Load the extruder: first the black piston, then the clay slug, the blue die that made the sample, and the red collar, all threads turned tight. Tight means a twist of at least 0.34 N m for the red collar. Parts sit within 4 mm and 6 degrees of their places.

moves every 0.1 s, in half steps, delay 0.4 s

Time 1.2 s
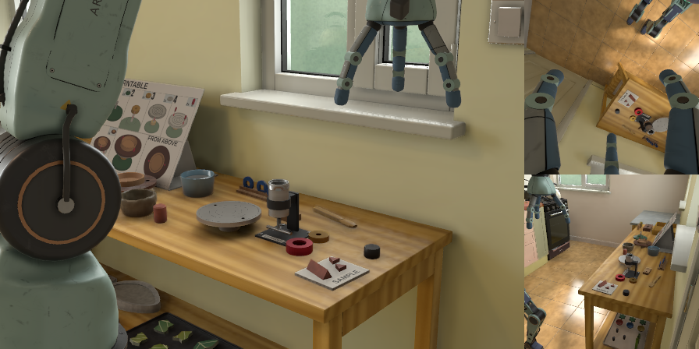C516 R545534465500600500426500568142t500418647i571541647m429541647e472459421

hold
B501501500
B503504500
B506508500
B509513500
B513517501
B515520501
B518524501
B520527500
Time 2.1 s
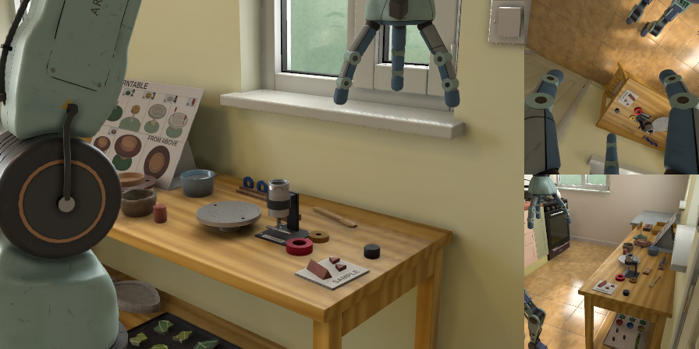C516 R545534467500600500426500568142t500418647i571541647m429541647e472459423

B522530501
B524533501
B526535501
B527536501
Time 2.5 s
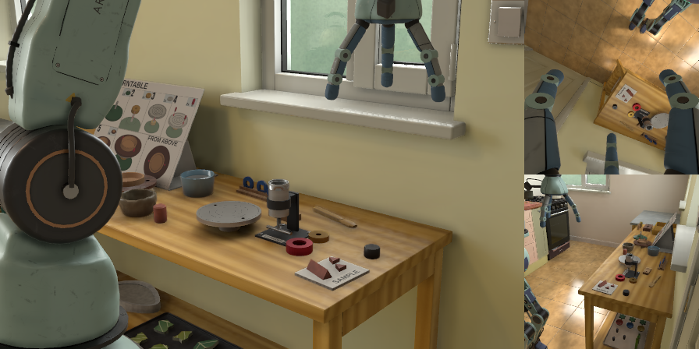C516 R543534478500600500426500567142t500418647i571541647m429541647e470459433

B528537501
B528538501
B529538501
B528538501
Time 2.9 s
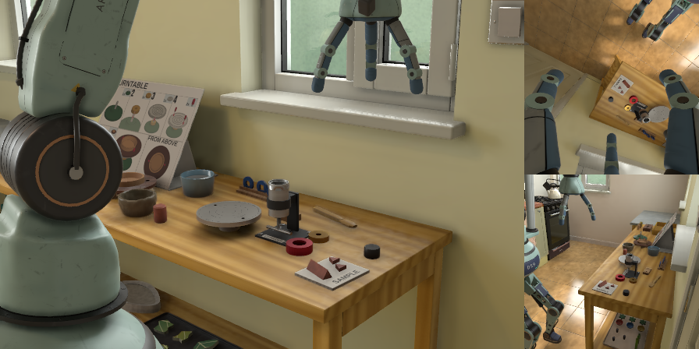C516 R539534495500600500426500567142t500418647i571541647m429541647e466459451

B528537501
B527536501
B526535501
B524533501
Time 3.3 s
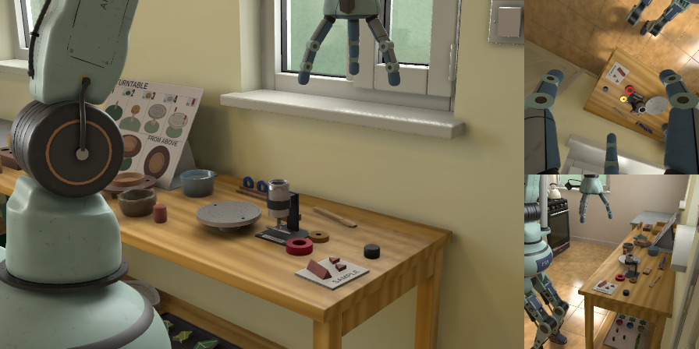C516 R535534516500600500426500567142t500418647i571541647m429541647e463459471

B523530501
B520527501
B518524500
B516521500
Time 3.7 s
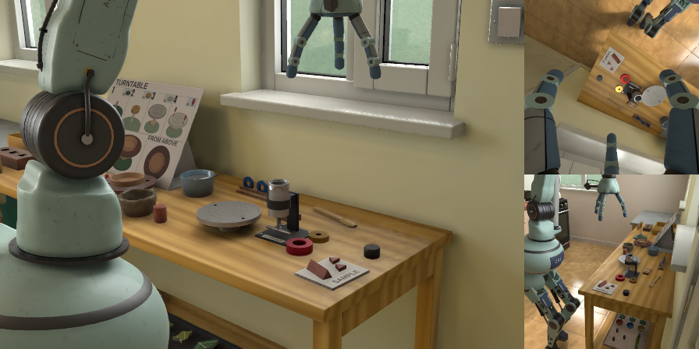C516 R531534535500600500426500567142t500418647i571541647m429541647e459459490

B513518500
B510513501
B507509501
B504505500
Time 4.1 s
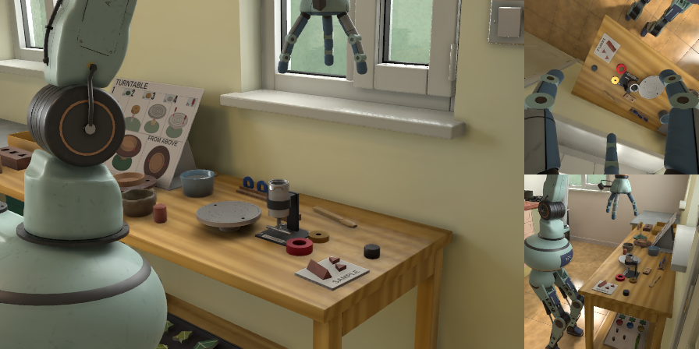C516 R528534550500600500425500567142t500418647i571541647m429541647e456459505

hold
hold
R500480498t500504500i496498500m504498500
R502470500t500512500i490494500m510494500
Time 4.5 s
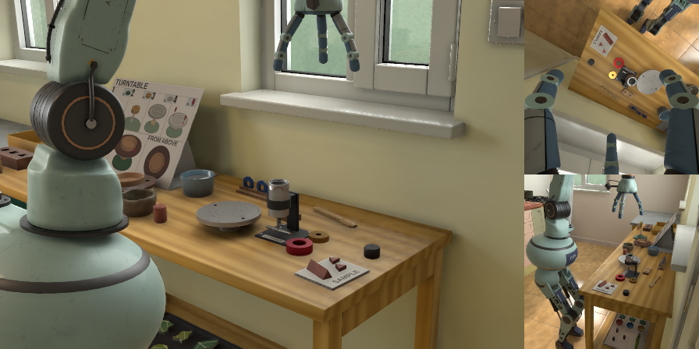C516 R527534558500600500425500567142t500418647i571541647m429541647e454459513

R512508499i490494500m510494500
R524562495t500509499i491495499m509495499
R532594494t500506500i491495500m509495500
R533600494t500506500i490495500m510495500
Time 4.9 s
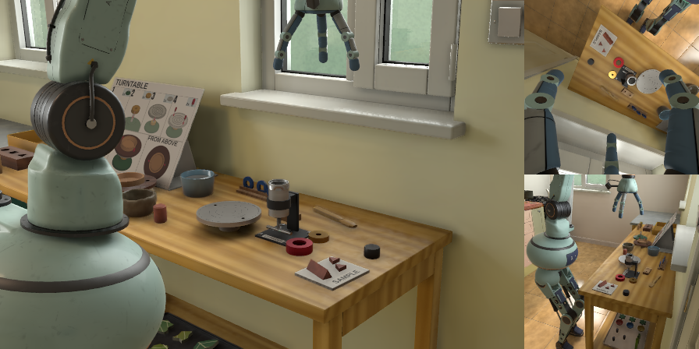C516 R527533558500600500425500567142t500419647i570540647m430540647e454459513

R532602494t500506500i490494500m510494500
R532604494t500507500i490494500m510494500
R532602494t500507500i490494500m510494500
R531602492t500508500i490494500m510494500
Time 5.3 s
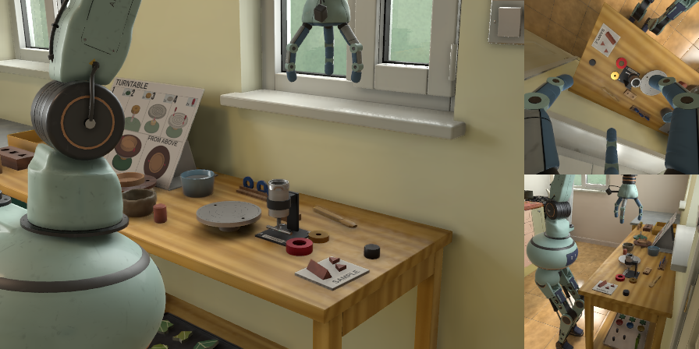C516 R531542558500600500425500567116t500433647i557533647m443533647e458461515

R531602492t500508500i490494500m510494500
R531602492t500509500i490494500m510494500
R532602494t500509500i489494500m511494500
R532602494t500511500i495497500m505497500
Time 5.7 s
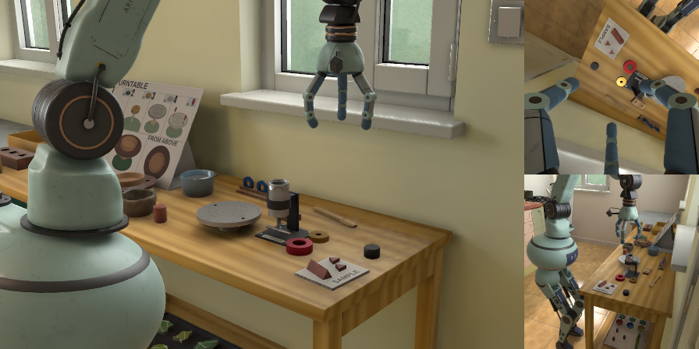C516 R538565556500600500425500567092t500441647i544526647m455526647e469467519

R532602494t500512500i495497500m505497500
R532602494t500512500
R530596494t500503499i494496498m506496498
R526588495t500513496i481489493m519489493
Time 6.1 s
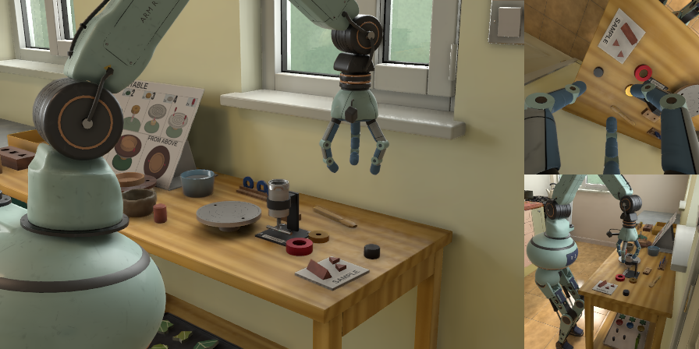C516 R545587555500600500425500567066t500452647i532519647m468519647e481476524

R520564498t500504499i495497499m505498499
R512540501t500512497i490495496m510495496
R506518503t500497502i510506503m490506503
R502506502
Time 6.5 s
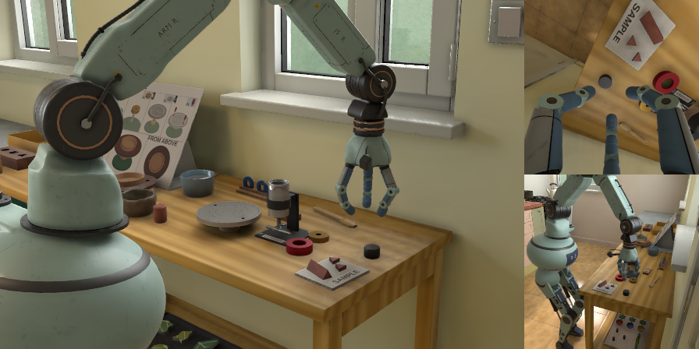C516 R552609553499600500425500567049t500465647i527516647m473516647e493489528

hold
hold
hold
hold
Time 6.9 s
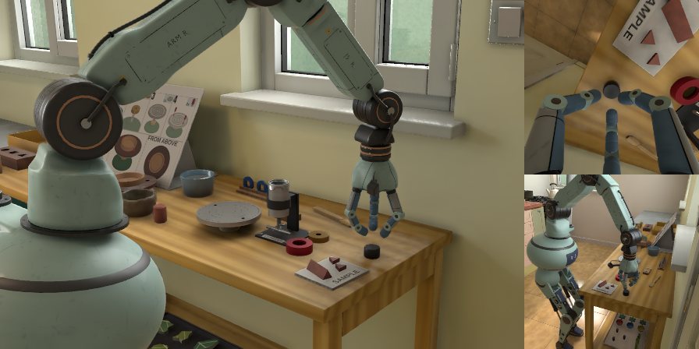C516 R555619554500600500425500567028t500474644i517510643m483510643e498496529

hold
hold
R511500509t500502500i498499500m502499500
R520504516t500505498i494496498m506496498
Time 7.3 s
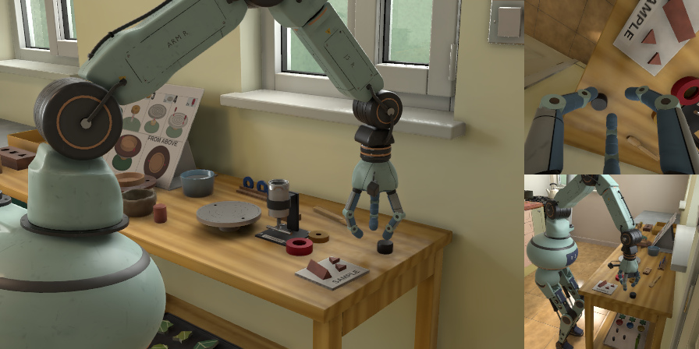C516 R555619554500600500425500567046t500468646i527515646m473516646e498496530

R516516514t500502500i498499500m502499500
R509524507t500505499i494496498m506496498
R502530502t500500501i499500500m501500500
R500530502t500504499i494497499m506497499
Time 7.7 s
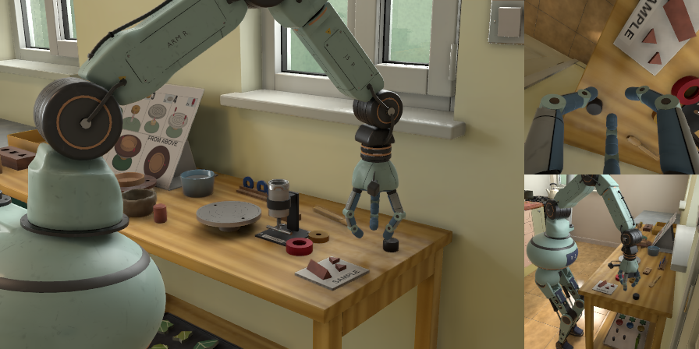C516 R556619554500600500425500567046t500469646i526515646m474516646e498496530

R500528500t500503501i499499502m501499502
R500524500
Rt500503501i499499501m501499501
R500504500t500504500i496498500m504498500
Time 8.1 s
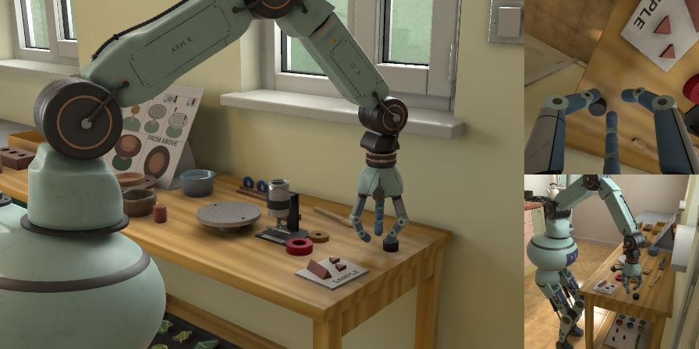C516 R558623556500600500425500567035t500473646i521512645m479512645e501501531

Rt500505500m504498500
Rt500505500i496498500m504498500
Rt500505500i496498500m504498500
Rt500505500i496498500m504497500
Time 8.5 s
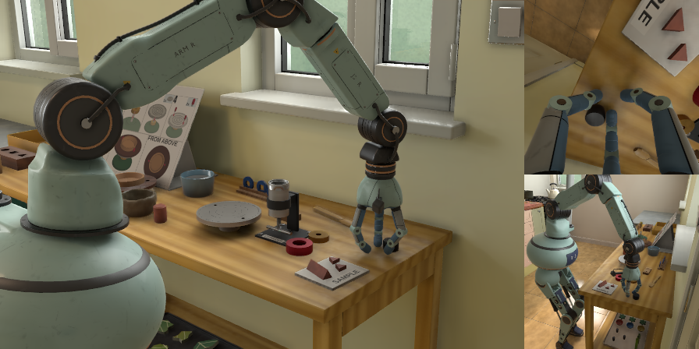C516 R558628556500600500425500567030t500477647i520511647m480511647e502504532

Rt500505500i496498500m504497500
Rt500505500i496498500m504497500
Rt500505500i496497500m504498500
Rt500505500i496497500m505498500
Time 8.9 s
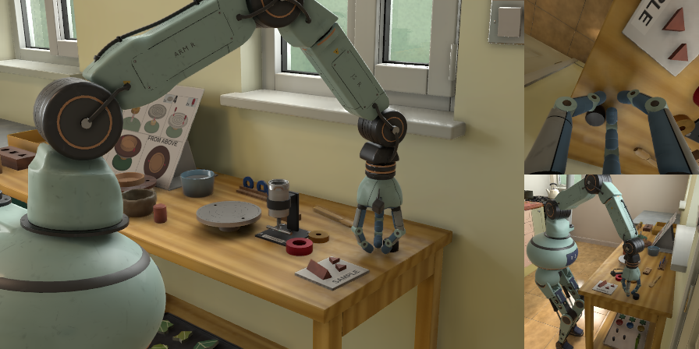C516 R558628556500600500425500567019t500483647i515509646m485509647e502504532

Rt500505500i496497500m505498500
R500496500t500505500i495498500m505497500
R500478500i495498500m504497500
R500454500t500503499i496498498m504497498
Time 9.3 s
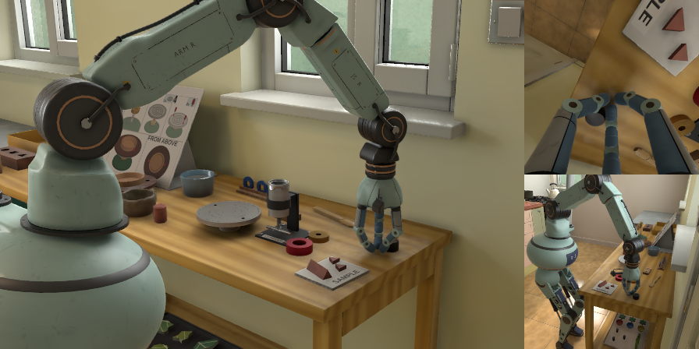C516 R558628556500600500425500567008t500489647i511506647m489506647e502504532

R500426500t500506497i494496496m507496496
R500404500i494496496m507496496
R500396500
R500394500
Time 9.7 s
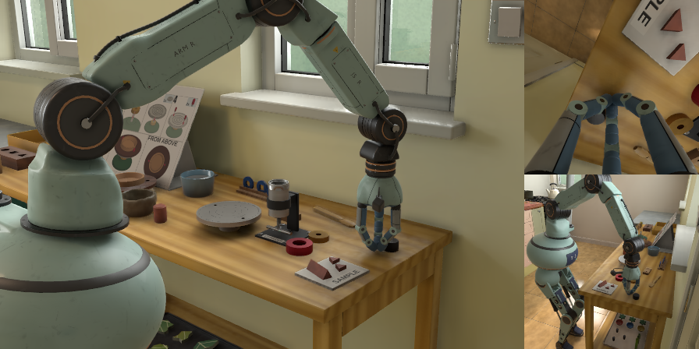C516 R558626556500600500425500567000t500493648i507505648m493505648e502503532

R500396500
R502404500
R502422500
R500448500
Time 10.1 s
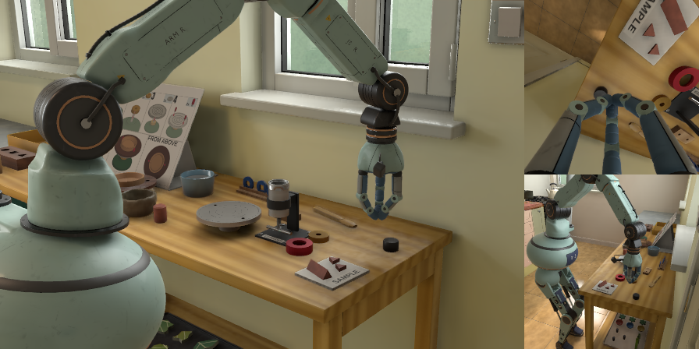C516 R558607556501600500425500567000t500494647i507504647m494504648e495492529

R500474500
Rt500505498i494497497m506496497
hold
hold
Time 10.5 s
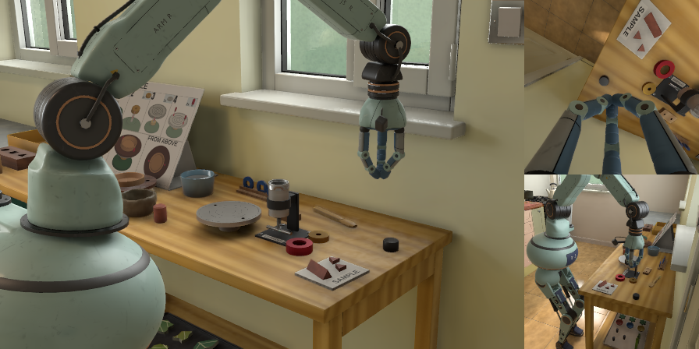C516 R558586556500600500425500567000t500494647i507504647m494504648e488482525

Rm506497496
R500498500t500504497i495497497m505497496
R500482500t500497498i501500498m499500498
R500460500t500483500i512507500m487507500
R500434500t500480500i520511500m480512500
R498418498500498500500t500479500i518511500m481511500
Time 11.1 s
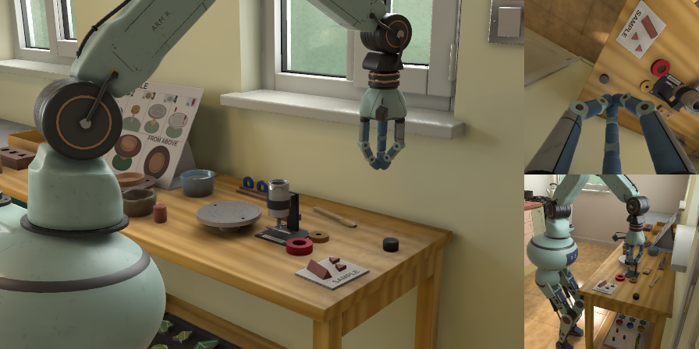C516 R558584556500600500425500567000t500494647i507505647m494505648e488482525

R479420493
R458442487t500494500i505503500
R452496486t500499500m499500500
R460550489
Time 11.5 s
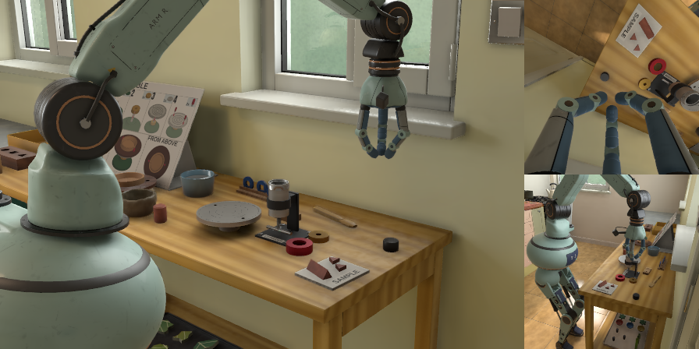C516 R558576556500600500425500567023t500480647i516510647m484510647e485479524

R492584501
R522594513500498502500
R534598518
R534598518
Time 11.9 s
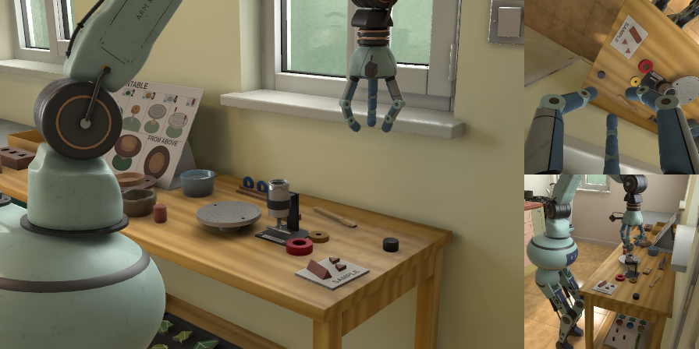C516 R551565554501600500425500566048t500468647i527516646m473516646e477472520

R532596516
R534596518
R534598518
R532594518
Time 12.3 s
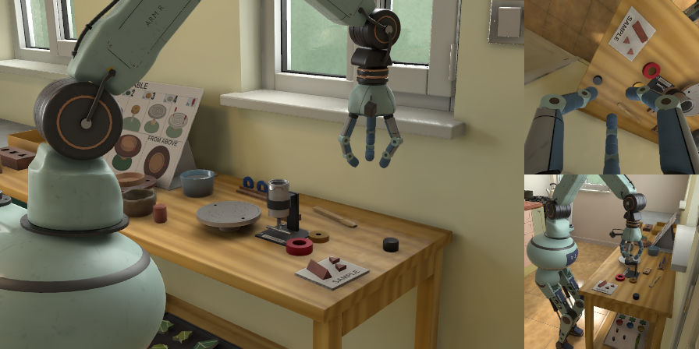C516 R553584555499600500424499565047t500468646i527516647m473516646e485479524

R528580515500498498500
R522564511
R515546508
R511528505
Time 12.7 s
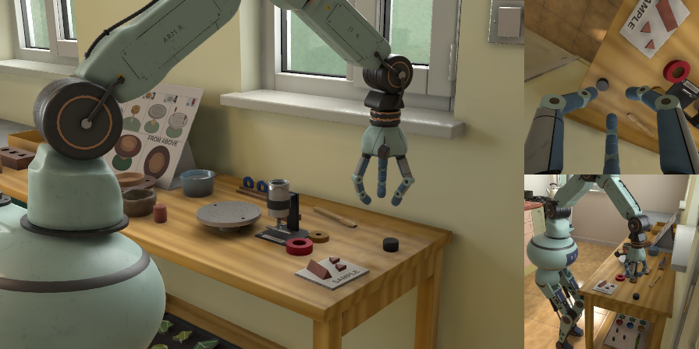C516 R560605559499600500424499565047t500468646i527516647m473516646e496494530

R506512503
hold
R500500500
hold
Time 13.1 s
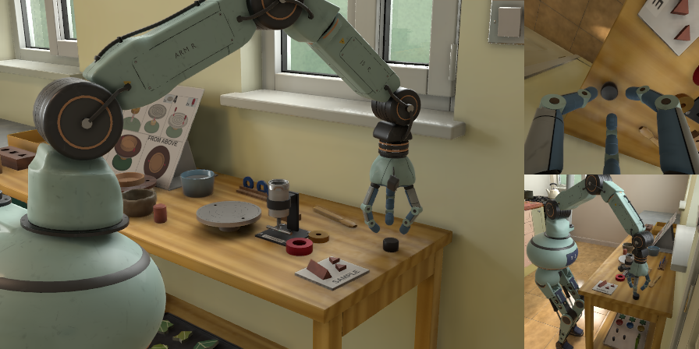C516 R565620562499600500424500565047t500468646i527516647m473516646e503506533

hold
hold
hold
R500514498t500502499i498498499m502498499
R500526498t500505499i493496498m507496498
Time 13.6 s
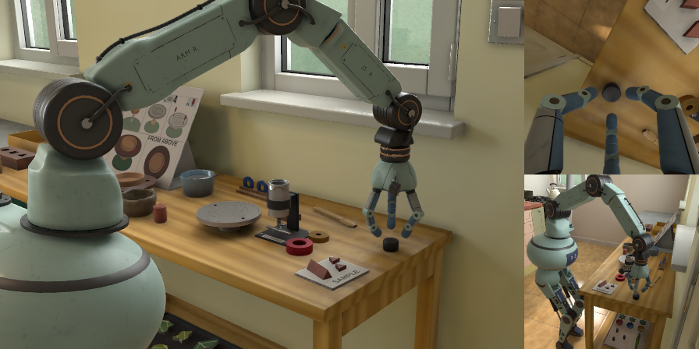C516 R566622562500600500424500565047t500468646i527516647m473516646e503507533

R500532500t500504500i496497500m504498500
R498528500t500503501m502499501
R500516500t500503501i498499501m502499501
R500506500t500504501i497498501m503498501
Rt500505500i496498500m504498500
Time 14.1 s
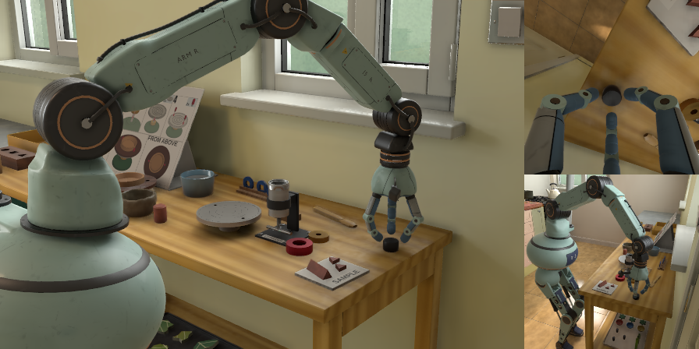C516 R566625562500600500424500565039t500471646i524514645m477513645e504509533

Rt500506500i496498500m504497500
Rt500506500i495497500m505497500
R500496500t500501500i499500500m501499500
R500482500t500505497i494496497m506496497
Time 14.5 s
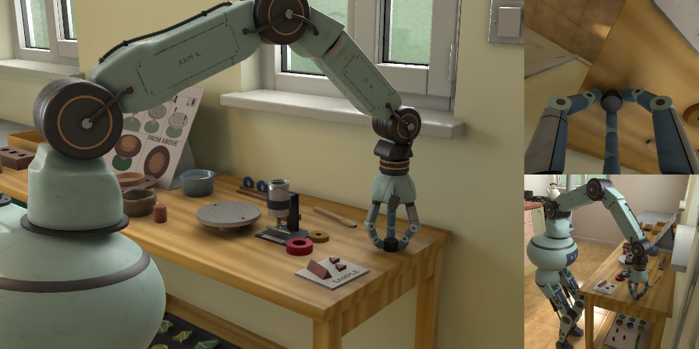C516 R566628562500600500424500565033t500476647i521512647m479512647e505512534

R500462500t500509495i489493494m511493494
R498436500t500512494i486492492m514492492
R490420503500502500500t500511495
R465422512i487492493
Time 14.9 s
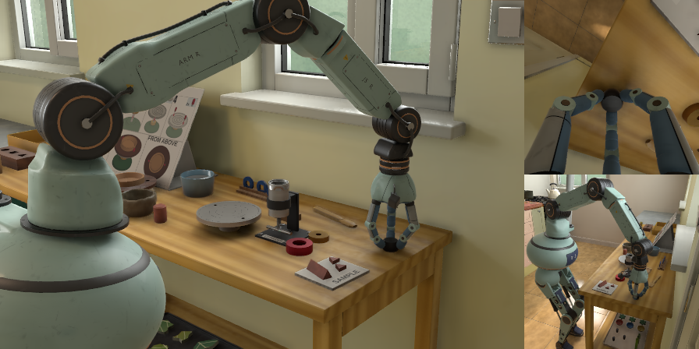C516 R566628562500600500424500565028t500478648i519511647m481511647e505511534

R438434522
R421448528500502500500
R413456533
R411460533
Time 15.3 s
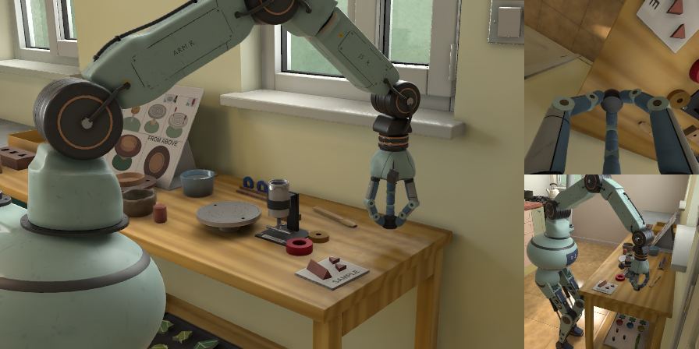C516 R565613563500600500424500565025t500480646i518510646m482511646e501503533

R411460531
R413460531500502502500
R413458531
R411458531
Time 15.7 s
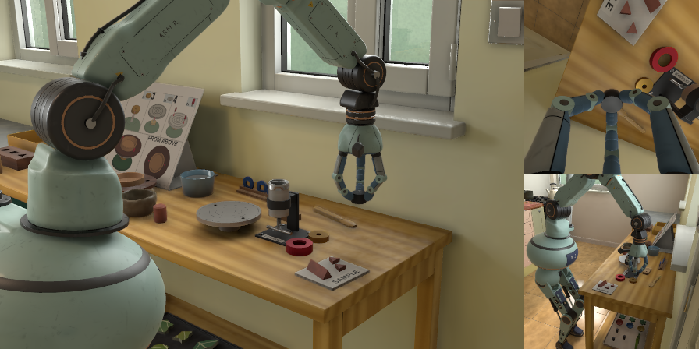C516 R547603569501600500425500566025t500480646i518510646m482511646e490489533

R411460531
R417464530498502502500
R427470527
R452490518
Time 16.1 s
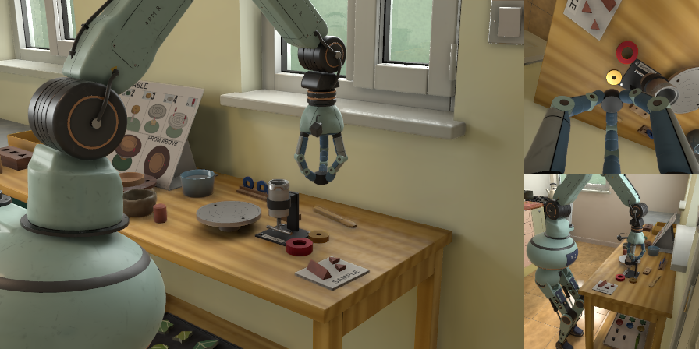C516 R528594575501600500425500567025t500480646i518510646m482511646e477478534

R481510506
R496514502
hold
hold
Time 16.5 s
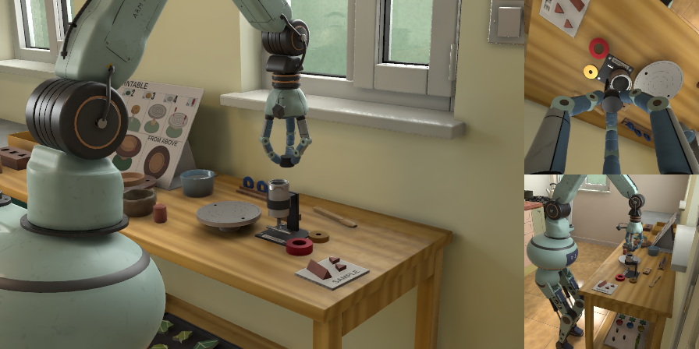C516 R511587582501600500426501567025t500480646i518510646m482511646e465470533

hold
hold
hold
hold
hold
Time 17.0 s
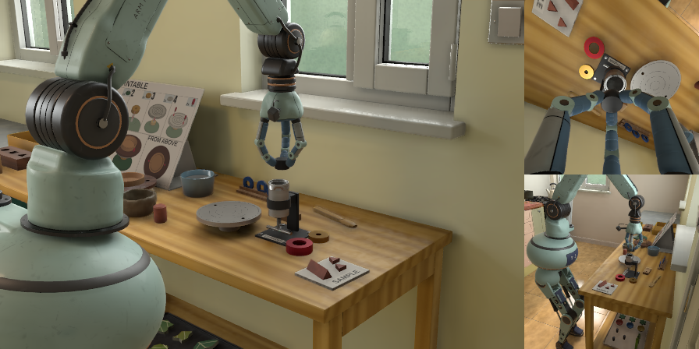C516 R510589582500600500426500567025t500480646i518510646m482511646e465471533

hold
R495516495
R489532489t500510496i487493494
R489534491
R493524495
R498518498
R500516500
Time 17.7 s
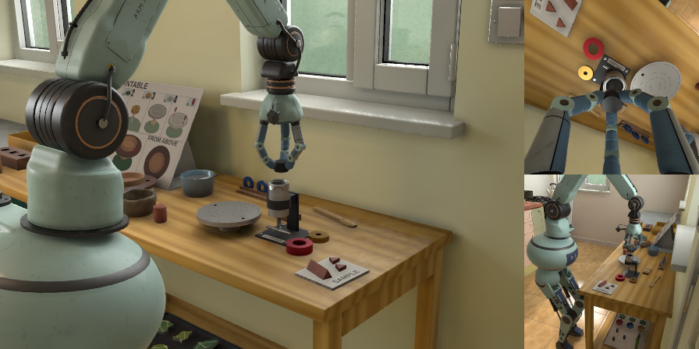C516 R509591581500600500426500567025t500480646i518510646m482511646e465471534

R500510500
hold
hold
Rt500508497i490495496m510494496
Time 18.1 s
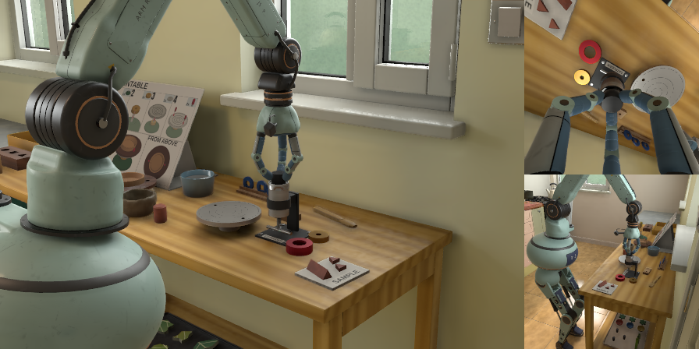C516 R508596580500600500426500567025t500480646i518510646m482510646e466472535

Rt500503499i496498499m503498499
Rt500499500i501500500m499501500
Rt500497500i503501500m497501500
Rt500495500i504502500m496502500
Rt500493500i505503500m495503500
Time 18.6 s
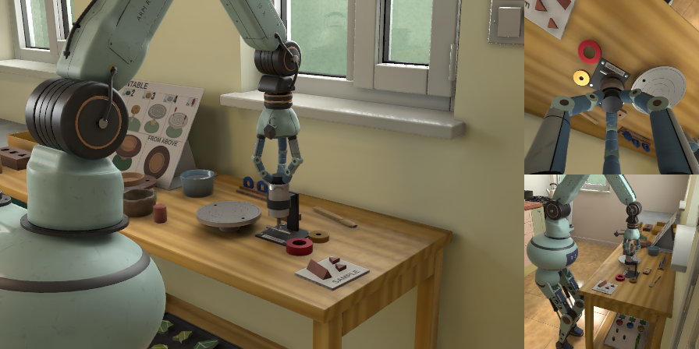C516 R508597580500600500426500567026t500479646i518511646m482511646e467473536

Rt500495500
Rt500498500m498501500
hold
hold
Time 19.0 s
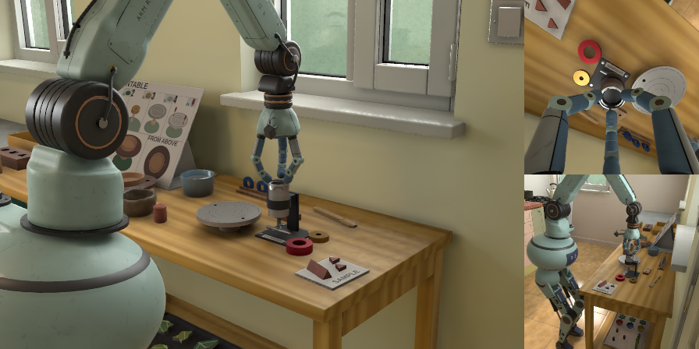C516 R508597580500600500426500567034t500475647i522512647m478512647e467473536

R500482500t500498500i502501500m498501500
R494466503
R463480513
R431504527500498500500
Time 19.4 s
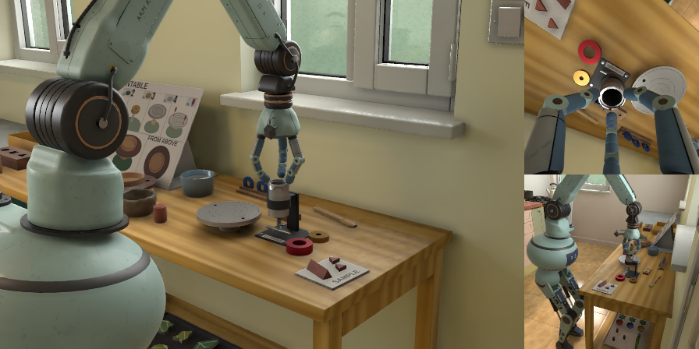C516 R508597580500600500426500567041t500472647i525514647m476514647e467473536

R412522535
R406528538500498500500
R404530538502498500500
R406530536502496502500
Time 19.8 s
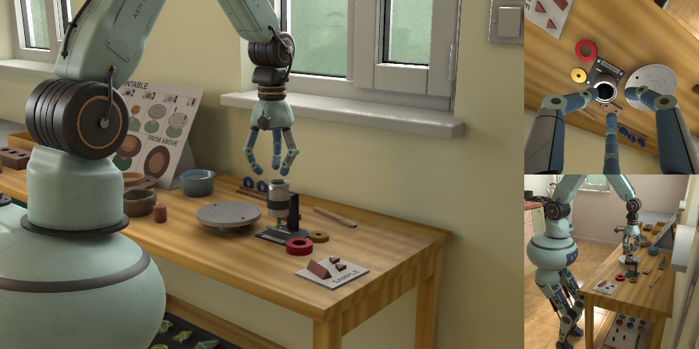C516 R503593582500600500426500567045t500470647i526515647m474515647e464471534

R404530538
R406530538500498502500
R406530538500498500500
R406530538
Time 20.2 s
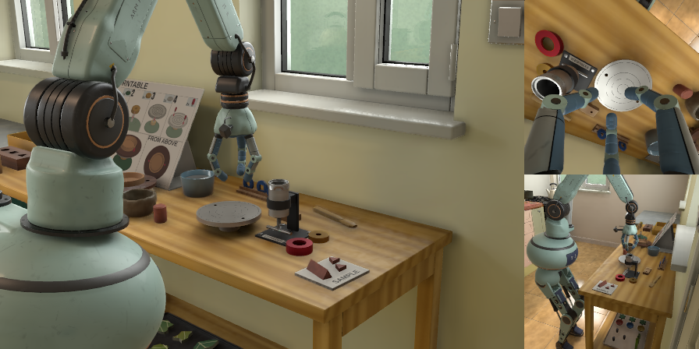C516 R482599591501600500425500566045t500470647i526515647m474515647e457471539

R404528538500498502500
R404530538500498502500
R412528535
R421526532502498502500
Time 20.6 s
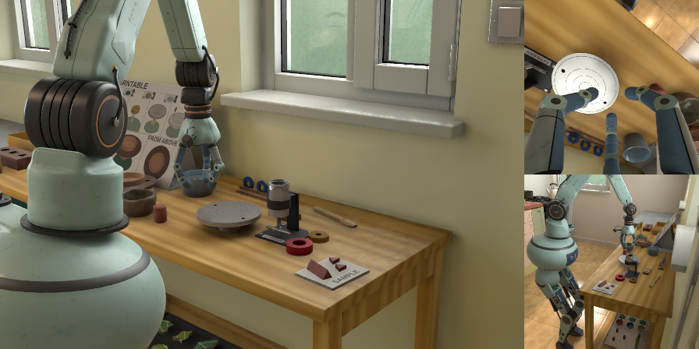C516 R462606599501600500424501565045t500470647i526515647m474515647e450474547

R450528522
R480528515500498500500
R497516508
hold
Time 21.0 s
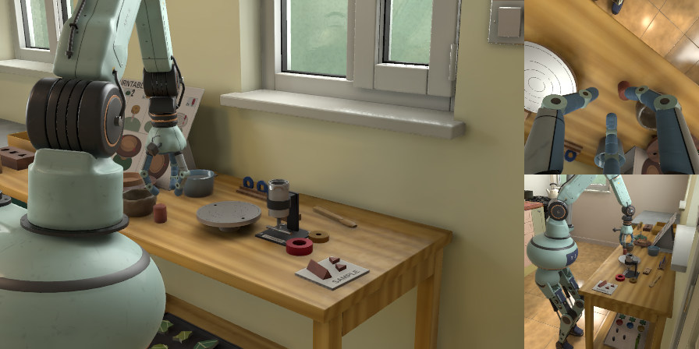C516 R442612607500600500423501564045t500470647i526515647m474515647e442478556

hold
hold
hold
hold
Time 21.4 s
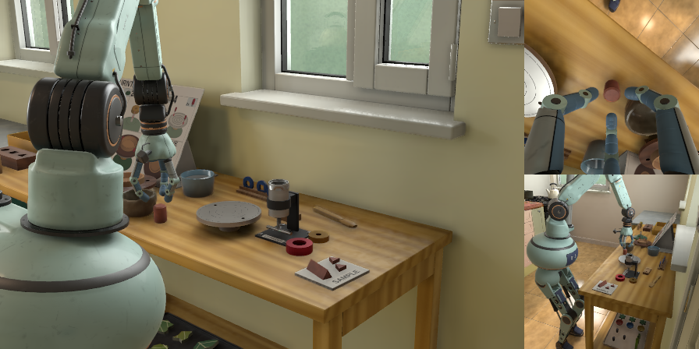C516 R438616610500600500422501563045t500470647i526515647m474515647e439483560

hold
R500516502t500502499i497498499m503498499
R499530504t500506499i493496498m507496498
R498534502t500505500i496498500m504498500
R500530502i497499501m503498501
R500518500t500503501i498499501m502499501
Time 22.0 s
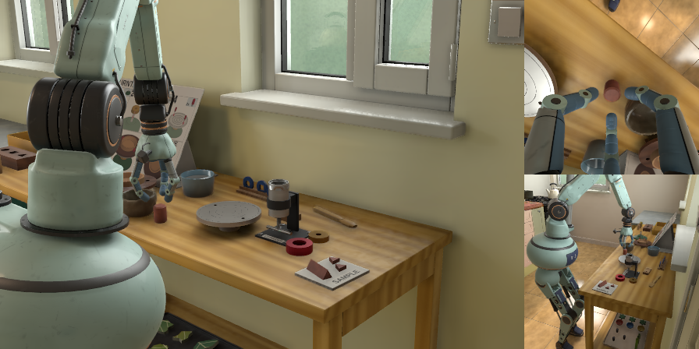C516 R438616610500600500422500563045t500470647i526515647m474515647e439483560

Rt500504500i496498500m504498500
Rt500505500i496497500m504498500
Rt500505500i496497500m504498500
R500496498t500502499i498499499m502498499
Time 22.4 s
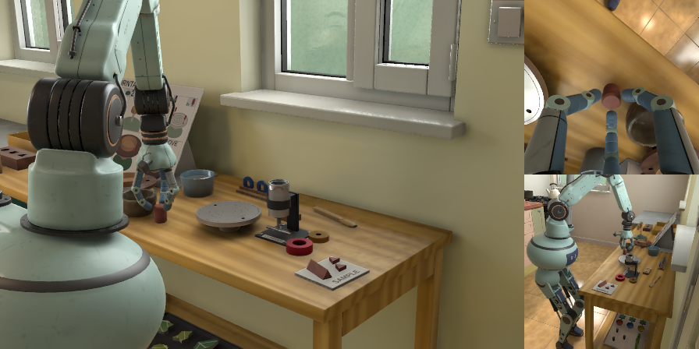C516 R437623610500600500422500563034t500475646i522513646m478512646e439487564

R500480496500502502500t500505497i493496496m507496496
R505462493500506502500t500508496i489494494m511493494
R534452484500514500500
R565448472500522500500
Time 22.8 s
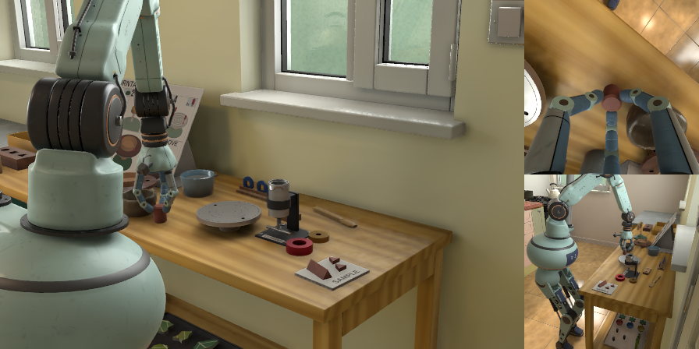C516 R437623610500600500422500563028t500478647i519511647m481511647e439487565

R582448466500528500500
R588450463500528500500
R590450463500528500500
R590450463498530498500
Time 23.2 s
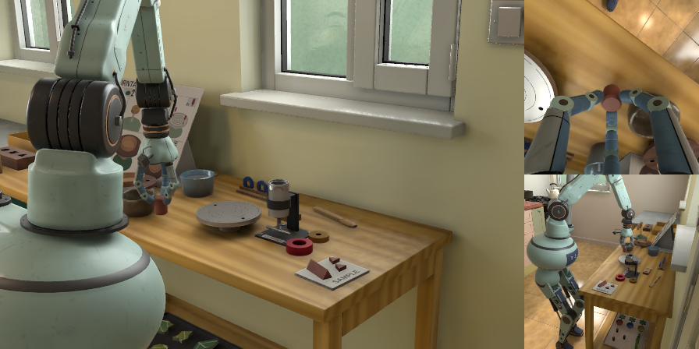C516 R440617608500600500426500567026t500479646i518511646m482510646e440482560

R590450465498530498500
R590450465500528498500
R590448465500530500500
R590450465498530500500
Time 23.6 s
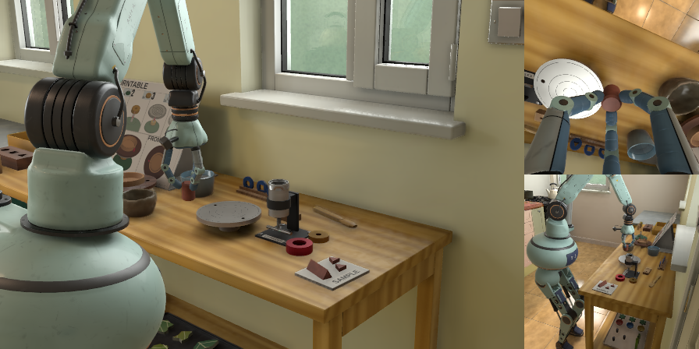C516 R459606600499600501441499581026t500479646i518511646m482510646e448474549

R590452465498528498500
R590450465500528498500
R588450463500528498500
R584456465500528500500
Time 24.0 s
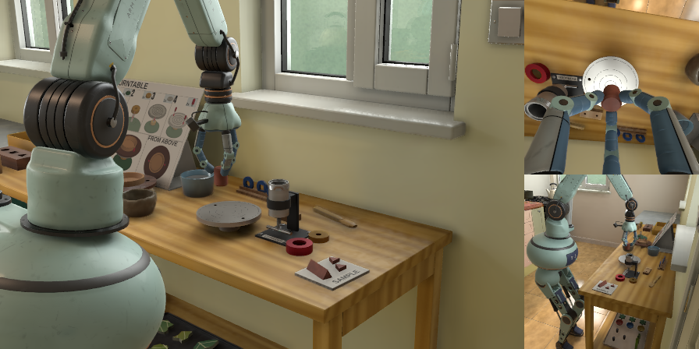C516 R478594592499600501461499592026t500479646i518511646m482510646e454469538

R567482474498526500500
R542510483498522498500
R519524494500512498500
R504524500
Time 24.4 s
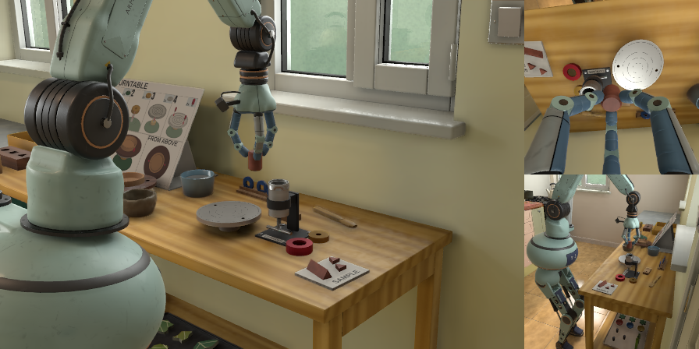C516 R498584584500600501481499598026t500479646i518511646m482510646e458466531

R498518500
hold
R500500500
hold
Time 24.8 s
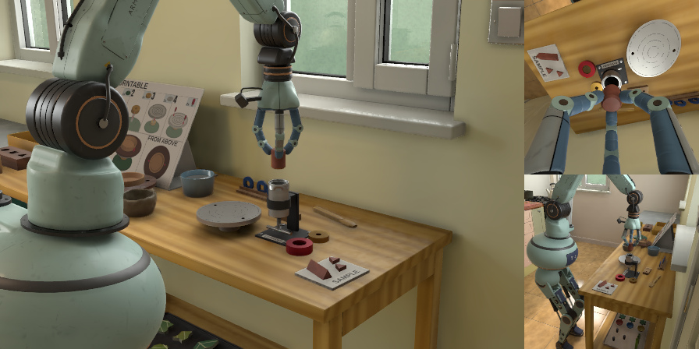C516 R508583580500600501496499600026t500479646i518511646m482510646e462468530

hold
Ri491494496
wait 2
R500516500
R500534500
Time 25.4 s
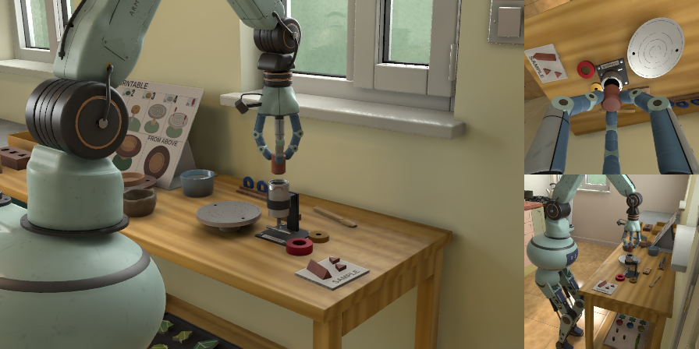C516 R508586580500600501496499600026t500479646i518511646m482510646e463468531

R500540500
R500536500
R500532500
R500530500t500506498i493495497m508496497
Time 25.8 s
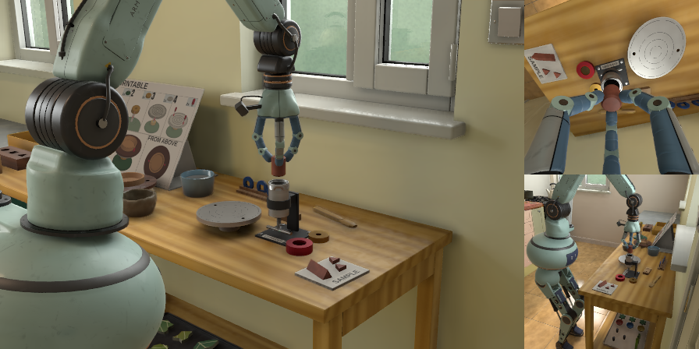C516 R508588580500600501496499600026t500479646i518510646m482510646e463469531

R498518500t500502499i498498499m503499499
Rt500499500i501501500m499500500
Rt500497500i502502500m497501500
Rt500496500i503502500m496502500
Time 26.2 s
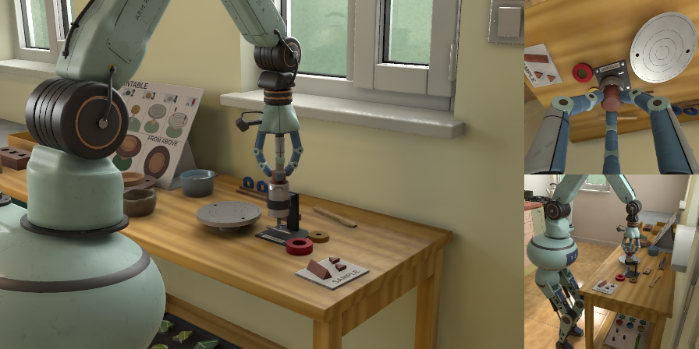C516 R508596580500600501496499600026t500479646i518510646m482510646e466472535

hold
Rt500498500i503501500m497502500
Rt500499500i502501500
Rt500499500
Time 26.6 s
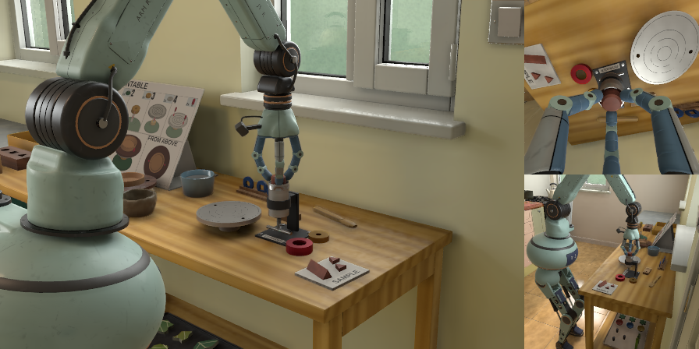C516 R508597580500600501496499600031t500476646i520512646m480511646e467473536

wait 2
R500480500500502500500t500505500i496498500m504498500
R500466504500506500500
R500480532500518502500i496498500m504498500
R498506567502528504500t500503499i496498499m504498499
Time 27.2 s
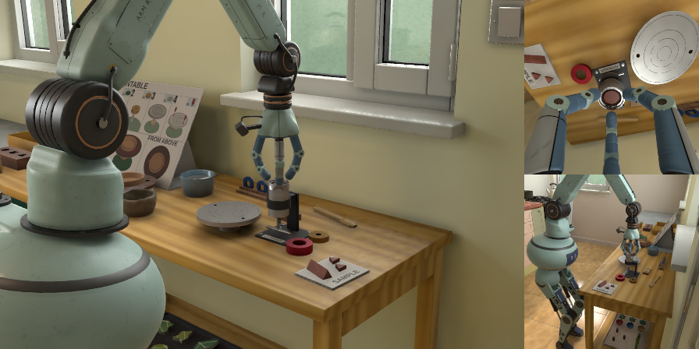C516 R508597580500600501496499600038t500473647i523513646m477513646e467473536

R497524589503534506500t500501500i499500500m500500501
R498532597503536506500m500500501
R498534597502536504500
R496534597504534503500
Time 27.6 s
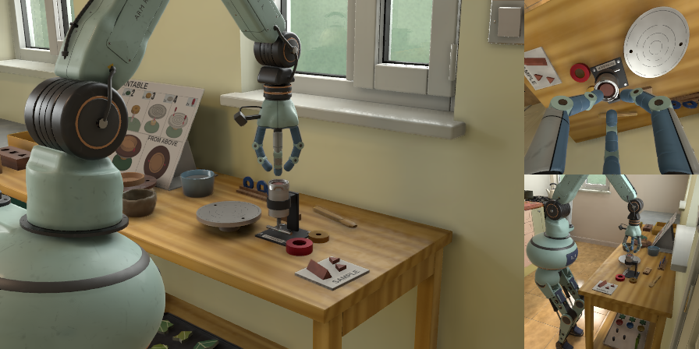C516 R507593585499600501506499600029t500478646i520511646m480511646e466472535

R496534597505534505500
R496536599505536505500m500500499
R496534599503536506500
R498534597503536506500
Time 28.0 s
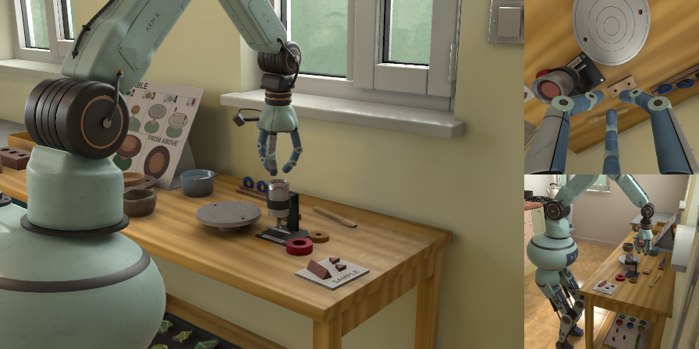C516 R507600606496600503531499595028t500479646i519511646m481511647e469483547

R497534593503534506500
R498532583502530504500
R501530554502520502500
R503526526
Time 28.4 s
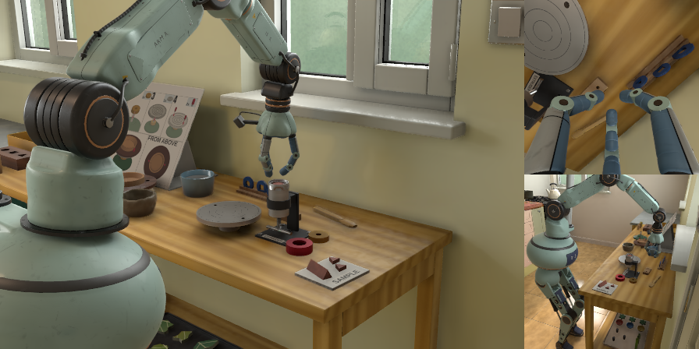C516 R506607627493600505555499583028t500479646i519511646m481511646e472497560

R503514510
R502506502502500500500
hold
hold
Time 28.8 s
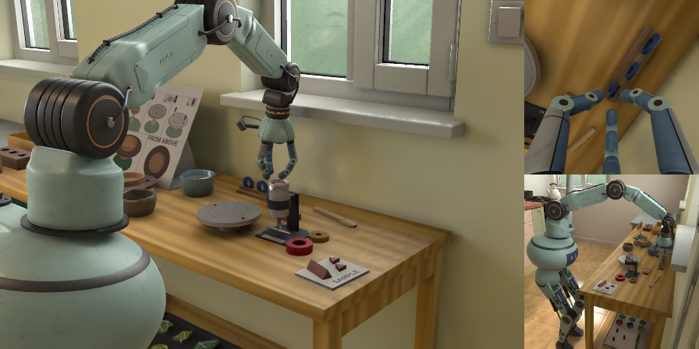C516 R506614642491599507570501571028t500479646i519511646m481511646e473514569

hold
hold
hold
R500514500t500501500i499499500m501499500
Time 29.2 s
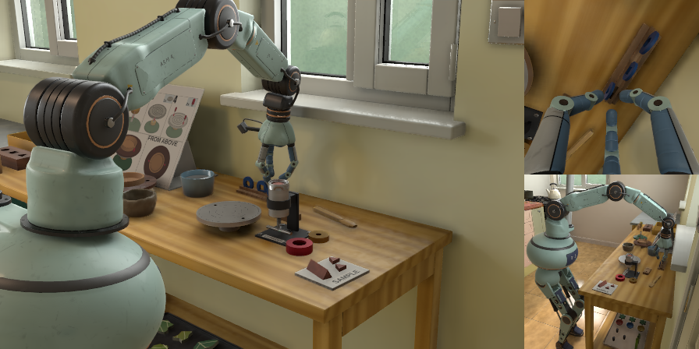C516 R506615643491599508570500571028t500479646i519511646m481511646e473516569

R502530500t500505498i494496498m506497498
R502534498t500505500i496498500m503498500
R502530498i497498501m503498501
R500518500t500503501i498499501m502499501
Rt500504500i496498500m503498500
Rt500505500i495497500m504498500
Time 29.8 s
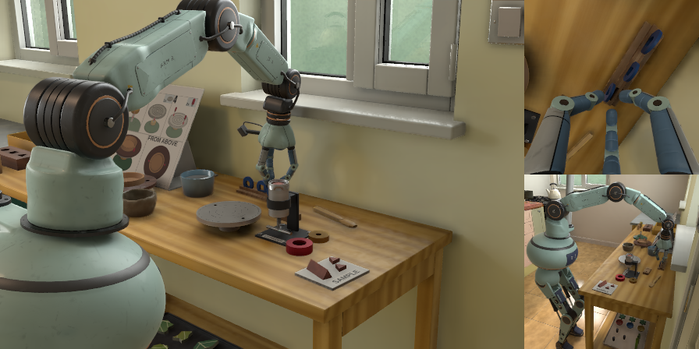C516 R506618643492599509570500571024t500480646i517510646m482510646e473518570

Rt500505500m504498500
Rt500504500i496497500m504498500
R500496500t500499500i500499500m504497500
R500482498m505497500
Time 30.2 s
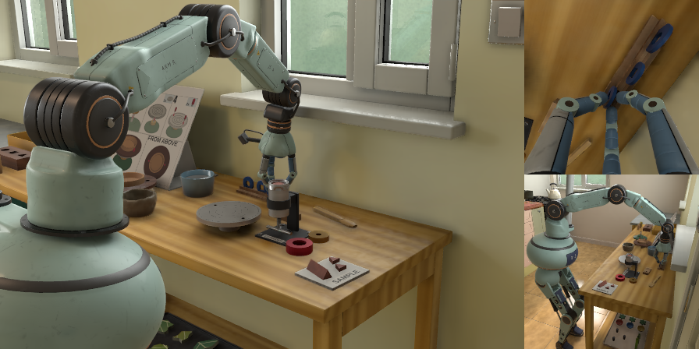C516 R506622643492599509570500571015t500485646i513508647m486508646e474520571

R500466496500496498500i500500499m505496499
R499460490497486492500m505496499
R496466480493478489500t500505498i495497498m503497498
R495472472490472485500t500510496i490494495m507495495
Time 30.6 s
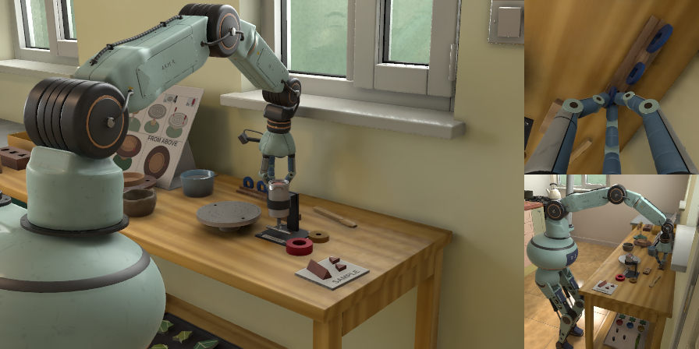C516 R506622643492599509570500571009t500488647i510506647m489507647e474520570

R494476465490468483500t500513494i486492492m511493492
R495478460490468483500t500512494i489492493m511492492
R495478460488468485500t500512494
R495478462486468486500i489492492
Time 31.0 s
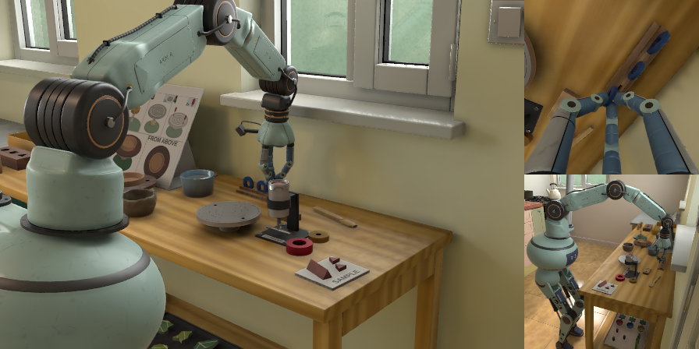C516 R506615640496600506563498578006t500486647i510506646m494504647e472513569

R495478462484468486500i489492493
R495478460484468488500
R495478460484468488500
R495478460482470488500t500511494i492492494m508491493
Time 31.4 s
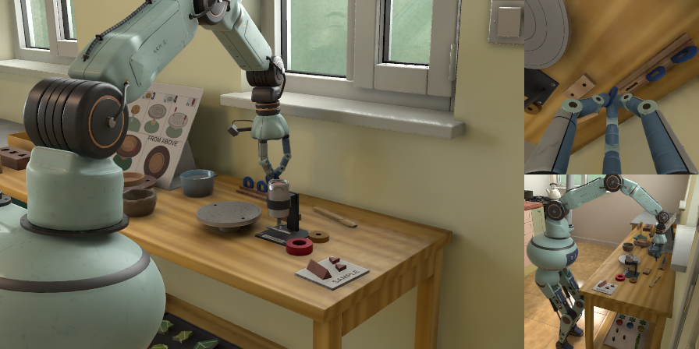C516 R505610632507600499543498590002t500489646i506505645m495504646e468503566

R495478462480470488500
R497478462480470488500
R495478462481470490500
R495478462481470490500
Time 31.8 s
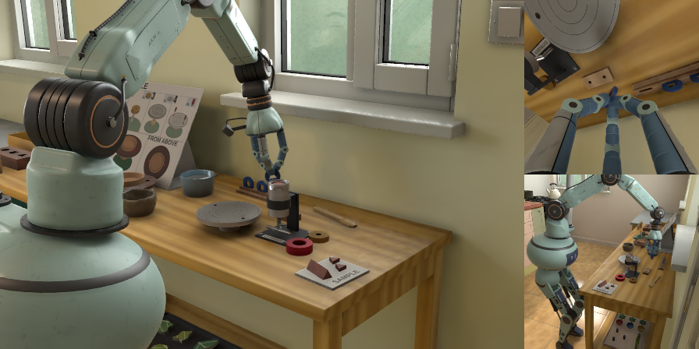C516 R505605623518598491520505598000t500489646i504505645m496504645e464496563

R497478460479472491500m507491494
R495480460477472493500
R495478462477472493500
R495478462477472493500i493491494
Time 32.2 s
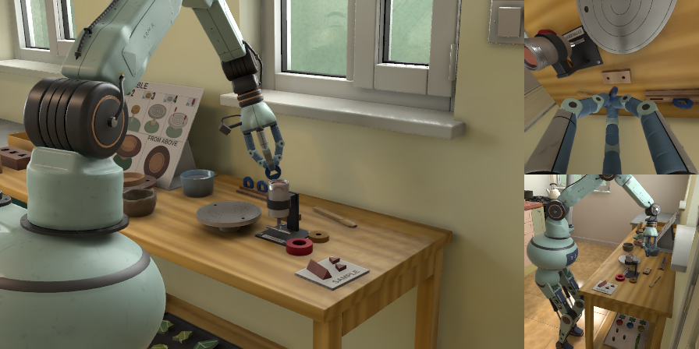C516 R504600614529594483498518598000t500488646i504504645m495504645e460490560

R497478460475472493500
R495480460475474493500
R495480460473474493500t500512494m506490495
R495480462473474495500
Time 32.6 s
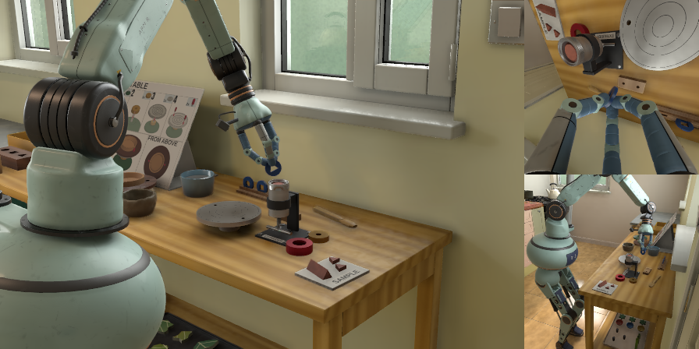C516 R504595606540589476478534591000t500488646i504504644m495504645e456485558

R497478462473476495500
R497478460471476496500
R495482460471476496500
R496486466471478496500
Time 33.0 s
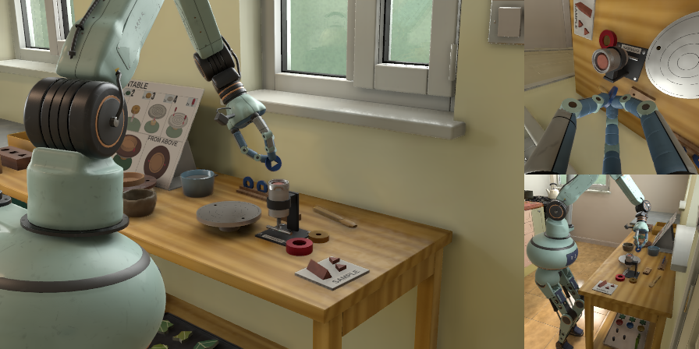C516 R503591597550581470463551577000t500488647i504504644m495504645e453481555

R497494472469480498500i494491495m505490495
R498512482473482497500
R499524494480486498500
R500528500488492499500
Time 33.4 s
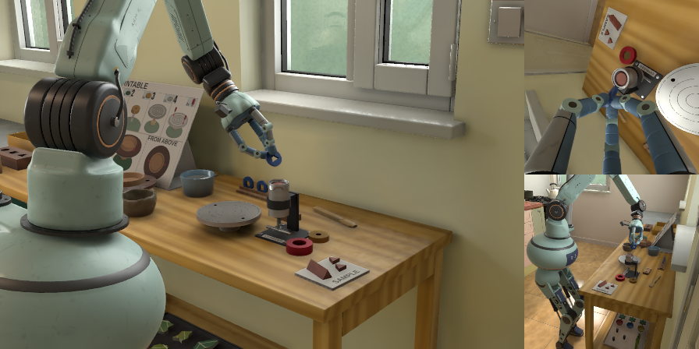C516 R502586588558573464452567557000t500488647i504504644m495503646e451478553

R500526500494498499500
R500518500t500513493i495491495m504490495
R500506500500500500500
hold
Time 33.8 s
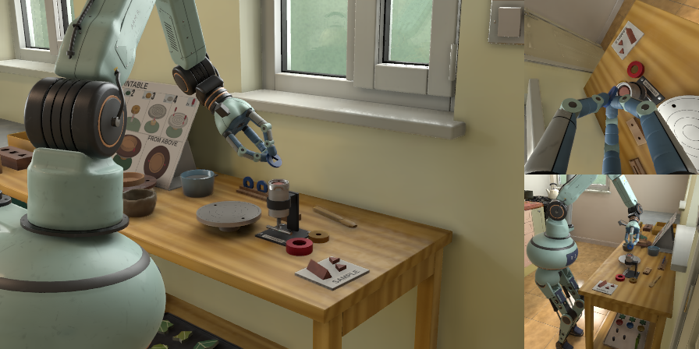C516 R502587584565564459447577536000t500488647i504504644m495503646e450481556

hold
Ri496490495m504491496
hold
hold
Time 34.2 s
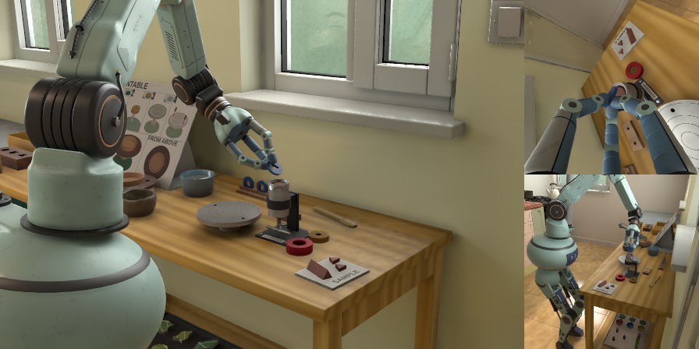C516 R502591584565563458447578534000t500488647i504504644m495503646e450483558

hold
hold
R506510497498500496500
R513520492495500491500
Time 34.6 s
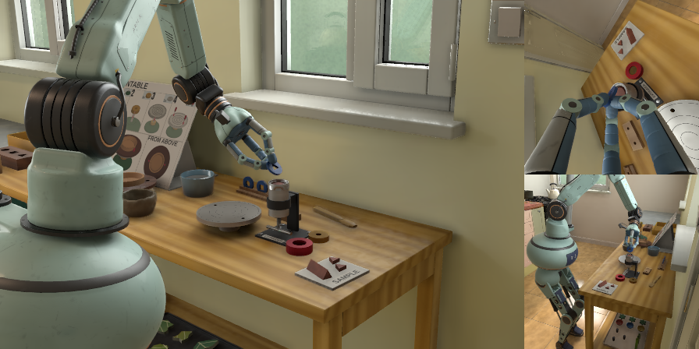C516 R502591584565563458447578534000t500488647i504503644m495503646e450483558

R515524492495500489500
R511522495495500491500
R507516495
R503512496t500510495i496494497m504494497
R502506498t500504498i499497499m501498499
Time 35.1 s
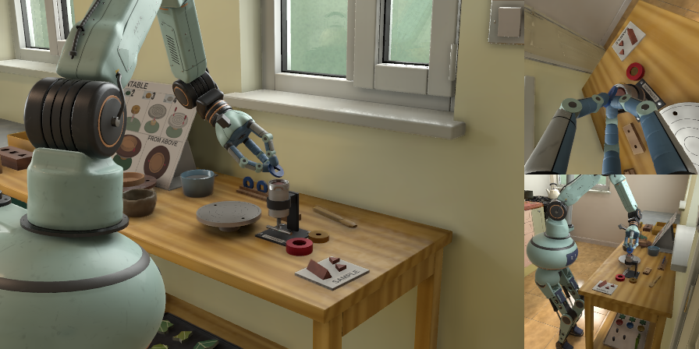C516 R504593583567560457449580532000t500488647i504503644m495503646e451486560

Rt500499500i501501500m499501500
Rt500497500i503501500m497501500
Rt500497500i503502500m497501500
hold
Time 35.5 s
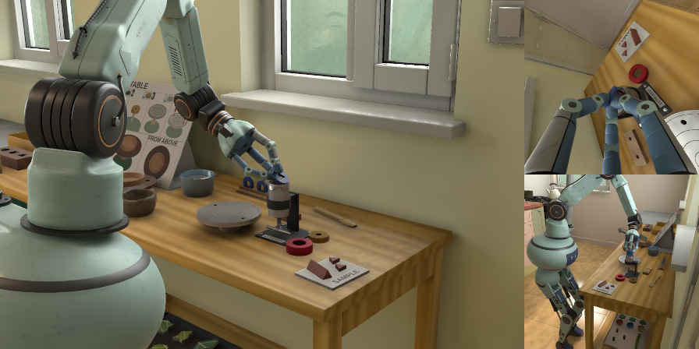C516 R505596582570556455453583531000t500488647i504504644m495503646e452489563

hold
Rt500501500i503501501m497502500
R500500500500500502500i504501501m496502500
R502500500508500513500i504501501
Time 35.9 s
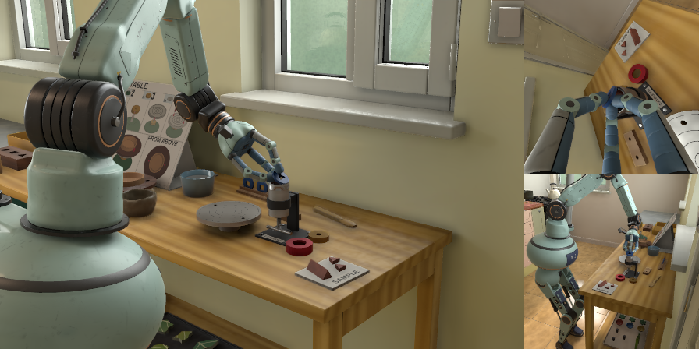C516 R506597582570556455453583531006t500484647i507505645m492505646e452489563

R504498498515500524500t500499500i504502501m496502501
R503498496520500532500i503501501
R503498496520500532500t500498499i504502500m497502500
R504498498520500532500t500498500
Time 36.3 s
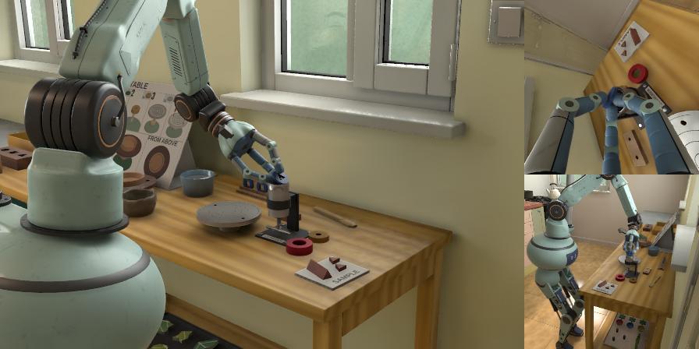C516 R506597582569557455452582531010t500485647i509506645m489506646e452489563

R498498500520500530500i504502501
R475494513512500519500i504503502m497503501
R457490526505500509500
R465488523508500513500
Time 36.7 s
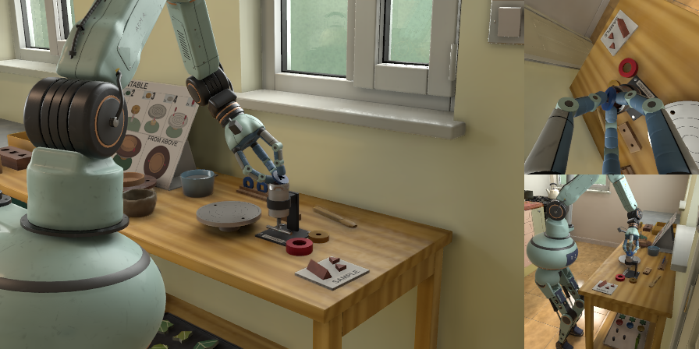C516 R506597582556575464437566540015t500484647i513507646m486507646e455481554

R487486510513500521500i500501500m500500501
R500492500510500515500i499500500m500499500
Rm501499500
hold
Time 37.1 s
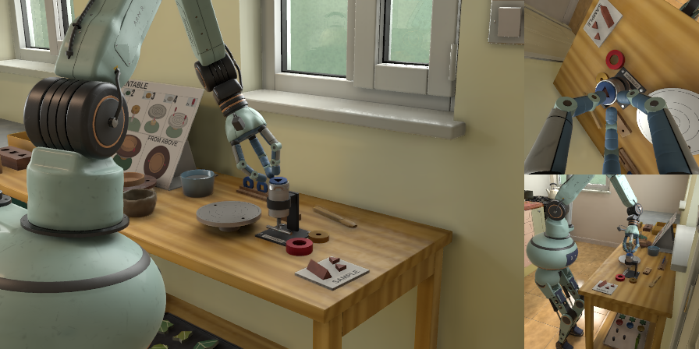C516 R501596584544585472428552546020t500482647i516509647m484509646e455477549

Ri500499500
hold
hold
R500480500500500502500t500489500i510506500m490506500
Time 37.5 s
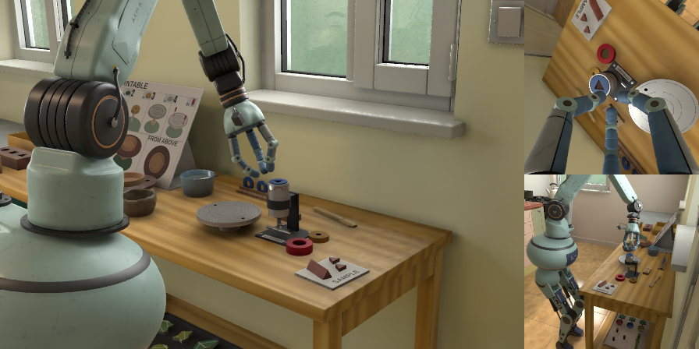C516 R499595585536591478424542549021t500482647i516510647m484509647e455474546

R502460498502502502500t500477500i520512500m480512500
R512444486507504505500t500478500i520512500m480512500
R526440469509506509500
R546450448509508511500
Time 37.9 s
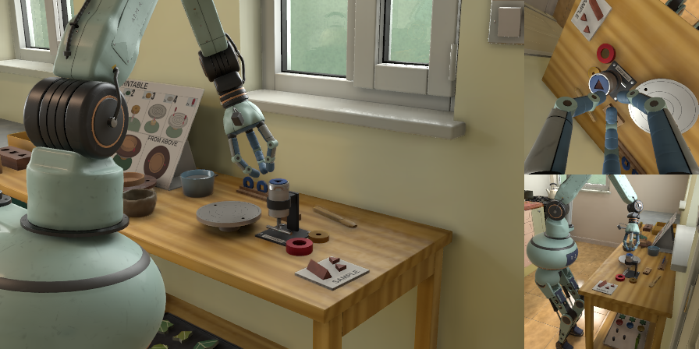C516 R499595586536591477424542549020t500482647i516509647m485509647e455474546

R558468430510510513500
R565488423512510515500
R563508426514510514500
R549544443512512515500
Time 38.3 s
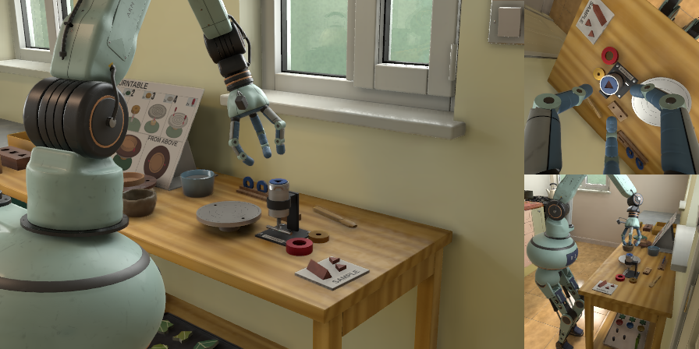C516 R502584583532593481423537552066t500459647i535520647m465520647e454468537

R532576464512512515500
R516596484510510515500
R505600495510510513500
R500602498510510513500
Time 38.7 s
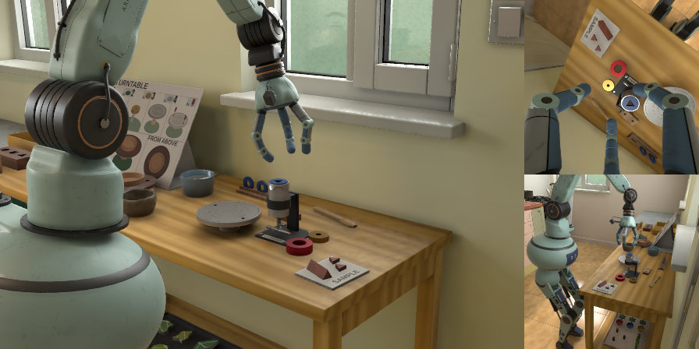C516 R514581567520597488424524561070t500458647i537522647m463522647e458464526

R500598498509508511500
R502584500507506509500
R500566500505506507500
R498544500
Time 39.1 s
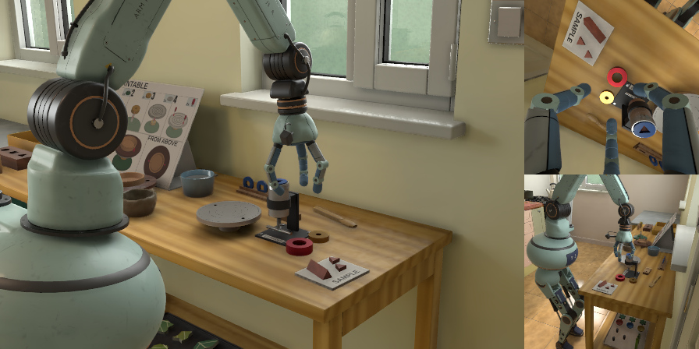C516 R518600563508599494428510568070t500458647i537522647m463522647e470472531

R498530498502500502500
R500514500
hold
R500500500
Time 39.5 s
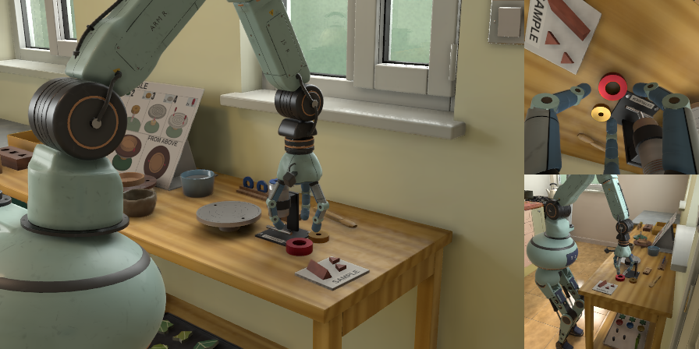C516 R518618563500600499431501572070t500458647i537522647m463522647e481483536

hold
hold
hold
hold
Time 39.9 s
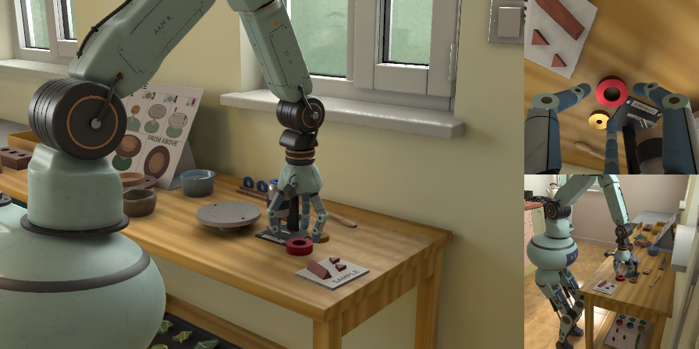C516 R518622563500600500431500572070t500458647i537522647m463522647e483485537

R498514498t500503499i497498499m503498499
R498528498t500510498i489493498m511493498
R498534498t500505500i495497500m504497500
R500530500t500504500i496498500m503498500
R500518500t500503501i497498501m499501501
Rt500504500i496498500
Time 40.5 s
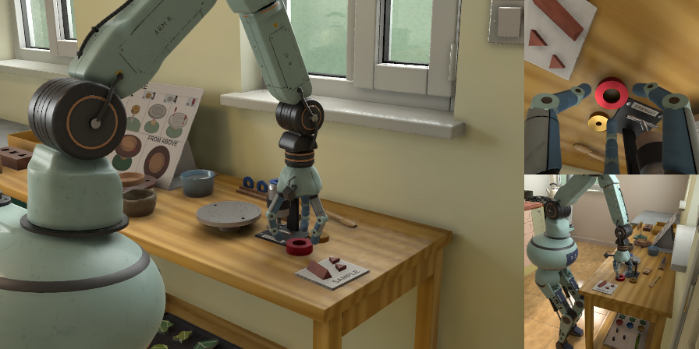C516 R518624562500600500431500572066t500459647i536521646m465521646e483486538

Rt500499500i496498500
Rt500506498i492496498m508495498
R500498500t500519493i478487490m524486490
R502482500500498500500t500531487i466480479m536480480
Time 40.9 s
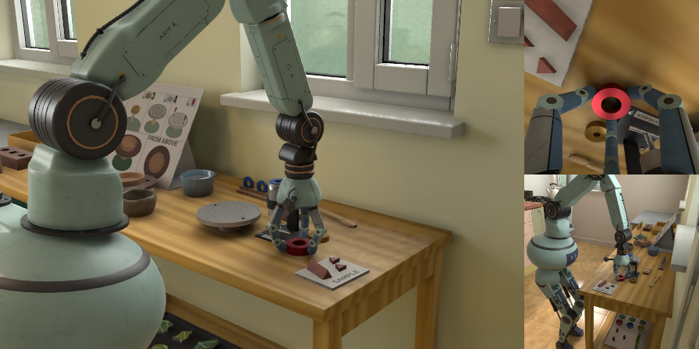C516 R518630562500600500431500572054t500465647i529517647m469518646e486490540

R502460500500494500500t500532485i464478476m538478477
R500436500500484500500
R500418500500472500500
R500410500500466500500m536477478
R500406500500464500500
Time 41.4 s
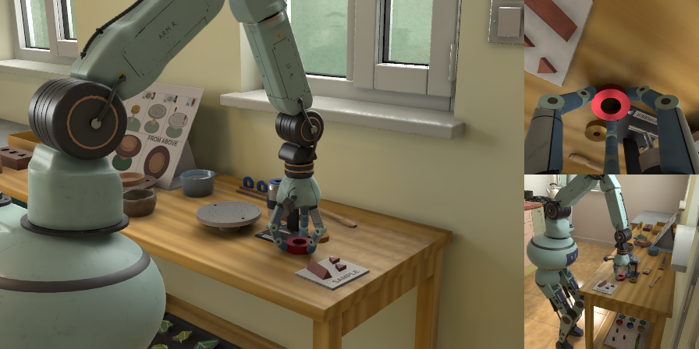C516 R518628562500600500431500572049t500468646i526516646m471517646e485489539

R500404500500462500500
R500406502500464500500
R499408506500464500500
R495410511498464500500
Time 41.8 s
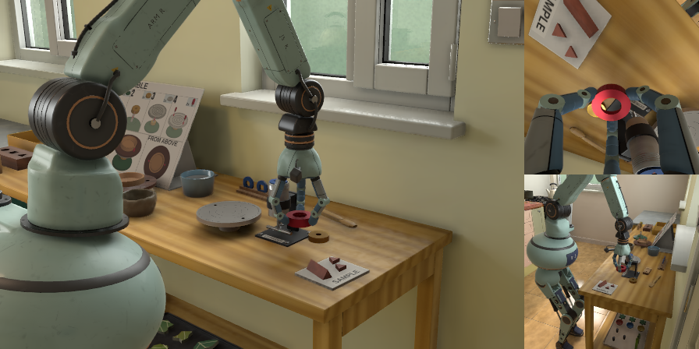C516 R518612562500600500419500558048t500468646i526515646m471518646e478478533

R490414519498462500500
R485418528500464502500
R478422537500464502500
R475430543500464500500m536476478
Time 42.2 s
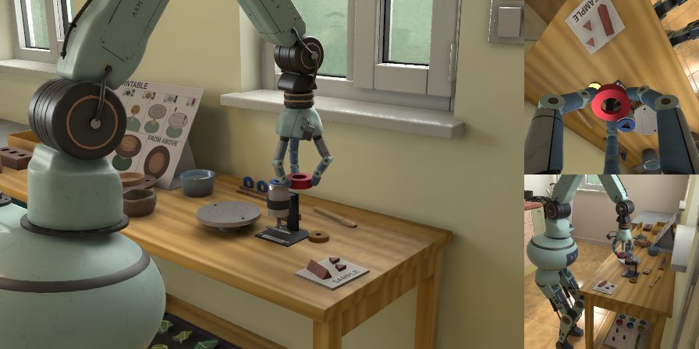C516 R518591563500600501406500534048t500468646i526515646m471518646e467468526

R473444546500464500500
R475458545500464500500
R480486537500464502500
R484512530500464502500
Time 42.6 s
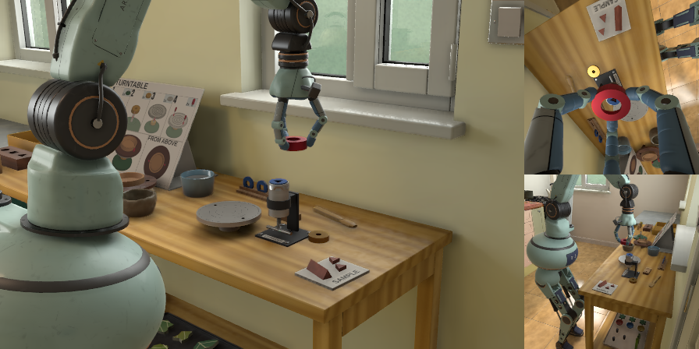C516 R514573568500600500400500507048t500468646i526515646m471518646e459463522

R490540519500464500500
R495562511502462500500
R497580504502464500500
R498588500500466500500
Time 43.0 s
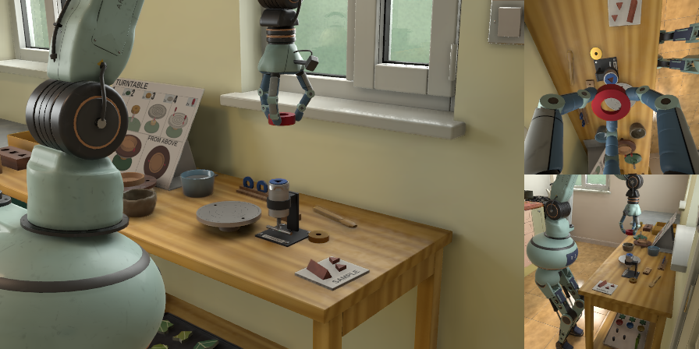C516 R509564577500600500402500479048t500468646i526515646m471517646e456462522

R500580498500470500500
R500566500500476500500m536475477
R500546500500486500500
R500530500
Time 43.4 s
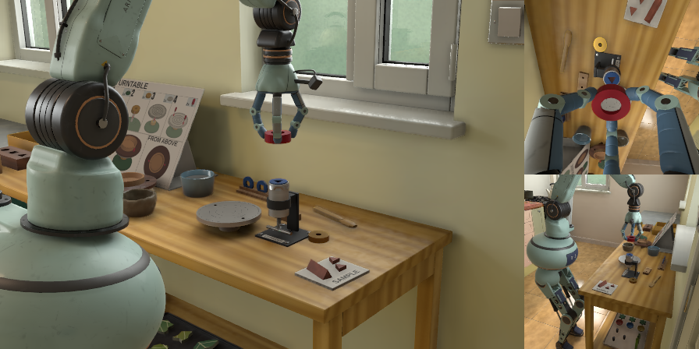C516 R508577580500600500412500453048t500468646i526515646m471517646e459466528

R500514500
hold
hold
hold
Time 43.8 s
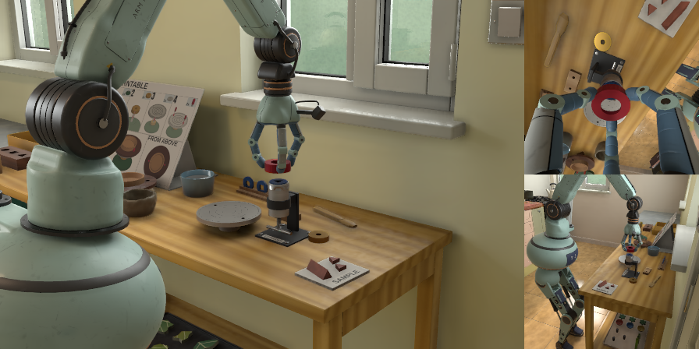C516 R508591580500600500421499438048t500468646i526515646m471517646e465471533

hold
R502508498
R501516496
R502518498
R500516500i466477477m536476477
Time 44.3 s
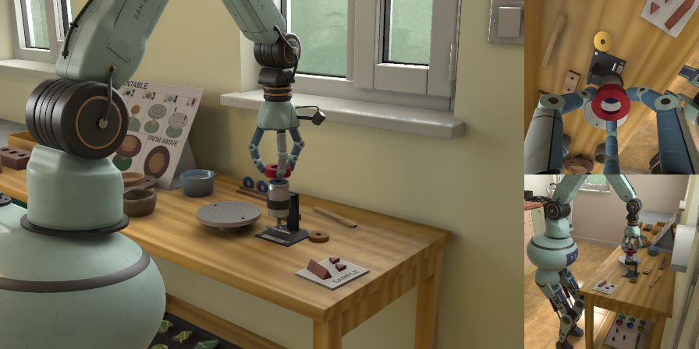C516 R508593580500600500422500438048t500468646i526516646m471517646e465471534

R500516500
R500514500500508500500
R500508500500546500500
R498502498500588500500
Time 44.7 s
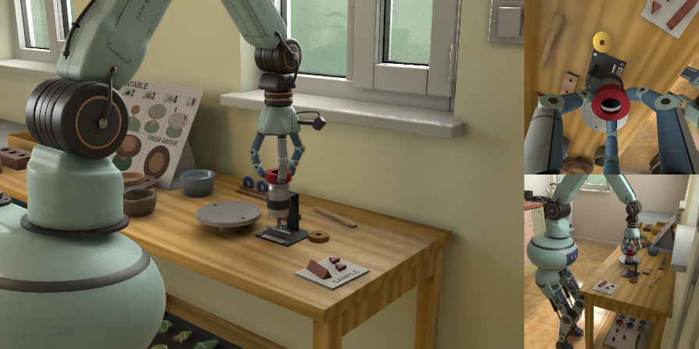C516 R508596580500600500422500438048t500468646i526515646m471517646e466472535

R498500498500608500500
R498500500500612500500
R498500500500612500500
R498500500500612500500
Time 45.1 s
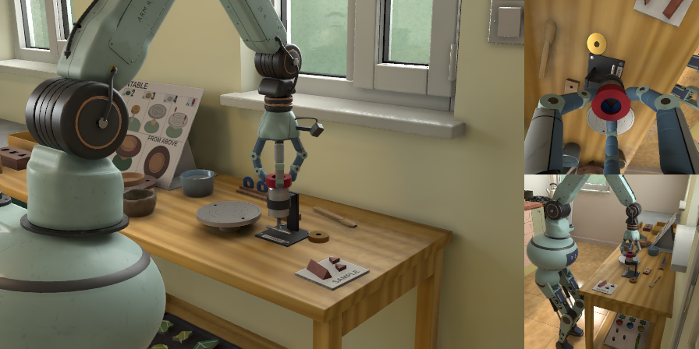C516 R508599580500600500409500458048t500468646i526515646m471517646e468474536

R498500500500612500500
R498500500500612500500
R498500502500612502500
R500500502500612502500
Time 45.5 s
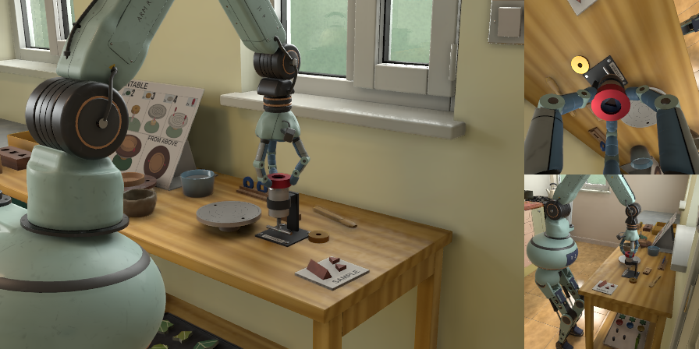C516 R508599580500600500408500538048t500468646i526515646m471517646e467473536

R500500502500610500500
R500500502500610500500i465478477m535474477
R500500502500612500500
R500500502500612500500
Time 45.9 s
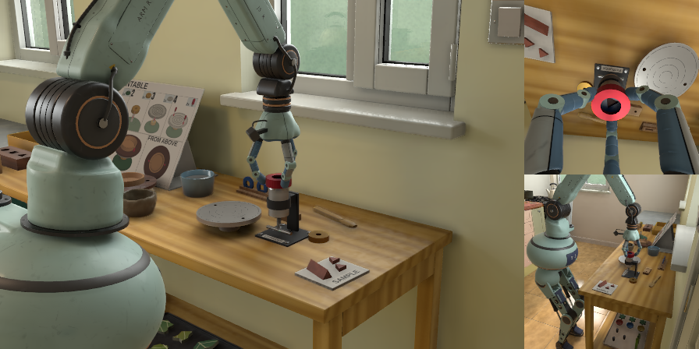C516 R507599580500600500467500594048t500468646i526515646m471517646e467473536

R500498500500610500500
R502498500500612502500
R502498500500614500500
R502498500500612500500
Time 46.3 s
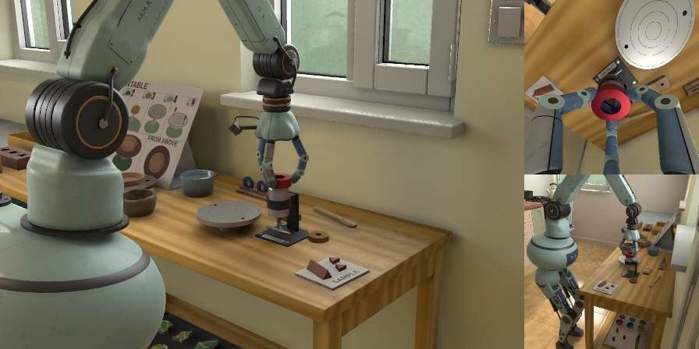C516 R507599581500600500547500588048t500468646i526515646m471517646e467474536

R502498500502612500500
R502498500500612500500
R502498498500612500500
R500498498500612500500
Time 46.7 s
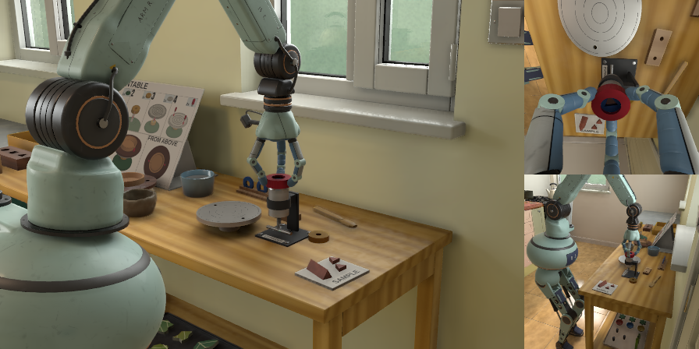C516 R508599581500600500597500524048t500468646i526515646m471517646e467474537

R500498498500612500500
R500498498500612500500
R500498498500610500500
R500498498500612500500
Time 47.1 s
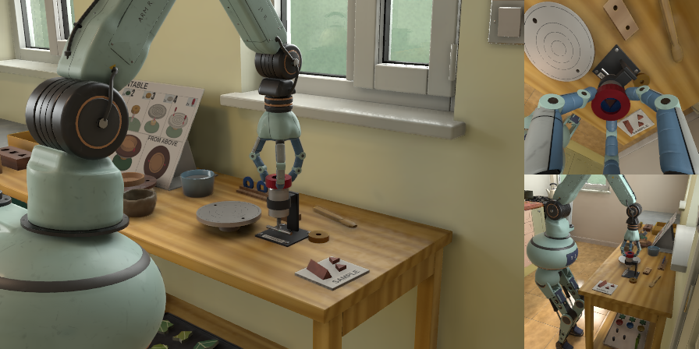C516 R508599581500600500583500445048t500468646i526515646m471517646e468474537

R500498498500612500500
R500498498500608500500t500524490i473483485m528481485
R500498498498578500500t500508498i490494497m510492497
R500498500498548500500t500499500i501500500m499500500
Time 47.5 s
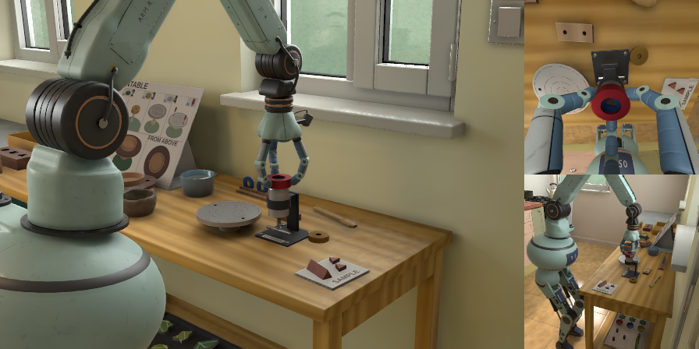C516 R508599580500600500515501401048t500468646i526515646m471517646e468474536

R500498500500522500500t500497500i503501500m498501500
Rt500496500i504502500m496502500
Rt500494500i507505500m495503500
Ri506504500m495502500
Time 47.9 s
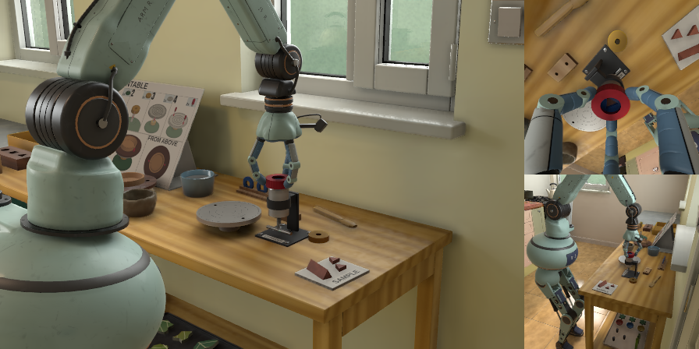C516 R508599580500600500451500413050t500467646i527515646m470517646e468474536

Rm498501500
R500500500500492500500
R498500500500454500500
R498500500500412500500
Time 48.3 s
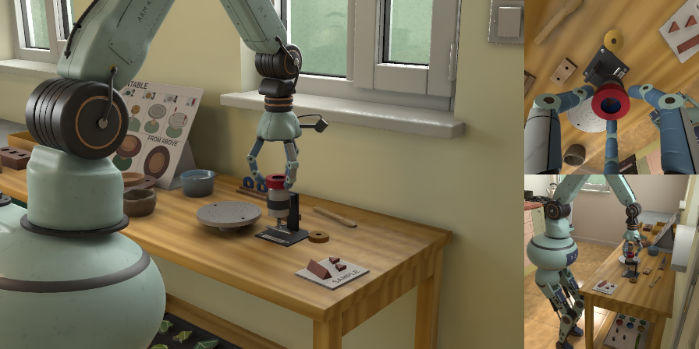C516 R508599580500600500445500416062t500461646i533519646m466520646e468474536

R500500500500392500500
R500500500500390500500
R500500500500390500500
R500500500500388500500
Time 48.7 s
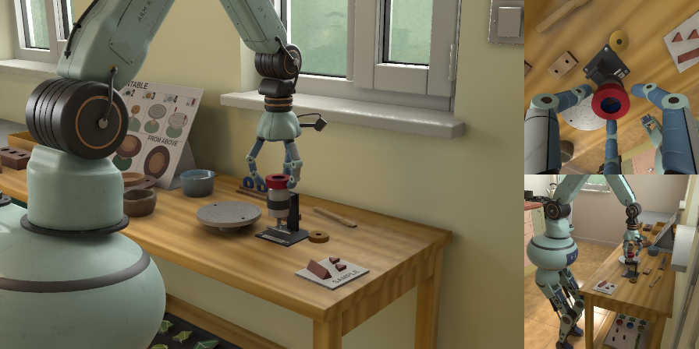C516 R508599580500600500466500406066t500460646i535520646m464521646e468474536

R500500500500388500500
R498500500500390500500
R498500500500390500500
R500500502500388500500
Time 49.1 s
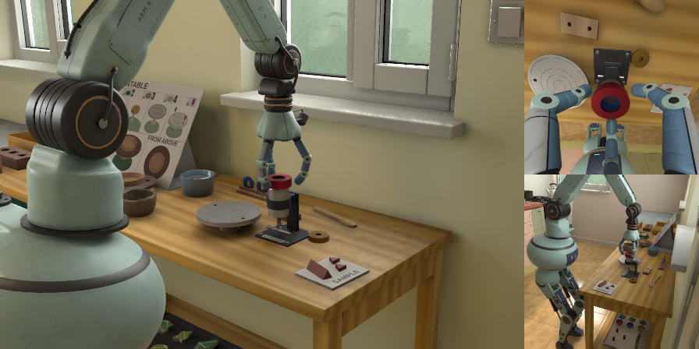C516 R508599580500600500547500412066t500460646i535520646m464521646e468474536

R500500502500388500500
R500500500500388502500
R500500500500388502500
R500500500500388500500
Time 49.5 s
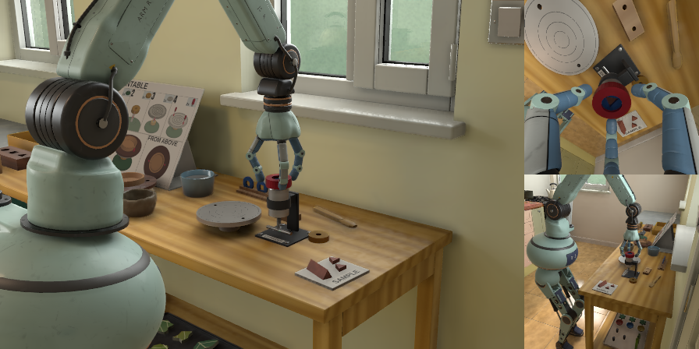C516 R508599580500600500597500475066t500460646i535520646m464521646e467474536

R500500500500388500500
R498500500500388500500
R500500500500390500500
R500500500500390500500
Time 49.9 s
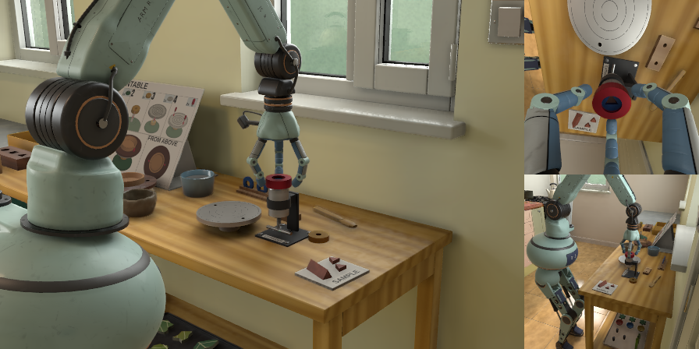C516 R508599580500600500584500555066t500460646i535520646m464521646e468474536

R500500500500390500500
R500500500500390500500
R500500500500388500500
R500500500500388500500
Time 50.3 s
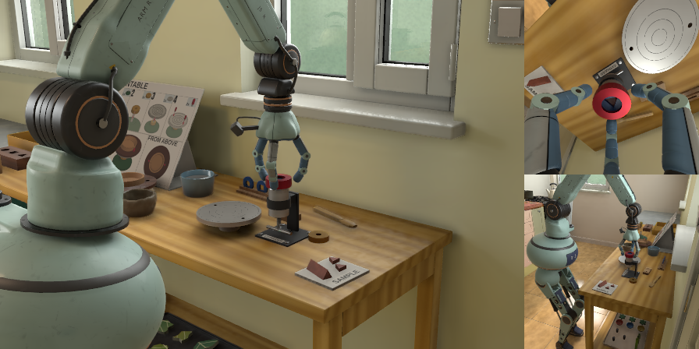C516 R508599580500600500515500599066t500460646i535520646m464521646e467474536

R500500500500388500500
R500500500500388500500
R500500500500390500500
R500500500500390500500t500504500i496498500m504498500
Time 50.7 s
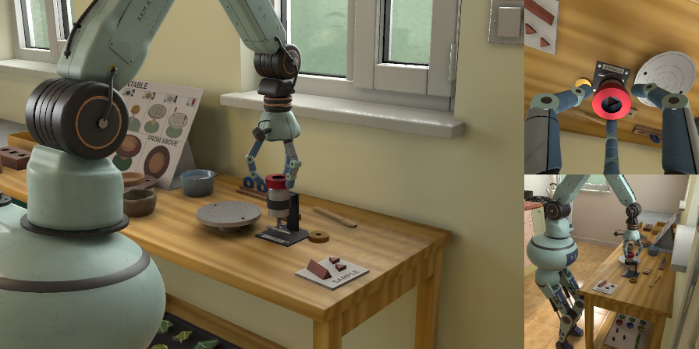C516 R508599580500600500437500578066t500460646i535520646m464521646e467474536

R500500500500388500500
R500500500500394500500t500504500m504498500
R500500500502424500500t500504500i496498500m504498500
R500500500502456500500t500504500m504498500
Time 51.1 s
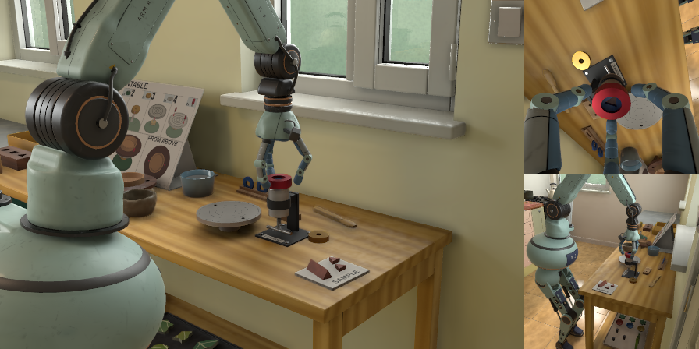C516 R508599580500600500400500505066t500460646i535520646m464521646e467474536

R500500500500480500500t500504500i496498500m504498500
Rt500499500i497498500m501499500
Rt500504499i494496499m506496498
Rt500517494i479487491m522487491
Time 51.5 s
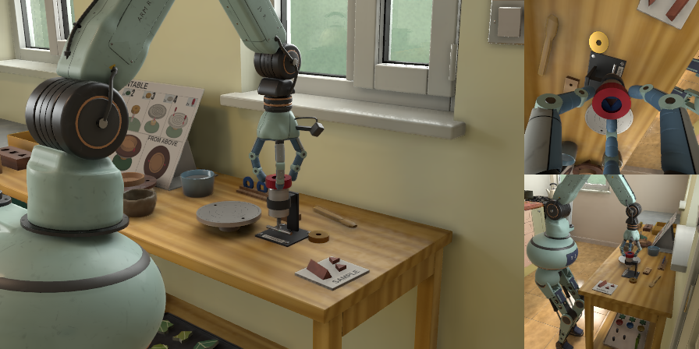C516 R508599580500600500418500443055t500465646i531518646m469518646e467474536

R500500500500508500500t500529488i467480481m535481481
R500500500500546500500t500532485i463478476m538479476
R500498500500588500500i464479477m537478477
R500498500500608500500i463480477m535477477
R500498500500610500500
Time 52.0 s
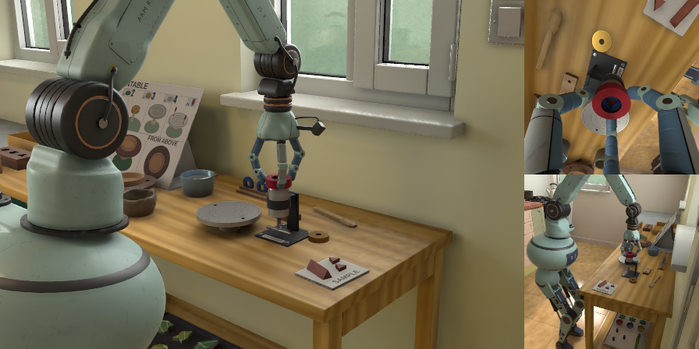C516 R508599580500600500421500439050t500466646i528516646m471516646e467474536

R500498500500612500500t500530486
R500498500500612500500
R500498500500612500500
R500498500500612500500
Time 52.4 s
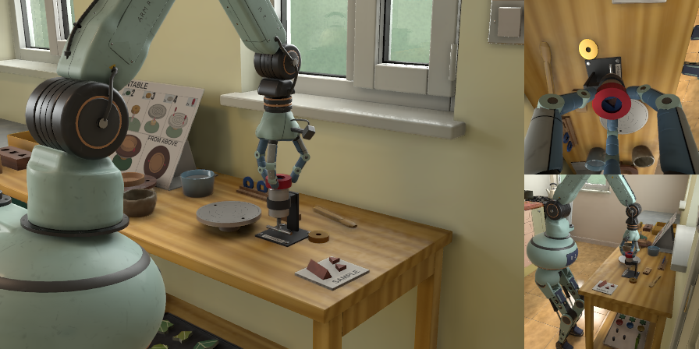C516 R508599580500600500401500488048t500468646i528515646m473517646e467474536

R500498500500612500500
R500498500500610500500
R500498500500612500500
R500498500500612500500i462481477m535476477
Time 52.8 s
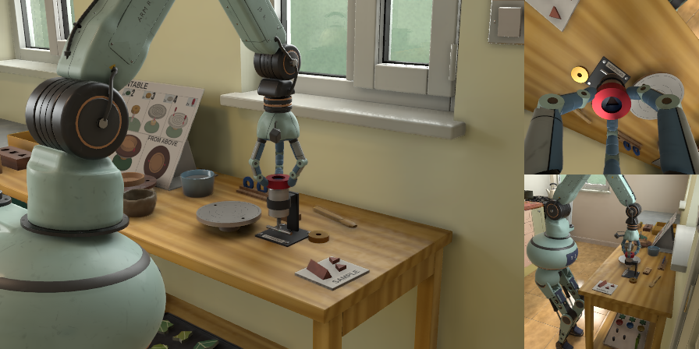C516 R508599580500600500425500566048t500468646i528516646m473517646e467474536

R500498500500612500500
R500498500500612500500
R500498500500612500500
R500498500500612500500
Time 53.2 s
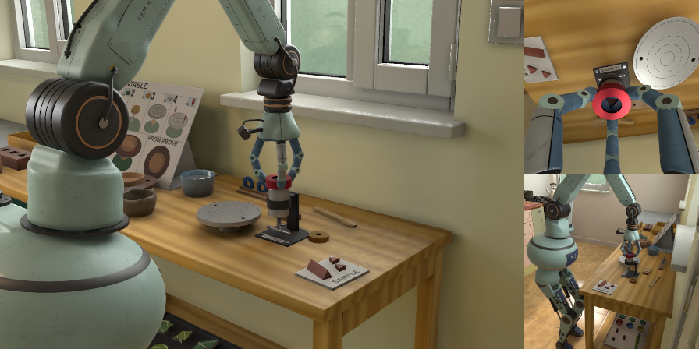C516 R508599580500600500498500600048t500468646i528516646m473517646e467474536

R500498500500612500500
R500498498500612500500
R500498498500612500500
R500498498500612500500
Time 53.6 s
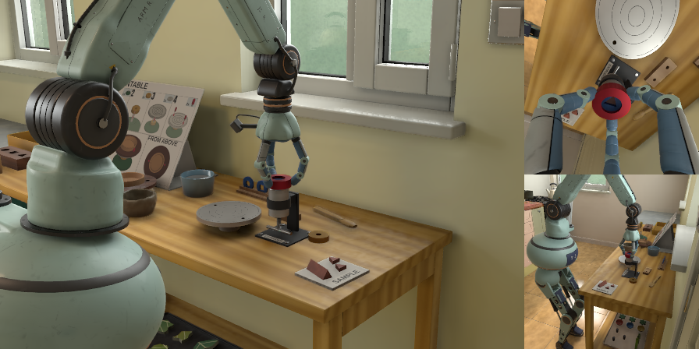C516 R508599581500600500573500569048t500468646i527516646m472517646e467474537

R500498498500612500500
R500498500500612500500
R500498500500612500500
R500498498500610500500
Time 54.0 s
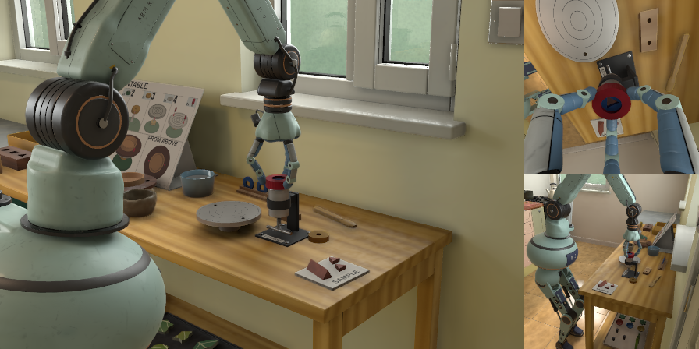C516 R508599581500600500600500492048t500468646i527516646m472517646e468474537

R500498500500612500500
R498498500500612500500
R498498500500612500500
R500498500500606500500t500523491i471484485m528481485
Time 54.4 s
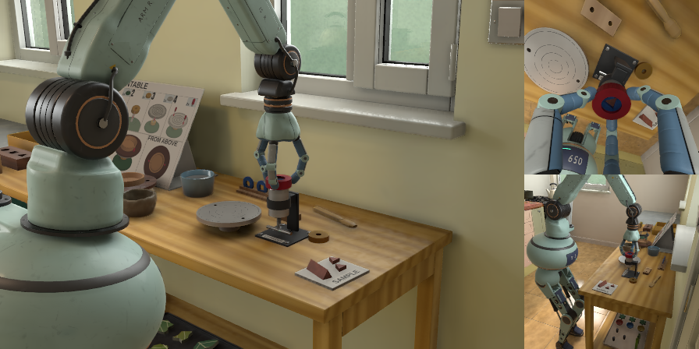C516 R508599580500600500561500421048t500468646i527516646m472516646e468474537

R500498500500580500500t500508498i489494497m510493497
R498498500500548500500t500499500i501500500m499500500
R500498500500522500500t500497500i502502500m498501500
R500500500t500496500i503503500m496502500
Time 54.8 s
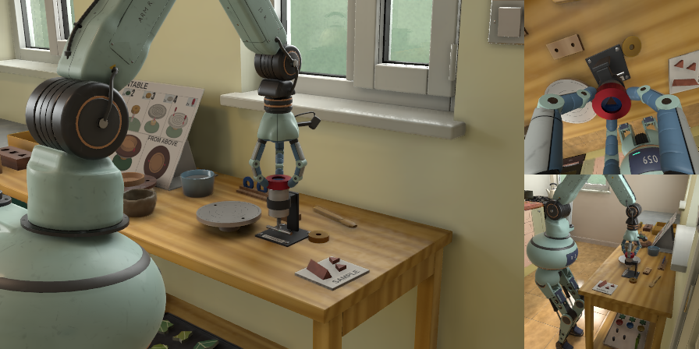C516 R508599580500600500483500402048t500468646i527516646m472516646e468474537

Rt500494500i506504500m494503500
Ri505503500
hold
R500500500500492500500m499500500
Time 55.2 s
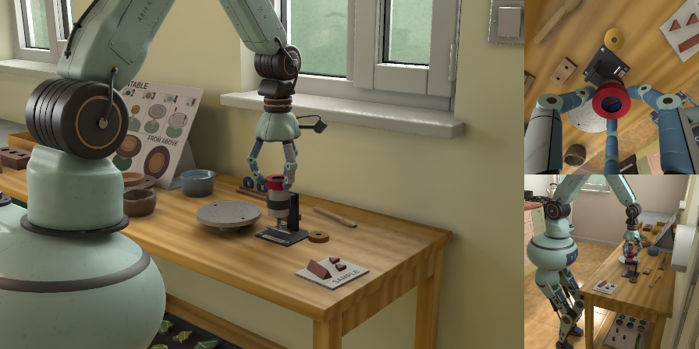C516 R508599580500600500444500417053t500465646i530517646m470518646e468474536

R500500500500454500500
R500500500500412500500
R500500500500392500500
R500500500500388500500
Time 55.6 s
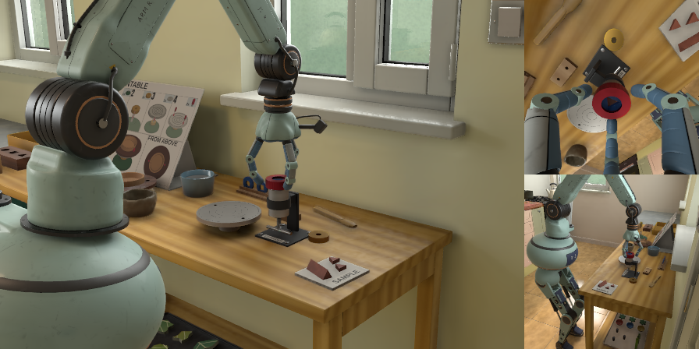C516 R508599580500600500444500417065t500460646i535521646m465521646e468474536

R500500500500388500500
R500500500500388500500
R500500500502390500500
R500500500502388500500
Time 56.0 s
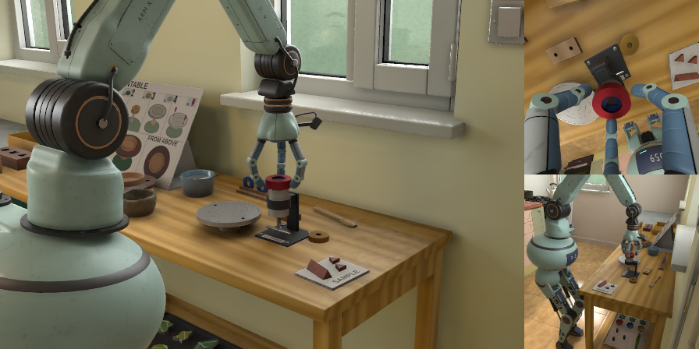C516 R508599580500600500495500400066t500459646i535521646m465520646e468474537

R500500500500388500500
R500500500500388500500
R500500500500390500500
R500500500500388500500
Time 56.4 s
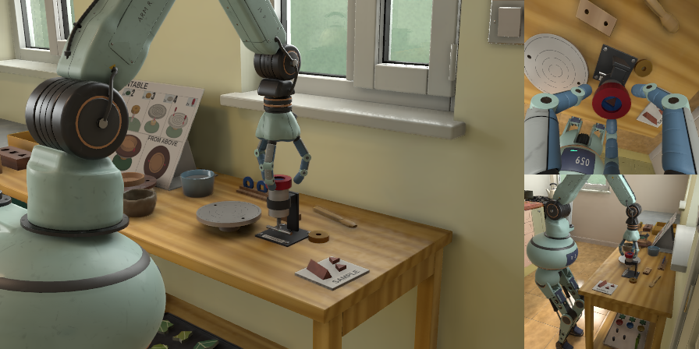C516 R508599580500600500571500429066t500459646i535521646m465520646e468474536

R500500500500388500500
R500500500500388500500
R500500500500388500500
R500500500500388500500
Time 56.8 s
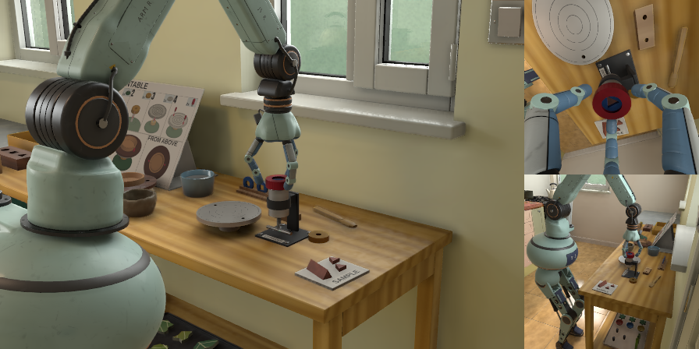C516 R508599580500600500600500505066t500459646i535521646m465520646e468474536

R500500500500388500500
R500500500500390500500
R500500500500388500500
R500500500500390500500
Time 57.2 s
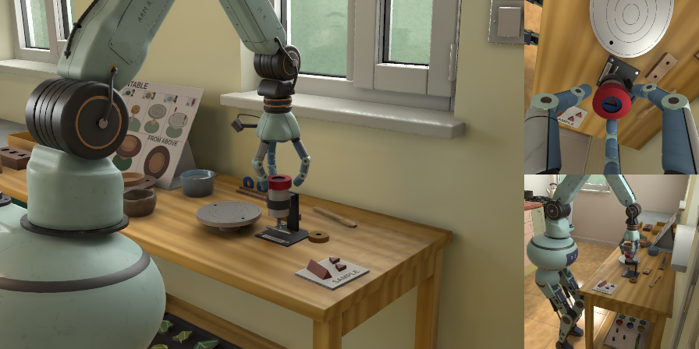C516 R508599580500600500563500577066t500459646i535521646m465520646e468474536

R500500500500388500500
R500500500500388500500
R500500500500390500500
R500500500500388500500
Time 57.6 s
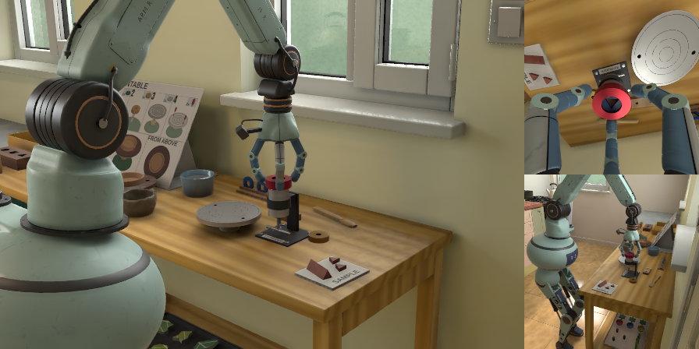C516 R508599580500600500485500599066t500459646i535521646m465520646e468474536

R500500500500388500500
R500500500500390500500t500504500i496497500m504498500
R500500500502390500500
R500500500502394500500m504498500
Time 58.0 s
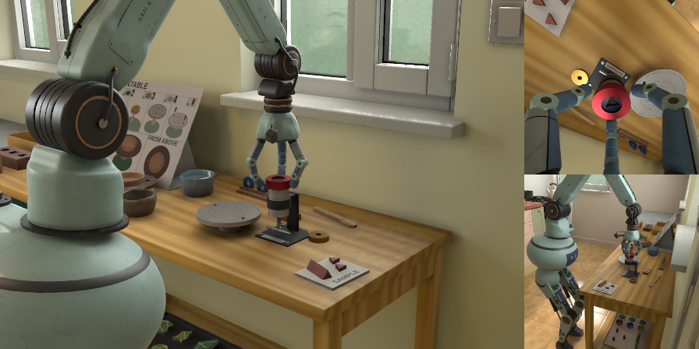C516 R508599580500600500417500556066t500459646i535521646m465520646e468474537

R500500500500420498500t500504500i496498500m504498500
R500500500500452498500i496498500m504498500
R500500500500478500500t500504500i496498500m504498500
Rt500500501i499499500m501499500
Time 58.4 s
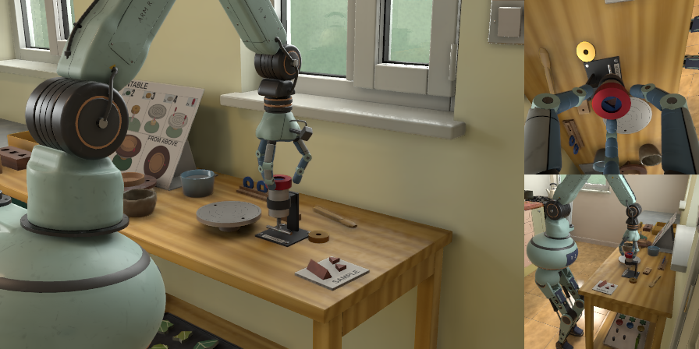C516 R508599580500600500403500476060t500462646i533519646m467519646e468474537

Rt500512496i485490494m516491494
Rt500524491i471482485m530483485
R500500500500508500500t500532485i463477476m538478476
R500498500500546500500i464478477
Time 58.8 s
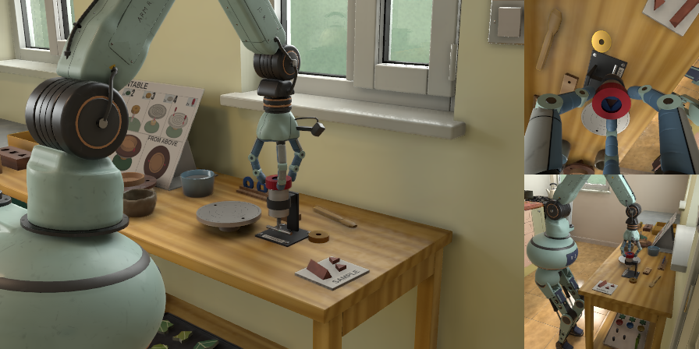C516 R508599580500600500421500439053t500465646i529518647m470517647e468474537

R500498500500588500500t500530486
R500498500500608500500
R500498500500612500500
R500498500500612500500
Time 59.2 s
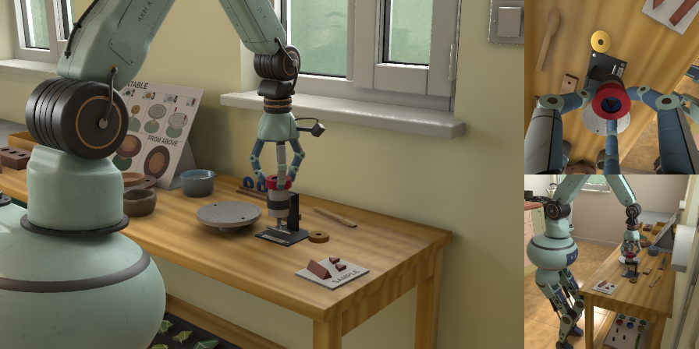C516 R508599580500600500417500444048t500467646i527516646m473517646e468474537

R500498500500612500500
R500498500500610500500
R500498500500612500500
R500498500500612500500
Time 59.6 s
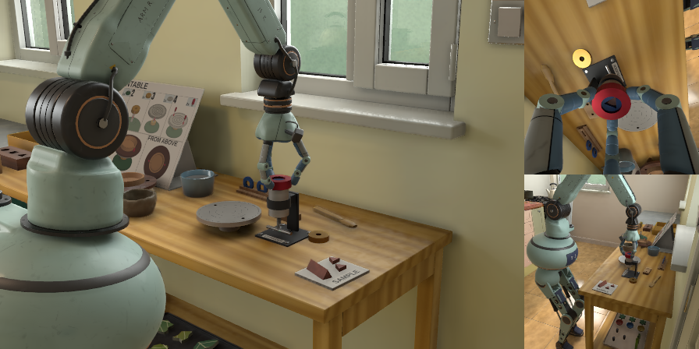C516 R508599580500600500402500520048t500468646i528516646m473517646e468474537

R500498500500612500500
R500498500500612500500
R500498500500612500500i463480477m535476477
R500498500500614500500
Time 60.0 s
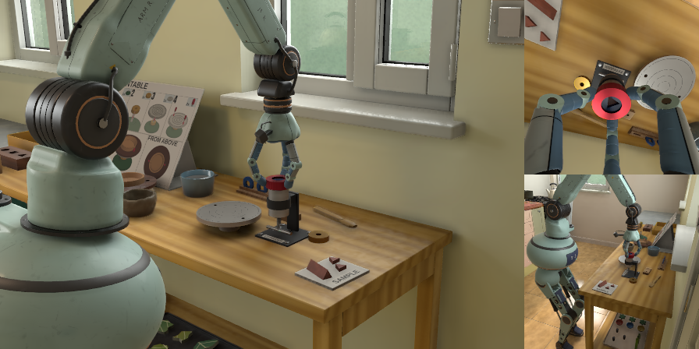C516 R508599580500600500448500586048t500468646i528516646m473517646e468474537

R500498498500610500500
R500498498500612500500
R500498498500612500500
R500498498500612500500
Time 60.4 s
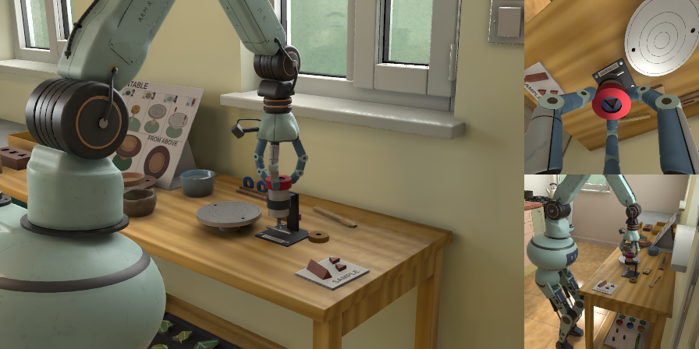C516 R508600581500600500529500596048t500467646i527516646m473517646e468474537

R500498498500612500500
R500498498500614500500
R500498498500612500500
R500498500500612500500
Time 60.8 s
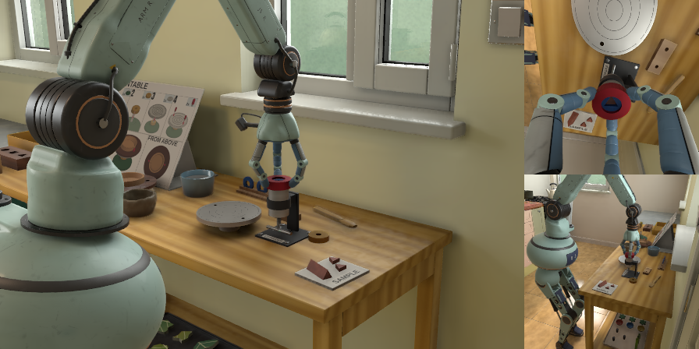C516 R508600581500600500590500543048t500468646i527516646m472517646e468474537

R500498500500612500500
R498498498500612500500
R498498500500612500500
R498498500500612500500
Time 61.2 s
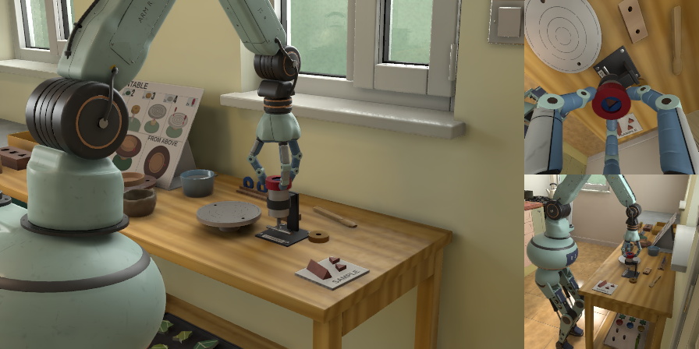C516 R508600580500600500593500462048t500467646i527516646m472516646e468474537

R498498500500612500500
R500498500500612500500
R500498500500606500500t500523491i471483485m528481485
R498498500500580500500t500508498i490494497m510493497
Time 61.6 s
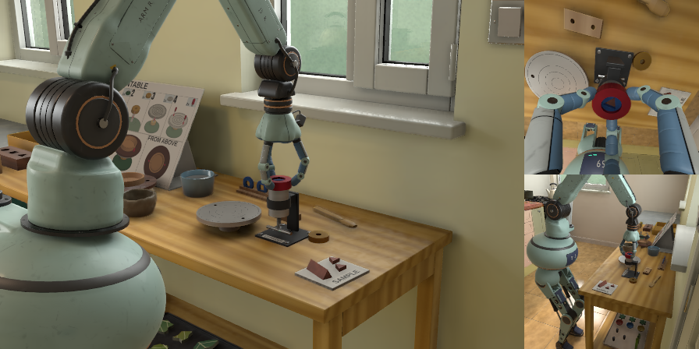C516 R508600580500600500534500406048t500468646i527516646m472516646e468474537

R498498500500548500500t500499500i501500500m499500500
R500498500500522500500t500497500i502502500m497501500
Rt500496500i503503500m496502500
R500500500t500494500i506504500m494503500
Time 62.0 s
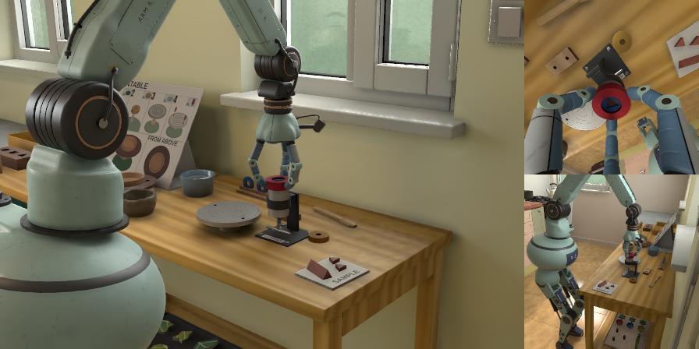C516 R508600580500600500457500410049t500467646i527516646m472516646e468474537

Rt500496500i505503500
hold
R500500500500492500500
R500500500500454500500
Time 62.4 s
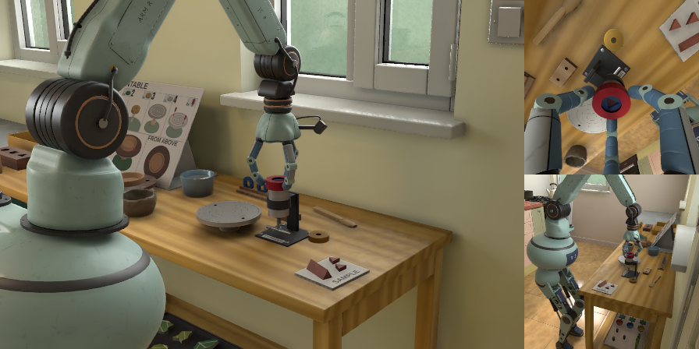C516 R508599580500600500444500417057t500463646i531518646m469519646e468474537

R500500500500412500500
R500500500500392500500
R500500500500390500500
R500500500500388500500
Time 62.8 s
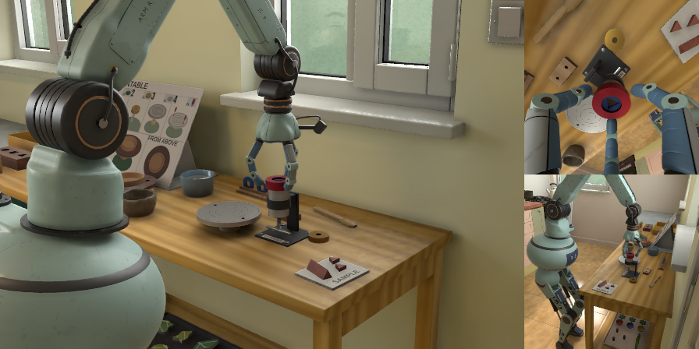C516 R508600580500600500450500413065t500460646i535521646m465521646e468474537

R500500500500388500500
R500500500500388500500
R500500500500390500500
R500500500500390500500
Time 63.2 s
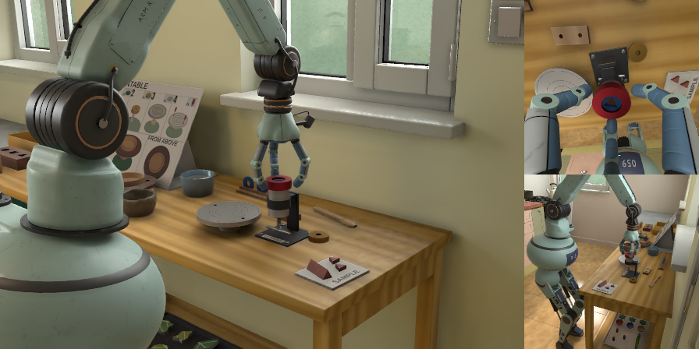C516 R508600580500600500526500403065t500460646i535521646m465521646e468474537

R500500500500388500500
R500500500500388500500
R500500500500390502500t500504500i496497500m504497500
R500500500500388502500
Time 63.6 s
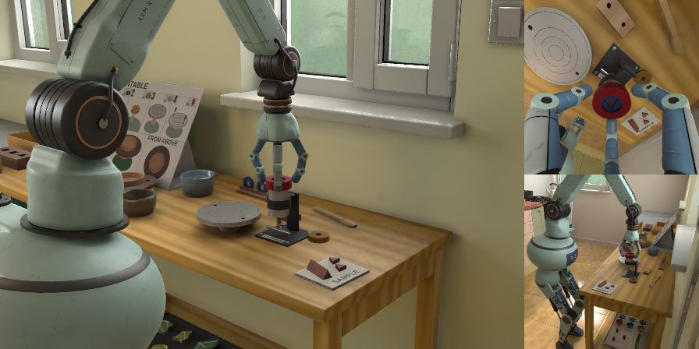C516 R508600580500600500589500455065t500460646i535521646m465521646e468474537

R500500500500392500500t500504500m504497500
R500500500500404500500t500504500i496498500m504498500
R500500500500422500500i496498500m504498500
R500500500500456500500t500504500i496498500m504498500
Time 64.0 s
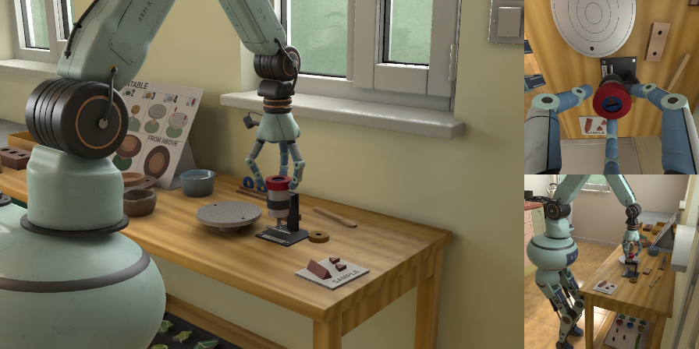C516 R508600580500600500594500535061t500462646i534519646m466519646e468474537

R500500500500484500500t500500501i499499500m502500500
Rt500512496i485490494m516491494
Rt500524491i471482485m530483485
R500500500500508500500t500531485i463477476m539478476
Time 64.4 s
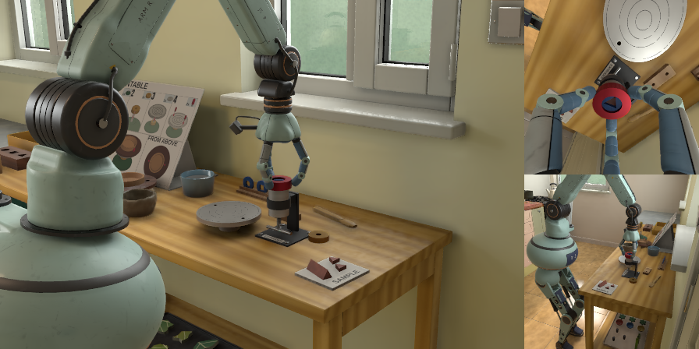C516 R508600580500600500553500585053t500466646i530518647m470517647e468474537

R500500500500546500500m538479476
R500498500500588500500i464479477
R500498500500608500500m536477477
R500498500500612500500m535477477
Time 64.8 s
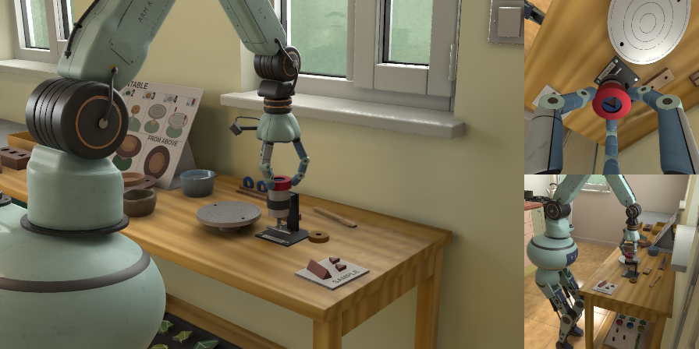C516 R508600580500600500551500586049t500468646i528517646m472516646e468474537

R500498500500614500500
R500498500500612500500i461482477m534475477
R500498502500612500500i459486477m530471477
R500498502500614500500i456491477m526466478
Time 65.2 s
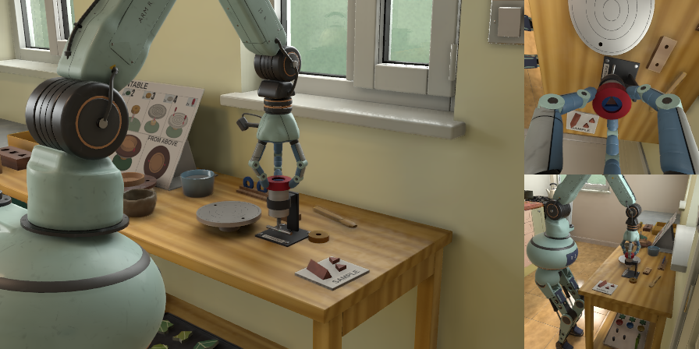C516 R508600580500600500592500539048t500468646i529515646m473518646e468474537

R502498500500616500500i456498478m525462477
R501498496500616498500i457505480m522456476
R497496492500616500500i460513484m518450477
R495494491500616500500t500526488i467504485m521462481
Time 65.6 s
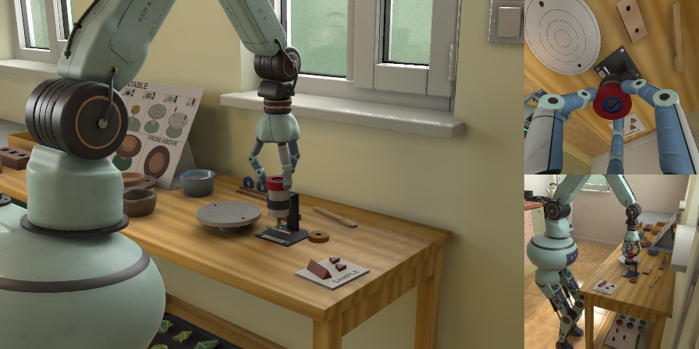C516 R508600581500600500591500459048t500469645i532502644m481527645e468474537

R489496491498608500500
R481496494498596500500i474507489m516464482
R476498499498562500500i477509492m509468486
Ri479511493m504472489
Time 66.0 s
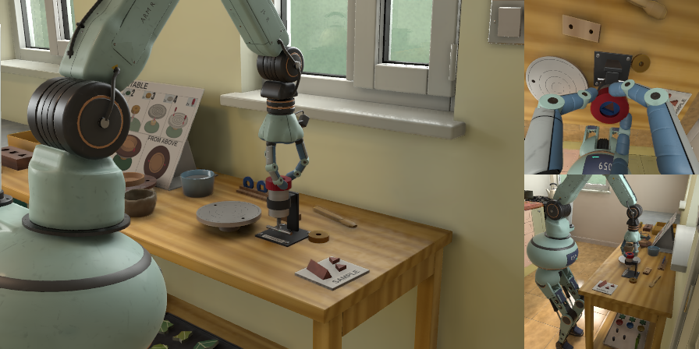C516 R510600581500600501532501405043t500470645i522491639m491532642e468474537

hold
hold
Ri482511494m503475490
Rt500519492i489515499m496479496
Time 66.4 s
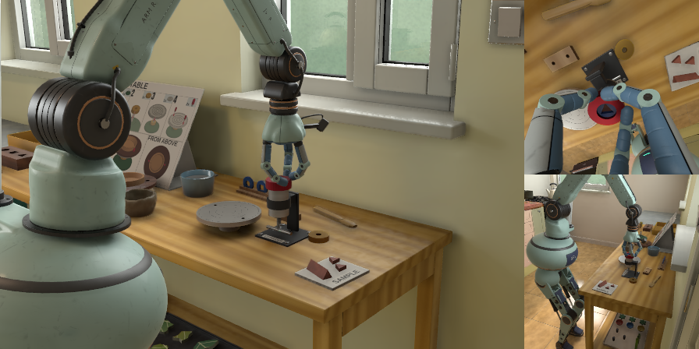C516 R511600580501600501479501402035t500469645i514484635m504524637e469474536

Rt500492501i502525511m479486509
Rt500473502i496522509m485482507
Rt500481502i489518505m492479503
Rt500493500i501525505m479487503
Rt500504499i502526505m477487502
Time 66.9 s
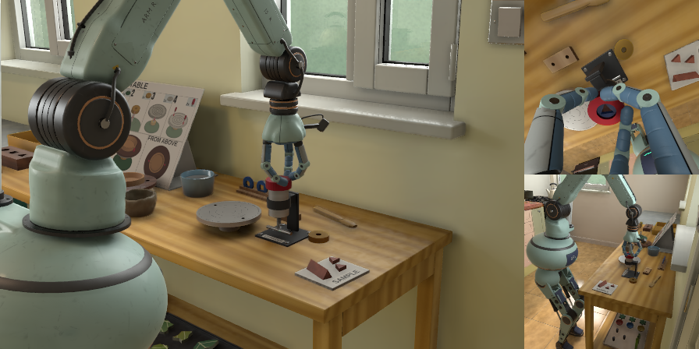C516 R511600579501600500478500402035t500469645i514484635m504524637e469474536

Rt500509499i525538510m454501507
Ri526537508m447503509
Ri519523503m440505510
R479500513i503504500m434506508
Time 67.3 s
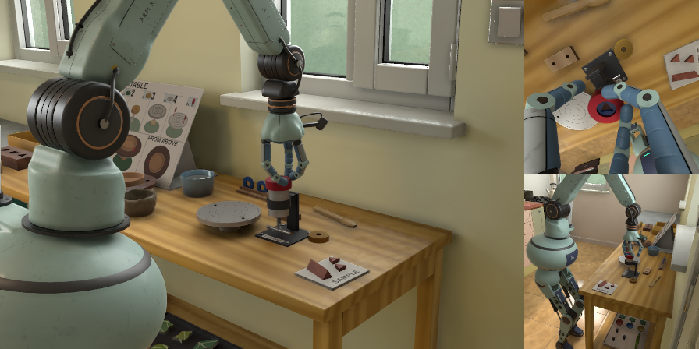C516 R511599579502600501478501402048t500450648i517485637m505523639e468474536

R477500511i495496500m428506506
R487502506i494494500m434500503
R509496495m497496501
R517488488i498498500m524494503
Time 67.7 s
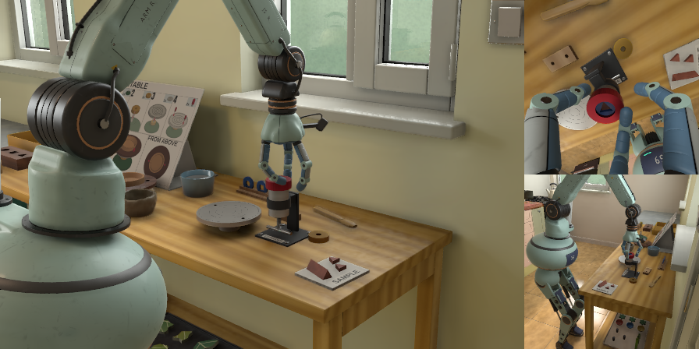C516 R511600579501600501478501402060t500458647i541526647m502523635e468474536

R509486493m529493504
R500486500500486500500m519496501
R493486505500468500500
R491490507500462500500
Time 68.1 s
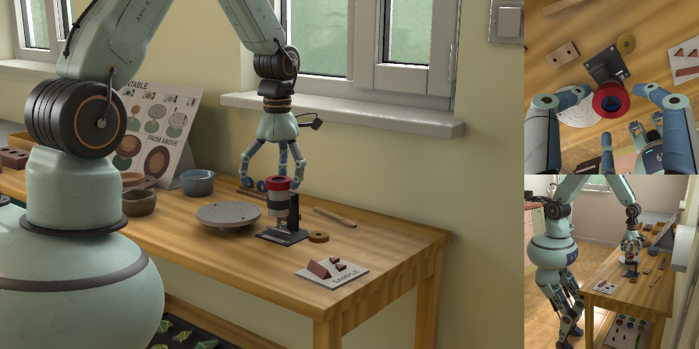C516 R508599580500600500477500403088t500459647i537522647m434527643e468474536

R491492507500460500500
R493496505500462500500
R496498502500464500500
R498500502500478500500
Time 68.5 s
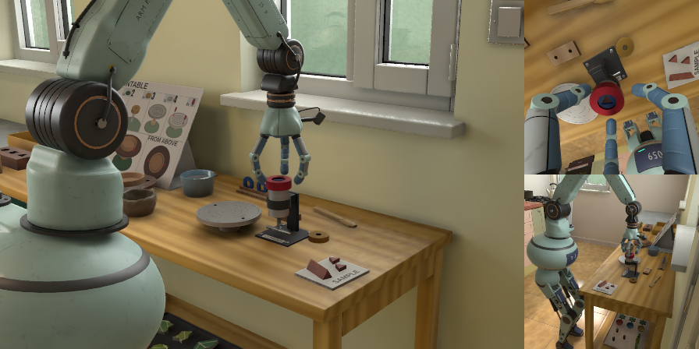C516 R509596579500600500488500401068t500459647i536521647m463521647e467472535

hold
hold
hold
R500510498t500503499i497498499m503498499
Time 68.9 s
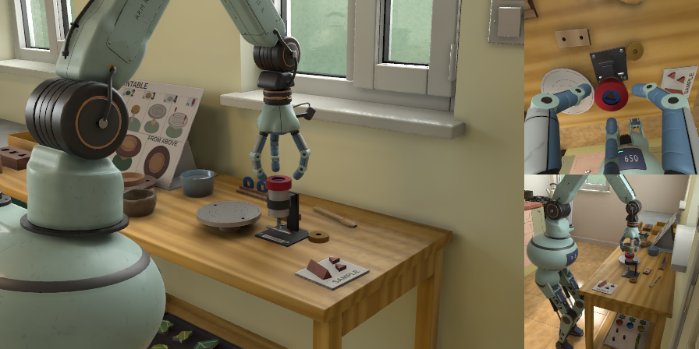C516 R508595580500600500516500401067t500459647i536521647m464521647e466472535

R500520498t500508499i490494498m510494498
R500524500t500505500i496497500m504498500
R500522500t500504501i497498501m503498501
R500514500t500504501i501501501m498501501
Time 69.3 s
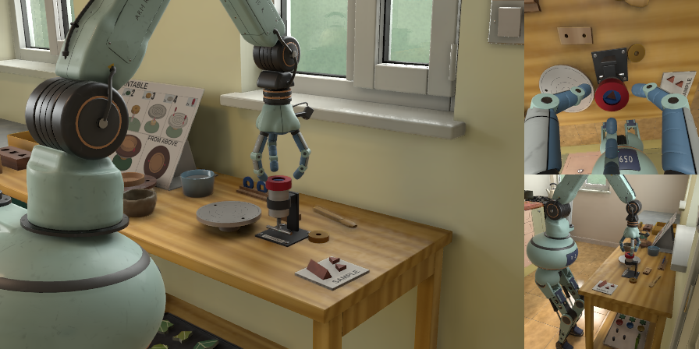C516 R508595581500600500519500402067t500459647i536521647m464521647e466472535

Rt500505500
Rt500511496i485492495m514492495
Rt500522491i471483486m529483487
R500500498t500531485i462477476m538478477
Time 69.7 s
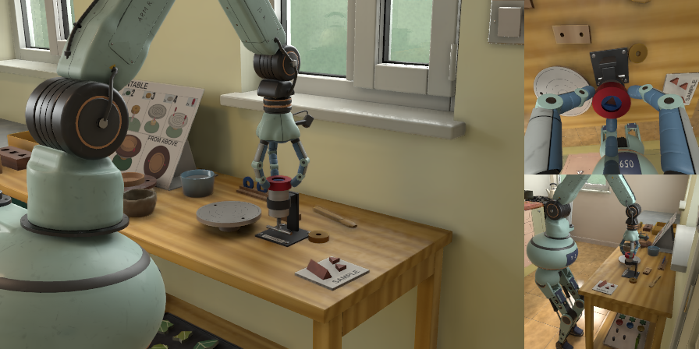C516 R508600580500600500519500402054t500465647i531517647m470517646e468474537

Ri463478477m536479478
R500500500500506500500
R500498500500538500500
R500498500500566500500
R502498500500552500500i461482477m532476479
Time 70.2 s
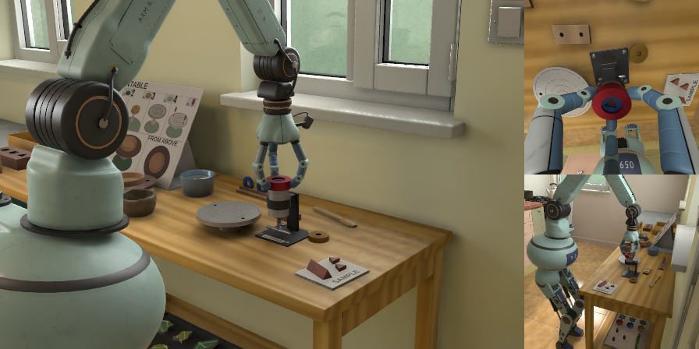C516 R508600580500600500519500402049t500467646i528516646m473516646e468474537

Ri459487477m529471479
R502498498500506500500i457490477m526468479
Ri456491477m526466479
Rt500523490i465489483m524474484
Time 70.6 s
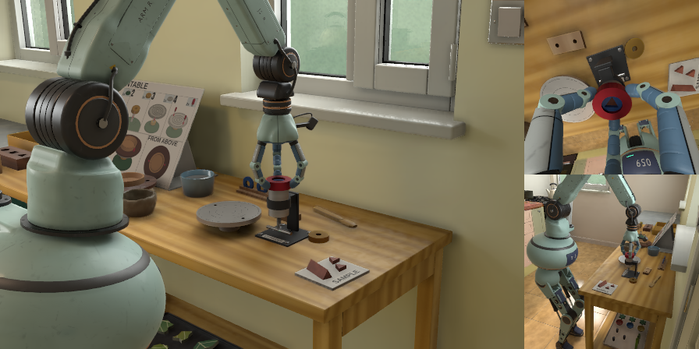C516 R507600581500600500494500400048t500468646i531511646m477521645e468474537

Rt500508498i488497497m508491497
Rt500499500i501501500m499501500
Rt500497500i502502500m497502500
Rt500496500i504503500m496502500
Rt500495500i504506500m492500500
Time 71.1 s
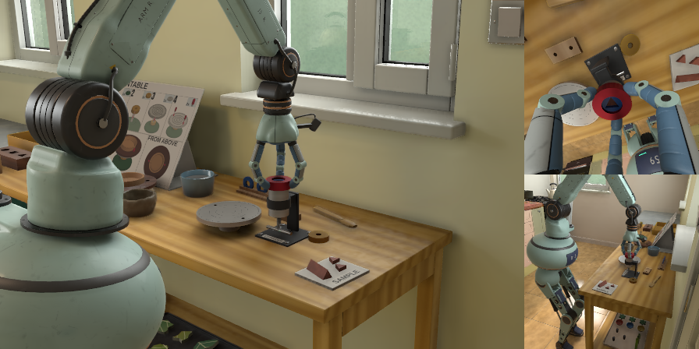C516 R507600580500600500486500401049t500467646i532508646m478523645e468474537

Rt500495500i501508501m491497501
Rt500498501i499507501m493496501
R500496500t500494501i503508501m491500501
R500478500t500493500i505506500m492502500
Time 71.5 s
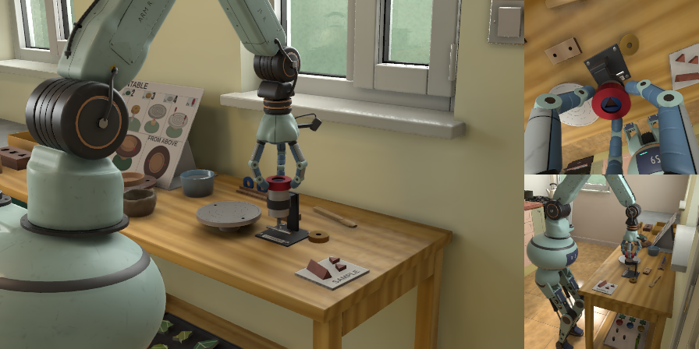C516 R508600580500600500485500401057t500463646i535510646m475525645e468474537

R498456498m494502500
R489432489
R481418480i501501500
R481430478
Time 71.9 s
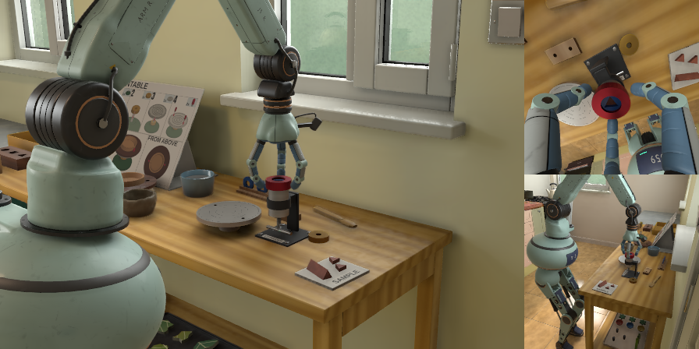C516 R508599580500600500484500401069t500457647i537520647m464522647e468474537

R486452482
R493478491
R498494498
hold
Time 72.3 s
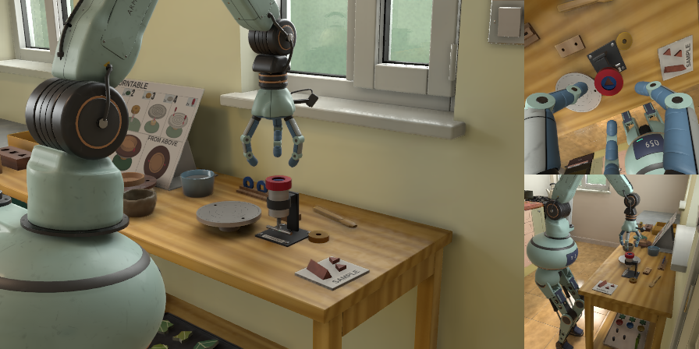C516 R505584578501600501484501401077t500453646i541523647m460524646e461467530

hold
hold
hold
hold
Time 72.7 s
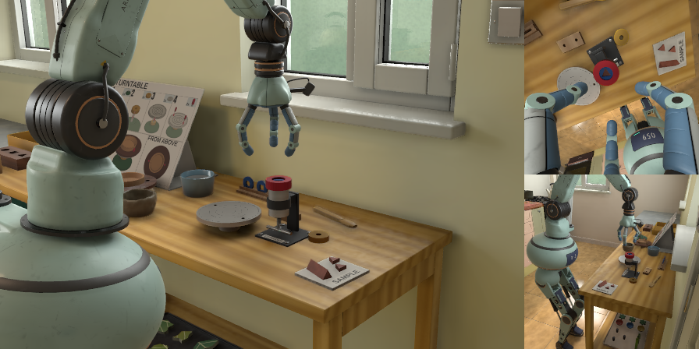C516 R503580576500600500484500401078t500453646i541523647m460524646e457464525

hold
hold
hold
hold
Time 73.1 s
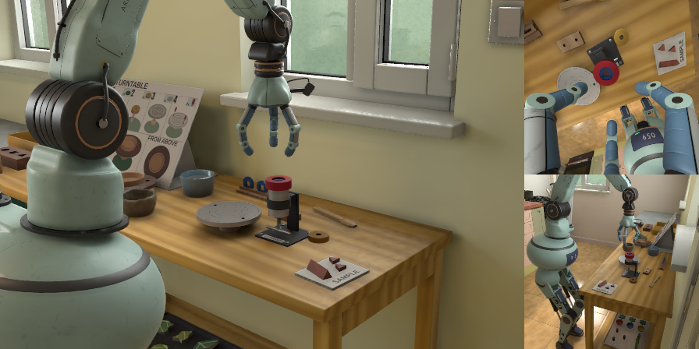C516 R503580576500600500484500401078t500453646i541523647m460524646e457464525

hold
hold
hold
hold
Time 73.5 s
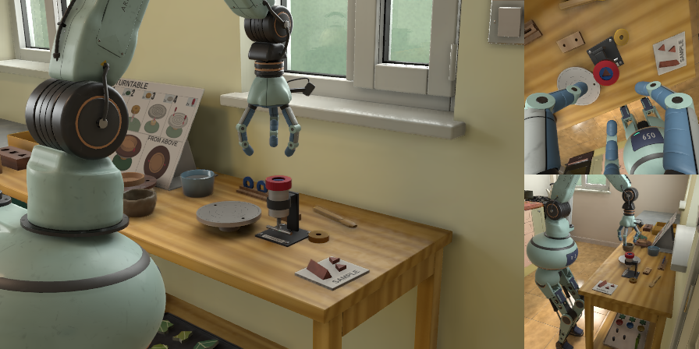C516 R503580576500600500484500401078t500453646i541523647m460524646e458464525

done
